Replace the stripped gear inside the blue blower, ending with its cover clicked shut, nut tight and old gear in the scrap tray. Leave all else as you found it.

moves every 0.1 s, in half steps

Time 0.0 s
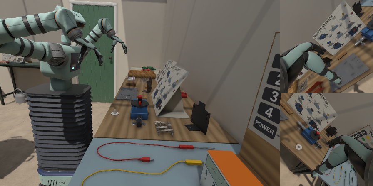C517 R442518420500600500600500504081t513490603i518589604m503590605e353497395 L461506516500600500400500496081t513510603i518411604m503411605e419452587

R497496502 L497498502
B500497500
B501490499
L499496498 B502480498
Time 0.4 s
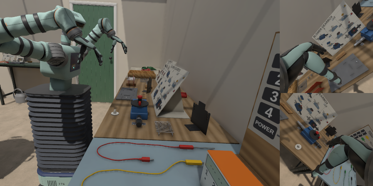C517 R442517419500600500600500504081t513490603i518589604m503590605e353497393 L462506514500600500400500496081t513510603i518411604m503411605e419452585

B503470498
B504461498
B505454497
B506447496
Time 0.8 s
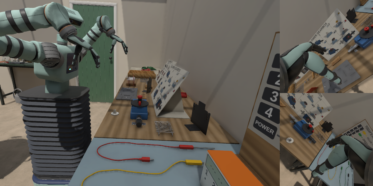C517 R444518398500600500600500503081t513490603i518589604m503590605e354497377 L464506493500600500400500497081t513510603i518411604m503411605e422453568

B506441495
B506437495
R497498499 B507435495
B507434495
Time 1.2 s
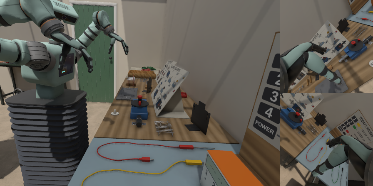C517 R446518369500600501600500501081t513490603i518589604m503590605e356497350 L468506463500600500400500499081t513510603i518411604m503411605e426452540

B507434495
B507437495
B506441496
B505446496
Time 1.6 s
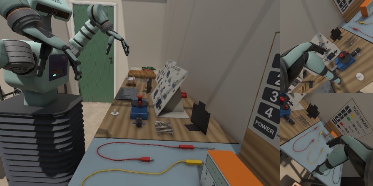C517 R448518340500600501600500500081t513490603i518589604m503590605e358497322 L471506434500600500400500500081t513510603i518411604m503411605e430452511

B505453496
B504461497
B503469498
B503479499
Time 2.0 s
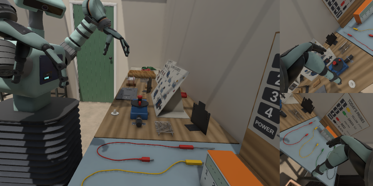C517 R448518323500600501600500499081t513490603i518589604m503590605e358497304 L472506417500600500400500501081t513510603i518411604m503411605e433452493

B502489499
hold
hold
hold
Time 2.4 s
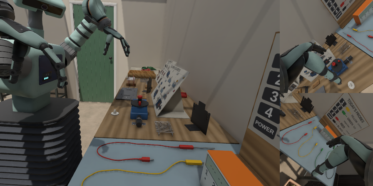C517 R448518322500600500600500499081t513490603i518589604m503590605e359497301 L473506417500600500400500501081t513510603i518411604m503411605e433452490

hold
hold
hold
hold
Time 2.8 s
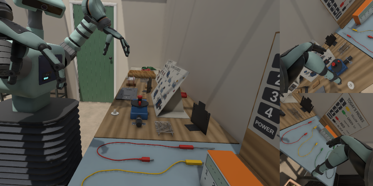C517 R448518321500600501600500499081t513490603i518589604m503590605e358497301 L473506415500600500400500501081t513510603i518411604m503411605e433452489

hold
E502500
E518502
E547505
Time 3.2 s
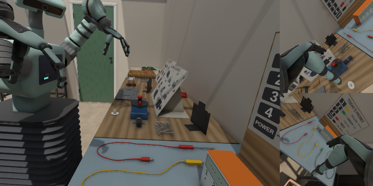C517 R448518322500600500600500499081t513490603i518589604m503590605e358497301 L473506416500600500400500501081t513510603i518411604m503411605e433452490

E581509
E608511
E622513
E618512
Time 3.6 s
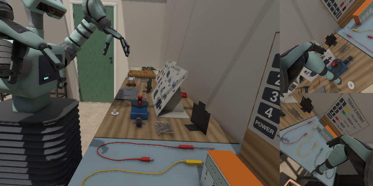C517 R448518322500600500600500499081t513490603i518589604m503590605e358497301 L473506416500600500400500501081t513510603i518411604m503411605e433452490

E597510
E562507
hold
hold
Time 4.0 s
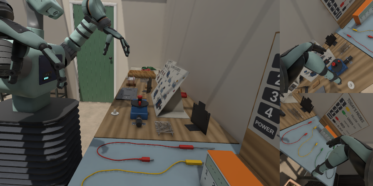C517 R448518322500600500600500499081t513490603i518589604m503590605e358497301 L473506416500600500400500501081t513510603i518411604m503411605e433452490

hold
hold
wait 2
L510496512500508500500t500499500i500501500m500502500
L526498525500518500500t500493501i500507501m500507500
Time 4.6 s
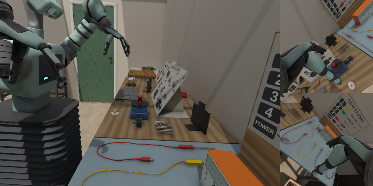C517 R448518322500600501600500499081t513490603i518589604m503590605e358497301 L474506416500600500400500504081t513510603i518411604m503411605e434453491

L541514540500532500500t500489501i500512501m500512500
L554534551500546500500t500485501i500514501m500512500
L559544554498556500500t500487500i500512500m500512500
L557548553498562500500t500488500i500511500m500512500
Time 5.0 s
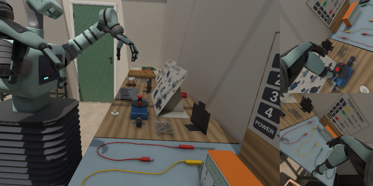C517 R449518322500600500600500499081t513490603i518589604m503590605e358497301 L485512426499600500407499536057t513495605i518427606m503425605e443467507

L554550549500564500500t500489500i500510500m500512500
L550550546500564500500t500495500i500505500m500505500
L549552544500564500500t500496500i500504500m500505500
L549554544500562498500t500501500m500501500
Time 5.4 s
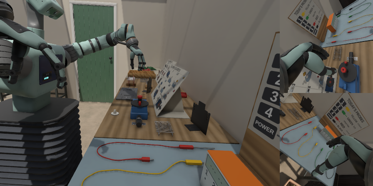C517 R448518322500600500600500499081t513490603i518589604m503590605e358497301 L497524436499600501435499576039t513486605i518436606m503435605e449487519

L547558543498562498500t501489498i500509498m500505499
L545562543498558500500t500499500i500501500m500501500
L536560535500548500500t500490498i500506499m500504499
L525554527500538498500t499503501i500496501m500499501
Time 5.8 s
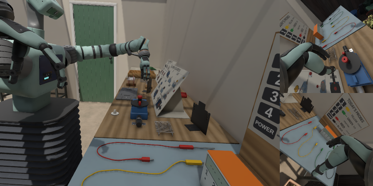C517 R449518322500600500600500499081t513490603i518589604m503590605e358497301 L507538445499600500472500596029t513481604i518440605m503438605e453504519

L515540515500526498500i500497500m500499500
L505526507500514498500t500505501
L499512504500506498500
hold
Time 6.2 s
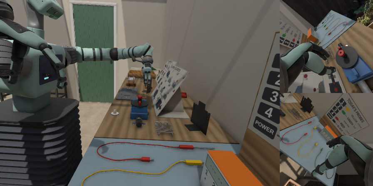C517 R448518322500600500600500499081t513490603i518589604m503590605e358497301 L510545447500600500486500599034t513484605i518438605m503437605e454510518

hold
hold
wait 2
L495494503
hold
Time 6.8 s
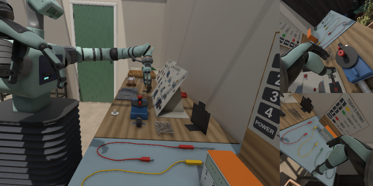C517 R448518322500600500600500499081t513490603i518589604m503590605e358497301 L509545447500600500485500599034t513484605i518437605m503437605e454510518

hold
hold
L493498495500510500500
L488498488500520500500
L483502483500532500500
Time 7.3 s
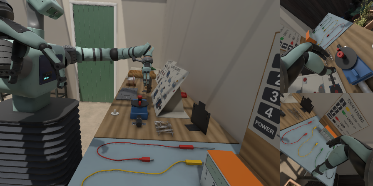C517 R448518322500600500600500499081t513490603i518589604m503590605e358497301 L508545445500600500493500600034t513484605i518437605m503437605e455510516

L480504478500542500500
L480508478500550500500
L480512478500554500500
L481516480502556500500
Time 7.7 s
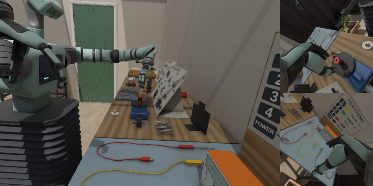C517 R448518322500600500600500499081t513490603i518589604m503590605e358497301 L504547440500600500530500595034t513484605i518437605m503437605e458513507

L483518485502556500500e512518435
L486522487500550500500e510526437
L489526492500544500500e505524440
L494530497502534498500e501522449
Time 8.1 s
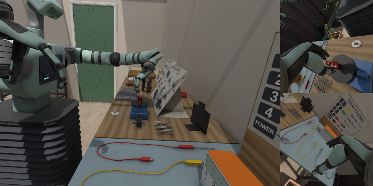C517 R448518322500600500600500499081t513490603i518589604m503590605e358497301 L502553437500600500564500577034t513484605i518437605m503437605e460518494

L496530499502522498500e499522463
L496526501500510500500
L497520504
L497512504
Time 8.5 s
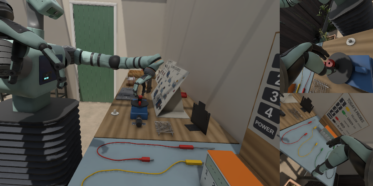C517 R448518322500600500600500499081t513490603i518589604m503590605e358497301 L502559437500600500572500570034t513484605i518437605m503437605e460522489

hold
hold
hold
L498500502t500493500i500504500m500504500
L500502502
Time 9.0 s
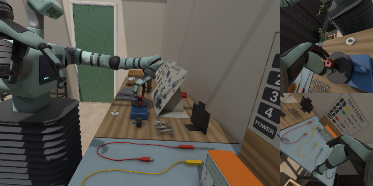C517 R448518322500600500600500499081t513490603i518589604m503590605e358497301 L502560437500600500572500570032t513483605i518438605m503438605e460523489

Li500504500m500504500
Lt500495499i500504500m500504500
Lt500500499i500504500m500504500
L498496502500498500500i500504500m500504500
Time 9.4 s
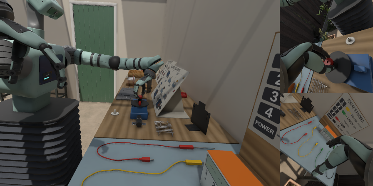C517 R448518322500600500600500499081t513490603i518589604m503590605e358497301 L502561437500600500572500570022t513478604i518443605m503443605e460523489

Li500499500m500499500
L498498502t501484496i500508498m500504499
Lt503469488i499518493m500509496
L498496502500496500500t505461480i499526488m500514494
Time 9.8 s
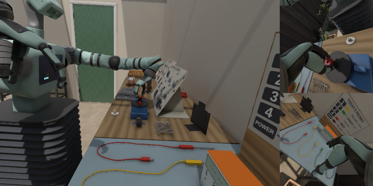C517 R448518322500600500600500499081t513490603i518589604m503590605e358497301 L502561437500600500571500571019t513476604i518445605m503444605e460523489

L496496501500486500500
L496496499500474500500i499526488m501514494
L498496500500468498500
L498496500498468498500
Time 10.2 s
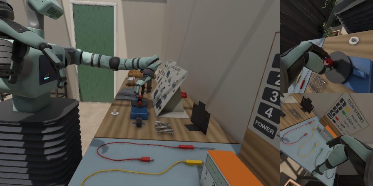C517 R448518322500600500600500499081t513490603i518589604m503590605e358497301 L502561437500600501558499581017t509475604i518446605m503444605e459525495

L498496498498468500500
L500496498498468502500t511462479i499523489
L500496498498468500500
L502496498500468500500
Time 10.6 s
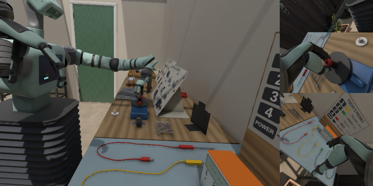C517 R448518322500600500600500499081t513490603i518589604m503590605e358497301 L501561437500600500538499592017t506475604i517448604m503444605e458527502

L502496498500480500500t515462479m501515494
hold
hold
hold
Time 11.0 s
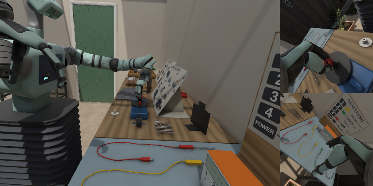C517 R448518322500600500600500499081t513490603i518589604m503590605e358497301 L502561436500600501531499595017t512476604i517446605m503445605e457527504

L500496500500498500500t508463480i500522490m501512495
L498496502500494500500t503469486i501519493m501508497
L495496503498482500500t499473489i500517494m501506498
L495496503498468500500t498476491i498515495m500505498
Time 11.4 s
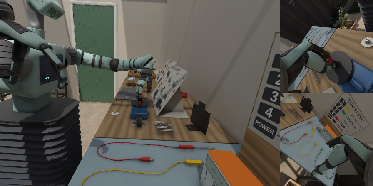C517 R449518322500600500600500499081t513490603i518589604m503590605e358497301 L502560436500600500524500597017t518475604i519445605m503446605e457528506

L495498503500462500500t499478492i498514495
L496498501500458500500t500479492i498513495m501505497
L498498502500438500500t501481493i498513496
L500498502500416500500i499512496m501505498
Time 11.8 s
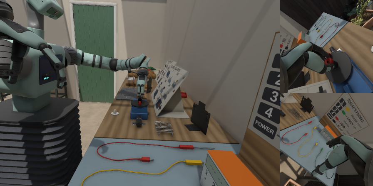C517 R448518322500600500600500499081t513490603i518589604m503590605e358497301 L502561436500600501487499599018t515476604i517445605m503445605e454528513

L498498502500408498500t500482494
L498498502498408498500t500483494
L500498502498408500500
L500498502500406500500i499512496
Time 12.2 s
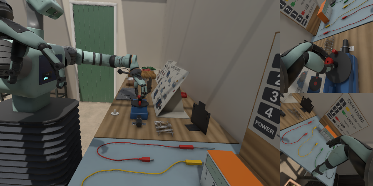C517 R448518322500600500600500499081t513490603i518589604m503590605e358497301 L502561436500600501426499567018t514475604i518445605m503445605e453522518

L500496502500406500500t500484495e516478466
L502496502498406498500
L501496504500406498500
L499496504500406500500
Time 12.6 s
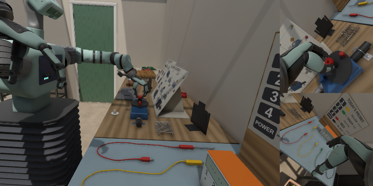C517 R448518322500600500600500499081t513490603i518589604m503590605e358497301 L502560436500600501400500502019t515476604i517445605m503445605e457516509

L499498504500406500500
L499496504500406498500
R497496504 L499496506500406498500
L497496506500412500500t498482494i500511497m500504499e498440412
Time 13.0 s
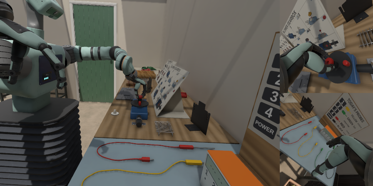C517 R448518321500600500600500499081t513490603i518589604m503590605e358497301 L503561436500600500424500435019t515477604i517445605m503446605e460506491

L497496504500446500500
L497496506500482498500
hold
hold
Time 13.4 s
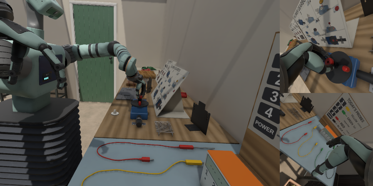C517 R449518321500600500600500499081t513490603i518589604m503590605e358497301 L503560436500600501442501419019t513477604i518446605m503445605e460500484

L497494506t500486496i499507498m501503499
L497492506t500495499i500502500m500501500
Lt500501500i500499500m500499500
L497494504500510500500t500501500i500499500m500499500
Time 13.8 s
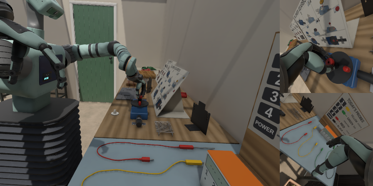C517 R448518322500600500600500499081t513490603i518589604m503590605e358497301 L503560436500600501441501419022t514479605i518444605m503445605e459500484

L497496504500548502500t499501500i500498500m500498500
L496498501498588502500t499501500i500497500m500497500
L498498502498606502500t499503500i500496500m500496500
L498498502498608500500
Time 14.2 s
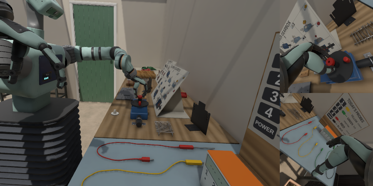C517 R448518322500600500600500499081t513490603i518589604m503590605e358497301 L502560436499600501404499471028t513481605i518441605m503441605e459508499

L498496502498610500500t500501500i500499500m500498500
L498496500498610500500m500499500e475544581
L496496499496610499500i499500500m500499500
L496496501496610499500i499499500
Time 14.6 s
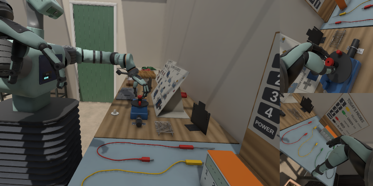C517 R448518322500600501600500499081t513490603i518589604m503590605e358497301 L502560436499600502414498551029t513482605i518440605m503440605e455517515

L499496504498610500500
L501494504496608499500
L500494502496608499500
L500496502496610499500
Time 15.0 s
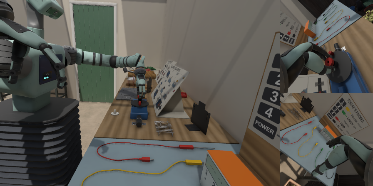C517 R448518322500600500600500499081t513490603i518589604m503590605e358497301 L502560436500600502479498598030t513482605i517439605m503439605e454523516

L500496502498610502500
L498496502498608502500
L498496500498608500500
L498496500498600500500
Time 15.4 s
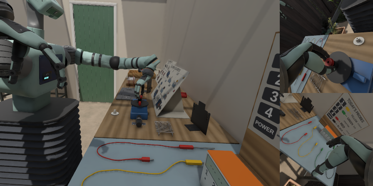C517 R449518322500600500600500499081t513490603i518589604m503590605e358497301 L502560436500600500558500582030t513482605i517439605m503439605e459523498

L498496502500562500500
L498496502500522498500
hold
hold
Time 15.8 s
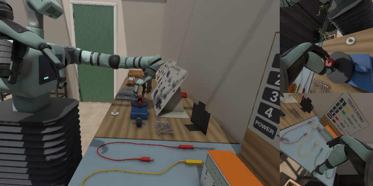C517 R448518322500600500600500499081t513490603i518589604m503590605e358497301 L502560436500600500572500570030t513482605i517439605m503439605e460521489

hold
hold
Lt500494500i500505500m500505500
L496498501
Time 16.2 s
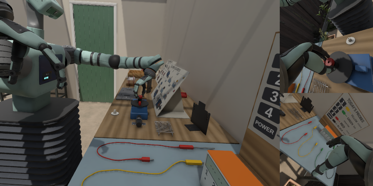C517 R448518322500600501600500499081t513490603i518589604m503590605e358497301 L502560436500600500572500570025t513479605i517442605m503442605e460521488

Lt500494500i500506500m500505500
L496496501500498500500t500500499i500506500m500506500
Li500501500m500503500
L498498502500492500500t500492498i500503499m500501499
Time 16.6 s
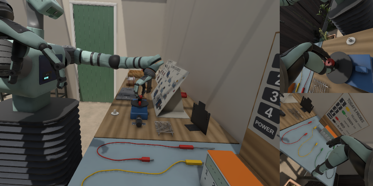C517 R448518322500600500600500499081t513490603i518589604m503590605e358497301 L502560436500600501571499571022t513480604i518445606m503446606e460521489

L497498504500454500500t501486497i500506498m500502498
L497496504500412500500t501484497i500507498
L497496504498396498500m500503499
L498496502498392498500t503485496i499508497
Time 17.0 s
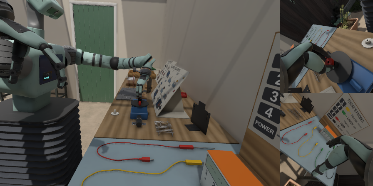C517 R448518322500600500600500499081t513490603i518589604m503590605e358497301 L502560436500600502514498599019t512476605i518444606m503445605e457525506

L498496500498392500500i499509497m501505498
L498496500498392500500i499510497
L498496502498392498500
L498496502498394498500
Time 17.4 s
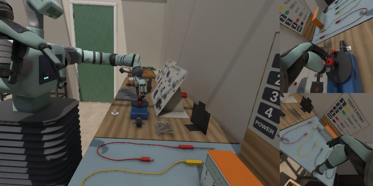C517 R448518322500600501600500499081t513490603i518589604m503590605e358497301 L502560436499600502436498577019t512476604i518444605m504445605e453520519

L498496502498394498500
L498496502498392498500
L498496502498390498500
L500496502500390498500
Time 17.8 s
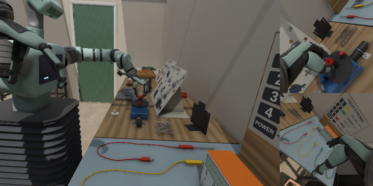C517 R448518322500600500600500499081t513490603i518589604m503590605e358497301 L502560436499600500400499505019t513476604i518444605m504445605e456512512

L500496502502392498500
L500496502502392498500
L500496502502392498500
L499494504502398498500
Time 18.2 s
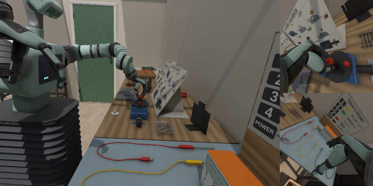C517 R448518322500600500600500499081t513490603i518589604m503590605e358497301 L502560436499600499428499431019t513476604i518444605m504445605e460502492

L499494504502436498500
hold
hold
hold
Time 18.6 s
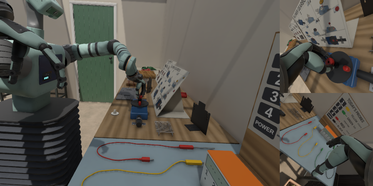C517 R448518322500600500600500499081t513490603i518589604m503590605e358497301 L502560436500600500442500419019t513477605i518445605m504445605e459498484

Lt502489497i499507498m500503499
Lt500496499i500502499m500501499
Lt500501500i500499500m500499500
L497496504500508500500t500501500i500499500m500498500
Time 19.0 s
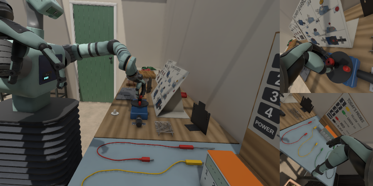C517 R448518322500600500600500499081t513490603i518589604m503590605e358497301 L503560436500600500441500419022t513479605i518444605m504444605e459498484

L498496502500548500500t500501500i500498500m500498500
L498498502500588500500t500502500i500497500m500497500
L497498504500604500500t500503500i500496500m500496500
L497498504500608500500t500503500m500498500
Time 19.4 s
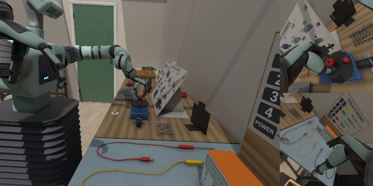C517 R448518322500600501600500499081t513490603i518589604m503590605e358497301 L502560436500600501404500472028t513481605i518440605m504441605e459505498

L496498501498608500500m500499500
L496498501498608502500m500499500
L498496502498608502500
L498496502498608500500
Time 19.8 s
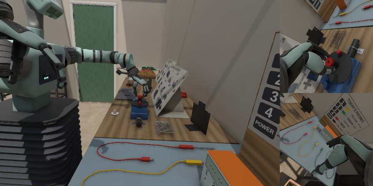C517 R448518322500600501600500499081t513490603i518589604m503590605e358497301 L502560436499600502414498551030t513482605i518439605m504439605e455515516

L498498502498608500500
L500498502498608502500
L500496502498608502500
L498496502498608502500
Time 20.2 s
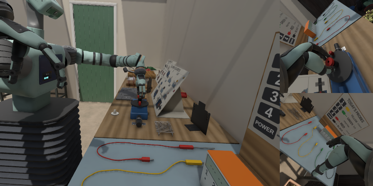C517 R448518322500600500600500499081t513490603i518589604m503590605e358497301 L502560436500600502479498598031t513482605i518439605m504439605e454522517

L496498499498608502500
L498496500498608502500
L498496500498608502500
L496496499500602502500
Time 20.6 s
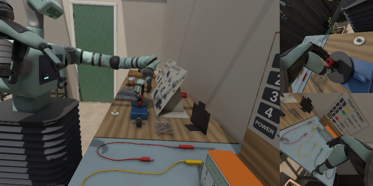C517 R449518322500600500600500499081t513490603i518589604m503590605e358497301 L502560436500600500558500582031t513482605i518439605m504439605e459523499

L496496501500564500500
L496496501
L495496503
hold
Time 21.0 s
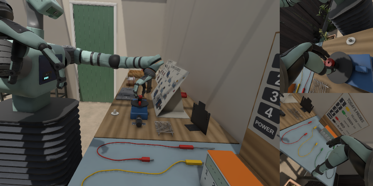C517 R448518322500600500600500499081t513490603i518589604m503590605e358497301 L502560436500600500572500570031t513482605i518439605m504439605e460521489

hold
hold
L498498500t500494500i500505500m500504500
hold
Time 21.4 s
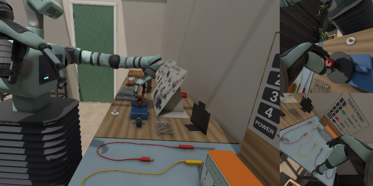C517 R448518322500600501600500499081t513490603i518589604m503590605e358497301 L502560436500600500572500570026t513480605i518441605m504441605e460520489

Lt500494500i500505500m500504500
L497498504500498500500t500500499i500506500m500504500
Li500506500m500504501
L496498501500492500500i500500499m500502500
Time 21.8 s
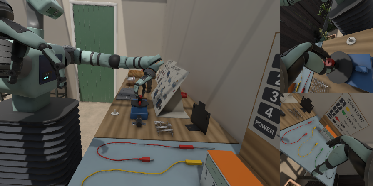C517 R448518322500600500600500499081t513490603i518589604m503590605e358497301 L502560436500600500570500571022t513480604i518445606m504445606e460520489

L498498502500454500500t500493499i499503498m500500499e494524552
L499498504500412500500t501486498i499506498m500501499
L497496506500396498500t502483496i499509498m500503498
L497494504498392498500m500503499
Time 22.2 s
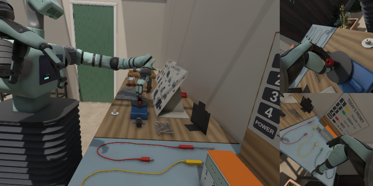C517 R449518322500600500600500499081t513490603i518589604m503590605e358497301 L502560436500600502514498599019t512476604i518444606m503445605e457525506

L498496500496392497500t503488497i499511497
L498496500498392500500
L498496500498392500500
L498496500498394498500
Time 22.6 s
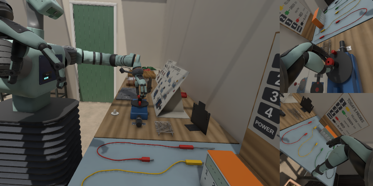C517 R448518322500600501600500499081t513490603i518589604m503590605e358497301 L502560436499600502436498577019t512477604i517445606m503445605e453521518

L498496502498392498500e508472487
L498496502498392498500
L498496502498392498500
L498496502500392498500
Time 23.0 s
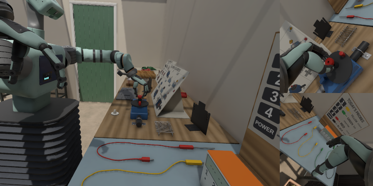C517 R449518322500600500600500499081t513490603i518589604m503590605e358497301 L502560436499600500400499506019t512477604i518445606m503445605e457514512

L500496502502390498500
L500496502502390498500
L498496502502392498500
L497496504502400498500
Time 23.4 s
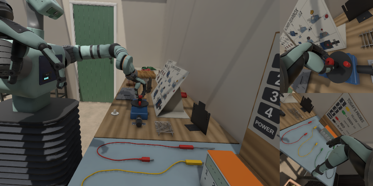C517 R448518322500600500600500499081t513490603i518589604m503590605e358497301 L502560436500600500428500431019t512477604i518445606m503445605e460503492

L498494502502438498500
L498494502
L497494504500496500500
hold
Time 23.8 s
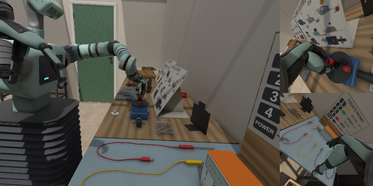C517 R448518322500600500600500499081t513490603i518589604m503590605e358497301 L503560436500600500442500419019t512477604i517445606m503445605e459499484

hold
Lt502490498i500507498
L498496502500502500500t501497499i500503499m500501499
Lt500501500i500499500m500499500
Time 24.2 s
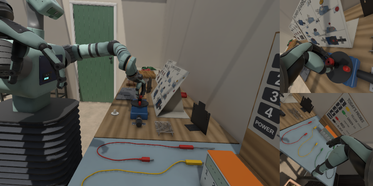C517 R448518322500600500600500499081t513490603i518589604m503590605e358497301 L503560436500600500441500419021t512478604i518444606m503445605e459499484

L498496502500508500500t500501500i500499500m500499500
L498496502500546500500t500502500i500498500m500498500
L498498502500588500500t500502500i500498500m500497500
L497498504500604500500t500504500i500496500m500496500
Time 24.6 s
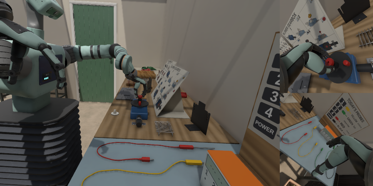C517 R448518321500600501600500499081t513490603i518589604m503590605e358497301 L502560436500600501412500453026t512480605i518442606m503442605e460504493

L497498504500606500500t500503500
L498498502498608502500
L498498502498608502500
L498498502498608500500t501500500
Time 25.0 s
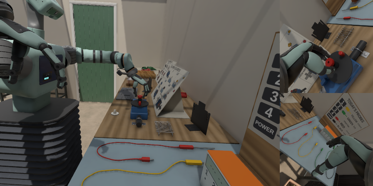C517 R448518322500600501600500499081t513490603i518589604m503590605e358497301 L502560436499600501406499533031t512482605i518439606m503440605e456515512

L497498504498608500500
L497498504498608502500
L498498502498608502500i500501500
L498498502498608502500
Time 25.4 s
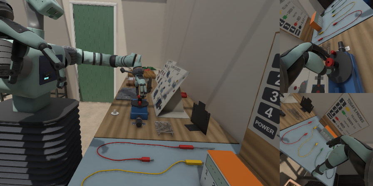C517 R448518322500600500600500499081t513490603i518589604m503590605e358497301 L502560436500600502460498592030t513482604i518439606m503440605e453522518

L500498502498608502500
L498498500498608502500
L496498499500608502500
L496496499500608502500
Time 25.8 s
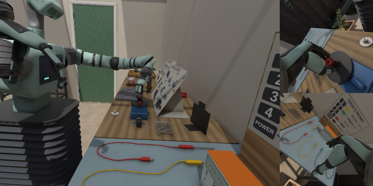C517 R449518322500600500600500499081t513490603i518589604m503590605e358497301 L502560436501600501541499591030t513482605i518440606m503440605e458525505

L496496501500600502500
L496496501500562500500
L496496499502522500500
hold
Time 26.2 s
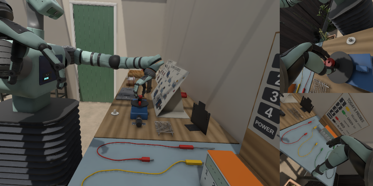C517 R448518321500600500600500499081t513490603i518589604m503590605e358497301 L502560436500600500572500569030t513482605i518440606m503440605e460521489

hold
hold
hold
Lt500495500i500506500m500505500
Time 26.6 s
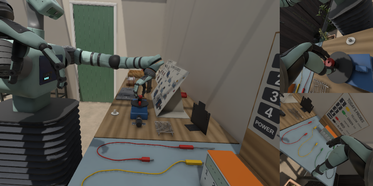C517 R448518322500600500600500499081t513490603i518589604m503590605e358497301 L502560436500600500572500569030t513482605i518440606m503440605e460521488

L497498504500498500500
Lt500495500i500507500m500505500
Lt500501500i500503500m500505500
Lt500501500i500502499m500505500
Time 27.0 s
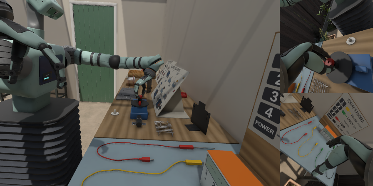C517 R448518322500600500600500499081t513490603i518589604m503590605e358497301 L502560436500600500571500570023t513480605i518445606m503445606e460521489

L497498504500492500500t500496499i500505498m500500499
L497498504500452500500t501489498i500508498m500501499
L497496504500412498500t501484496i499510497m500502498
L497496506500396498500t502485496i499510497m500503499
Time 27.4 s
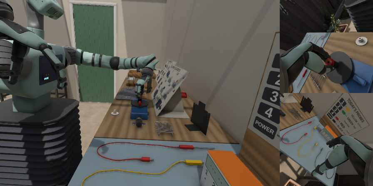C517 R449518322500600501600500499081t513490603i518589604m503590605e358497301 L502560436500600502534498594019t511477604i518446606m503445605e459524501

L497496504498392500500i499511497m500504499
L500496502496392499500
L500496502496392497500
L498496502498392498500i499512496
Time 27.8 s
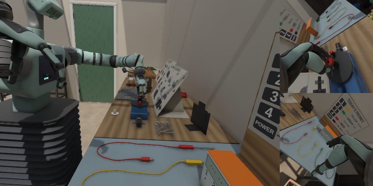C517 R448518322500600501600500499081t513490603i518589604m503590605e358497301 L502560436500600502454498589019t512477604i519445606m503445605e454523517

L498496502498392500500
L500496502498392500500
L498496502498392498500
L497496504500392498500
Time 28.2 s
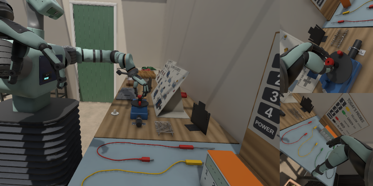C517 R448518322500600500600500499081t513490603i518589604m503590605e358497301 L502560436499600500404499526019t512477604i519446606m503446605e455514515

L499496504500390498500t504487497
L499496504500390498500
L497496504502392498500
L497496504502392498500
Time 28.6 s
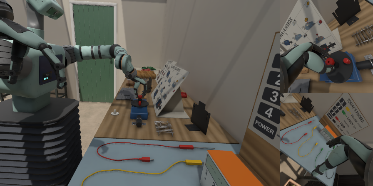C517 R448518322500600500600500499081t513490603i518589604m503590605e358497301 L502560436499600500416499446019t513478604i519446606m503447605e459504497

L498496502502400498500
L498494502502438498500
hold
L497496504500496500500
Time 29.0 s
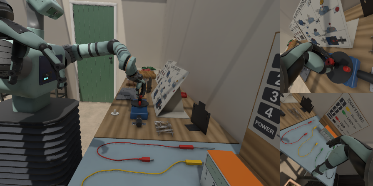C517 R449518322500600500600500499081t513490603i518589604m503590605e358497301 L503560436500600500441500419019t513478605i519446605m503446605e459498484

hold
hold
Lt502489497i498508498m501502499
L497496504500502500500t501496499i499503499m500501499
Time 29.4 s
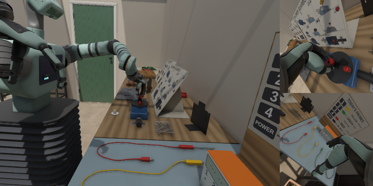C517 R448518322500600500600500499081t513490603i518589604m503590605e358497301 L503560436500600500442500419019t513478605i518446606m503446605e459498483

Lt500501500i501500500m500499500
L498496502500508500500t500501500i501499500
L498496502500546500500t500502500i500498500m500498500
L498498502500586500500t500502500i500498500m500497500
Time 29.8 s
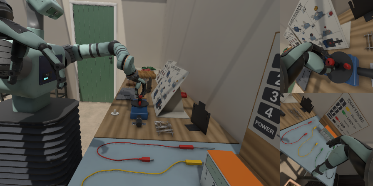C517 R448518321500600501600500499081t513490603i518589604m503590605e358497301 L503559436500600501423500436024t513480605i519443606m503444605e459499488

L497498504500604500500t500504500i500495500m500494500
L497498504500608500500t500502500i499495499
L498498502498608502500i499497499m500497500
L498498502498608502500i499499500
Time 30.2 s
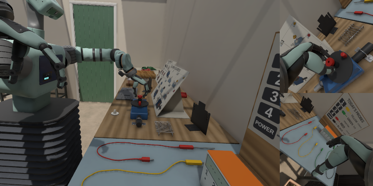C517 R448518322500600500600500499081t513490603i518589604m503590605e358497301 L502560436499600501401499513031t513482605i518439605m503439605e458511508

L498498502498608500500
L498498502498608500500
L498498502498608502500
L498496502498608502500
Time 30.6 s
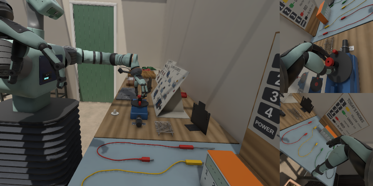C517 R448518322500600500600500499081t513490603i518589604m503590605e358497301 L502560436500600502442498581031t513483605i518439606m503439605e454519519

L500496502498608502500
L498498502498608502500
L496498499498608502500
L498496500498608502500
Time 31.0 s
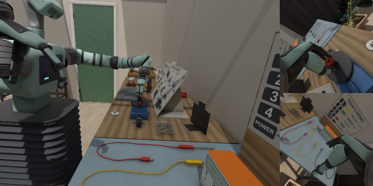C517 R448518322500600500600500499081t513490603i518589604m503590605e358497301 L502560437501600501521499598031t513483605i518439606m503439605e456524510

L498496500500608502500
L496496499500600502500
L496496501500562500500
L496496501502522498500
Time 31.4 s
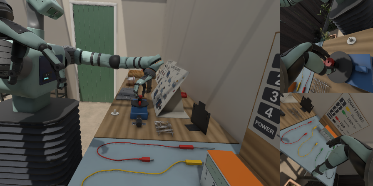C517 R449518321500600501600500499081t513490603i518589604m503590605e358497301 L502559436500600499572500570031t513483605i518439606m503439605e460521490

hold
hold
hold
hold
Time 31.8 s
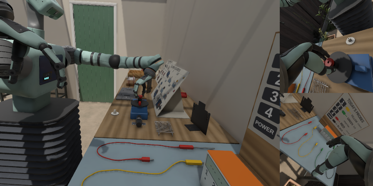C517 R448518322500600500600500499081t513490603i518589604m503590605e358497301 L502559436500600500572500569031t513483605i518439606m503439605e460521489

Lt500494500i500506500m501505500
L496498501
L496498501500498500500i500506500m500505500
Lt500500499i500506500m500505500
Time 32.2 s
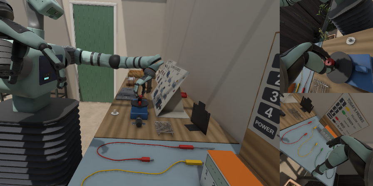C517 R448518322500600500600500499081t513490603i518589604m503590605e358497301 L502560436500600500571499570022t513479605i518444606m503444605e460521489

Li500501499m500505500
L498498502500492500500t500498499i500503499m500500499
L500498502500454500500t501491498i499505498m500500499
L497496504500412500500t501486498i499508498m500502499e485532593
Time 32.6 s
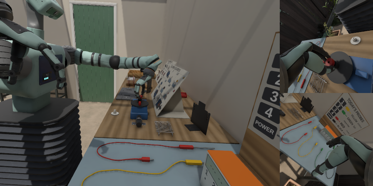C517 R449518321500600501600500499081t513490603i518589604m503590605e358497301 L502560436500600502552499585021t512479604i518446605m503445605e460522494

L497496506498394500500t501485497i499509498m500503499
L497496504498392498500t502486497i499510497m500504499
L498496500498392498500i499511497
L498496500498392500500t503488497i499512496
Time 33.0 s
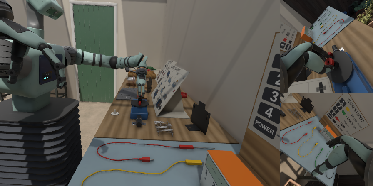C517 R448518322500600501600500499081t513490603i518589604m503590605e358497301 L502560436500600502472498596019t512477604i518445606m503445605e455525514

L498496502496394499500
L498498502496392497500
L498496502498392498500
L498496502500392500500
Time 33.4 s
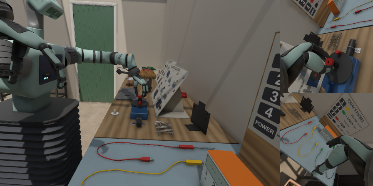C517 R448518322500600500600500499081t513490603i518589604m503590605e358497301 L502560436499600501411499545019t512477604i518445605m503446605e454517517

L498496502500392500500
L498496502500392498500
L498496502501392496500
L498496502502392498500
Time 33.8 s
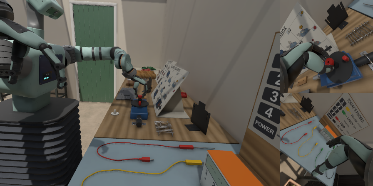C517 R448518322500600500600500499081t513490603i518589604m503590605e358497301 L502560436499600499406499465019t512477604i518445605m503446605e459508503

L497496504502392498500
L497496504502398498500
L498494502502436498500
hold
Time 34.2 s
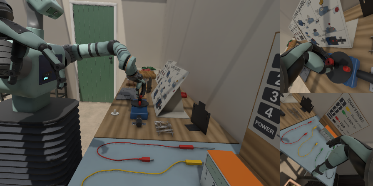C517 R449518321500600501600500499081t513490603i518589604m503590605e358497301 L503559436500600500442500419019t512477604i518445605m503446605e459499484

hold
hold
Lt502490498i500508498
Lt500497499i500503499m500501499
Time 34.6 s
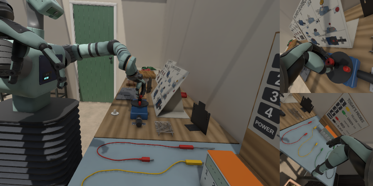C517 R448518322500600500600500499081t513490603i518589604m503590605e358497301 L503559436500600500441501419019t512478605i518445605m503446605e459498484

Lt500501500i500499500m500499500
L498496502500508500500t500501500m500498500
L498498502500546502500t500502500i500498500m500498500
L498498502500588502500t500502500i500498500m500498500
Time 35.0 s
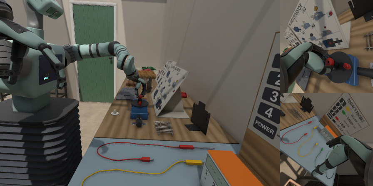C517 R448518321500600501600500499081t513490603i518589604m503590605e358497301 L503559436499600501423500436024t512480605i518443606m503443605e459500488

L497498504498604500500t500504500i500496500m500496500
L497498504498606500500t500503500m500497500
L498498502500608500500t500501500m500497500
L496498501500610500500
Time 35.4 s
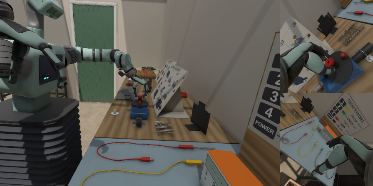C517 R448518322500600500600500499081t513490603i518589604m503590605e358497301 L502559436499600502401499513030t512482605i518439606m503440605e458512508

L496496501498608500500t501500500
L498496502498608502500
L499498504498608502500
L499498504498608502500
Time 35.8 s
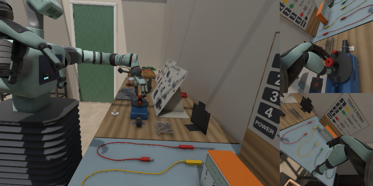C517 R448518322500600500600500499081t513490603i518589604m503590605e358497301 L502559436500600502442498582030t513482605i518439606m503439605e453520519

L500498502498608502500
L498498502498608502500
L496498501498608502500
L498496500498608502500
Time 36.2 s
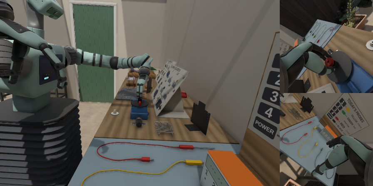C517 R448518322500600500600500499081t513490603i518589604m503590605e358497301 L502560437501600501521499598030t513482605i518439606m503439605e456525510

L498496500500608502500
L496496499502600502500
L496496499502562500500
L496496501
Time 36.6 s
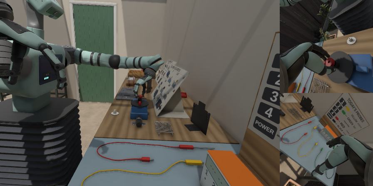C517 R449518321500600501600500499081t513490603i518589604m503590605e358497301 L502559436500600500572500570030t513482605i518439606m503439605e460521489

hold
L495496505500500500500
hold
L498498500t500497500i500504500m500503500
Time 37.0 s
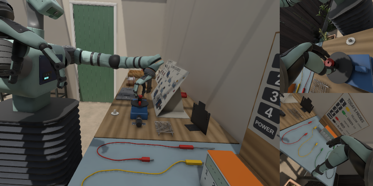C517 R448518322500600500600500499081t513490603i518589604m503590605e358497301 L502559436500600500572500570030t513482605i518439606m503439605e460521489

Lt500495500i500506500m500505500
L498498502t500495500i500506500
Lt499500500i500507500m500505500e499510494
L497498504500498500500t500501500i500502500m500505500
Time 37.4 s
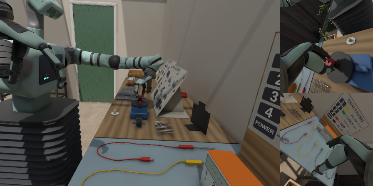C517 R448518322500600500600500499081t513490603i518589604m503590605e358497301 L502559436500600500572500570023t513480605i518445606m503445605e460521488

Lm500505500
L497498504500492500500t500496499i499505498m501500499
L497498504500454500500t501491498i499509498m501502499
L497498504500412500500t501486497i499511497m501503498
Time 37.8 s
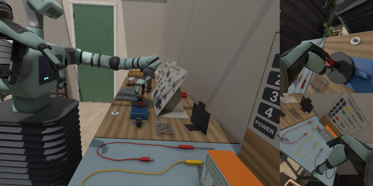C517 R449518321500600501600500499081t513490603i518589604m503590605e358497301 L502560436500600501552499585021t512479604i518446606m504446605e459524494

L499496504500394498500t502485497i499511497m500504499
L499496504498392498500m500504498e473522589
L499496504496392499500i499512496m500505498
L500498502498392500500
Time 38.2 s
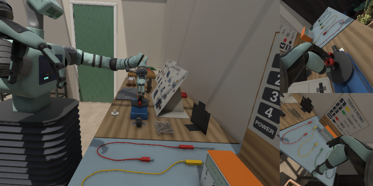C517 R448518322500600501600500499081t513490603i518589604m503590605e358497301 L502559436500600502473498596019t512478605i518446606m503446605e454528513

L498498502498392498500
L497496504498392498500e497476514
L497496504498392500500
L497498504498392498500
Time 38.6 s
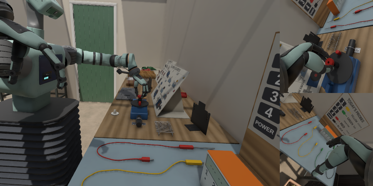C517 R449518322500600501600500499081t513490603i518589604m503590605e358497301 L502560436499600501411499545019t512478605i518446606m503446605e454522517

L497496504498390498500
L497496504500392498500
L498498502502392498500e525446413
L498496502502392498500e518432404
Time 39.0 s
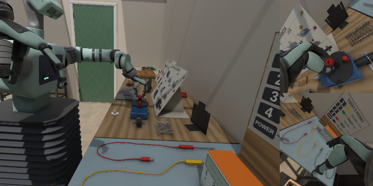C517 R448518322500600500600500499081t513490603i518589604m503590605e358497301 L503560436499600500406499465019t512478605i518446606m503446605e459512503

L497496504502392498500
L497496504502398500500e499438398
L497496504500438498500
L496494501500478498500
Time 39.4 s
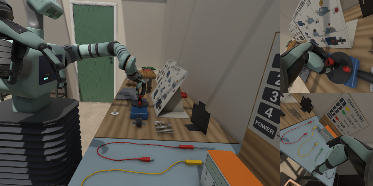C517 R448518321500600501600500499081t513490603i518589604m503590605e358497301 L503559436500600500441500419019t512478605i518446606m503446605e459500485

L495496503
hold
Lt502490497i500509497m500503499
Lt500496499i500503499m500501500
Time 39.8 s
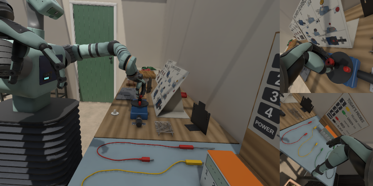C517 R448518322500600500600500499081t513490603i518589604m503590605e358497301 L503559436500600500442500419020t512478605i518446606m503446605e459499484

Lt500501500i500499500m500499500
L498496502t500501500i499499500m500499500
L498496502500510500500t500502500i499499500m500498500
L498498502500548500500t500502500i500498500m500497500
L498498502500586500500t500504500i500494500m500495500
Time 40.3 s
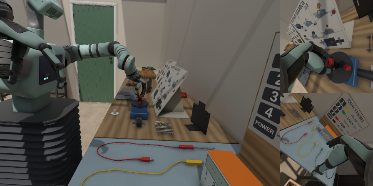C517 R448518321500600501600500499081t513490603i518589604m503590605e358497301 L503559436500600500429500430025t512481605i518443606m503443605e460501488

L497496504500604500500t500502500i500494499
L497498504500606500500i500496499
L498498502498606500500i500500499
L498498502498608502500i500501500
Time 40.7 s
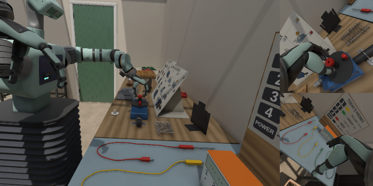C517 R448518322500600500600500499081t513490603i518589604m503590605e358497301 L502559436500600501400500502031t512483605i518438605m503439605e458513508

L498498502500610502500
L497498504498610500500
L497498504496608499500
L499498504498606502500
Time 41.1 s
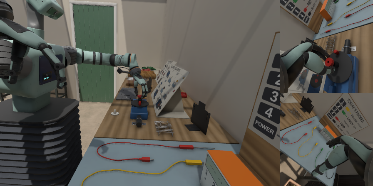C517 R448518322500600501600500499081t513490603i518589604m503590605e358497301 L502559436500600502434499575031t512483605i518439605m503439605e453521519

L500496502498608502500
L500496500498608502500
L498498502500608502500
L496498501500608502500
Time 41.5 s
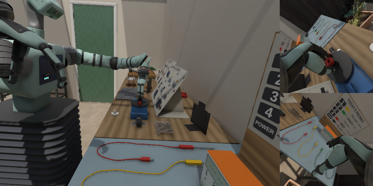C517 R449518322500600500600500499081t513490603i518589604m503590605e358497301 L502559436501600501511499599031t512483605i518439605m503439605e456525509

L496496499500608502500
L496496499500600502500
L496496501500562500500
L496496501
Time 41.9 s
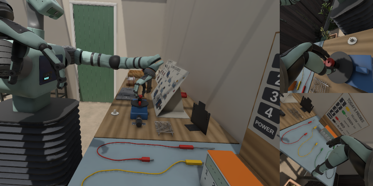C517 R449518321500600500600500499081t513490603i518589604m503590605e358497301 L502559436500600499571500571031t512483605i518439605m503439605e460521490

L497496504502504500500
hold
hold
Lt501496500i500503500m500503500
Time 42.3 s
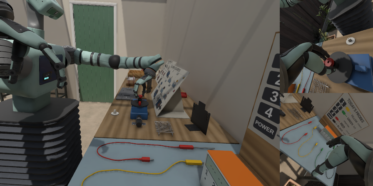C517 R448518322500600500600500499081t513490603i518589604m503590605e358497301 L502559436500600500572500569031t512483605i518439605m503439605e460521488

L496496499500498500500t501494500i500505500m500505500
L496496501i500505500m500505500
Lt500499500i500505500m500505500
L495498503500498500500i500505500m500505500
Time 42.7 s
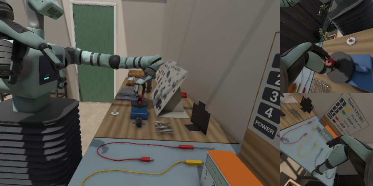C517 R448518322500600500600500499081t513490603i518589604m503590605e358497301 L502559436500600500572500570023t513479605i518444605m503445606e460521489

L496498501500490500500i500500499m500503500
L498496502500454498500t501492498i500503499m500501499
L497494504500414498500t501486497i500505499m500502499
L497494506500396500500t502483495i499508498m500503498
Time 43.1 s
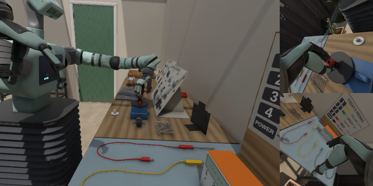C517 R449518321500600501600500499081t513490603i518589604m503590605e358497301 L502559436500600502543498590020t512479604i518445605m503446605e459524501

L497494504498392500500t503485496
L496494501498392498500i499510497m501506498
L496494499498392498500
L498496500496392499500
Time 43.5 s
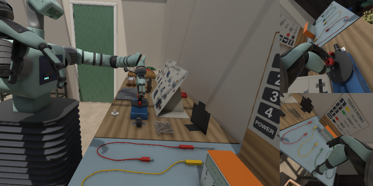C517 R448518322500600501600500499081t513490603i518589604m503590605e358497301 L502559436500600502463498593019t512477604i518445605m503446605e454522517

L498494502496392499500
L498494502498392498500
L498494502500392498500
L498494502500392498500
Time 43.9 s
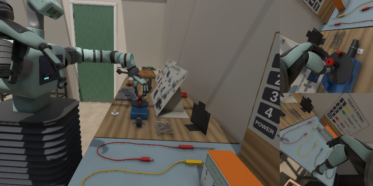C517 R448518322500600500600500499081t513490603i518589604m503590605e358497301 L502559436499600501407499536019t512477604i518445605m504446606e455514515

L498494502500392498500
L498494502500392498500
L498494502502392498500
L498494502502390498500
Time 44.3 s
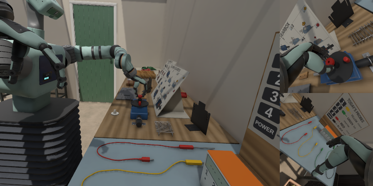C517 R448518322500600500600500499081t513490603i518589604m503590605e358497301 L502559436499600500410499456019t513477604i518445605m504446605e459504497

L498494502502398498500
L498492502502438498500
L498492502502478498500
hold
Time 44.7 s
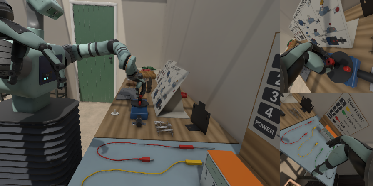C517 R449518322500600500600500499081t513490603i518589604m503590605e358497301 L502559436500600500442500419019t512477604i518445605m504446606e459497484

hold
L498496502t502489497i499508498m500504498
L498498502t501496499i500503499m500501499
L498498502500502500500t500501500i500499500m500499500
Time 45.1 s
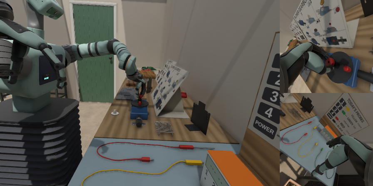C517 R448518322500600500600500499081t513490603i518589604m503590605e358497301 L502559436500600501441501419020t512478604i518444605m504445605e459497483

L498498502500510500500t500501500i500499500m500499500
L498498502500546500500t500502500i500498500m500498500
L498498502500586502500t500502500i500498500m500498500
L497498504498604502500t500504500i500496500m500496500
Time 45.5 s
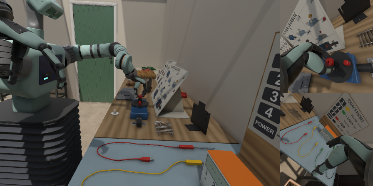C517 R448518322500600501600500499081t513490603i518589604m503590605e358497301 L502559436499600501412500453025t512480604i518441606m503443606e460501493

L497498504498608500500t500503500
L498496502498608500500i500498500m500496500
L498498502498608500500m500498500
L498498502498608500500
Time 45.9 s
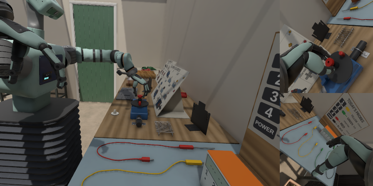C517 R448518322500600501600500499081t513490603i518589604m503590605e358497301 L502559436500600501406499533031t512482604i518439606m503439606e456513512

L498498502498608500500
L497498504498608502500
L497498504498608502500
L500498502498608502500
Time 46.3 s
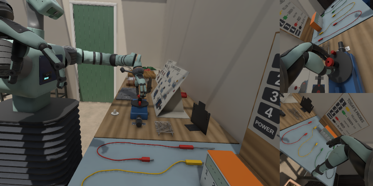C517 R448518322500600500600500499081t513490603i518589604m503590605e358497301 L502559436500600502460499592031t512482604i518439606m503439606e453520519

L498498502498608502500
L496496499498608502500
L498496500500608502500
L496498499500608502500
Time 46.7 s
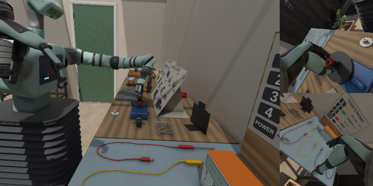C517 R449518322500600500600500499081t513490603i518589604m503590605e358497301 L502559436500600500541500591031t512482604i518439606m503439606e458524505

L496496499500600502500
L496496501502562500500
L496496501
hold
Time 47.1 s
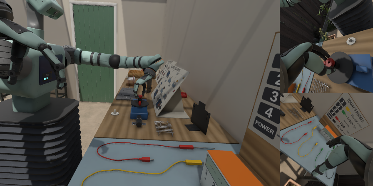C517 R448518321500600501600500499081t513490603i518589604m503590605e358497301 L502559436500600500572500570031t512482604i518439606m503439606e460520489

L497496504500500500500
hold
hold
L496498501t501497500i500504500m500504500
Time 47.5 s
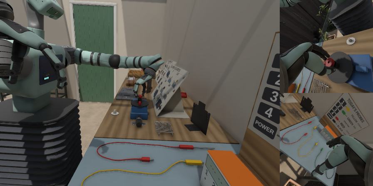C517 R448518322500600500600500499081t513490603i518589604m503590605e358497301 L502559436500600500572500570031t512482604i518439606m503439606e460520489

Lt501495500i500506500m500506500
Li500506500m500506500
L497498504500498500500t500501500i500506499m500506499
Li500506500m500506500
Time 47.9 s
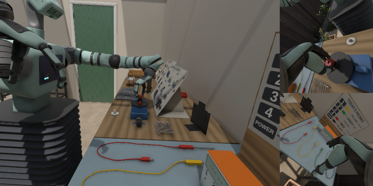C517 R448518322500600500600500499081t513490603i518589604m503590605e358497301 L502559436500600500571500570023t513480604i518445606m503445606e460520489

L498496502500492500500t500497499i500503499m500501499
L498496502500454500500t501491498i499505498m500502498e493522550
L499496504500412500500t501486497i499508497m500504498
L499494504500394498500t502485497
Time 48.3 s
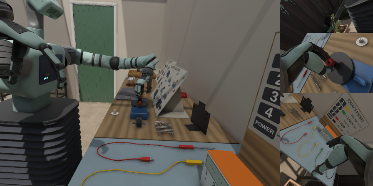C517 R449518322500600501600500499081t513490603i518589604m503590605e358497301 L502559436500600502534498594020t512478604i518446605m503446605e459524500

L497494504498392498500t502487497i499509497
L498494502496392497500m500505498
L498494502498392500500t502489497
L498496502498392500500
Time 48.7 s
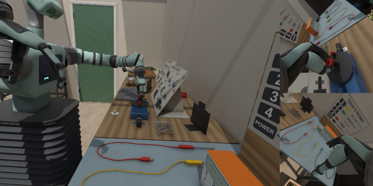C517 R448518322500600501600500499081t513490603i518589604m503590605e358497301 L502559436499600502454498589019t512478604i517446605m503446605e454523517

L498494502498392498500
L497494504498392498500e508470487
L497494504498392498500
L498494502498392498500
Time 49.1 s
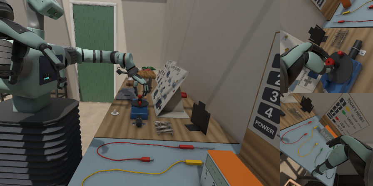C517 R449518322500600500600500499081t513490603i518589604m503590605e358497301 L502559436499600500404499526019t513477604i517445605m503446605e455515515

L498494502500392498500
L498494502500390498500
L498494502502390498500
L497494504502392498500
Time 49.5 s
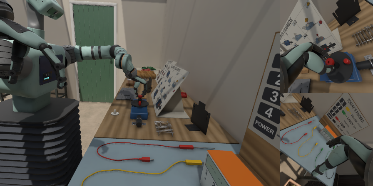C517 R448518322500600500600500499081t513490603i518589604m503590605e358497301 L503559436499600500416499446019t513478604i517445605m503446605e460505497

L497494504502400498500
L496490501502438498500
L496490501502478498500t500489497i500510497m501504499
L497494504
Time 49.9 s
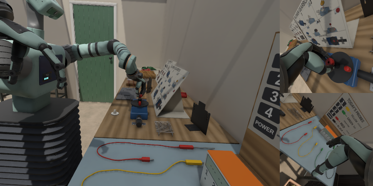C517 R448518322500600500600500499081t513490603i518589604m503590605e358497301 L502558436500600500442500419019t513478604i518446605m503446605e459498484

hold
hold
hold
L498478498500502500500
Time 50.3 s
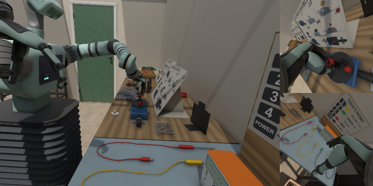C517 R448518322500600500600500499081t513490603i518589604m503590605e358497301 L502558436500600501441500419019t512478604i518446605m503446605e459498484

L498462491500506500500
L494468468500516500500
L491486441500526500500
L491508419500540500500
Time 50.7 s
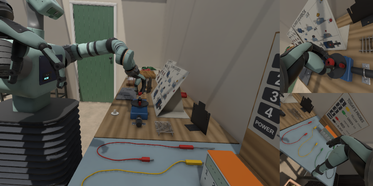C517 R448518322500600500600500499081t513490603i518589604m503590605e358497301 L502553426500600501429501429019t512478604i518446605m503446605e458496479

L491528407498550500500
L491546407498556500500
L492556413498558500500
L491564419498556498500
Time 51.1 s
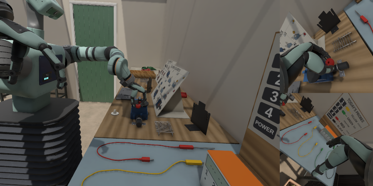C517 R449518322500600500600500499081t513490603i518589604m503590605e358497301 L500564406499600502407500464019t512478604i518446605m503446605e458508470

L489570429498554498500
L492570444498546500500
L495566462496536499500
L496556479496526497500
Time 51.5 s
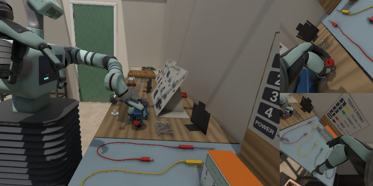C517 R448518322500600500600500499081t513490603i518589604m503590605e358497301 L499579394500600501400500495019t512478604i518446605m503447605e457521465

L498544491498516498500
L498532500
L497522504498502500500
L496510501
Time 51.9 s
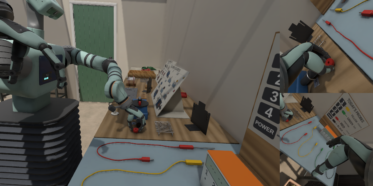C517 R448518322500600500600500499081t513490603i518589604m503590605e358497301 L499586394500600501400500500019t512478604i518446605m503447605e456526464

hold
hold
Lt501491498i499506498m500503499
L499498504t500497500i500502500m500501500
Lt500501500i500499500m500499500
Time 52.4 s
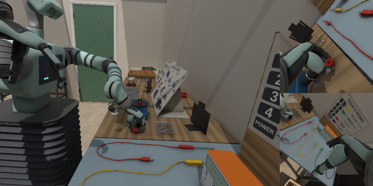C517 R448518322500600500600500499081t513490603i518589604m503590605e358497301 L499587393500600501400500500020t512479604i518446605m503446605e456526465

L498494502t500501500i500499500m500498500
L498478502t500501500i500498500m500498500
L499458506t500502500i500498500m500497500
L499438524t500505500i500493500m500493500
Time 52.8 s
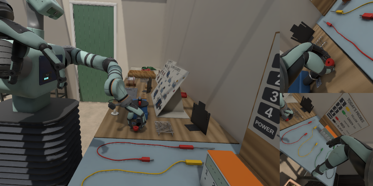C517 R449518322500600500600500499081t513490603i518589604m503590605e358497301 L499582394500600501400500500024t512481604i518444605m503444605e457524466

L500424545t501505500m500493500
L502422565t501503500
L505426582
L505434593502502502500
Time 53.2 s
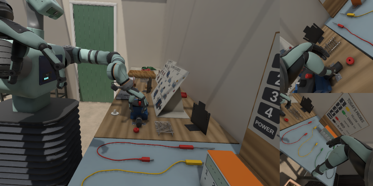C517 R448518322500600501600500499081t513490603i518589604m503590605e358497301 L500566407501600500400501500035t512485604i518438605m503437606e460515481

L507442595
L507452595
L505462593
L503484580500500500500
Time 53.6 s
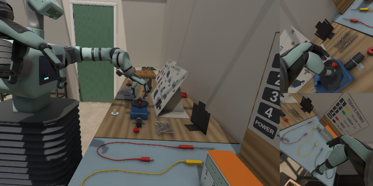C517 R448518322500600501600500499081t513490603i518589604m503590605e358497301 L502556427500600501400500501035t512485604i518437605m503437606e459509501

L502508564
L501526537e493512527
L499538514
L497536504
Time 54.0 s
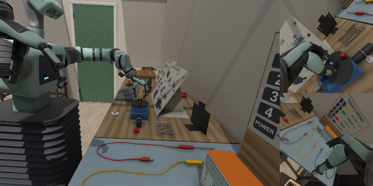C517 R448518322500600500600500499081t513490603i518589604m503590605e358497301 L502562436500600500400500501035t512485604i518437605m503437606e458511508

L498528502
L498514502
hold
hold
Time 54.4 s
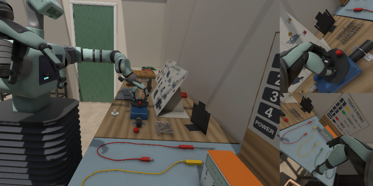C517 R448518322500600500600500499081t513490603i518589604m503590605e358497301 L502566436500600501400500501035t512485604i518437605m503437606e458514508

hold
Lt500497500i500503500m500503500
Lt500495500i500505500m500506500
Lt500495500
Lt500496500i500505500m500506500
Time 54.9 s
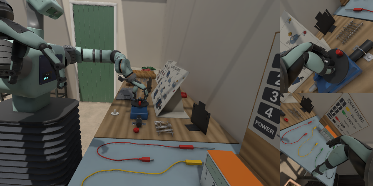C517 R448518322500600500600500499081t513490603i518589604m503590605e358497301 L502566436500600501400500501026t513481604i518442605m503442606e458514508

Lt500496500i500505500m500506500
Lt500496500i500505500m500506500
Lt500496500i500505500m500506500
Lt500496500i500505500m500501499
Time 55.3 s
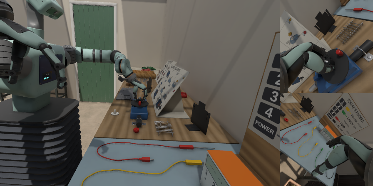C517 R448518322500600500600500499081t513490603i518589604m503590605e358497301 L502566436500600501400500501017t513477605i518448606m503448606e458514508

Lt500499500i499501500m500502499
Lt500494498i499504498m500504498
Lt501488496i499508497m501506498
Lt501489497i500507497
L497494504i500507497
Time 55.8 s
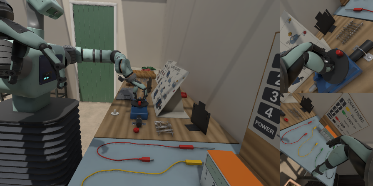C517 R448518322500600500600500499081t513490603i518589604m503590605e358497301 L502566436500600501400500501014t513475604i518448605m504448605e458514508

L497478504i500507498
L498460502
L498448502
L496444499
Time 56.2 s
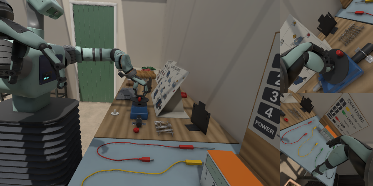C517 R448518322500600500600500499081t513490603i518589604m503590605e358497301 L502559436500600500400500501014t513476604i518449605m504448605e457510508

L491442492t500489497i499507498
L483446483t500487497i499508498m500506498
L467470461t501486496i499509497
L452498440t501485495m500507497
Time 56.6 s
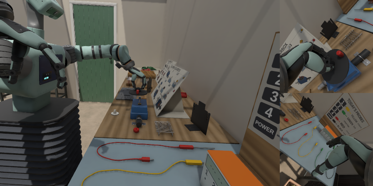C517 R448518322500600500600500499081t513490603i518589604m503590605e358497301 L498549431500600501400500501014t513475604i518449605m504449606e458503504

L446524431t501487496i499507497m500506497
L442542428t501486495i499508497m500507497
L444554430t501485495
L447560435
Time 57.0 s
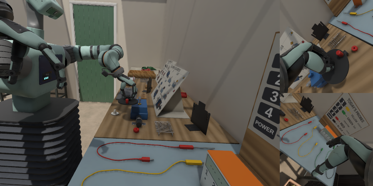C517 R448518322500600500600500499081t513490603i518589604m503590605e358497301 L486558415500600501400500501014t513475604i518449605m503449605e460505489

L450564440
L453568446
L460566456
L470558466
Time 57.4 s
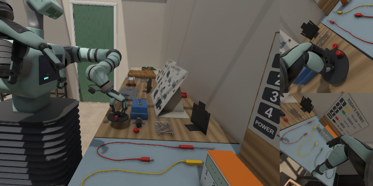C517 R448518322500600500600500499081t513490603i518589604m503590605e358497301 L477574402500600501400500501014t513475604i518449605m503449605e460513475

L481548480
L489538492
L494528499
L496520501500502500500t501490497i500506498m500505498
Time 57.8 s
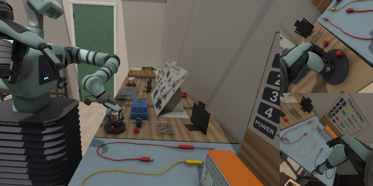C517 R448518322500600500600500499081t513490603i518589604m503590605e358497301 L474584399500600501400500501014t513475604i518449605m503449605e458520471

L498510502
hold
Lt501488497
Lt501489497i499505498
Lt501492498i499504499m501503499
Lt500497500i500501500m500501500
L500498502500498500500t500501500i501500500m500499500
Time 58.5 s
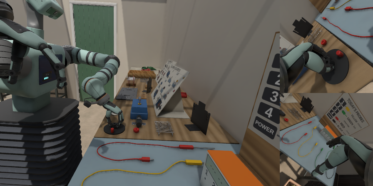C517 R448518322500600500600500499081t513490603i518589604m503590605e358497301 L474585399500600501400500502015t513476604i518449605m503449606e458521471

Lt500501500i500499500m500499500
L498496502t500501500i500498500m500498500
L498480502t500502500i500497500m500497500
L499462504t500504500i500496500m500496500
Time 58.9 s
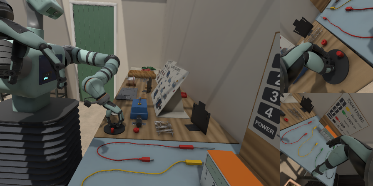C517 R448518322500600500600500499081t513490603i518589604m503590605e358497301 L474584399500600501400500501019t513478604i518447605m503446606e458520471

L504442513t500503500
L508428524t500501500i500496500m500496500
L520426544t500499500
L531432563500502500500
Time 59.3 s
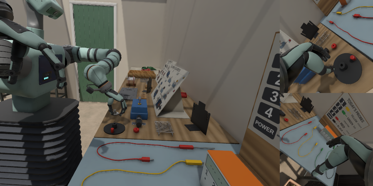C517 R448518322500600501600500499081t513490603i518589604m503590605e358497301 L477570404500600501400500501026t512481604i518443605m503442606e460511478

L535440574i499499500
L538448580
L541458585
L543466585
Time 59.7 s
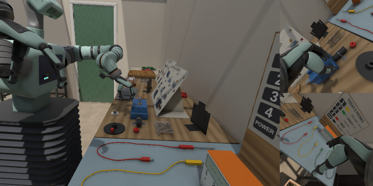C517 R448518322500600501600500499081t513490603i518589604m503590605e358497301 L486559421500600500400500502026t513480604i517442605m503441606e460505496

L543472587
L542480589
L544492590
L543504587
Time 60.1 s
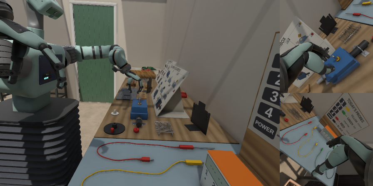C517 R448518322500600501600500499081t513490603i518589604m503590605e358497301 L496555441500600501400500502026t513480604i517442605m503441606e455505514

L535520576
L526534558
L514542533
L506544513
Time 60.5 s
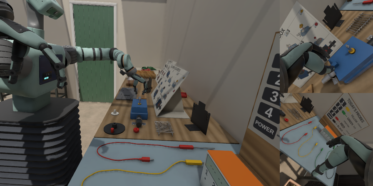C517 R448518322500600500600500499081t513490603i518589604m503590605e358497301 L502562453500600501400500502026t513480604i517442605m503441606e451511523

L499536504
L498524502
L498512502
hold
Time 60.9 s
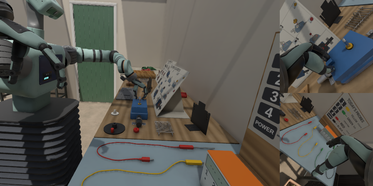C517 R448518322500600500600500499081t513490603i518589604m503590605e358497301 L503569454500600501400500502026t513480604i517442605m503441606e451514523

hold
hold
Lt500495500i500504500m500506500
hold
Lt500495500i500505500m500506500
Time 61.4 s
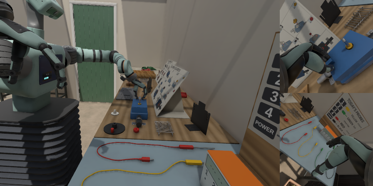C517 R448518322500600500600500499081t513490603i518589604m503590605e358497301 L503569454500600501400500502018t513476604i517445605m503446606e451515523

Lt500496500i500505500m501506499
Lt500496500i500505500m500506500
Lt500496500i500505500m500506500
Lt500496500i500505500m500500499
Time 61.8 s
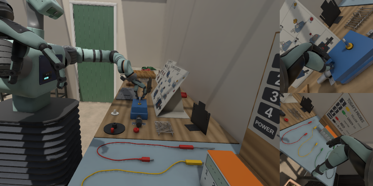C517 R448518322500600500600500499081t513490603i518589604m503590605e358497301 L503568454500600501400500502010t513473605i517450606m503451606e451514523

Lt500499500i500502500m500502499
Lt501487496i500507497m501506497
Lt503476489i499515493m501511496
Lt504468483i499521489m501513494
Li499520490
L498494502m500513494
L498488502
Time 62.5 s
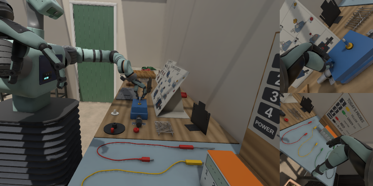C517 R448518322500600500600500499081t513490603i518589604m503590605e358497301 L503569454500600501400500502006t513470604i517452605m504452606e451514523

L498482502
L498480502
L498478502
L498468502
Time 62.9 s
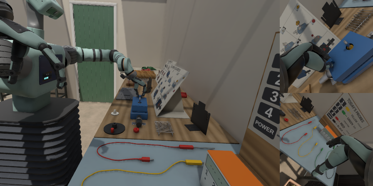C517 R448518322500600500600500499081t513490603i518589604m503590605e358497301 L503565454500600501400500502006t513470604i517452605m504452606e451512523

L498456502
L498446502
L498442502
L498440502
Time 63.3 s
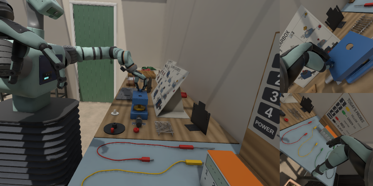C517 R448518322500600500600500499081t513490603i518589604m503590605e358497301 L503554454500600501400500502006t513470604i517452605m504452606e451506524

L495444505
L490452510
L475466526
L455482546
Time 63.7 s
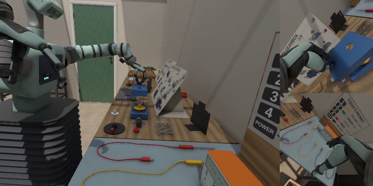C517 R449518321500600501600500499081t513490603i518589604m503590605e358497301 L500545456500600501400500502006t513470604i517452605m504452606e448500527

L441500562
L433516573
L431534575
L434548569
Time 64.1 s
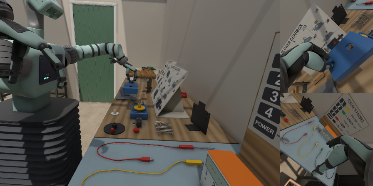C517 R448518322500600501600500499081t513490603i518589604m503590605e358497301 L486548471501600501400501502006t513470604i517452605m504452606e436500541

L441560562
L451574554
L462576540
L475572526
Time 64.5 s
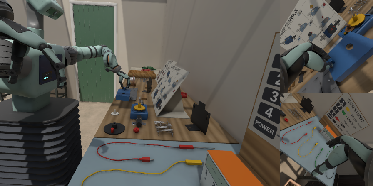C517 R448518322500600500600500499081t513490603i518589604m503590605e358497301 L476564482501600501400501502006t513470604i517452605m504452606e425506551

L485562515
L490548508
L495534503
L498526500
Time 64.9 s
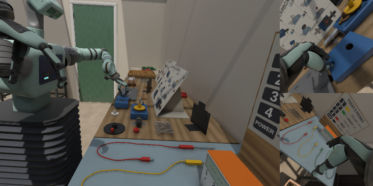C517 R448518322500600500600500499081t513490603i518589604m503590605e358497301 L474576484500600501400500502006t513470604i517452605m504452606e424512552

L498516500
hold
hold
hold
L498498502t501484494i499511496m500507497
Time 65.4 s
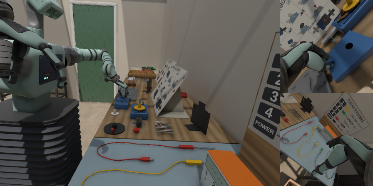C517 R448518322500600500600500499081t513490603i518589604m503590605e358497301 L474578484500600501400500502006t513470604i517452605m504452606e424514552

L498498502500498500500t499500500i500501500m500501500
Lt500501500i500499500m500499500
L498494500t500501500i500498500m500498500
L498478500t500501499m500497499
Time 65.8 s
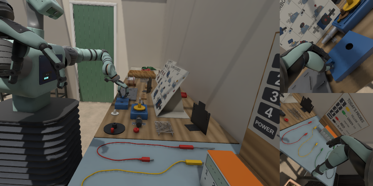C517 R448518322500600500600500499081t513490603i518589604m503590605e358497301 L474578484500600501400500501011t513473605i517449605m503450606e425514552

L501460496t500502500i500497500m500497500
L510446479t500507500i500492500m500492500
L522438457t500508500i501492500m500491500
L536442438t500506500
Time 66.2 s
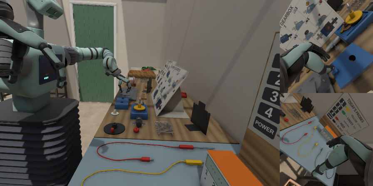C517 R448518322500600500600500499081t513490603i518589604m503590605e358497301 L478566478500600501400500501025t513479604i518442605m503442606e429510549

L545448423
L548456416i500499500m500499500
L549462414e567486425
L547468413
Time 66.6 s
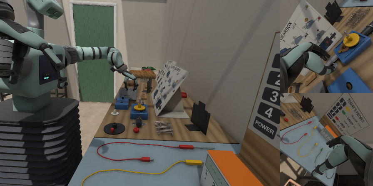C517 R449518322500600500600500499081t513490603i518589604m503590605e358497301 L489557459499600501400499501028t513481604i518441605m503440606e444507533

L547476413
L548486416
L548496419
L536514438
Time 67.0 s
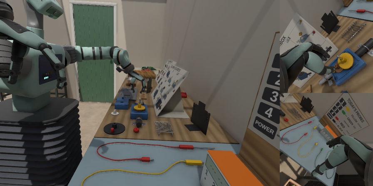C517 R448518322500600500600500499081t513490603i518589604m503590605e358497301 L500556440499600502400499501028t513481604i518441605m503440606e455507514

L524528458
L512538480
L502542498
L499542506
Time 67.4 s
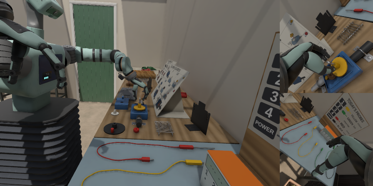C517 R448518322500600500600500499081t513490603i518589604m503590605e358497301 L502565436500600501400500501028t513481604i518441605m503440606e458513508

L497540504
L498536502
L498526502
L498514502
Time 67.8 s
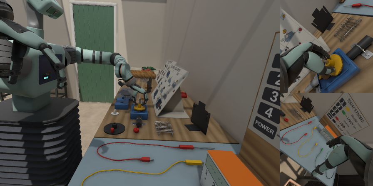C517 R448518322500600500600500499081t513490603i518589604m503590605e358497301 L502572436500600501400500501028t513481604i518441605m503440606e457518507

hold
hold
hold
Lt500495500i500505500m500506500
hold
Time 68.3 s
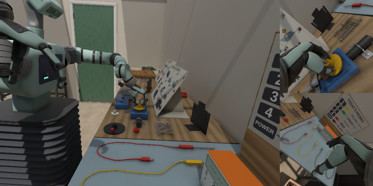C517 R448518322500600500600500499081t513490603i518589604m503590605e358497301 L502572436500600501400500501024t513479604i518443605m503443606e457518507

Lt500495500i500505500m500506500
Lt500496500i500506500m500506500
Lt500496500i500505500m500506500
Lt500496500i500506500m500506500
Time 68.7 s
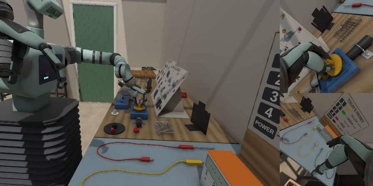C517 R448518322500600500600500499081t513490603i518589604m503590605e358497301 L502572436500600501400500501013t513475605i518449606m503449606e457518507

Lt500501500m500501499
Lt500496498i500504498m500502498
Lt501490497i499506497m500504498
Lt501488496i499507497m500505498
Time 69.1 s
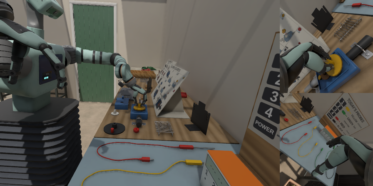C517 R449518322500600500600500499081t513490603i518589604m503590605e358497301 L502572436500600501400500501011t513473604i518451605m503450605e457518507

L497486504t500491498i499505499m500504499
L497470504t500492498i500505498
L498454502i500506498
L498446502m501504498
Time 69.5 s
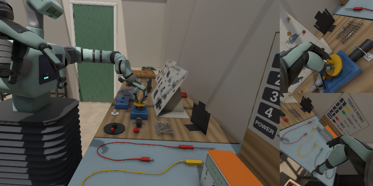C517 R448518322500600500600500499081t513490603i518589604m503590605e358497301 L502565436500600501400500501010t513473604i518450605m503450606e458515508

L498442502
L498440502
L492440500500502500500
L483442495500506500500
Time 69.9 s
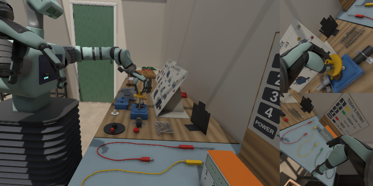C517 R448518322500600500600500499081t513490603i518589604m503590605e358497301 L501553435500600501400500502010t513473604i518451605m504450605e457508508

L464460485500512500500
L440488472500516500500
L425520467500520500500
L425550467500526502500t500490497i499506498m500505498
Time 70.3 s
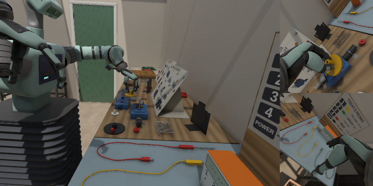C517 R448518322500600501600500499081t513490603i518589604m503590605e358497301 L488554429501600501401501516010t513473604i518451605m504450605e457505508

L434570471500528502500t500491497i499505498m500504498
L447582478500526502500t500492498
L462584487500524502500
L475578491498520500500
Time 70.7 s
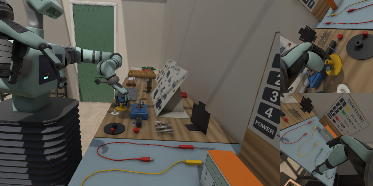C517 R449518322500600500600500499081t513490603i518589604m503590605e358497301 L478572424500600501406500535011t513474604i517451605m503450605e458518507

L486566497498514500500
L492548500500508500500
L496534501500504500500
L498526502
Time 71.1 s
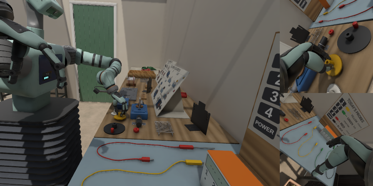C517 R448518322500600500600500499081t513490603i518589604m503590605e358497301 L477583424500600501409499540011t513474604i517451605m503450605e456527507

L499516504
hold
L498498502
hold
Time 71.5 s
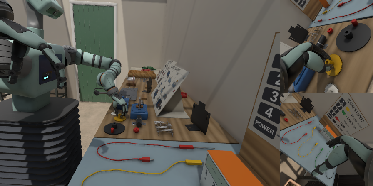C517 R448518322500600500600500499081t513490603i518589604m503590605e358497301 L477584424500600501408500540011t513474604i517451605m503450605e456529507

hold
Lt500495499i500502500m500502500
Lt501500500i500501500m500501500
Lt500501500i500499500m500499500
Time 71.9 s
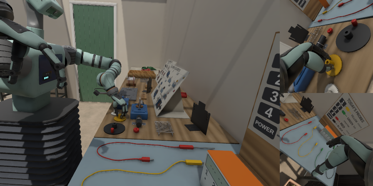C517 R448518322500600500600500499081t513490603i518589604m503590605e358497301 L477584424500600501408500540012t513475605i517450605m503450606e456529507

L500494502t500502500i500499500m500498500
L500480502t500502500i500498500m500497500
L500462502t500503500i500497500m500497500
L506442509500494500500t500504500i500494500m500494500
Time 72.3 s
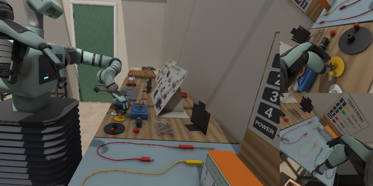C517 R448518322500600500600500499081t513490603i518589604m503590605e358497301 L477579424500600501408500540018t513478605i517448605m503446606e456527508

L517428519500488500500t500502500i500494500
L529422530500484500500t500501500
L541422540500480500500
L550426546500476500500
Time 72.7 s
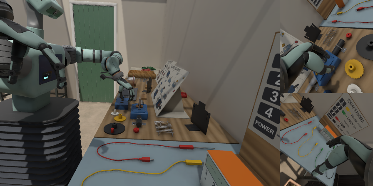C517 R448518322500600500600500499081t513490603i518589604m503590605e358497301 L485562431500600500404500527024t513479605i517443605m503442606e456515512

L556436549500476500500
L559454554500478498500
L557476554500480498500
L546508545500482500500
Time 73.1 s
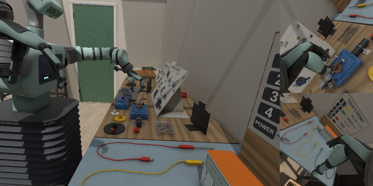C517 R448518322500600500600500499081t513490603i518589604m503590605e358497301 L498555442500600500401500510024t513479605i517442605m503442606e454509517

L534538535500484500500
L519552520500488498500
L506554509500490498500
L501548504
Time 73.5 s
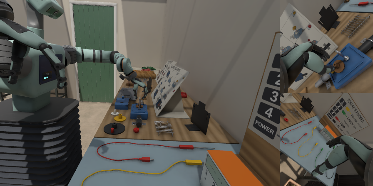C517 R448518322500600500600500499081t513490603i518589604m503590605e358497301 L502567446500600500400500501024t513479605i517442605m503442606e454515517

L498540502
L498532502
L497524504
L497512504
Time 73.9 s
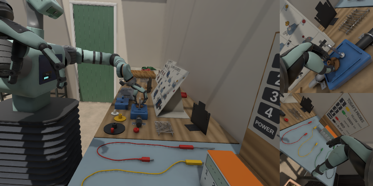C517 R448518322500600500600500499081t513490603i518589604m503590605e358497301 L502574446500600501400500501024t513479605i517442605m503442606e454520517

hold
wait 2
Lt500494500i500505500m500506500
hold
Lt500494500i500505500m500506500
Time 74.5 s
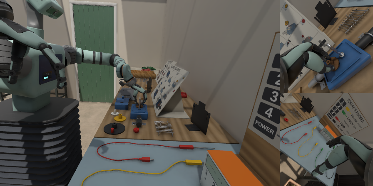C517 R448518322500600500600500499081t513490603i518589604m503590605e358497301 L502574446500600500400500501017t513475605i517446605m503446606e454520517

Lt500495500i500505500m500506499
Lt500495500i500505500m500506500
Lt500495500i500505500m500506500
Lt500500499i500506500m500505500
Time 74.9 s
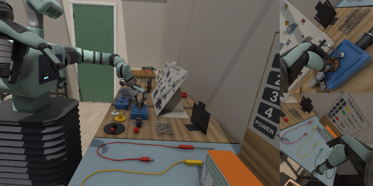C517 R448518322500600500600500499081t513490603i518589604m503590605e358497301 L502574446500600500400500501007t513471605i517451606m503452606e454520517

Lt500496499i500502499m500501499
Lt501491497i500504498m500501498
Lt501487496i500505497m500502498
L498488502t501490497i500505498
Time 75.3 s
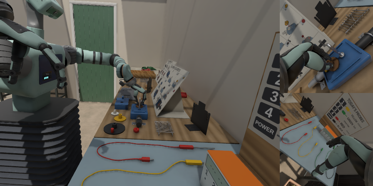C517 R448518322500600500600500499081t513490603i518589604m503590605e358497301 L502574446500600500400500501005t513470604i518452605m503453605e454520517

L498470502t501493498i500504499e504478499
L497456504
L498450510m501502499
L495446528500502498500i499505498
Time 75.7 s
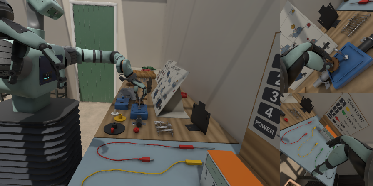C517 R449518322500600500600500499081t513490603i518589604m503590605e358497301 L502566446500600500400500501004t513469604i518452606m503453605e454515518

L492448555500504498500
L487452577500504498500
L487458591500506498500t501492497i499505498m500503499
L486462597501506496500t501490497i499506498
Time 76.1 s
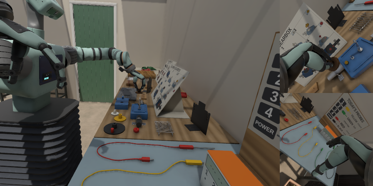C517 R448518322500600501600500499081t513490603i518589604m503590605e358497301 L500556462503600501400503505004t513469604i518452605m504453605e446509532

L485464599499506496500
L485466599499508496500
L487468599501508496500i500507497
L487468601501508496500m500504498
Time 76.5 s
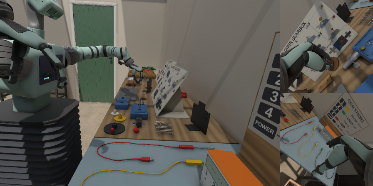C517 R448518322500600501600500499081t513490603i518589604m503590605e358497301 L498549484506600500401506511004t513469604i517452605m503453605e429504548

L485468601499508496500
L485470601499506496500
L485472599501506496500
L485472599501508496500
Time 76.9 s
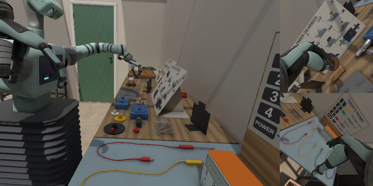C517 R448518322500600500600500499081t513490603i518589604m503590605e358497301 L495542506510599499402510516004t512469604i518452605m503453605e410499557

L485474601499508496500
L487474601499508494500
L487474601501508496500
L486474597501506496500
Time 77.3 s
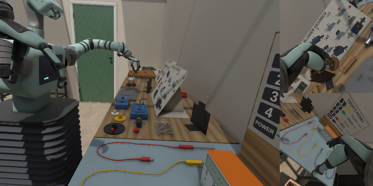C517 R448518322500600500600500499081t513490603i518589604m503590605e358497301 L493537528514599497403514522004t512469604i518452605m503453605e395493559

L487476593499504496500
L486480583500504498500
L489482571500504498500
L492486553500504498500
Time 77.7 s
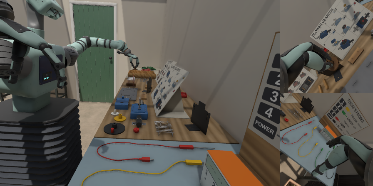C517 R448518322500600500600500499081t513490603i518589604m503590605e358497301 L490533547516599496405516525004t512469604i518452605m503453605e389490559

L493490537
L494492521t503490497i499506498
Lt502492498i499505499m501503499
Lt502494498i499504499m501502499
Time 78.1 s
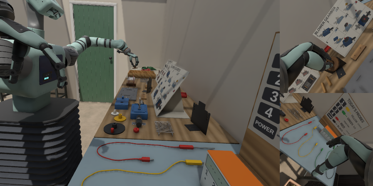C517 R448518322500600500600500499081t513490603i518589604m503590605e359497301 L490532552516599496405517526004t513469604i518452605m503453605e388489559

L498498500
Lm500502499
hold
hold
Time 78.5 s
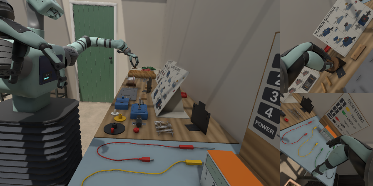C517 R448518322500600500600500499081t513490603i518589604m503590605e358497301 L490532553516599496405517526005t514469604i517451605m504453605e388489559

hold
L498498498
hold
hold
hold
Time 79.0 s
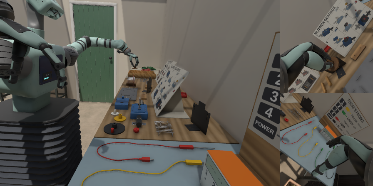C517 R448518322500600500600500499081t513490603i518589604m503590605e358497301 L490532552516599496405517526004t514469604i517451605m504453605e388490559

B500502498
B500508493
B500517487
B501527480
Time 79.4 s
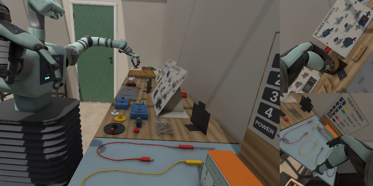C517 R445518323500600501600500496081t513490603i518589604m503590605e356497305 L493531552516599496406517529004t514469604i517451605m504453605e391490562

B501536473
B501543467
Lt500494498i500505498 B502550462
B502556457
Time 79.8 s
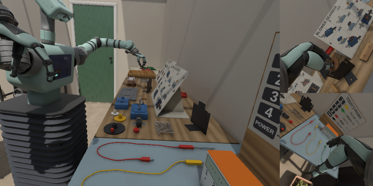C517 R435518337500600500599500485081t513490603i518589604m503590605e345497325 L507532560516599494409517539005t513470604i518452605m504453605e405490578

B502560453
B503564450
B503567449
B503568448
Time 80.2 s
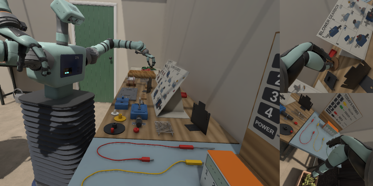C517 R422518356500600500595500470081t513490603i518589604m503590605e332497357 L528532565515599492416517552005t513470604i518452605m504453605e430490598

L500498502 B503567448
B503566449
B503563451
B503559454
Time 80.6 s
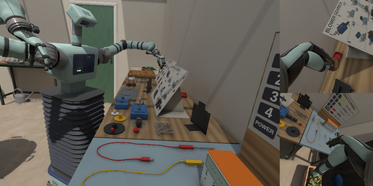C517 R413517378500600500590500456081t513490603i518589604m503590605e323497393 L550532567513599489426517565005t513470604i518452605m504453605e458490615

B502554459
B501547464
B501540469
B501532475
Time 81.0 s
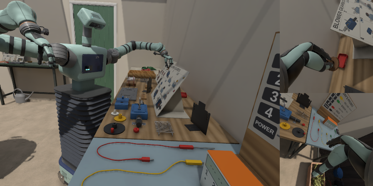C517 R409517393500600500584500446081t513490603i518589604m503590605e321497419 L565532567512599488433517572005t513470604i518452605m504453605e480490624

B501523482
B500514490
hold
hold
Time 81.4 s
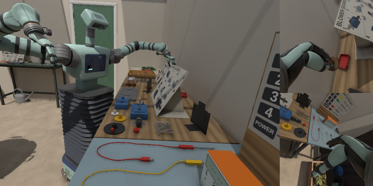C517 R408518396500600500583500444081t513490603i518589604m503590605e321497428 L569532566511599488435517574005t513470604i518452605m504453605e488490627

hold
hold
hold
hold
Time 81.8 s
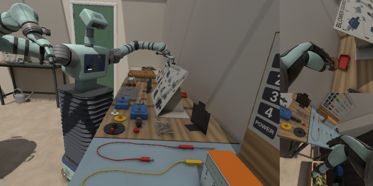C517 R408518396500600500583500444081t513490603i518589604m503590605e321497428 L569532566512599488435517574005t513470604i518452605m504453605e488490627

hold
hold
hold
L505506491500502500500
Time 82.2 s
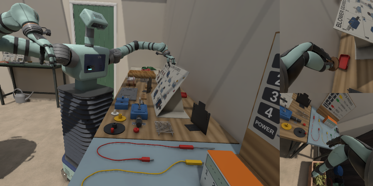C517 R408518396500600500583500444081t513490603i518589604m503590605e321497428 L569532566512599488435517574005t513470604i518452605m504453605e488490627

L518518482502504499500
L530530474502506499500
L539540464502508499500
L545550457504510498500t501491497i500506498
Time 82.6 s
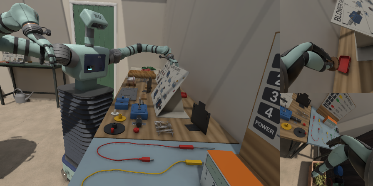C517 R408518396500600500583500444081t513490603i518589604m503590605e321497428 L577540559511599489439515578004t513470604i518452605m504453605e496495622

L548556454506514498500t501490497m500503499
L548560454506514498500i499507498
L544562456505514496500
L538562462505514496500i499507497
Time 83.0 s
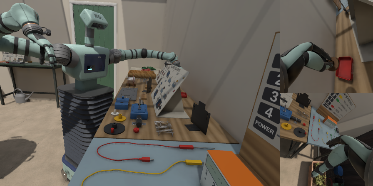C517 R408518396500600500583500444081t513490603i518589604m503590605e321497428 L587555549510599492449512585004t513469604i518452605m503453605e508507611

L533560469503510497500
L521554478503508497500
L512546488503506497500
L505534496
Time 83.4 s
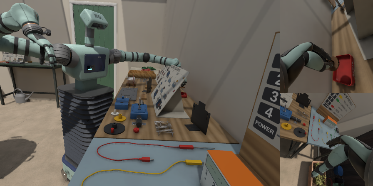C517 R408518396500600500583500444081t513490603i518589604m503590605e321497428 L592567544511599493454511588004t513469604i518452605m503453605e514516602

L500522500
L498510501t501494498i499504499m500502499
L498502501
hold
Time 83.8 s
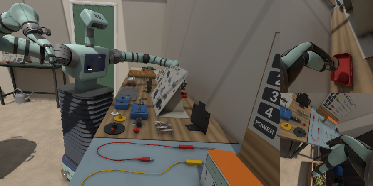C517 R408518396500600500583500444081t513490603i518589604m503590605e321497428 L592570544511599493454511588004t513469604i517452605m503453605e514518601

Li500505498
L498498501
L498510501
L500522500e506510489
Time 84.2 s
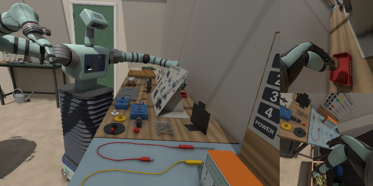C517 R408518396500600500583500444081t513490603i518589604m503590605e321497428 L592572544511599493454511588004t513470604i518452605m503453605e514519601

L501528502498502501500e505514487
L501530502
L498530501
L498526501
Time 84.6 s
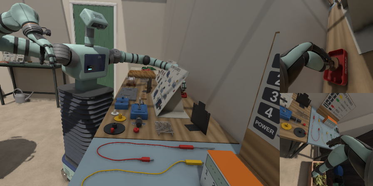C517 R408518396500600500583500444081t513490603i518589604m503590605e321497428 L592579544511599492455512588004t513470604i518452605m503453605e515523599

L498522501
L498518501
hold
hold
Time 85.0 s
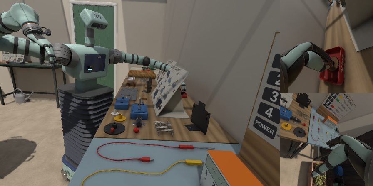C517 R408518396500600500583500444081t513490603i518589604m503590605e321497428 L593582544511599492455512588004t513470604i518452605m503453605e515525598

hold
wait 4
Lt500497499i500502499m500501499
Lt500501500i500501500m500501500
Li500499500m500499500
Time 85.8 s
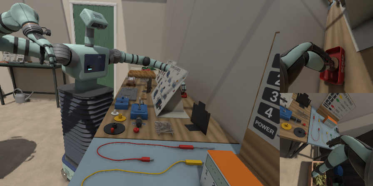C517 R408518396500600500583500444081t513490603i518589604m503590605e321497428 L593582544511599492455512588006t512471604i518452605m503453605e515525598

Lt500501500i500498500m500498500
Lt500502500i500497500m500497500
L498494501t500503500i500497500m500497500
L498480501t500508500i500492500m500490500
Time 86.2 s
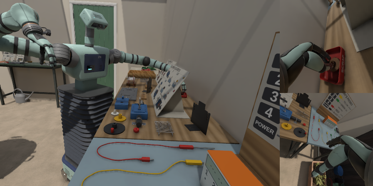C517 R408518396500600500583500444081t513490603i518589604m503590605e321497428 L593582544511599492454512588012t512473604i518448605m503450605e515525598

L496462502
L496446502
L493436503
L481424512501500502500
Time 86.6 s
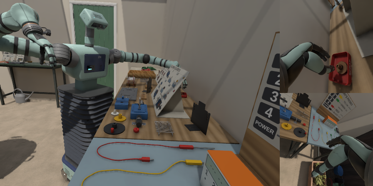C517 R408518396500600500583500444081t513490603i518589604m503590605e321497428 L591570545511599492454512588025t512479604i518442605m503442605e514519601

L467418520
L454418530501502502500
L444422536502502504500
L437428541
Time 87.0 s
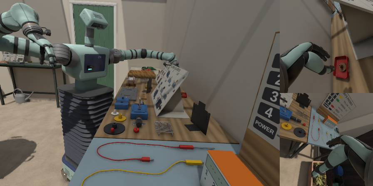C517 R408518396500600500583500444081t513490603i518589604m503590605e321497428 L581553552510599494455510588025t512479604i518442605m503441605e508508612

L435434542502502504500
L435440542502502506500
L437446541
L446456536502500504500
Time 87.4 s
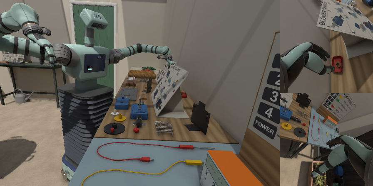C517 R408518396500600500583500444081t513490603i518589604m503590605e321497428 L568541561508600495455508589025t512479604i518442605m503441605e496496623

L455466527
L465474521
L476482516
L489490509
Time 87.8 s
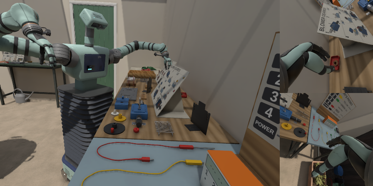C517 R408518396500600500583500444081t513490603i518589604m503590605e321497428 L561536565507600496455507589025t512479604i518442605m503441605e488490627

hold
hold
hold
hold
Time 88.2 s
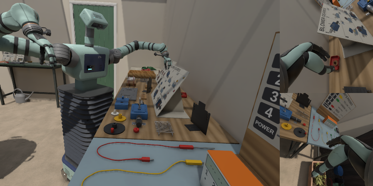C517 R408518396500600500583500444081t513490603i518589604m503590605e321497428 L561536565507600495455507589025t512479604i518442605m503441605e488489627

B500495504
B500487510
B500478517
B501469523
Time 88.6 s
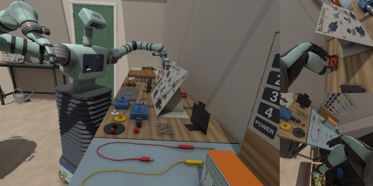C517 R410517391500600500585500447081t513490603i518589604m503590605e321497421 L556537566507600495451507587025t512479604i518442605m503441605e482489625

B501461530
B501454536
B502447541
B503442545
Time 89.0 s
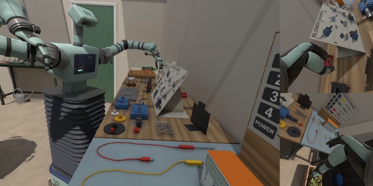C517 R414517375500600500591500458081t513490603i518589604m503590605e323497396 L540536565508600496442507581025t512479604i518442605m503441605e461489616

B503437548
B503434550
B503433551
B503433552
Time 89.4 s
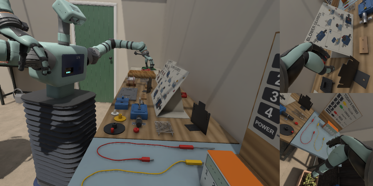C517 R424518353500600500596500472081t513490603i518589604m503590605e331497361 L518536561508600498430507571025t512479604i518442605m503441605e433489600

B503434551
B503436549
B502439547
B502443544
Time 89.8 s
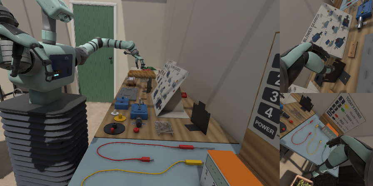C517 R437518334500600500599500487081t513490603i518589604m503590605e343497328 L498536554508600499420507559025t512479604i518442605m503441605e408489580

B502449539
B501456534
B501464528
B501472521
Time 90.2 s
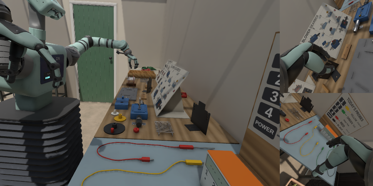C517 R446518323500600501600500497081t513490603i518589604m503590605e355497306 L486536548508600500414507551025t512479604i518442605m503441605e392489563

B500480515
B500490508
hold
hold
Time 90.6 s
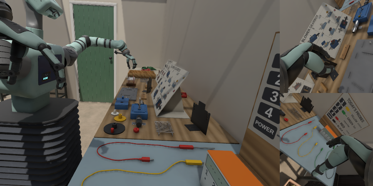C517 R448518321500600500600500499081t513490603i518589604m503590605e359497300 L484536547508600500413507549025t512479604i518442605m503441605e388489558

hold
hold
hold
hold
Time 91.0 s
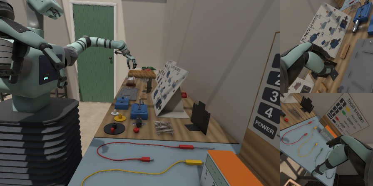C517 R448518322500600500600500499081t513490603i518589604m503590605e359497300 L484536547508600500413507549025t512479604i518442605m503441605e388489559

hold
hold
hold
L495492483
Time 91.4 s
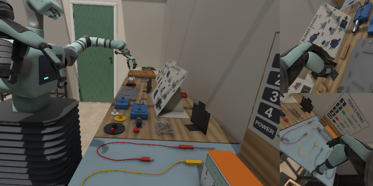C517 R448518322500600500600500499081t513490603i518589604m503590605e358497300 L484536547508600500413507549025t512479604i518442605m503441605e388489559

L493490462
L489496439
L485504418500500502500
L481512405
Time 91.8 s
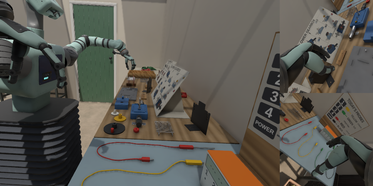C517 R448518322500600500600500499081t513490603i518589604m503590605e358497301 L481536532508600500413506549025t512480604i518442605m503441605e387488558

L483518399500502502500
L483522397
L483524397500502502500
L483524399497500504500
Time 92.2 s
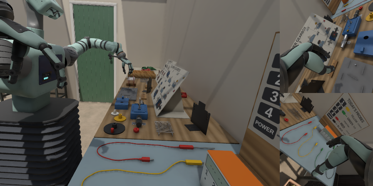C517 R448518322500600500600500499081t513490603i518589604m503590605e359497300 L478542509506600501414505550025t512480604i518442605m503441605e392491559

L483526399497500504500
L483528399
L483528399500500502500
L482528401e585550482
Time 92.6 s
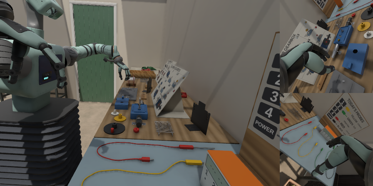C517 R448518322500600500600500499081t513490603i518589604m503590605e359497300 L474549486504600501413503550025t512480604i518442605m503441605e407502559

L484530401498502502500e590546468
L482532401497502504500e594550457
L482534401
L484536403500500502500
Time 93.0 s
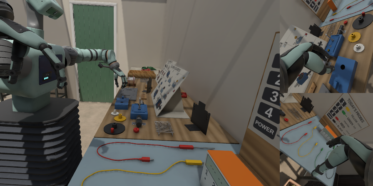C517 R448518322500600500600500499081t513490603i518589604m503590605e358497301 L471557464502600500414501551025t512480604i518442605m503441605e427513550

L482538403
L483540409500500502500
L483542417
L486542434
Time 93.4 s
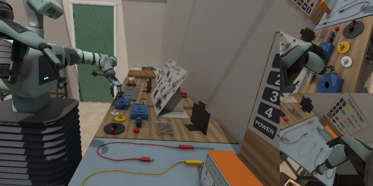C517 R449518321500600500600500499081t513490603i518589604m503590605e358497301 L468567444500600501414500551025t512480604i518442605m503441605e444524533

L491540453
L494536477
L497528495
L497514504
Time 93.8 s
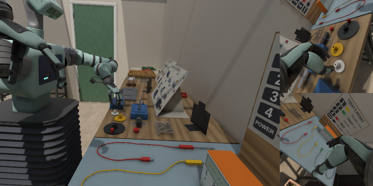C517 R448518321500600500600500499081t513490603i518589604m503590605e358497301 L467574440500600500414500551025t512480604i518442605m503441605e447531527

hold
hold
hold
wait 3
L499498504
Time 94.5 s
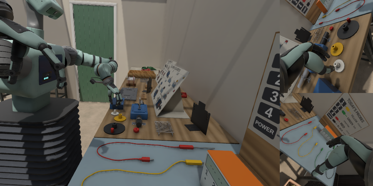C517 R448518321500600500600500499081t513490603i518589604m503590605e358497301 L467575440500600500414500551025t512480604i518442605m503441605e447531527

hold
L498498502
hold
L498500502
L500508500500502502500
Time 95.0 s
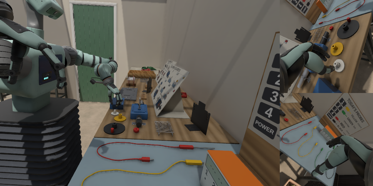C517 R448518321500600500600500499081t513490603i518589604m503590605e358497301 L467575440500600500414500551025t512480604i518442605m503441605e446532527

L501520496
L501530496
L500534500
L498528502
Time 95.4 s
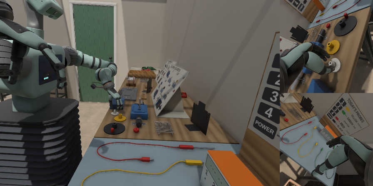C517 R448518321500600500600500499081t513490603i518589604m503590605e358497301 L467582439499600500414499551025t512480604i518442605m503441605e445536526

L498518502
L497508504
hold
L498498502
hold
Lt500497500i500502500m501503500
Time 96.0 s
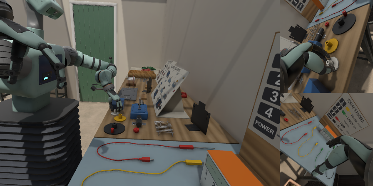C517 R448518321500600500600500499081t513490603i518589604m503590605e358497301 L467584439500600500414500551025t512480604i518442605m503441605e445539526

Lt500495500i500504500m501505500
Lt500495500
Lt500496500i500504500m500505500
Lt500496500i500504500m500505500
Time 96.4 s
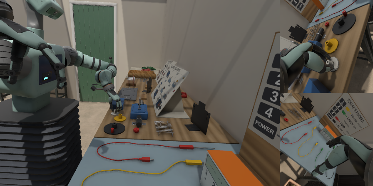C517 R448518321500600500600500499081t513490603i518589604m503590605e358497301 L467584439500600500414500551016t512475604i518446605m504447605e445538526

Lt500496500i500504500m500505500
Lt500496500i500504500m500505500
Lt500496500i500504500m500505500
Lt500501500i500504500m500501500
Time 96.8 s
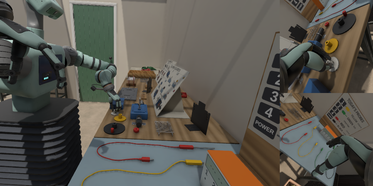C517 R448518321500600500600500499081t513490603i518589604m503590605e358497301 L467584439500600500414500551007t513471605i518451605m504452606e445538526

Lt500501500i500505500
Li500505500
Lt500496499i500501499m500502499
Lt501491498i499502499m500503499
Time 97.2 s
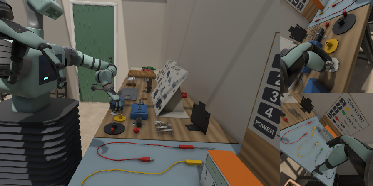C517 R448518321500600500600500499081t513490603i518589604m503590605e358497301 L467584439500600500414500551007t512473605i518454606m504452605e445538526

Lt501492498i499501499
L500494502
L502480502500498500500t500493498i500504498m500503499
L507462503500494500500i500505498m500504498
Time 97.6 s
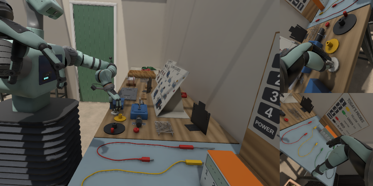C517 R448518321500600500600500499081t513490603i518589604m503590605e358497301 L468583439499600500414499551005t513470604i518453605m504452606e445537526

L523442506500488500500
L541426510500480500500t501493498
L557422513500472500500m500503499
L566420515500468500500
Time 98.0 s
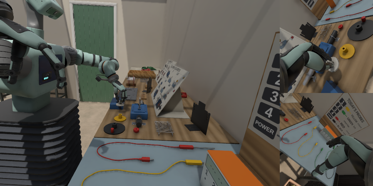C517 R448518321500600500600500499081t513490603i518589604m503590605e358497301 L476569441499600500407499538005t513470604i518454605m503453605e449527525

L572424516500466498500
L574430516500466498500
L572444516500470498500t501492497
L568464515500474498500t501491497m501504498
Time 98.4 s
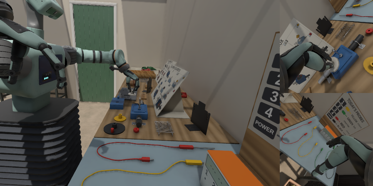C517 R448518321500600500600500499081t513490603i518589604m503590605e358497301 L493554444499600500401499513004t513470604i518453605m503453605e453516520

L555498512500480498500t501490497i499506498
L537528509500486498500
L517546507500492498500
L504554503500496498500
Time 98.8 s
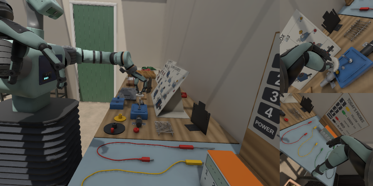C517 R449518321500600500600500499081t513490603i518589604m503590605e358497301 L502559446499600500400499502004t513470604i517454605m504453605e454518517

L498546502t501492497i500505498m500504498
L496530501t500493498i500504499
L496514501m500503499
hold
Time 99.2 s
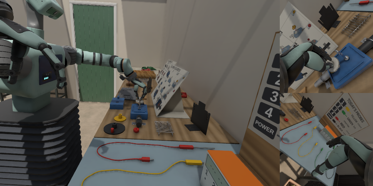C517 R448518321500600500600500499081t513490603i518589604m503590605e358497301 L502566446500600501400500501005t512470604i518453605m504453605e454523517

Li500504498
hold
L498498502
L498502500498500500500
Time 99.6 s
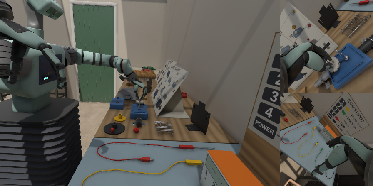C517 R448518321500600500600500499081t513490603i518589604m503590605e358497301 L502566446500600501400500501005t512470604i518454605m504453606e453523517

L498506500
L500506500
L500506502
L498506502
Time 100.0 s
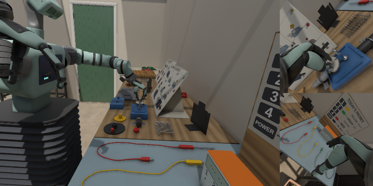C517 R448518321500600500600500499081t513490603i518589604m503590605e358497301 L503568445500600500400500501005t512470604i518454605m504453606e453524517

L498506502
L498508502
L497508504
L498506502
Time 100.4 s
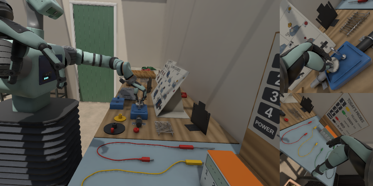C517 R448518321500600500600500499081t513490603i518589604m503590605e358497301 L502571445500600500400500501004t512470604i518454605m504453606e453526517

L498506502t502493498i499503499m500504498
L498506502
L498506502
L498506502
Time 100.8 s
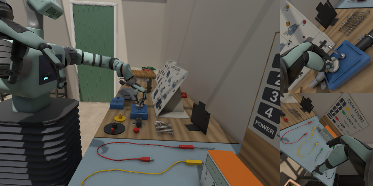C517 R448518321500600500600500499081t513490603i518589604m503590605e358497301 L502573445500600500400500501005t513470604i518453605m503453605e453527517

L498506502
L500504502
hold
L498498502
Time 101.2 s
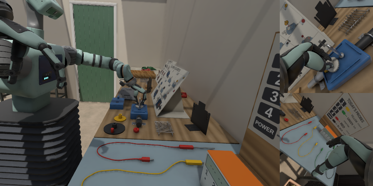C517 R448518321500600500600500499081t513490603i518589604m503590605e358497301 L503574445500600500400500501005t513470604i517453605m503453605e453528517

hold
Lt500495498i500503499m500502499
Lt500498500i500501500m500501500
Lt500501500i500499500m500499500
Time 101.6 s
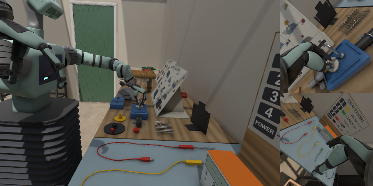C517 R448518321500600500600500499081t513490603i518589604m503590605e358497301 L503574445500600500400500501006t513471605i518453605m503453605e453528517

Lt500501500i500498500m500498500
Lt500502500i500498500m500498500
Lt500502500i500497500m500497500
L498494502t500505500i500494500m500493500
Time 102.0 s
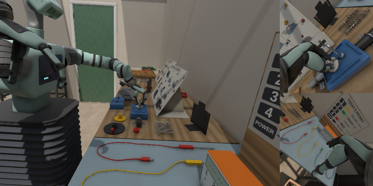C517 R448518321500600500600500499081t513490603i518589604m503590605e358497301 L503574445500600500400500501011t513474605i518450605m503450605e453528517

L498480502t500508500i500490500m500490500
L498464502
L498448502500502500500
L496436499500506500500
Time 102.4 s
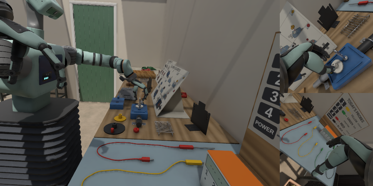C517 R448518321500600500600500499081t513490603i518589604m503590605e358497301 L502566445500600500400500502027t513481605i518441605m503441605e453524517

L485430491500510500500i500499500
L473432481500516500500
L457456467500518500500
L445488457500520500500
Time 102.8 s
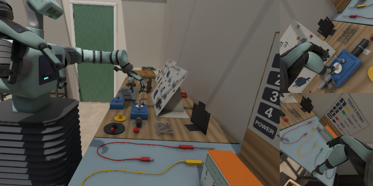C517 R448518321500600500600500499081t513490603i518589604m503590605e358497301 L495555439501600500401501514028t513481605i518441605m503441605e454517516

L438518450500524502500
L436540449500524502500
L443552455500522500500
L450554462500522500500
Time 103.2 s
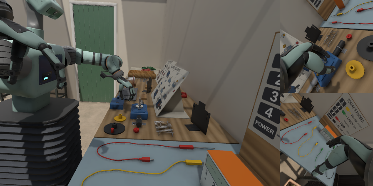C517 R448518321500600500600500499081t513490603i518589604m503590605e358497301 L483564428500600501405500532028t513481605i518441605m503441605e456522511

L461550470500518500500
L471542480498512500500
L480534488
L489524494500504500500
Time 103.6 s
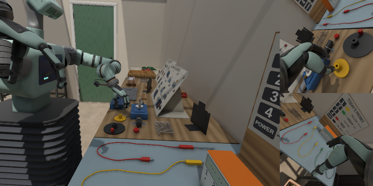C517 R448518321500600500600500499081t513490603i518589604m503590605e358497301 L477574424500600500408500539028t513481605i518441605m503441605e455530509

L494510499
hold
hold
hold
L497510504
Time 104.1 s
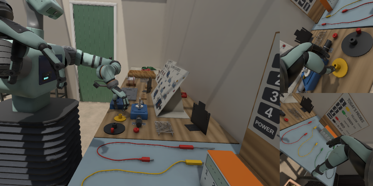C517 R448518321500600500600500499081t513490603i518589604m503590605e358497301 L477575424500600500408500540028t513481605i518441605m503441605e455531508

L497524506500500502500
L497530506
L499532504
L498528502
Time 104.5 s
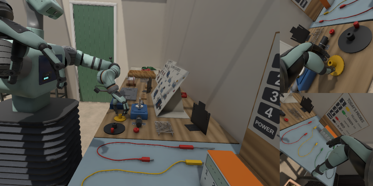C517 R448518321500600500600500499081t513490603i518589604m503590605e358497301 L477582424499600500408499540028t513481605i518441605m503441605e454536509

L498520502
hold
L498500502
hold
hold
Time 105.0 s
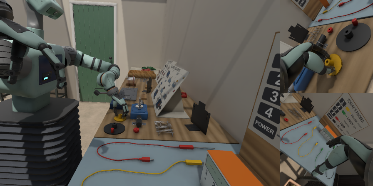C517 R448518321500600500600500499081t513490603i518589604m503590605e358497301 L477585424499600500408499540028t513481605i518441605m503441605e453538509

Lt500496500i500502500m500503500
Lt500494500i500504500m500505500
Lt500494500i500504500m500505500
Lt500495500i500504500m500505500
Lt500495500i500504500m500505500
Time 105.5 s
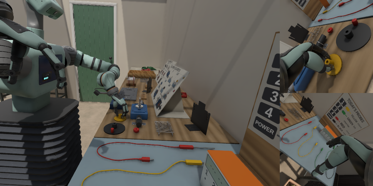C517 R448518321500600500600500499081t513490603i518589604m503590605e358497301 L477585424499600500408499540017t513475605i518445605m503446605e453538509

Lt500495500i500504500m500505500
Lt500497500i500505500m500501500
Lt500500499i500505500
Lt500496499i500501500m500502499
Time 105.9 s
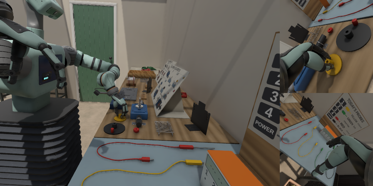C517 R448518321500600500600500499081t513490603i518589604m503590605e358497301 L477584424499600500408499540013t513473605i518449606m503448606e453538509

Lt501491498i500502499m500504499
Lt501486496i500505498m500505498
Lt501486496i499507498m501506498
L498494502
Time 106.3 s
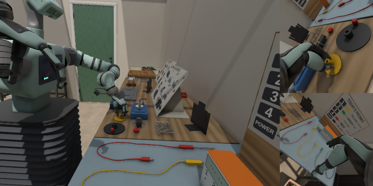C517 R448518321500600500600500499081t513490603i518589604m503590605e358497301 L477585424499600500408499540010t513471605i518449605m503449606e453538509

L498480502i499507497
L499462504498498500500t501487495m500507497
L503442505498492500500t501486495
L509426506500484500500
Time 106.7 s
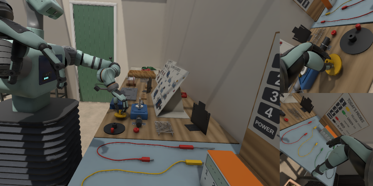C517 R448518321500600500600500499081t513490603i518589604m503590605e358497301 L477577425500600499407500537010t513471605i517449605m503449606e454533509

L520414512502480500500i500508497
L532412516502476500500
L545416523500474500500
L556426529500474500500
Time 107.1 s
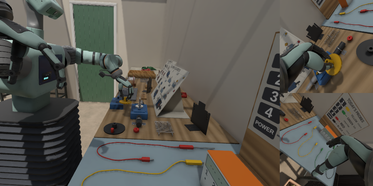C517 R448518321500600500600500499081t513490603i518589604m503590605e358497301 L485559428499600500402499520009t513471605i518449605m503449606e457519508

L563442532500476498500
L565458533500478498500
L558482529500484500500
L545502523500490498500
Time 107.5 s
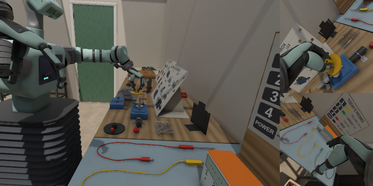C517 R448518321500600500600500499081t513490603i518589604m503590605e358497301 L499550434499600500400499504009t513471605i518450605m503449606e457513508

L526514515500494498500
L507518507500496498500
L500510502
hold
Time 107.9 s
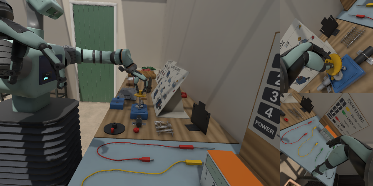C517 R448518321500600500600500499081t513490603i518589604m503590605e358497301 L503554436500600500400500501009t513471605i518450605m503449606e457516508

hold
hold
L496500501
L494504501
L494506501
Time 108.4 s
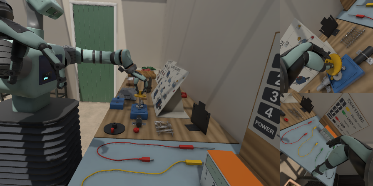C517 R448518321500600500600500499081t513490603i518589604m503590605e358497301 L502555436500600500400500501009t513471605i518450605m503449606e457516508

L496506501t500486495
L496506501
L498506502
L498506502
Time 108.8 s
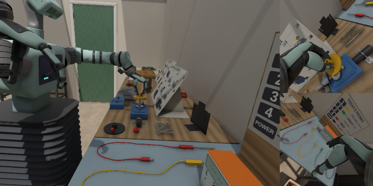C517 R448518321500600500600500499081t513490603i518589604m503590605e358497301 L502557436500600500400500501009t513471605i518450605m503449606e457517508

L498506502
L497504504
hold
L498498502
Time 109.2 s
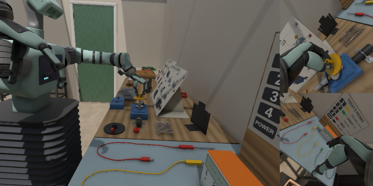C517 R448518321500600500600500499081t513490603i518589604m503590605e358497301 L502558436500600500400500501009t513471605i518450605m503449606e457518508

hold
hold
L498510502
L497522504
L497530504
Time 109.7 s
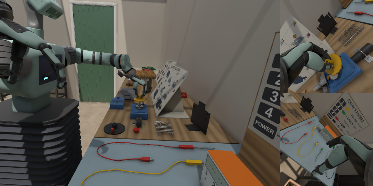C517 R448518321500600500600500499081t513490603i518589604m503590605e358497301 L502561436500600500400500501009t513471604i518449605m503449606e457520508

L498530502
L498530502
L496530501
L495526503
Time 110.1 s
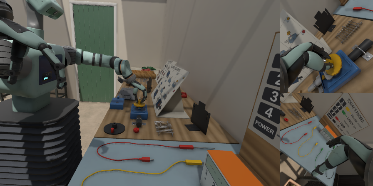C517 R448518321500600500600500499081t513490603i518589604m503590605e358497301 L502568435500600500400500501009t513471604i518449605m503448606e456525508

L498518502
L498514502
L497510504
hold
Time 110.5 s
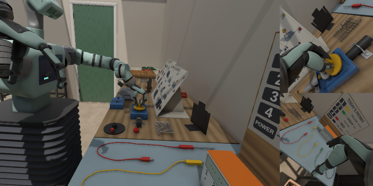C517 R449518321500600500600500499081t513490603i518589604m503590605e358497301 L502572436500600500400500501009t513471604i518449605m503448606e456527508

hold
L498498502
Lt499487496i499508498m501508497
Lt499490497i500506499m501506498
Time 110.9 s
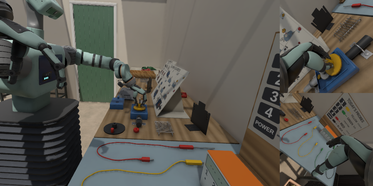C517 R448518321500600500600500499081t513490603i518589604m503590605e358497301 L502572435500600500400500501010t513471605i518449605m504448606e456527508

Lt500497499i500502499m500502499
Lt501500500i500500499m499500500
Lt500501500i500499500m500499500
L498494502t500502500i500498500m500498500
L498480502t500502500i500498500m500497500
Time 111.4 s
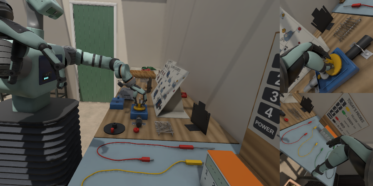C517 R448518321500600500600500499081t513490603i518589604m503590605e358497301 L502572435500600500400500501014t513473605i518447605m503446606e456527508

L497462504t500506500i500494500m500494500
L497448504t500511499i500489500m500490499
L495440503t500516499i500484500m500487499
L486444510t500518500i500482500m500484499
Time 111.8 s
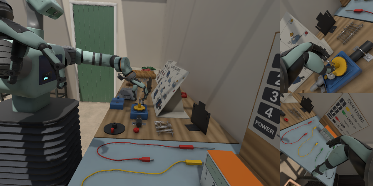C517 R448518321500600500600500499081t513490603i518589604m503590605e358497301 L501562436500600500400500501034t513483604i518436605m503437605e457521509

L474454521t500519500i500481500m500483500
L452470540500502502500t500519500i500483500m500482500
L432484556500504502500t500516499i500488499m500484500
L422498567500504500500i500493499
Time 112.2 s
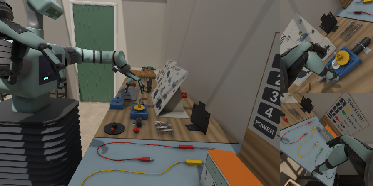C517 R449518321500600501600500499081t513490603i518589604m503590605e358497301 L492556444500600500400500503080t513506604i518413605m503415606e453516519

L422506569500502502500
L423514571499502504500
L427522572
L439530574500500502500
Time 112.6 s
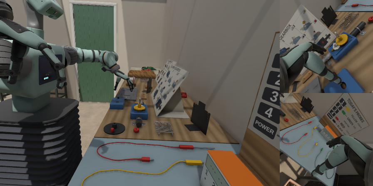C517 R448518321500600501600500499081t513490603i518589604m503590605e358497301 L475559459500600499400500504081t513510603i518411604m503410605e443515535

L452536572500498502500
L468536563502492502500
L482534552502486500500
L490530531502488500500
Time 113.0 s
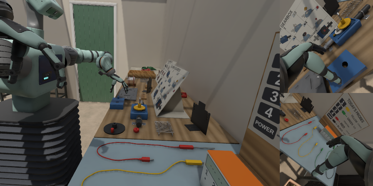C517 R448518322500600500600500499081t513490603i518589604m503590605e358497301 L468567473500600499400500499081t513510603i518411604m503410605e431517547

L493524513502494500500
L495512505
hold
hold
hold
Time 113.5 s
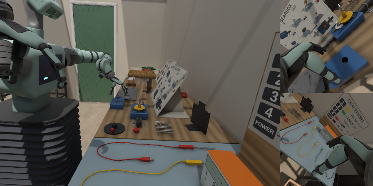C517 R448518322500600500600500499081t513490603i518589604m503590605e358497301 L467571474500600500400500496081t513510603i518411604m503410605e430519547

hold
hold
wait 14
L497512495
L495528493502502500500
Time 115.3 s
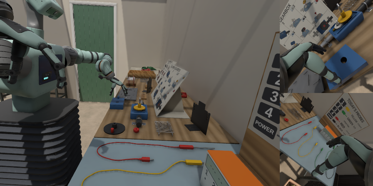C517 R448518322500600500600500499081t513490603i518589604m503590605e358497301 L467573474500600500400500496081t513510603i518411604m503410605e431520547

L495540495
L496544497
L496536499
L496526501
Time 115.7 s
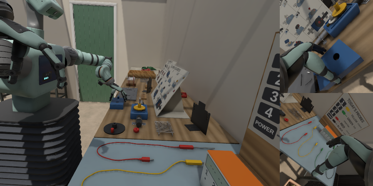C517 R448518322500600500600500499081t513490603i518589604m503590605e358497301 L467582473499600501400499497081t513510603i518411604m503410605e431527546

L498512502
hold
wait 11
Lt500491501i499508501m501505500
hold
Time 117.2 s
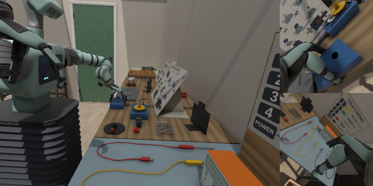C517 R448518322500600500600500499081t513490603i518589604m503590605e358497301 L467583473500600501400500497081t513508604i518413605m503411605e431529546

Lt500496501m500505500
Lt500499501i500501501m500505500
Lt500491501i500506501m500502500
Lt500482502i500511502m500502500
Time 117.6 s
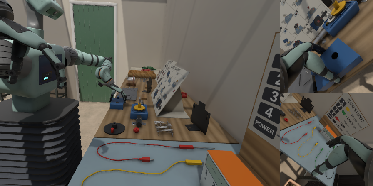C517 R448518322500600500600500499081t513490603i518589604m503590605e358497301 L467583473500600501400500497080t513508604i518415605m503415605e431529546

Lt501475502i500515502m500505501
Lm500506501
L498492502i499515502
L498482502
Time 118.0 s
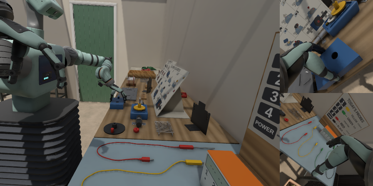C517 R448518322500600500600500499081t513490603i518589604m503590605e358497301 L467582473500600501400500497077t513505604i518415605m503415605e431528546

L500466498
L505450495
L515436485500502500500
L532422471
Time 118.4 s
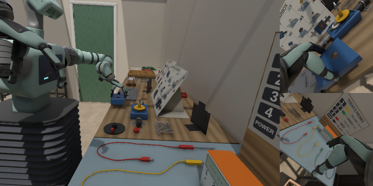C517 R448518322500600500600500499081t513490603i518589604m503590605e358497301 L469573471500600501400500497077t513505604i517415605m503415605e433522545

L546418462500502500500
L556422454
L561428446498502500500
L566434443498502500500
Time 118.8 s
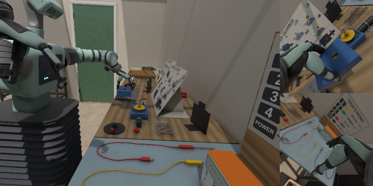C517 R449518322500600500600500499081t513490603i518589604m503590605e358497301 L481556461499600500400499499077t513505604i517415605m503415605e444514535

L570442442500502498500
L570454442500502498500
L565470445498502498500
L556490454498502498500
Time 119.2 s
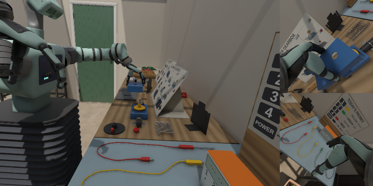C517 R449518321500600500600500499081t513490603i518589604m503590605e358497301 L497546448499600501400499500077t513505604i517415605m503415605e453510520

L541506467
L521518486
L504520499
L498510502
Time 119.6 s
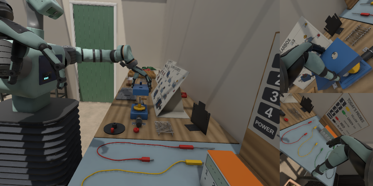C517 R449518321500600500600500499081t513490603i518589604m503590605e358497301 L503549443499600501400499500077t513505604i517415605m503415605e455513514

L498502502
hold
hold
L496514501
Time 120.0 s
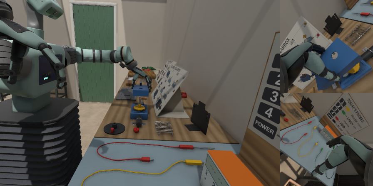C517 R448518321500600500600500499081t513490603i518589604m503590605e358497301 L503550443500600500400500500077t513505604i517415605m503415605e455514514

L496530501
L496542501500502502500
L495552503
L497552504
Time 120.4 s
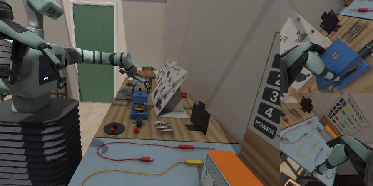C517 R448518321500600500600500499081t513490603i518589604m503590605e358497301 L502560443498600500400498501077t513505604i517415605m503415605e455520514

L498546502
L498536502
L498524502
L498512502
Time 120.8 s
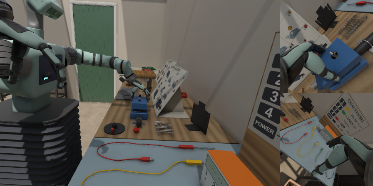C517 R448518321500600500600500499081t513490603i518589604m503590605e358497301 L502569443499600500400498501077t513505604i517415605m503415605e454525514

Lt500479501i500516502m500507500
hold
hold
L497502504500498500500
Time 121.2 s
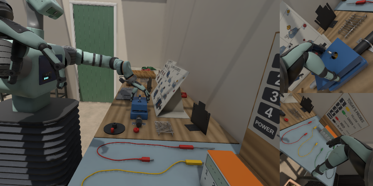C517 R448518321500600500600500499081t513490603i518589604m503590605e358497301 L502569443499600500400499501077t513505604i518416605m503415605e454526514

L497508504
L498508502
L498504502
L498502502
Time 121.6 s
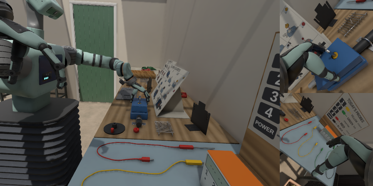C517 R448518321500600500600500499081t513490603i518589604m503590605e358497301 L502572443498600500400498500077t512505604i518416605m503415605e454527514

hold
L500500502
L500500502500502500500
hold
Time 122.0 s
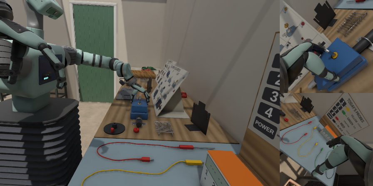C517 R448518321500600500600500499081t513490603i518589604m503590605e358497301 L502572443499600501400499501077t512505604i518416605m503415605e454527514

L496496501498498500500
L494496501498496500500
hold
hold
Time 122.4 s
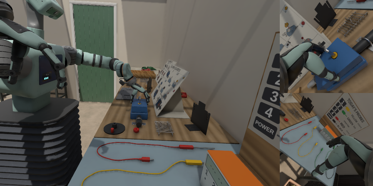C517 R449518321500600500600500499081t513490603i518589604m503590605e358497301 L502572443499600500400499500077t512505604i518415605m503415605e454527514

L496498501500502500500
hold
L498500502
L498502502t502479502i499516502
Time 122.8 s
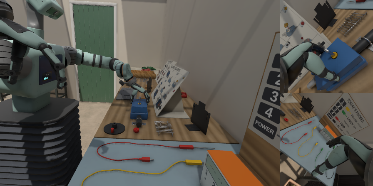C517 R449518321500600500600500499081t513490603i518589604m503590605e358497301 L502573443499600500400499500077t513505604i518415605m503415605e454528514

L498502502
hold
hold
Lt502467500i499523502m500511501
L497502504t503453494i499533500m500516500
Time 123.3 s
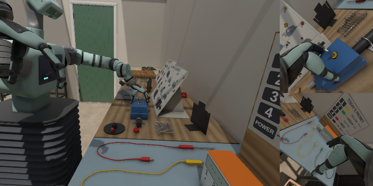C517 R448518321500600500600500499081t513490603i518589604m503590605e358497301 L502573443499600500400499501077t513505604i517416605m503415605e454528514

L497506504t503452493
L498510502i499534499m501517500
L498514502
L497518504
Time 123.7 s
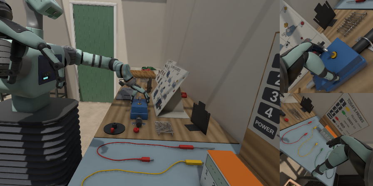C517 R448518322500600500600500499081t513490603i518589604m503590605e358497301 L502573443500600500400500500075t513503604i517416605m504415605e454528514

L497522504
L497524504
L497526504
L497528504t503452493m500516500
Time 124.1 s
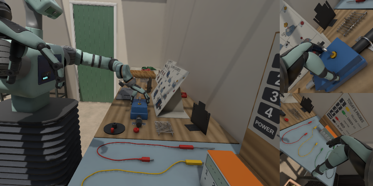C517 R448518321500600500600500499081t513490603i518589604m503590605e359497300 L502574442500600500400500500075t512503604i517416605m504415605e454529514

L497528504
hold
hold
hold
L497518504t502463498i500525502m500512501
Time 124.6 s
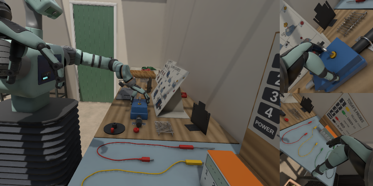C517 R448518321500600500600500499081t513490603i518589604m503590605e359497300 L502574442501600500400501500076t512503604i517416604m503415605e454529514

L497508504t501487501i500508501m500504500
L497500504t500501500i500500501m500500501
L499490504t500501500i500499500m500499500
L499482504t500502500
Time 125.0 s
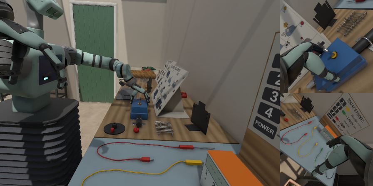C517 R449518321500600500600500499081t513490603i518589604m503590605e359497300 L502573443499600500400499500081t512507604i517413604m503413605e454528514

L497476504t500501500i500499500m500498500
L496472501t500505499i500496499m500497500
L496476501
L498486502t500503499i500499500
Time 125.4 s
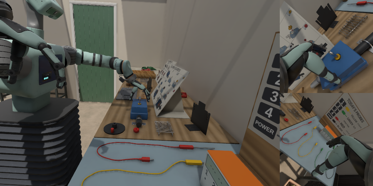C517 R448518321500600500600500499081t513490603i518589604m503590605e358497301 L502568443499600500400499500081t512511603i517410604m503411605e454525514

hold
hold
hold
Li501501500
hold
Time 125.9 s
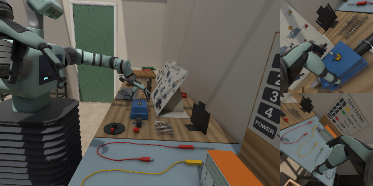C517 R448518321500600500600500499081t513490603i518589604m503590605e358497301 L502568443499600500400499500081t512511603i517411604m503410605e454525514

hold
hold
hold
hold
L496480499t500489502i500510502m500506501
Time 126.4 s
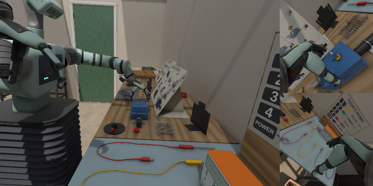C517 R448518321500600500600500499081t513490603i518589604m503590605e358497301 L502568442499600500400499500081t512511603i518411604m503410605e454525514

L493462495t500483502i500516502m500511501
L482452476t500483501i500515501m500512500
L470450456t500487500i500511500m500511500
L457460437t500488500i500510500m500511500
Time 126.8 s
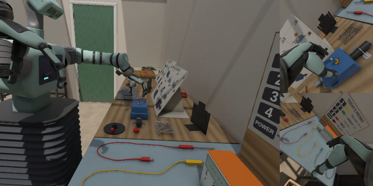C517 R448518322500600500600500499081t513490603i518589604m503590605e358497301 L497558435499600500400499500052t512492604i518429606m503425606e457519510

L449476423t500494500i500504500m500512500
L446494419t500494500i500504500m500510500
L444506418500500498500i500504500
L446518421t501496499i500504499m500501499e507508420
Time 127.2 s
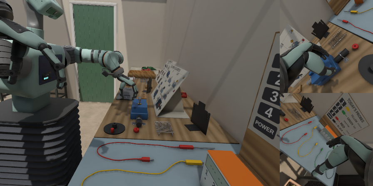C517 R448518321500600500600500499081t513490603i518589604m503590605e358497301 L486558417500600501400500500037t512485604i518435606m503436606e460514494

L447528423t502483497i499513498m500505499
L454538432t500497500i500503500m500502500
L460548442498502500500t500504501i500498501m500500501
L469550458m500499500
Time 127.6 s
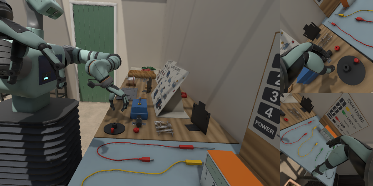C517 R448518321500600500600500499081t513490603i518589604m503590605e358497301 L476568402500600500400500501030t513481604i518439606m503437606e460519478

L481546474i500497500m500499500
L488536488
L493524497
L498512502
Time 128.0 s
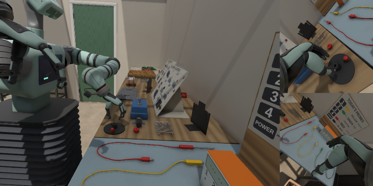C517 R448518321500600500600500499081t513490603i518589604m503590605e358497301 L475575399500600500400500501034t513484605i518437605m503437605e458524474

hold
hold
hold
L495508503
L493522505
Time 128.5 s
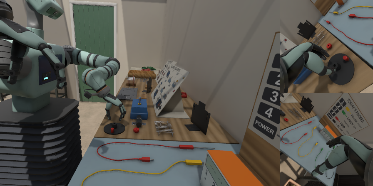C517 R448518321500600500600500499081t513490603i518589604m503590605e358497301 L474577399500600500400500501035t513484605i518437605m503437605e458525474

L493530503
L496532501
L498526502500500498500
L497518504
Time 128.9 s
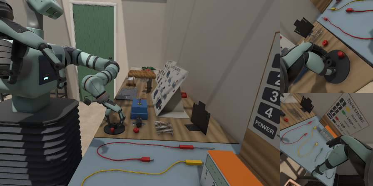C517 R448518321500600500600500499081t513490603i518589604m503590605e358497301 L474584399500600500400500501035t513484605i518437605m503437605e457530474

hold
L498500502
hold
hold
Lt500496500i500503500m500503500
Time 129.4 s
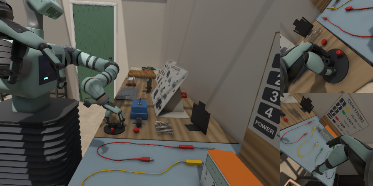C517 R448518321500600500600500499081t513490603i518589604m503590605e358497301 L474585399500600500400500501034t513484605i518437605m503437605e457531474

Lt500494500i500505500m500505500
Li500505500m500505500
Lt500495500i500505500m500505500
Lt500495500i500505500m500505500
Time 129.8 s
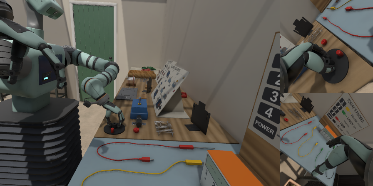C517 R448518321500600500600500499081t513490603i518589604m503590605e358497301 L474585399500600500400500501022t513478605i518443605m503443605e457531474

Li500505500m500505500
Lt499496500i500505500m500505500
Lt499500500i500501500m500505500
Lt500497499i500502499m500501499
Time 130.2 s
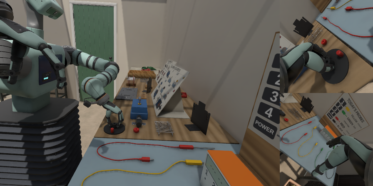C517 R448518321500600500600500499081t513490603i518589604m503590605e358497301 L474585399500600500400500501017t513476605i518447606m503448606e457531474

Lt501490497i500506498m500502498
Lt502484495i500509497m501503498
Lm501504498
L500494502m500505498
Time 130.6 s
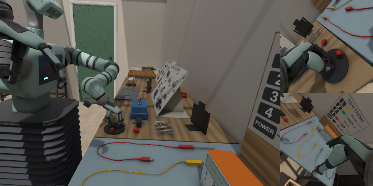C517 R448518321500600500600500499081t513490603i518589604m503590605e358497301 L474585399500600500400500501014t513474604i518448605m504447605e457531474

L499478504i499509497
L501460506
L508442514t501486495m501506498
L516428525
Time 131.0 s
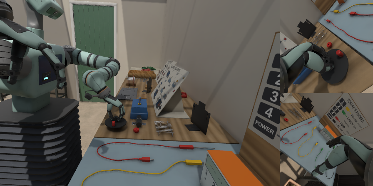C517 R448518321500600501600500499081t513490603i518589604m503590605e358497301 L475576401501600500400501501014t513474604i518448605m503447605e458526475

L527422542t501485495i499510497
L537424554
L544430559
L549436564
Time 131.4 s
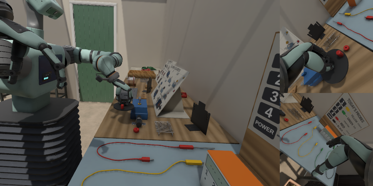C517 R448518322500600500600500499081t513490603i518589604m503590605e358497301 L485560413501600500400501501013t513474604i518448605m504447605e460517487

L550442569
L551450573e494492562
L551462573
L550474569
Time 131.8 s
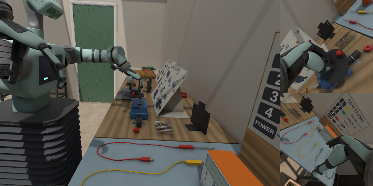C517 R448518321500600500600500499081t513490603i518589604m503590605e358497301 L496551428500600500400500501013t513474604i518448605m504447605e459514501

L542492559
L530508544500500500500
L516518525
L504520509
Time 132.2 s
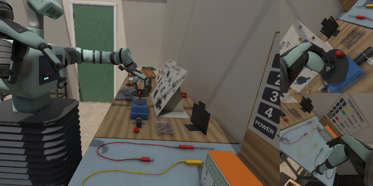C517 R448518322500600500600500499081t513490603i518589604m503590605e358497301 L503553436500600500400500501013t513474604i518448605m504447605e457516508

L498512502
hold
L498498502
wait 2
L498500502
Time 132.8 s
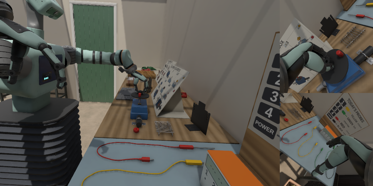C517 R448518321500600500600500499081t513490603i518589604m503590605e358497301 L503555436500600500400500501013t513474604i518448605m504447605e457518508

L496504499
L496506499
L498506502
L498508502
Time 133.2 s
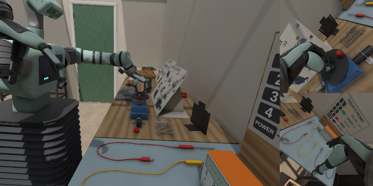C517 R448518321500600500600500499081t513490603i518589604m503590605e358497301 L502556436500600500400500501013t513474604i518448605m504447605e457519508

L498508502
L498506502
L498504502
hold
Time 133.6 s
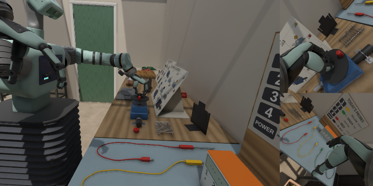C517 R448518321500600500600500499081t513490603i518589604m503590605e358497301 L502559435500600500400500501013t513474604i518448605m504447605e457520508

L497498504
hold
hold
L500510502
L500522502
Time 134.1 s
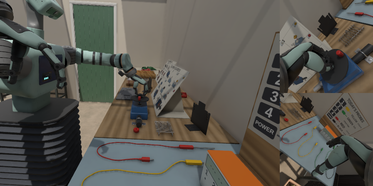C517 R448518321500600500600500499081t513490603i518589604m503590605e358497301 L502560436500600500400500501013t513474604i518448605m504447605e457521508

L498524502
L498520502
L498516502
L498512502
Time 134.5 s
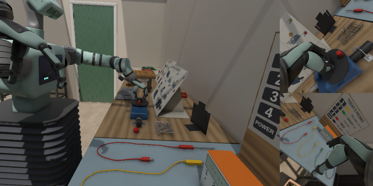C517 R448518321500600500600500499081t513490603i518589604m503590605e358497301 L502565436500600500400500501013t513474604i518448605m504447605e457524508

hold
hold
Lt501489497i500507498m500504499
Lt500496499i500503499m500502499
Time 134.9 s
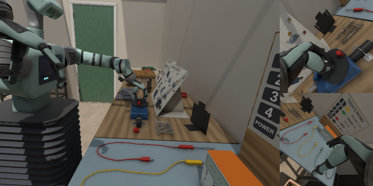C517 R448518321500600500600500499081t513490603i518589604m503590605e358497301 L502566436500600500400500501014t513474604i518448605m504447605e457525508

Lt500501500i500499500m500499500
L498496502t500501500
L498482502t500501500i500498500m500498500
L498466502t500502500i500498500m500497500
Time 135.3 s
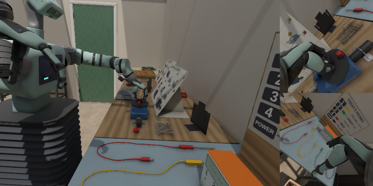C517 R449518321500600500600500499081t513490603i518589604m503590605e358497301 L502565435500600500400500501018t513476604i518446605m504446605e457524508

L498454498500498500500t500505500i500494500m500494500
L496452489500496500500t500507500i500492500m500493500
L494468466500492500500
L495488442500488500500i500496500m500497500
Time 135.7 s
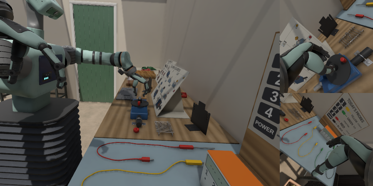C517 R448518322500600500600500499081t513490603i518589604m503590605e358497301 L502557432500600500400500498031t513482604i518439605m504439605e458518504

L494508424500482500500t500502500
L492524413500478500500
L492534413500476500500
L491542417500476498500
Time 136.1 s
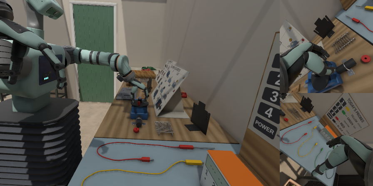C517 R449518321500600500600500499081t513490603i518589604m503590605e358497301 L501562413499600501402499482034t513484604i518438605m504438605e460518482

L492544423498478498500
L492544433498482498500
L494540448498486498500
L495536460498488498500
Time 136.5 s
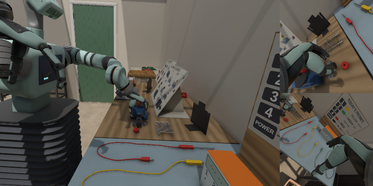C517 R448518321500600500600500499081t513490603i518589604m503590605e358497301 L500572398499600501405499468034t513484604i518437605m504438605e456522462

L495530475
L496522489498496498500
L496510497
L498502502
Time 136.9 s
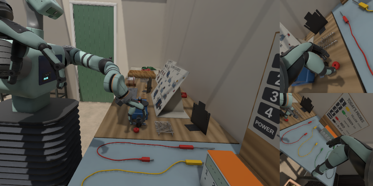C517 R448518321500600500600500499081t513490603i518589604m503590605e358497301 L500577394500600500407500464034t513484604i518437605m504438605e453525456

hold
hold
L497508504
L497520506
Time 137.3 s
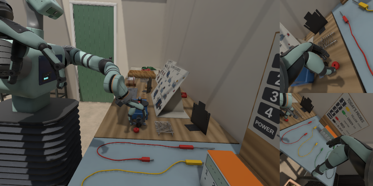C517 R448518321500600500600500499081t513490603i518589604m503590605e358497301 L500578394500600500407500464034t513484604i518437605m504438605e453526456

L497530504
L499532504e494510491
L497526504e496502491
L496516501e496500491
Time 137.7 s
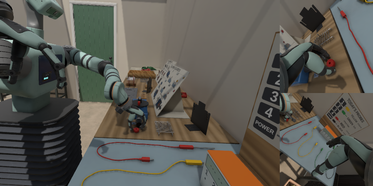C517 R448518321500600500600500499081t513490603i518589604m503590605e358497301 L500586394500600500407500464034t513484604i518437605m504438605e452528455

L498506502
hold
hold
Lt500497500i500503500m500503500
Lt500495500i500505500m500505500
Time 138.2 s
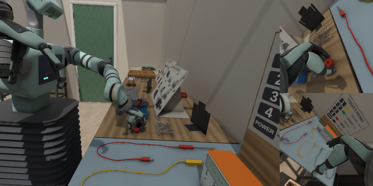C517 R448518321500600500600500499081t513490603i518589604m503590605e358497301 L500587394500600500407500464031t513483604i518439605m504439605e452528455

Lt500495500i500505500m500505500
Lt500495500i500505500m500505500
Lt500496500i500505500m500505500
Lt500496500i500505500m500505500
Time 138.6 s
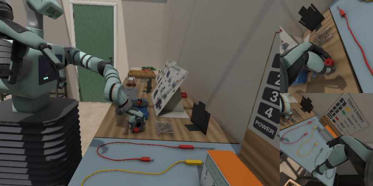C517 R448518321500600500600500499081t513490603i518589604m503590605e358497301 L500587394500600500407500464022t513479605i518444606m504444606e452528455

Lt500499500i500501500m500501500
Lt500493498i500503499m500502499
Lt501488497i499506498m500503498
Lt501486496i499508497m500504498
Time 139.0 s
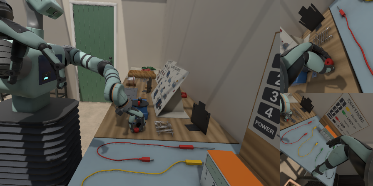C517 R448518321500600500600500499081t513490603i518589604m503590605e358497301 L500587394500600500407500464020t513477604i518445605m503444605e452528455

L498494502m500505498
L497478504500498500500t501486496i500509497m500506498
L497458507500496500500i500509498
L500436522500488500500t500489497i500507498m500505498
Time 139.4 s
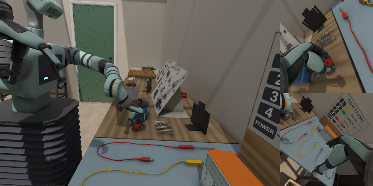C517 R448518321500600500600500499081t513490603i518589604m503590605e358497301 L500581395500600500408500461019t513477604i518446605m503445605e452526456

L500420541500478500500t500491498i500506499m501504499
L501416559500470500500t500489497m501505498
L504420576500466500500t500488497i499507498e520444543
L506428587502462500500t501486496i499509497m500506498
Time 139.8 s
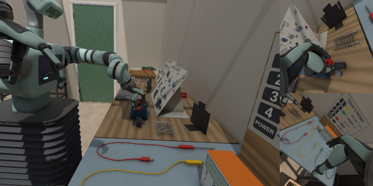C517 R448518321500600501600500499081t513490603i518589604m503590605e358497301 L501564409501600499419500441019t513477604i518446605m504445605e457515465

L505436593502462502500
L504446594502466502500e508430554
L505458593502468502500i499508498e499418551
L503474582502474502500e494434542
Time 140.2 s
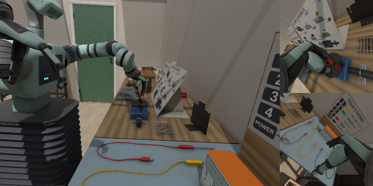C517 R449518321500600500600500499081t513490603i518589604m503590605e358497301 L502554429500600500436500423019t513477604i518446605m503445605e459500478

L501486567502482500500e494456533
L500504543500490500500e499484518
L500516520500494502500
L500512508t501488497i500507498m500505498
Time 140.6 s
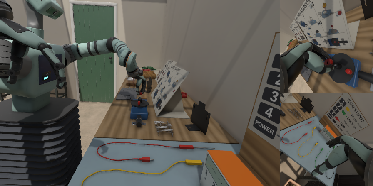C517 R448518322500600500600500499081t513490603i518589604m503590605e358497301 L503556436500600500442500419019t513477604i518446605m503445605e458495483

Lt501491498i500506498m500504499
hold
hold
hold
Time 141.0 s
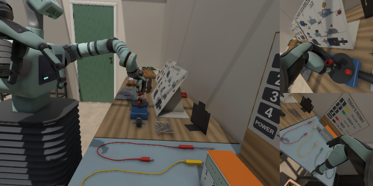C517 R448518321500600500600500499081t513490603i518589604m503590605e358497301 L503556436500600500442500419019t513477604i518446605m503445606e458495483

L498500502
L498504500
L498506500
L498506502500500498500
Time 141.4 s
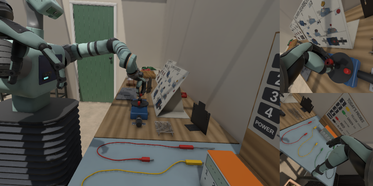C517 R449518321500600500600500499081t513490603i518589604m503590605e358497301 L503558436500600500442500419019t513477604i518446605m503445606e458496483

L497506504
L497504504
L498504502
L498508502t500488497m501505498
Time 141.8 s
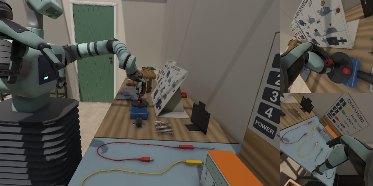C517 R448518321500600500600500499081t513490603i518589604m503590605e358497301 L503559436501600500442501419019t513477604i518447605m503445605e459497483

L500498502t500486496i499507498
hold
Lt501486496
Lm500506498
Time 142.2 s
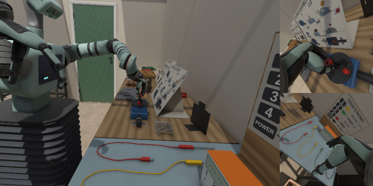C517 R449518321500600500600500499081t513490603i518589604m503590605e358497301 L503558436500600500442500419018t512477604i518447605m503445605e459497483

hold
hold
L498494502t501489497i500506498m501505498
L498492502t501491498i500505499
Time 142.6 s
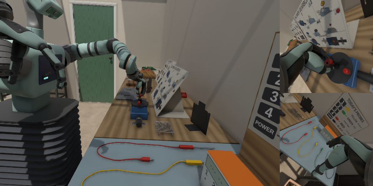C517 R448518321500600500600500499081t513490603i518589604m503590605e358497301 L503558436500600500442500419019t513477604i518447605m503445605e458496483

L497490504
L497490504
hold
hold
L498496502
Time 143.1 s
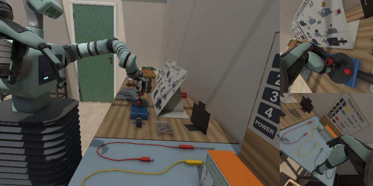C517 R448518321500600500600500499081t513490603i518589604m503590605e358497301 L503557436500600500442500419019t513477604i518447605m504445605e458495483

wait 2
L500498502
L499500504500500502500
L497502504
L498502502
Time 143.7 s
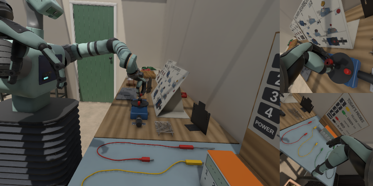C517 R448518321500600500600500499081t513490603i518589604m503590605e358497301 L503558436499600500442500419019t513477604i518447605m504445605e458496483

hold
hold
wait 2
L497500504
hold
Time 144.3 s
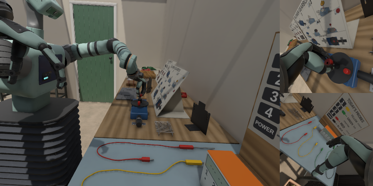C517 R448518321500600500600500499081t513490603i518589604m503590605e358497301 L503558436499600500442500419019t513477604i518447605m504445605e458496483

L500500502
L500502502
L498502502
Lt500489497i499506498
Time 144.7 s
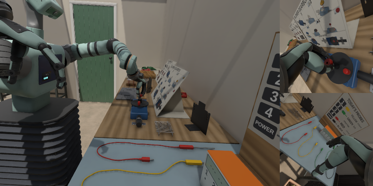C517 R448518321500600500600500499081t513490603i518589604m503590605e358497301 L503559436500600500442500419019t513477604i518447605m504445605e459497483

Lt501487497
L498500502t501486496i499507497
L497498504
L499498504m500506498
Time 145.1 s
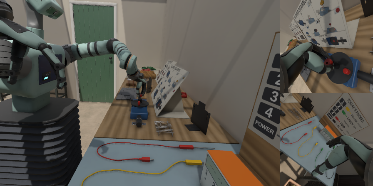C517 R448518321500600500600500499081t513490603i518589604m503590605e358497301 L503559436499600500442500419018t513477604i518447605m504445605e459497483

L500496502
L498494500
L498496500t500488497i500506499m501505499
L498500502t500491498i500504499
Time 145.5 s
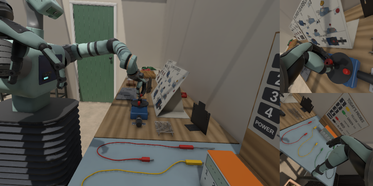C517 R449518321500600500600500499081t513490603i518589604m503590605e358497301 L503558436499600500442500419018t513477604i518447605m503445605e458496482

hold
L497502504i499505499
Lm500505498
L498500502
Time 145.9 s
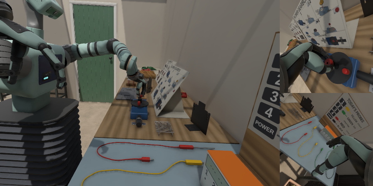C517 R448518321500600500600500499081t513490603i518589604m503590605e358497301 L503559436499600500442500419019t513477605i518447605m504445606e459497482

L496500501
L496500501
L496500501t500488497i500506498
L497502504t500487497i500507498
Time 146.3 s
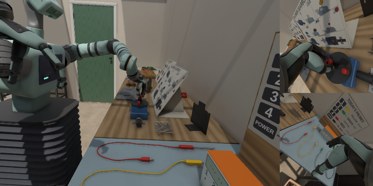C517 R448518321500600500600500499081t513490603i518589604m503590605e358497301 L503560436500600500442500419019t514477605i518447605m503445605e459497482

Lt500486496i499508497m500506498
L498502502i499507498
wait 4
L498498502
hold
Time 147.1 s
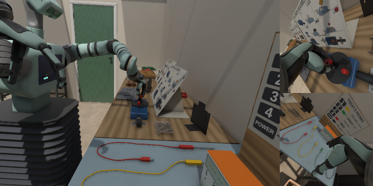C517 R448518321500600500600500499081t513490603i518589604m503590605e358497301 L503560436500600500442500419018t513477604i518447605m503445605e459497482

hold
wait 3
L498498502500508500500
L498498502500546500500
L496500501498588500500
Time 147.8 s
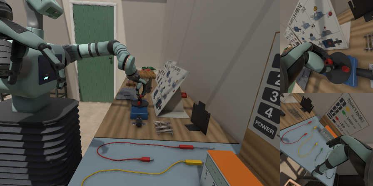C517 R448518321500600501600500499081t513490603i518589604m503590605e358497301 L503560435499600501424500435018t513476604i518447605m503445605e459498486

L496500501498604500500t499487496m501506498
L496500501498608500500
L495500503498608500500
L495500503498610500500
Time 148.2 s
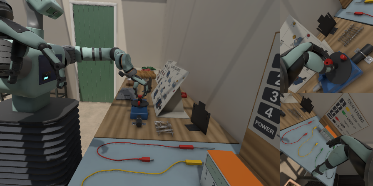C517 R448518322500600501600500499081t513490603i518589604m503590605e358497301 L502560435499600500401499512018t513477604i518447605m503445605e457509507

L495500503500610500500
L495500505498608500500
L497500506498608500500
L499500506498608500500
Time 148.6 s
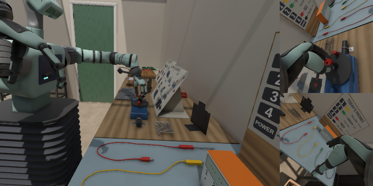C517 R448518321500600501600500499081t513490603i518589604m503590605e358497301 L502560435500600502441498581018t513477604i518447605m503445605e453517518

L499500506498608502500
L499500506498610502500
L501498506498610502500
L501500504498608502500
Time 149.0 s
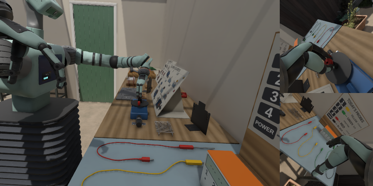C517 R448518321500600500600500499081t513490603i518589604m503590605e358497301 L501560436499600501520499598018t514476604i518447605m503445605e456523510

L501500504498608500500
L501498504500602500500t497487496
L500498502500564500500
hold
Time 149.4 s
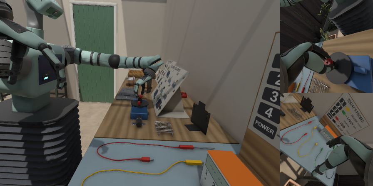C517 R448518321500600500600500499081t513490603i518589604m503590605e358497301 L502560437499600499571501570018t514476604i518447605m503445605e460520490

hold
hold
L500496500t497490497i500506498m501504498e500506488
L500494498t499497499i500502499m500502499e499508485
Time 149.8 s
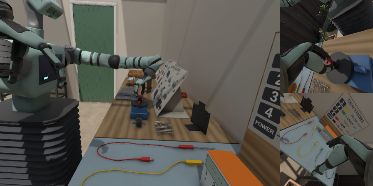C517 R448518322500600500600500499081t513490603i518589604m503590605e358497301 L502560437499600500571501570019t514477604i518446605m504444605e460521489

Lt500501500i500499500m500499500e500504490
L500494500500492500500t500501500
L500496500500454500500t499502500i499498500m500498500
L498496500500412498500t499502500i499498500m500498500
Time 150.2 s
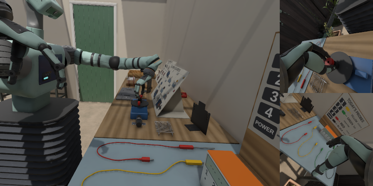C517 R449518321500600501600500499081t513490603i518589604m503590605e358497301 L502560436500600501552499585024t514479604i518444606m504443605e459523493

L497496504500394498500t499503500i500497500m500496500
L497496504498392500500t500503500i500497500e473522590
L498496502498392500500t500501500
L498496502498392500500i500498500
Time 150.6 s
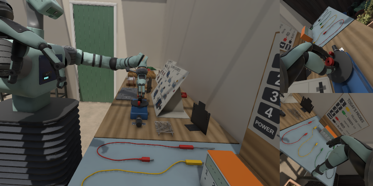C517 R448518322500600500600500499081t513490603i518589604m503590605e358497301 L502559436499600502472498596029t514482604i518440606m504439605e454526513

L498498500498392498500
L498496500498392498500t499500500e497476514
L498496500498394500500
L498496502498394498500
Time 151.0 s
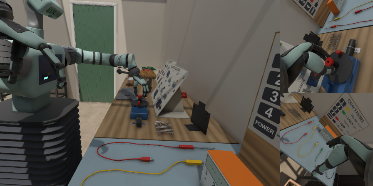C517 R448518321500600500600500499081t513490603i518589604m503590605e358497301 L502560436498600500411498545030t513482604i518439606m504439605e454521517

L500496502500392498500
L500496502500390498500
L498496500502392498500e522444415
L500496502502392498500
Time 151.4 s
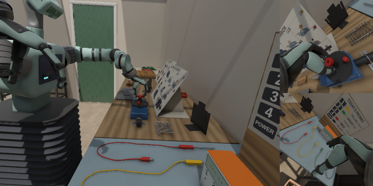C517 R449518321500600500600500499081t513490603i518589604m503590605e358497301 L502560436499600499406499465030t513482604i518439606m504439605e458511503

L500494502504392501500
L497494504504400501500
L497492504502438498500
L498494502502478498500
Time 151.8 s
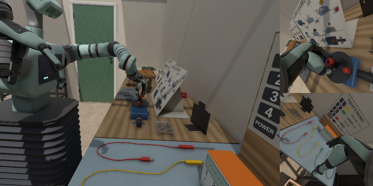C517 R449518321500600501600500499081t513490603i518589604m503590605e358497301 L503560436500600500442500419030t513482604i518439606m504439605e459501485

L497496504
hold
hold
hold
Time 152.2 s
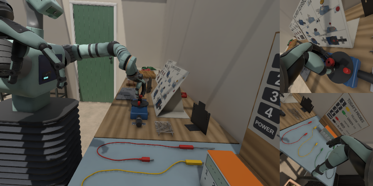C517 R448518322500600500600500499081t513490603i518589604m503590605e358497301 L503559436500600500442500419030t513482604i518439606m504439605e459500484

L498496500t500495500i500506500m500505500
L498494500
Li500506500m500505500
Lt500501500i500507500m500505500
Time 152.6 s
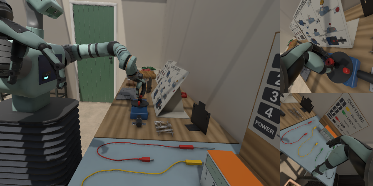C517 R448518321500600500600500499081t513490603i518589604m503590605e358497301 L503559436500600501442500419022t513479605i518444606m504444606e459500484

L498498502500502500500t500499500i500502500m500501500
L496498501500510500500t500494499i500504498m500501499
L496498499498546500500t501488497i499507497m500502498
L496498499498586502500t501485496i499510497m500504498
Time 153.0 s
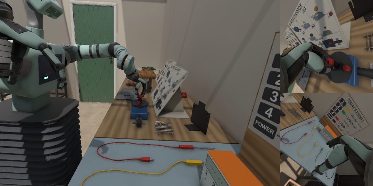C517 R449518321500600501600500499081t513490603i518589604m503590605e358497301 L503559436499600500423500436020t513477604i518445606m503444605e459502488

L495498503500604502500t501487496m500505498
L497498504498608500500t501488497i500511497
L498498502498608500500
L496498501498608500500t500488497
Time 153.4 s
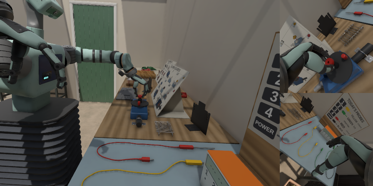C517 R448518322500600500600500499081t513490603i518589604m503590605e358497301 L502559436499600501401499513019t513477604i518445606m503445605e457515508

L496498501498608500500
L498498502498608500500
L498498502498608502500
L497498504498608502500
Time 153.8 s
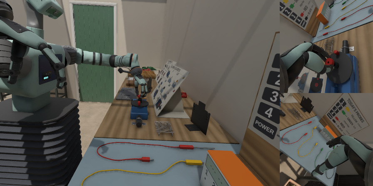C517 R448518321500600500600500499081t513490603i518589604m503590605e358497301 L502559436500600502442499582019t513477604i518446606m503445605e453522518

L498498502498608502500
L498498502498606502500
L498498502498608502500
L498498502500608502500
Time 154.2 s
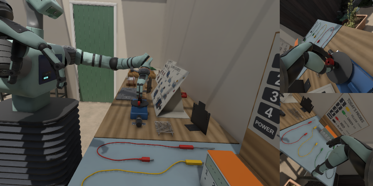C517 R448518321500600500600500499081t513490603i518589604m503590605e358497301 L502559436500600501521499598019t513477604i518446606m503445605e456526509

L498498502500608502500
L498496500500600502500
L498496500500562500500
L496496499500522500500
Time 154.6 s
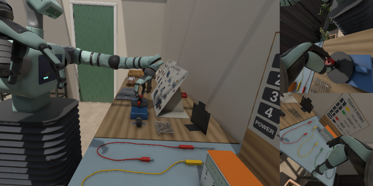C517 R449518321500600500600500499081t513490603i518589604m503590605e358497301 L502559436500600499571500570019t514478604i519446606m503446604e460521489

L496496501
Lt499486496m501503500
hold
hold
Lt499493498i499505498m500502499
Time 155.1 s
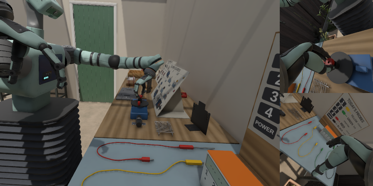C517 R448518322500600500600500499081t513490603i518589604m503590605e358497301 L502559436500600500572500570019t514478604i518446606m504445605e460521488

Lt501500500i500499500m499500499
Lt500501500m499499499
L498498502500490500500t500501500i500498500m500498500
L498498502502452500500t500501500i500498500m500497500
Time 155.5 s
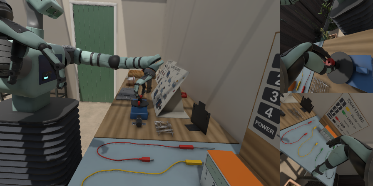C517 R448518321500600501600500499081t513490603i518589604m503590605e358497301 L502559436500600500565500576024t514480605i518444606m503444605e460521489

L498498502502414500500t500502500i500497500m500497500
L497498504500396500500t500503500i500496500m500497500
L497496506498392498500
L497496504498392498500t500501500i500497500
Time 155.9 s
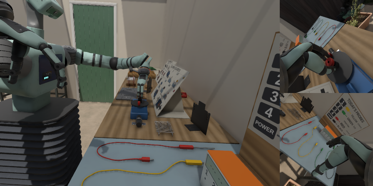C517 R448518322500600500600500499081t513490603i518589604m503590605e358497301 L502559436500600502493498600030t514483605i518440606m503441605e456525510

L498496500498392500500t499499500i500499500m500499501
L498498500498392500500
L498498500498392498500i499500500m500499500
L498496502498392498500
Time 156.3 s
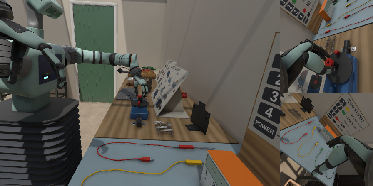C517 R448518321500600500600500499081t513490603i518589604m503590605e358497301 L502560436499600501422498562030t513482605i518439606m503440605e453519518

L498496502498392498500
L500496502500392498500
L500496502502392498500
L500496502502392498500
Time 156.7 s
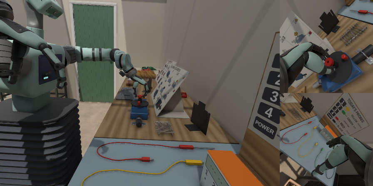C517 R448518321500600500600500499081t513490603i518589604m503590605e358497301 L502560436499600499401499484030t513482605i517439606m503440605e457511507

L500496502502392498500
L498494502504392499500
L497494504504400501500
L497492504502438498500
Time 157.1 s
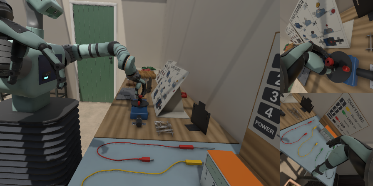C517 R448518321500600500600500499081t513490603i518589604m503590605e358497301 L503559436500600499439499421030t513482605i517439606m503440605e459500486

hold
hold
hold
L499498504t500496500i500504500m500502500
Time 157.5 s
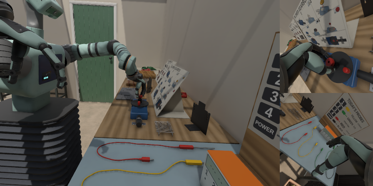C517 R448518322500600500600500499081t513490603i518589604m503590605e358497301 L502559436500600500442500419030t513482605i517439606m503440605e459499484

Lt500494500i500506500m500505500
Li500506500
Lt500499500i500506500m500505500
Li500501499m500505500
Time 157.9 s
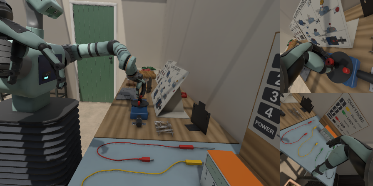C517 R448518321500600501600500499081t513490603i518589604m503590605e358497301 L503559436500600500441500419022t513479605i518444606m503445605e459499484

L499498504500508502500m500505500
L497498504500548502500t500493499i500505499m500500499
L496498501500588500500t501487497i500509499m500500499
L498498502498604500500t500487497m500501499
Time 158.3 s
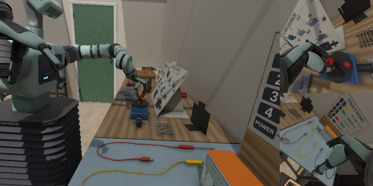C517 R448518321500600501600500499081t513490603i518589604m503590605e358497301 L503559436499600501412500453020t513477605i518445606m503445605e459503493

L497498504498606500500t500487496i499510497m501503499
L497498504498608500500t500486496m501504499
L498498502498608500500i499511497
L497498504498608500500i500511497
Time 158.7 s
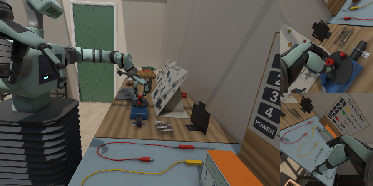C517 R448518321500600501600500499081t513490603i518589604m503590605e358497301 L502559436499600501405499532019t513477605i518445606m504446605e456515512

L497498504498608500500
L497498504498608500500
L497498504498608502500
L497498504498608502500
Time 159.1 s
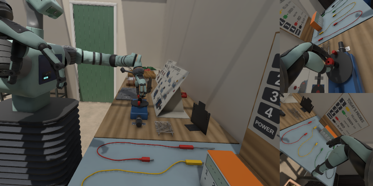C517 R448518321500600501600500499081t513490603i518589604m503590605e358497301 L502559436499600501460499591019t513477605i519445606m504445605e453521518

L497498504498608502500
L497498504498608500500
L497498504498610500500
L498498502500610502500
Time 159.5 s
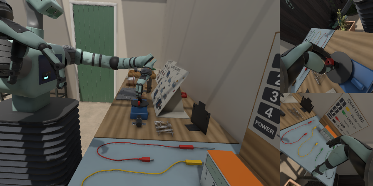C517 R448518321500600500600500499081t513490603i518589604m503590605e358497301 L502559436500600500540500591019t513477604i519445606m504445605e457524504

L498498502500600500500
L498498502500562500500
L498498502502522500500
hold
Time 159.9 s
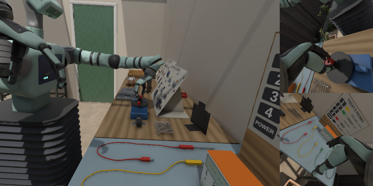C517 R448518321500600500600500499081t513490603i518589604m503590605e358497301 L502559436499600500572501570019t513477605i519445606m504445605e460521488

hold
Lt501490497i499509497m500503498
Lt500497499i500503499m500501499
Lt500501500i500499500m500499500e499512494
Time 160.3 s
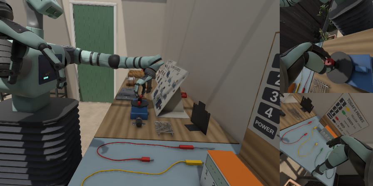C517 R448518321500600500600500499081t513490603i518589604m503590605e358497301 L502559436499600500572500570020t513478604i519445606m504445605e460520488

L497498504500492498500t500501500i500498500
L498498502500452500500t500501500i500498500m500498500
L498496502500412500500t500502500i500498500m500497500
L497496504500396500500t500504500i500494500m500495500
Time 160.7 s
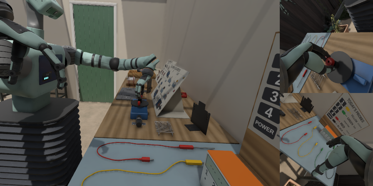C517 R449518321500600501600500499081t513490603i518589604m503590605e358497301 L503560436500600502534499594025t513480605i519442606m504442605e458526499

L495496503498392500500t500504500i499496500
L496496501498392498500t500502500m500498500
L498498500498392498500i499500499
L498498500498392500500e487482538
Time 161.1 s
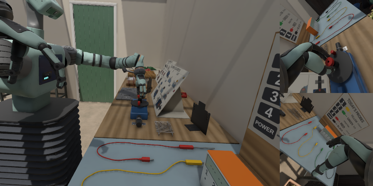C517 R448518322500600500600500499081t513490603i518589604m503590605e358497301 L502560436500600502453498588031t513483605i518439605m504439605e453526516

L498498500498392500500
L498496500498392498500
L498496502498392498500
L500496502500392498500
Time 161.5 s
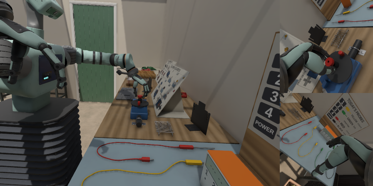C517 R448518322500600500600500499081t513490603i518589604m503590605e358497301 L502560436499600500403499526031t513483605i518439605m504439605e455519515

L500496502500392500500
L498496500500392498500
L500496502504392499500e519436402
L499496504504392501500
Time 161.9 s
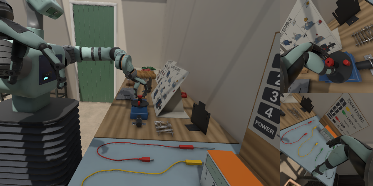C517 R448518321500600500600500499081t513490603i518589604m503590605e358497301 L503560436499600499416499446031t513483605i518439605m504439605e459509498

L497494504502398500500
L498492502502438498500
L498494502502478498500
L497496504502496500500
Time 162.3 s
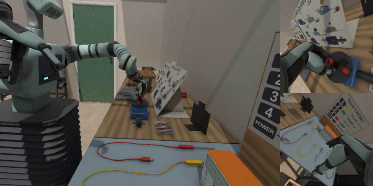C517 R448518321500600500600500499081t513490603i518589604m503590605e358497301 L503560436500600500442500418031t513483605i518439605m504439605e459501484

hold
Lt500497500i500502500m500503500
Lt500494500i500504500m500505500
L495496503i500504500m500505500
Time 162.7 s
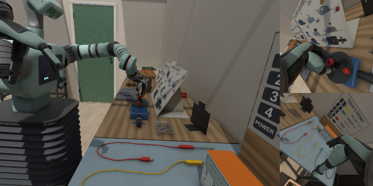C517 R448518321500600500600500499081t513490603i518589604m503590605e358497301 L503559436500600500442500419025t513480605i518441605m504443605e459500484

L495496503500502500500t500498500i500504500m500505500
Lt500501500i500504500m500505500
Li500499500m500505500
L498498502498508500500t500495499i500501500m500500499
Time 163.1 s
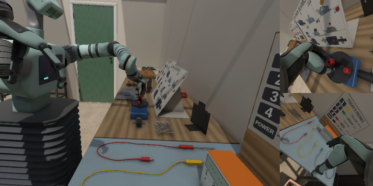C517 R448518322500600500600500499081t513490603i518589604m503590605e358497301 L503559436500600500441500420023t513480605i518443605m504447606e459500484

L498498502498546500500t501488497i500504499m500501499
L498498502500588500500t501487497i500506499
L497498504500604500500t500492498i500504499
L497498504498606500500t499492498i500505499m500503499
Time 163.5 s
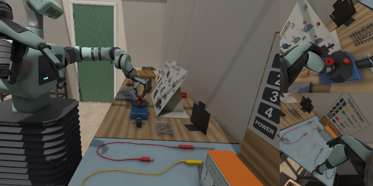C517 R448518322500600501600500499081t513490603i518589604m503590605e358497301 L502559436499600500404499471020t514477604i518443605m503446605e459509499

L498498502498608500500t499490497i499506498e480550586
L498498502498608500500t499489497i499508498m500504498
L498498502498608500500t499488497
L498498502498610500500i500508498
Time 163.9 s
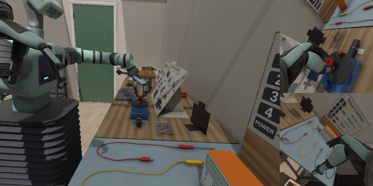C517 R448518321500600501600500499081t513490603i518589604m503590605e358497301 L502560436499600501414499551019t513476604i517444605m503446605e455518516

L497498504498608500500
L497498504498608502500m501505499
L498498502498608502500
L498498502498608502500
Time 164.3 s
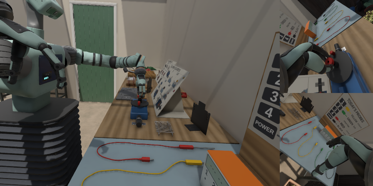C517 R448518321500600500600500499081t513490603i518589604m503590605e358497301 L502560436500600501480499598019t513476604i518444605m503445605e454524516

L498498502498608502500
L498498502498608500500
L496498501500608500500
L496496501500600500500
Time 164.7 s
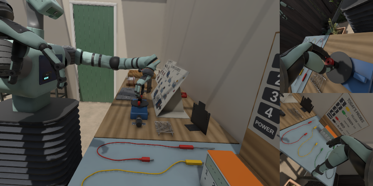C517 R449518321500600500600500499081t513490603i518589604m503590605e358497301 L502560436499600499558501581019t512477604i518444605m503445605e459524498

L496496501500562498500
L495496503502520498500
hold
hold
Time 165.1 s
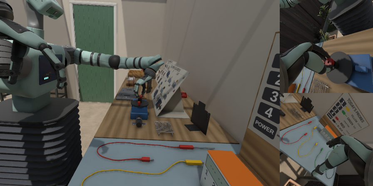C517 R449518321500600500600500499081t513490603i518589604m503590605e358497301 L502560436499600499572501570019t512477604i518445605m503446605e460521489

Lt501490497i499505498m500503498
Lt500497499i500502499m500501499
Lt500501500i500499500m500499500
L496496501502490500500t500501500i500499500
L498498502502452500500t500502500i500498500m500498500
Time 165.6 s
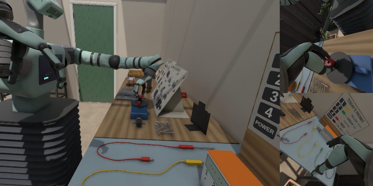C517 R448518321500600501600500499081t513490603i518589604m503590605e358497301 L502560436499600501566500575023t512480605i518443605m503445605e460521489

L497498504500412498500t500502500i500497500m500497500
L497498506500396498500t501503500i500496500m500496500
L497496504498392500500i500498500
L498496500498390500500t500501500m500498500
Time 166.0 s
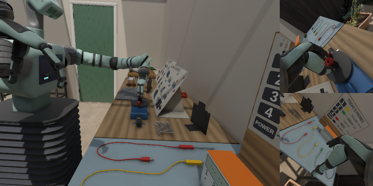C517 R448518322500600500600500499081t513490603i518589604m503590605e358497301 L502560437499600502493498600029t512482604i518440605m503441605e456525510

L498496500498392498500m500498500
L498496500498392498500
L498496500498392498500
L498496502498394498500t501500500i500499500e509472485
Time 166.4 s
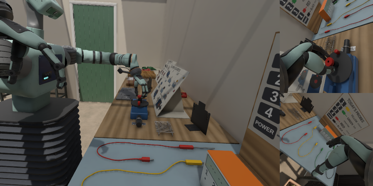C517 R448518321500600500600500499081t513490603i518589604m503590605e358497301 L502560436499600501422498562030t512482604i518440605m503439605e453518518

L498496502498392498500
L500496500498392498500
L500496500500392498500
L500496502502392498500
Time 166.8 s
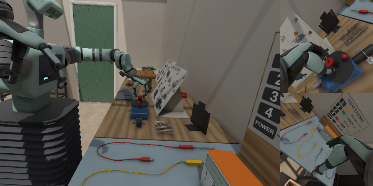C517 R449518321500600500600500499081t513490603i518589604m503590605e358497301 L502560436499600499401499484030t513482604i518439605m503439605e457511508

L498496502502392498500
L498496502504392501500
L500494502504400501500
L498492502502438498500
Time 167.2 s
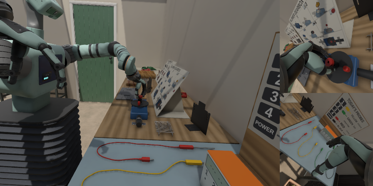C517 R449518321500600500600500499081t513490603i518589604m503590605e358497301 L503560436499600500439499421030t513482604i518439605m503439605e459501487

L497494504502478498500
hold
L497496504
Lt500497500i500502500m500503500
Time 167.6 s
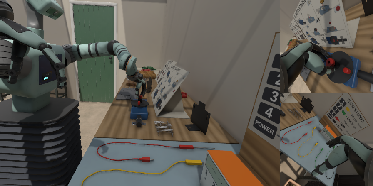C517 R448518322500600500600500499081t513490603i518589604m503590605e358497301 L502560437500600500442500418030t513482604i518439605m503439605e459499484

L498496500t500495500i500504500m500505500
Lm500505500
L498496502500502500500t500501500i500504500m500505500
Lt500501500i500504500m500505500
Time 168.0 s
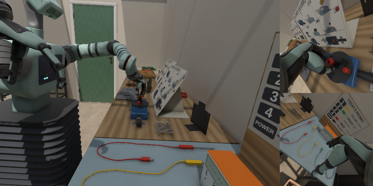C517 R448518321500600501600500499081t513490603i518589604m503590605e358497301 L503559436500600501441500419023t513480605i518443605m503445606e459499484

Lm500506500
L498498502498508500500t500496499i500501500m500501499
L496498499498546500500t501490498i500503499m500502498
L496498499500588500500t501485497i499506498m501503498
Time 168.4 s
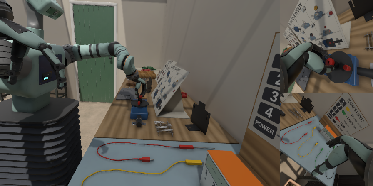C517 R448518321500600501600500499081t513490603i518589604m503590605e358497301 L502560436499600500423500436020t513478604i518444605m503446605e459501488

L498498502500604500500i499508497m501505498
L497498504498608500500i499509497m501506498
L498498502498608500500
L498498502498606500500i500509498
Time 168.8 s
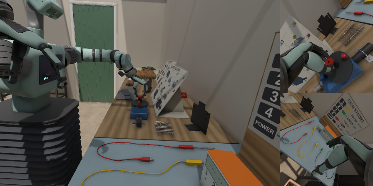C517 R449518322500600500600500499081t513490603i518589604m503590605e358497301 L502560436499600501401499513019t514477604i517444605m503446605e457513509

L496498501498608502500t499488497
L496498501498608502500
L496498501498608500500
L498498502498608500500
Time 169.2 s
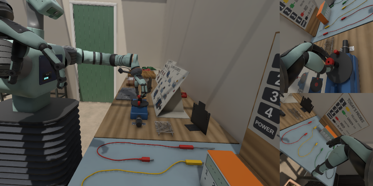C517 R449518321500600500600500499081t513490603i518589604m503590605e358497301 L502560436500600502442499582019t513477604i518444605m503446605e453520519

L498498502498608502500
L497498504498606502500
L497498504498608502500
L496498501500608500500
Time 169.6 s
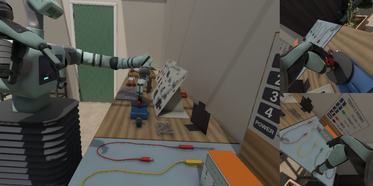C517 R449518321500600500600500499081t513490603i518589604m503590605e358497301 L502560436499600500521500598019t513477604i518445605m503446605e456525509

L496498501500608500500
L495498503500600500500
L496496501500562498500
hold
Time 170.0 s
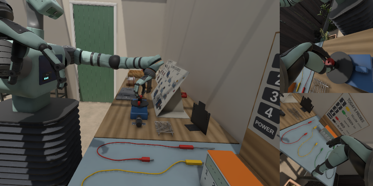C517 R449518321500600500600500499081t513490603i518589604m503590605e358497301 L502560436500600499571501570019t513478605i518445605m504447605e460521489

hold
L497498504502500500500
hold
Lt500489497i499506498m500504499
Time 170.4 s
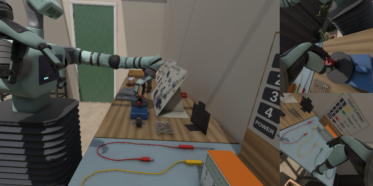C517 R448518321500600500600500499081t513490603i518589604m503590605e358497301 L502560436499600500572500570019t513478605i518445605m504447605e460521488

Lt500493498i500503499m500502499
Lt500498500i500501500m500501500
Lt500501500i501500500m500499500
L495498503500498500500t500501500i500499500e499510496
L495498503500490500500t500502500i500498500m500498500e497516506
L498498502500454500500t500502500i500498500m500498500
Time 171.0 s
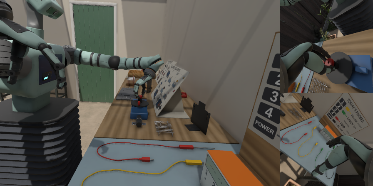C517 R448518321500600501600500499081t513490603i518589604m503590605e358497301 L502560436499600501569500572023t513480605i518444605m503445605e460523489

L498498502500414498500t500504500i500496500m500496500
L497496504500396498500i500498500
L497494504498392500500t500502500m500496500
L498496502496392499500t500499500i499499500
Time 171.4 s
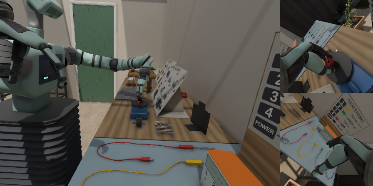C517 R448518322500600500600500499081t513490603i518589604m503590605e358497301 L502560436499600502503498600030t512483605i518441605m503441606e455528509

L498498500498392498500t500499500
L498496500498392498500
L498496500498392500500e499474514
L498496502498392500500
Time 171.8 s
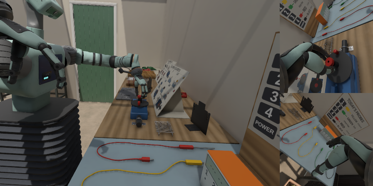C517 R448518321500600500600500499081t513490603i518589604m503590605e358497301 L502560436499600501429498570030t512482605i518440605m503439606e453523518

L498498502498392498500
L498496500500392498500
L500496500502392498500
L500496502502394498500
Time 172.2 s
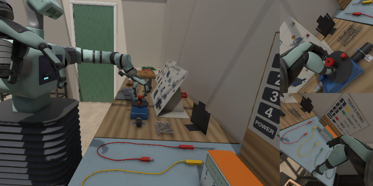C517 R448518322500600500600500499081t513490603i518589604m503590605e358497301 L502560436499600499400499495031t512482605i518440605m503439606e458515507

L498496502502392498500e516436405
L498494502502392500500
L497494504504400501500e499436398
L497494504504438501500
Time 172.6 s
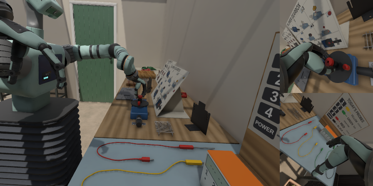C517 R448518321500600500600500499081t513490603i518589604m503590605e358497301 L502560436499600499434499425031t512482605i518440605m503439606e459502487

L499492504502478498500
L497496504
hold
Lt500496500i500502500m500503500
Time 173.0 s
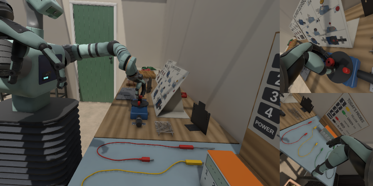C517 R448518322500600500600500499081t513490603i518589604m503590605e358497301 L502560436500600500442500419031t512482605i518440605m503439606e459500484

Lt500494500i500505500m500506500
Lt500494500
Lt500497500i500505500m500506500
L497498504500502500500t500500499i501500500m500506500
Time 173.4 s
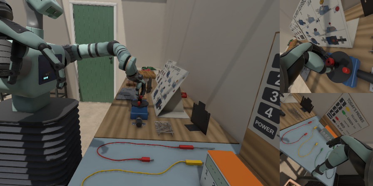C517 R448518321500600501600500499081t513490603i518589604m503590605e358497301 L502560436500600501442500419022t512479605i518443606m503444606e459500484

Lt501495499i500502499m500502499
L498498502498508500500t501489497i500505498m500502498
L498498502498546502500t501488497i499506498
L498498502500588502500
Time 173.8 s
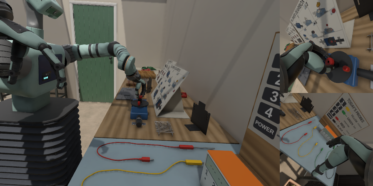C517 R448518321500600501600500499081t513490603i518589604m503590605e358497301 L502560436499600500429499429020t513477604i518444605m503445605e459502488

L497496504500604500500i500507499m501503499
L497496504498606500500t500489497i500508498m501504498
L498498502498608500500t500488497i500509498
L498498500498608500500t500487497
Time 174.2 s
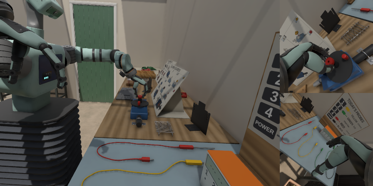C517 R449518322500600500600500499081t513490603i518589604m503590605e358497301 L502560436499600501400499502020t513477604i518444605m504445605e457514509

L496496501498608500500m500504499
L496498501498608500500
L498498502498608502500
L498498502498608502500
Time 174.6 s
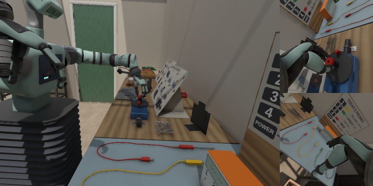C517 R448518322500600500600500499081t513490603i518589604m503590605e358497301 L502560436500600502434499575020t512476604i518444605m503445605e453521518

L498498502498608502500
L496498501498606502500
L496498501498608500500
L496498501498608500500
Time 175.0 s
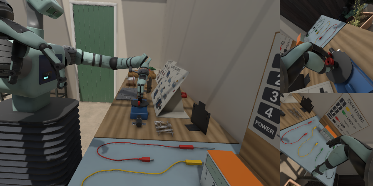C517 R449518321500600500600500499081t513490603i518589604m503590605e358497301 L502560436499600500511500599020t512476605i518444605m503445605e456525509

L496498501500608500500
L496496501500602498500
L496496501502562498500
L494496501502520498500
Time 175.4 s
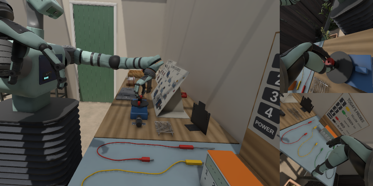C517 R449518321500600500600500499081t513490603i518589604m503590605e358497301 L502560436499600499570501571019t512477605i518444605m503446605e460521489

L493496503502504498500
hold
hold
L496496501500500500500
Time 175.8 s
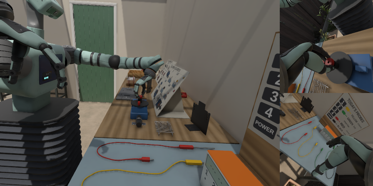C517 R449518322500600500600500499081t513490603i518589604m503590605e358497301 L502560436500600499572501570020t512477605i518445605m503446605e460521489

hold
Lt502486496
hold
Lt502488497i500507498m500503499
Lt501495499i500503499m500501500
L495498503504498499500t499500500i500499500m500499500
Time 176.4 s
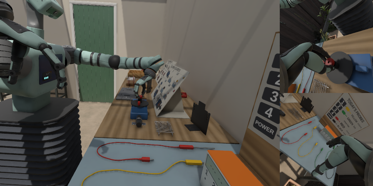C517 R449518321500600500600500499081t513490603i518589604m503590605e358497301 L502560436499600499572502569021t512479605i518445605m503446605e460521488

Lt500501500e499506494
L495496503502494498500t500501500i500498500m500498500
L498498502500460500500t500502500i500497500m500497500
L498498502502420500500t500503500i500496500m500495500
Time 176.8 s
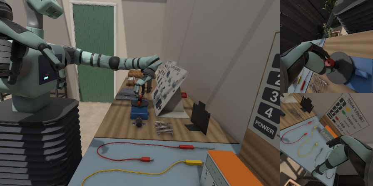C517 R449518321500600501600500499081t513490603i518589604m503590605e358497301 L502560436499600501555500584026t512481605i518442605m503443605e459524493

L497496504500398500500t501503500
L497496504498392498500e472528592
L497498504498392498500t501500500
L498496502498390500500
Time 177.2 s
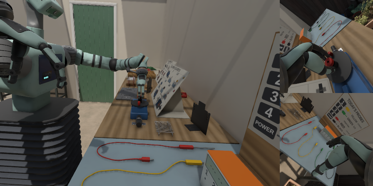C517 R448518322500600500600500499081t513490603i518589604m503590605e358497301 L502560436499600502477498597031t512483605i518440605m503440605e454528513

L498496500498390500500
L498496500498392498500
L498498500498394498500
L500496500498394498500
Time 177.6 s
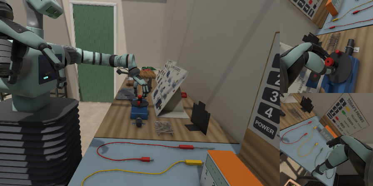C517 R448518321500600500600500499081t513490603i518589604m503590605e358497301 L502560436499600500413499549030t513483605i518440605m503440605e453522517

L500496502500392498500
L498496502502392498500
L498496500502392498500
L500494502502392498500e520442406
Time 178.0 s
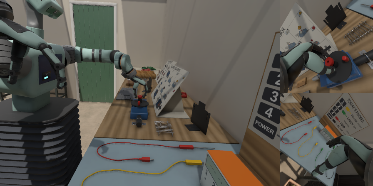C517 R448518321500600500600500499081t513490603i518589604m503590605e358497301 L502560436499600499405499468030t513483605i518440605m503440605e458513504

L499494504502392498500
L497496504502396500500e501430396
L498494502502430500500
L498490502502472498500
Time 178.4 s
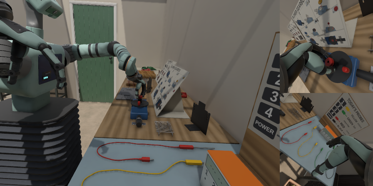C517 R448518321500600501600500499081t513490603i518589604m503590605e358496301 L502560436500600500441499419030t513483605i518440605m503440605e459500485

L497494504
hold
hold
hold
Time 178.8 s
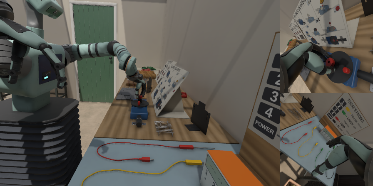C517 R448518322500600500600500499081t513490603i518589604m503590605e358496301 L502560436500600500442500419030t513483605i518440605m503440605e459500484

Lt500493499i500504500m500504500
Lm500505500
Lt500494500i500505500m500505500
L500498502500502500500t500501500i500505500m500505500
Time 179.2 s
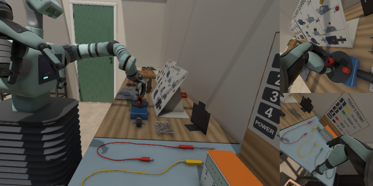C517 R448518321500600501600500499081t513490603i518589604m503590605e358497301 L502560436500600500442500419022t513478605i518443605m503444605e459500484

Lt500501500i500499500m500505500
L498498502500508500500t500495499i500502500m500501500
L498498502500546500500t501488498i500504499m500501499
L498498502500588502500t501488497i499506498
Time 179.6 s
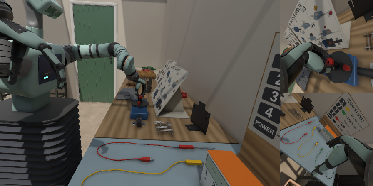C517 R448518321500600501600500499081t513490603i518589604m503590605e358497301 L502560436499600501423500436020t513477605i518444606m503445606e459501488

L498498502498604502500t501488497i499507498m501503498
L497498504498608500500t501488497i499508498m501505498
L498498502498608500500t500487496i500509498
L498498502498608500500
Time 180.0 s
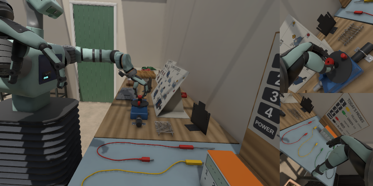C517 R448518322500600500600500499081t513490603i518589604m503590605e358497301 L502560436498600501401498512020t513477604i518444605m503445605e457513508

L498498502498608500500
L498498502498608500500
L498498502496610499500
L497498504496610499500
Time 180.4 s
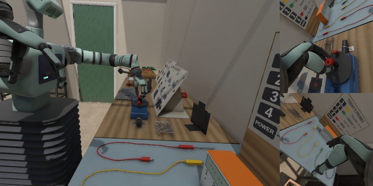C517 R448518322500600500600500499081t513490603i518589604m503590605e358497301 L502560436499600501442499582020t513477604i518445605m503445605e453521518

L499496504498608500500
L500496502498606502500
L498498502498608502500
L498498502498610502500
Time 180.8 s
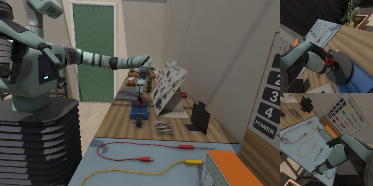C517 R448518321500600500600500499081t513490603i518589604m503590605e358497301 L502560436500600500520500598020t513477604i518445605m503445605e456525509

L498496500500610500500
L496496499500600500500
L496496499500562500500
hold
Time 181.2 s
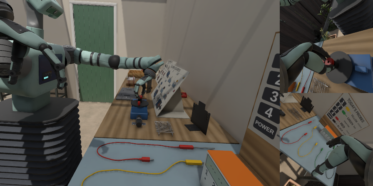C517 R449518321500600500600500499081t513490603i518589604m503590605e358497301 L502560436499600500571501570020t514477604i518445605m504445605e459521489

L496496501
hold
Lt500490498i500506498m500503499
Lt500497499i500502499m500501499
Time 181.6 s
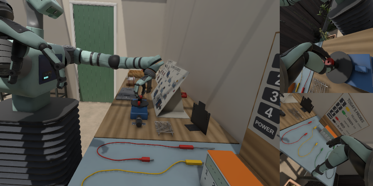C517 R448518322500600500600500499081t513490603i518589604m503590605e358497301 L502560436500600500571500570020t513478604i518445605m503445605e460521488

Lt500501500i500499500m500499500
Lt500501500i500498500m500498500e499510494
L498496502500492500500t500501500i500498500m500498500
L498498502500454500500t500501500i500497500m500497500
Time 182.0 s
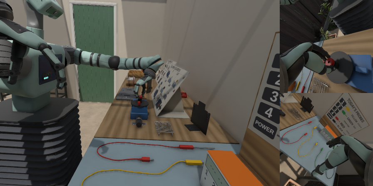C517 R449518321500600501600500499081t513490603i518589604m503590605e358497301 L502560436500600501565500576025t514480605i518443605m503443605e460522488

L497498504500414500500t500503499i500496500m500496500
L497498506500396500500i500497500m500497500
L495498503500390500500t500501500
L496496501498392498500
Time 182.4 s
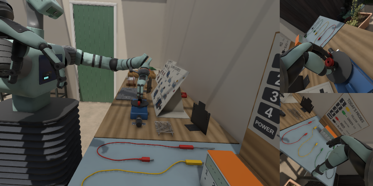C517 R448518322500600500600500499081t513490603i518589604m503590605e358497301 L502560436499600502492498600030t514483604i518439605m503440605e455528509

L498496500498392498500t499500500e479494557
L498498500498392500500i499500500
L498498500498392500500t499500500
L498498502498394498500
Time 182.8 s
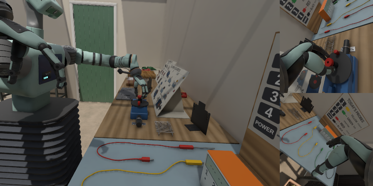C517 R448518321500600500600500499081t513490603i518589604m503590605e358497301 L502560436498600501422498562030t513482604i518439605m503440605e453523518

L500496502500392498500
L500496502500392498500
L500496502500392498500
L500496502502392498500
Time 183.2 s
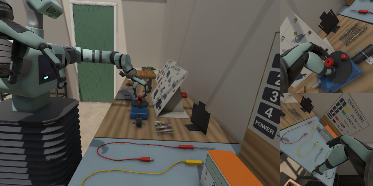C517 R448518321500600500600500499081t513490603i518589604m503590605e358497301 L502560436499600499401499484030t513482604i517439605m503440605e457516507

L498496502504392499500e518438404
L498496502504392501500
L499494504502400500500e501436398
L497494504502438498500
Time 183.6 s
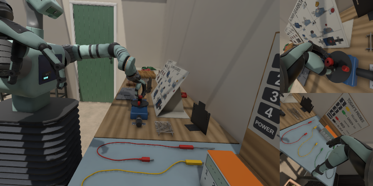C517 R449518321500600500600500499081t513490603i518589604m503590605e358497301 L503560436500600499439499421030t513482604i517439605m503440605e460502487

L497492504
hold
hold
hold
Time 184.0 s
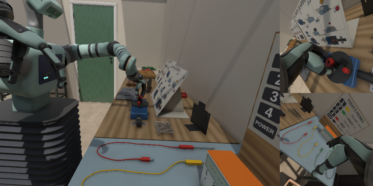C517 R448518322500600500600500499081t513490603i518589604m503590605e358497301 L503560436500600500442500419030t513482604i517439605m503440605e459500484

hold
Lt500496500i500505500m500505500
L495498503
Lt500496500i500505500m500505500
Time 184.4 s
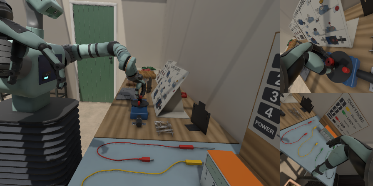C517 R448518321500600501600500499081t513490603i518589604m503590605e358497301 L502560436500600500442500419023t513479604i517443605m503444605e459500484

Lt500496500i501500500m500505500
L498496502500502500500t500501500m500505500
L498496502500510500500t500501500i500501500m500501500
L498498502500546500500t500495499i499505499m500501499
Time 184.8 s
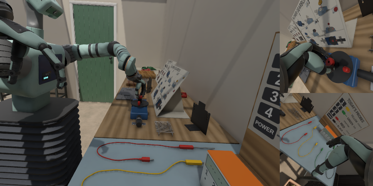C517 R448518321500600501600500499081t513490603i518589604m503590605e358497301 L502560436500600500435500424023t513480604i518443606m503446606e459500485

L498498502500586502500t501490498i499508498m500502498
L498498502498604502500t500492498i500506498
L498498502498608500500t500492498i500507498m501503499
L498498502498608500500t500491498i500508498
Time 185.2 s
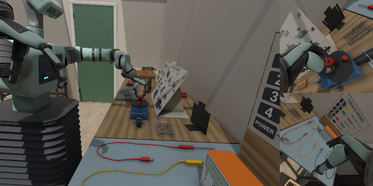C517 R449518322500600500600500499081t513490603i518589604m503590605e358497301 L502560436499600501400499492020t513478604i518444605m503446605e458511504

L498498502498608500500t500489497m500504499
L498498500498608500500t501488497i499509498
L498498502498608500500
L498498502498608502500
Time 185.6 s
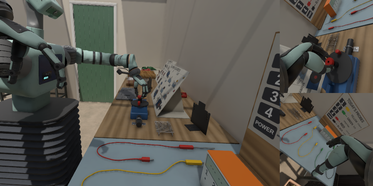C517 R448518322500600501600500499081t513490603i518589604m503590605e358497301 L502560436500600502427499568019t513477604i518444605m503446605e453520517

L500498502498608502500
L500498500498606502500
L498498500498606502500
L498498500498608502500
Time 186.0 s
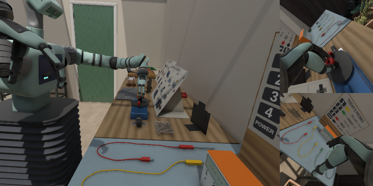C517 R449518322500600500600500499081t513490603i518589604m503590605e358497301 L503560436499600501500499600019t515477604i517444606m503447605e455525513

L496498499498610502500t498488497i500510497m501503499
L494498501500608500500
L494496501500600500500t494489497m501502499
L496496499500564500500
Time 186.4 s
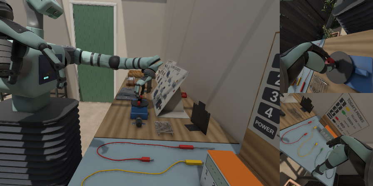C517 R448518321500600500600500499081t513490603i518589604m503590605e358497301 L502560436499600499568501573018t519477604i517445605m503447605e459522491

Lt490489497
L498496502502504498500
hold
hold
Lt493492497i500506498
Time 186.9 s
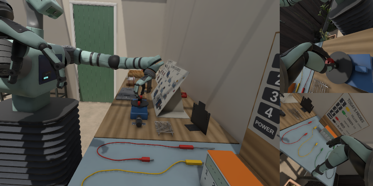C517 R448518322500600500600500499081t513490603i518589604m503590605e358497301 L502560436499600499571501570018t519476604i518446605m503447605e460521488

Lt497497500i500502500m500501500
L498498502t500501500i500499500m500499500e499508494
L498496502502492500500t499501500i500499500m500498500e498514502
L498498502502454500500t499502500i500498500m500498500e495524550
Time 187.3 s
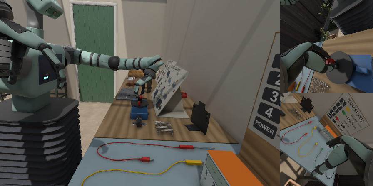C517 R449518321500600501600500499081t513490603i518589604m503590605e358497301 L502560436499600500566500575021t521478604i518444605m503445605e459523488

L498498502502414498500t498502500i500497500m500497500
L497496504500396498500t499503500i500496500m500496500
L497496504498394500500t499503500
L498496502498394500500t498502500m500497500
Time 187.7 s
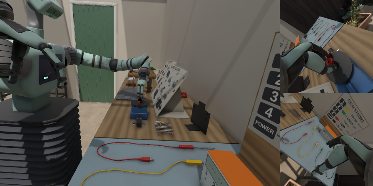C517 R448518322500600500600500499081t513490603i518589604m503590605e358497301 L502560436499600502494498600028t519482604i518440605m503441605e455528509

L498498500498394500500t496501500
L498498500498394498500t496500500e489482539
L496496499498394498500t496500500m500499500
L498496500498394500500
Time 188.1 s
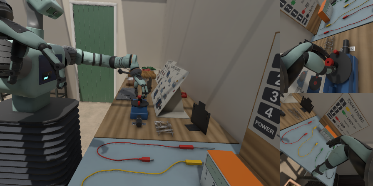C517 R448518321500600500600500499081t513490603i518589604m503590605e358497301 L502560436499600501424499564030t514482605i518440605m503440605e453524518

L500496502500394498500t498500500
L498496502500394498500
L498496500500394498500
L500496500502394498500
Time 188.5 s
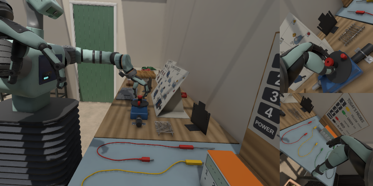C517 R448518321500600500600500499081t513490603i518589604m503590605e358497301 L502561436499600499401499489030t513482605i518440605m503439605e457517508

L500494502502402498500e518446414
L497494504502440498500
L497494504502478498500
hold
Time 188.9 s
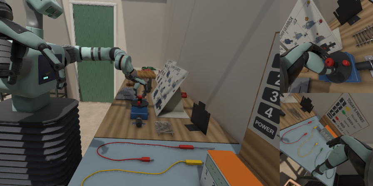C517 R448518321500600501600500499081t513490603i518589604m503590605e358497301 L503560436500600500412500453030t513482605i518440605m503439605e459509497

hold
L497500506t500497500i500503500m500502500
L495502505t500495500i500505500m500505500
L495500505500502500500t500495500i500505500
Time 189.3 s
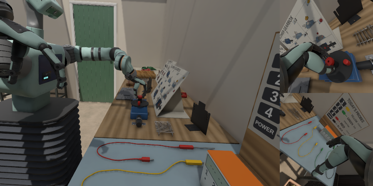C517 R448518321500600500600500499081t513490603i518589604m503590605e358497301 L502561436500600500412500453024t513479605i518443605m503442605e459509497

L497498504t500495500i500505500m500505500
Lt500501500i500500499m500505500
L497498504500502500500
hold
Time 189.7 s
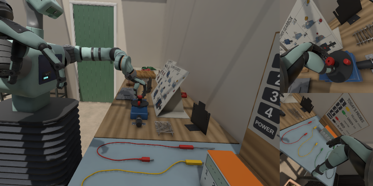C517 R448518321500600500600500499081t513490603i518589604m503590605e358497301 L502561437500600500411500454022t513480605i518443605m503447605e459509498

L498498502t501484496i499511498m500504498
Lt502472490i499518495m500507497
L498496502500504500500t502475491i499516495
L498496502500518500500t503473489i499519493m501507497
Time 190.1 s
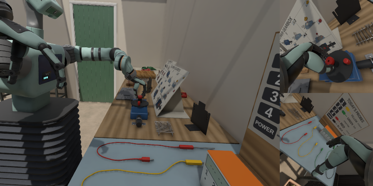C517 R448518321500600501600500499081t513490603i518589604m503590605e358497301 L502561437500600500410500457017t513476604i517445605m503449604e459510498

L500496502500532500500t503473489
L500496502500538500500t503471488i500521492m501508497
L500496502498538500500t502467485i500523491m501508496
L500496500498532500500t501464482i500526489m501509496
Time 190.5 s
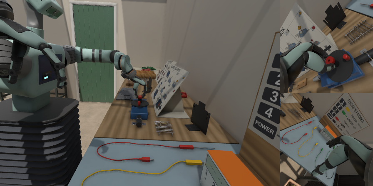C517 R448518322500600500600500499081t513490603i518589604m503590605e358497301 L502561437500600500401500483016t517476604i514445605m504450604e458514505

L500496500500526500500t500464481i500526488
L500496500500522500500t499464481i503526488
L500496500500522500500t497464481
L498496498500522500500
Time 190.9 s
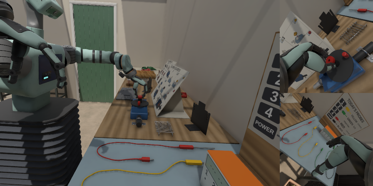C517 R448518322500600500600500499081t513490603i518589604m503590605e358497301 L502561437500600501400500500016t519476604i516444605m504451604e457516509

L498496498500522500500
L500496498498522500500
L498496498498522500500t495464481m500507496
L498496498500524500500
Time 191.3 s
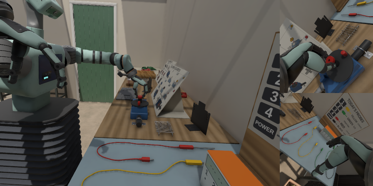C517 R448518322500600500600500499081t513490603i518589604m503590605e358497301 L502561437500600500401500515016t519476604i516444605m504451604e456518512

L500496498500524500500
L499496496498522500500
L497496493498522502500t502465482i500530486m500506498
L492496490500524502500t511477488i500525489m500507498
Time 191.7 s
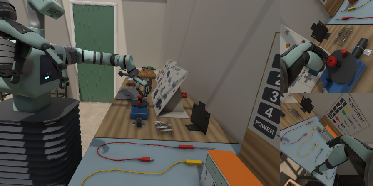C517 R450518322500600500600500499081t513490603i518589604m503590605e358497301 L505561438500600501405500531000t509452595i517452603m504449605e455519515

L485494493500524500500t508486492m500513495
L481494494498522500500t507490495i499521490m501515494
L482494499498522502500t506490494i499523488m501515493
L486496499500518502500t505490494i498525487
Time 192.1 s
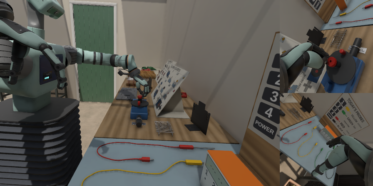C517 R449518321500600500600500499081t513490603i518589604m503590605e357497301 L504561437500600500411500545000t513448594i518450605m504455604e454521517

Li498526487
hold
L494494501500500500500t504490493m501508496
Li498527486
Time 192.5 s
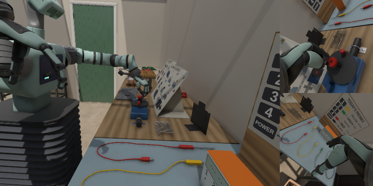C517 R449518321500600500600500499081t513490603i518589604m503590605e357497301 L505561437500600501412500547000t513448595i519452605m505458602e454521517

Lt504489493
Lm499508496
hold
hold
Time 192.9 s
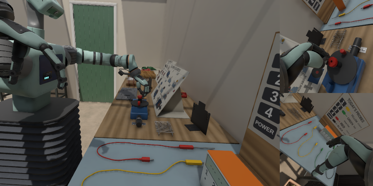C517 R449518321500600500600500499081t513490603i518589604m503590605e358497301 L505561437500600501412500547000t514449596i519452605m506458602e454521517

L491490502t501496496i498519492m498503498
L491480504t498520505i499498500m498487502
L493474505t499544507i501477502m499473503
L495472505t500547508i503473502m499469503
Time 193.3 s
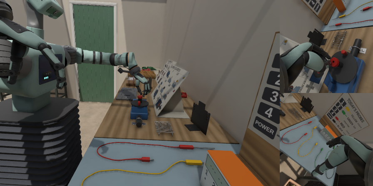C517 R448518321500600500600500499081t513490603i518589604m503590605e358497301 L504557438500600501412500547020t512473602i518439607m504441605e454519517

L494470511t499536503i501477500m499475501
L491466517t500517500i500491498
L478460532m500495500
L462452552t501502501
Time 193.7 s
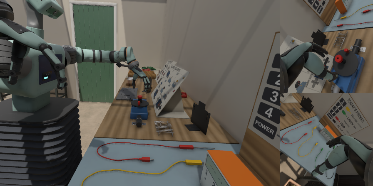C517 R449518321500600501600500499081t513490603i518589604m503590605e358497301 L501549443500600501412500547061t512498603i518424606m503424605e452515521

L448450570500502500500
L440454578
L440460580500502502500t500499501i499501499m501501500
L442468579
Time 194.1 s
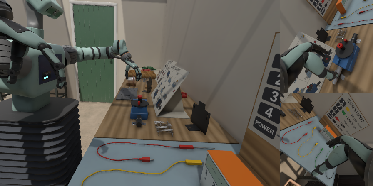C517 R448518322500600501600500499081t513490603i518589604m503590605e358497301 L488540460501600500412501548061t512498604i518425606m503424605e441508537

L448478572499502504500
L456488561
L467498543
L479508526
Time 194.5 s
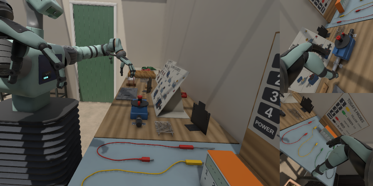C517 R448518322500600500600500499081t513490603i518589604m503590605e358497300 L480539471500600500413500549060t512497604i518425605m504424605e428504548

L489508514
hold
L498500502500500500500
hold
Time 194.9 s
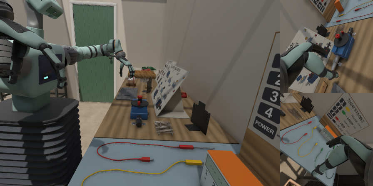C517 R449518322500600500600500499081t513490603i518589604m503590605e358497300 L480540472500600500413500549060t512497604i518425605m504424605e426504550

hold
hold
hold
hold
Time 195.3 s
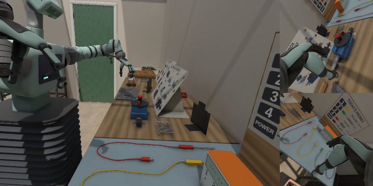C517 R448518322500600500600500499081t513490603i518589604m503590605e358497301 L480540472500600500413500549060t512497604i518425605m504424605e426504550

hold
hold
hold
hold
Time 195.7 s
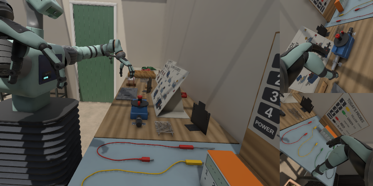C517 R448518322500600500600500499081t513490603i518589604m503590605e358497300 L480540472500600500413500549060t512497604i518425605m504424605e426504550

done
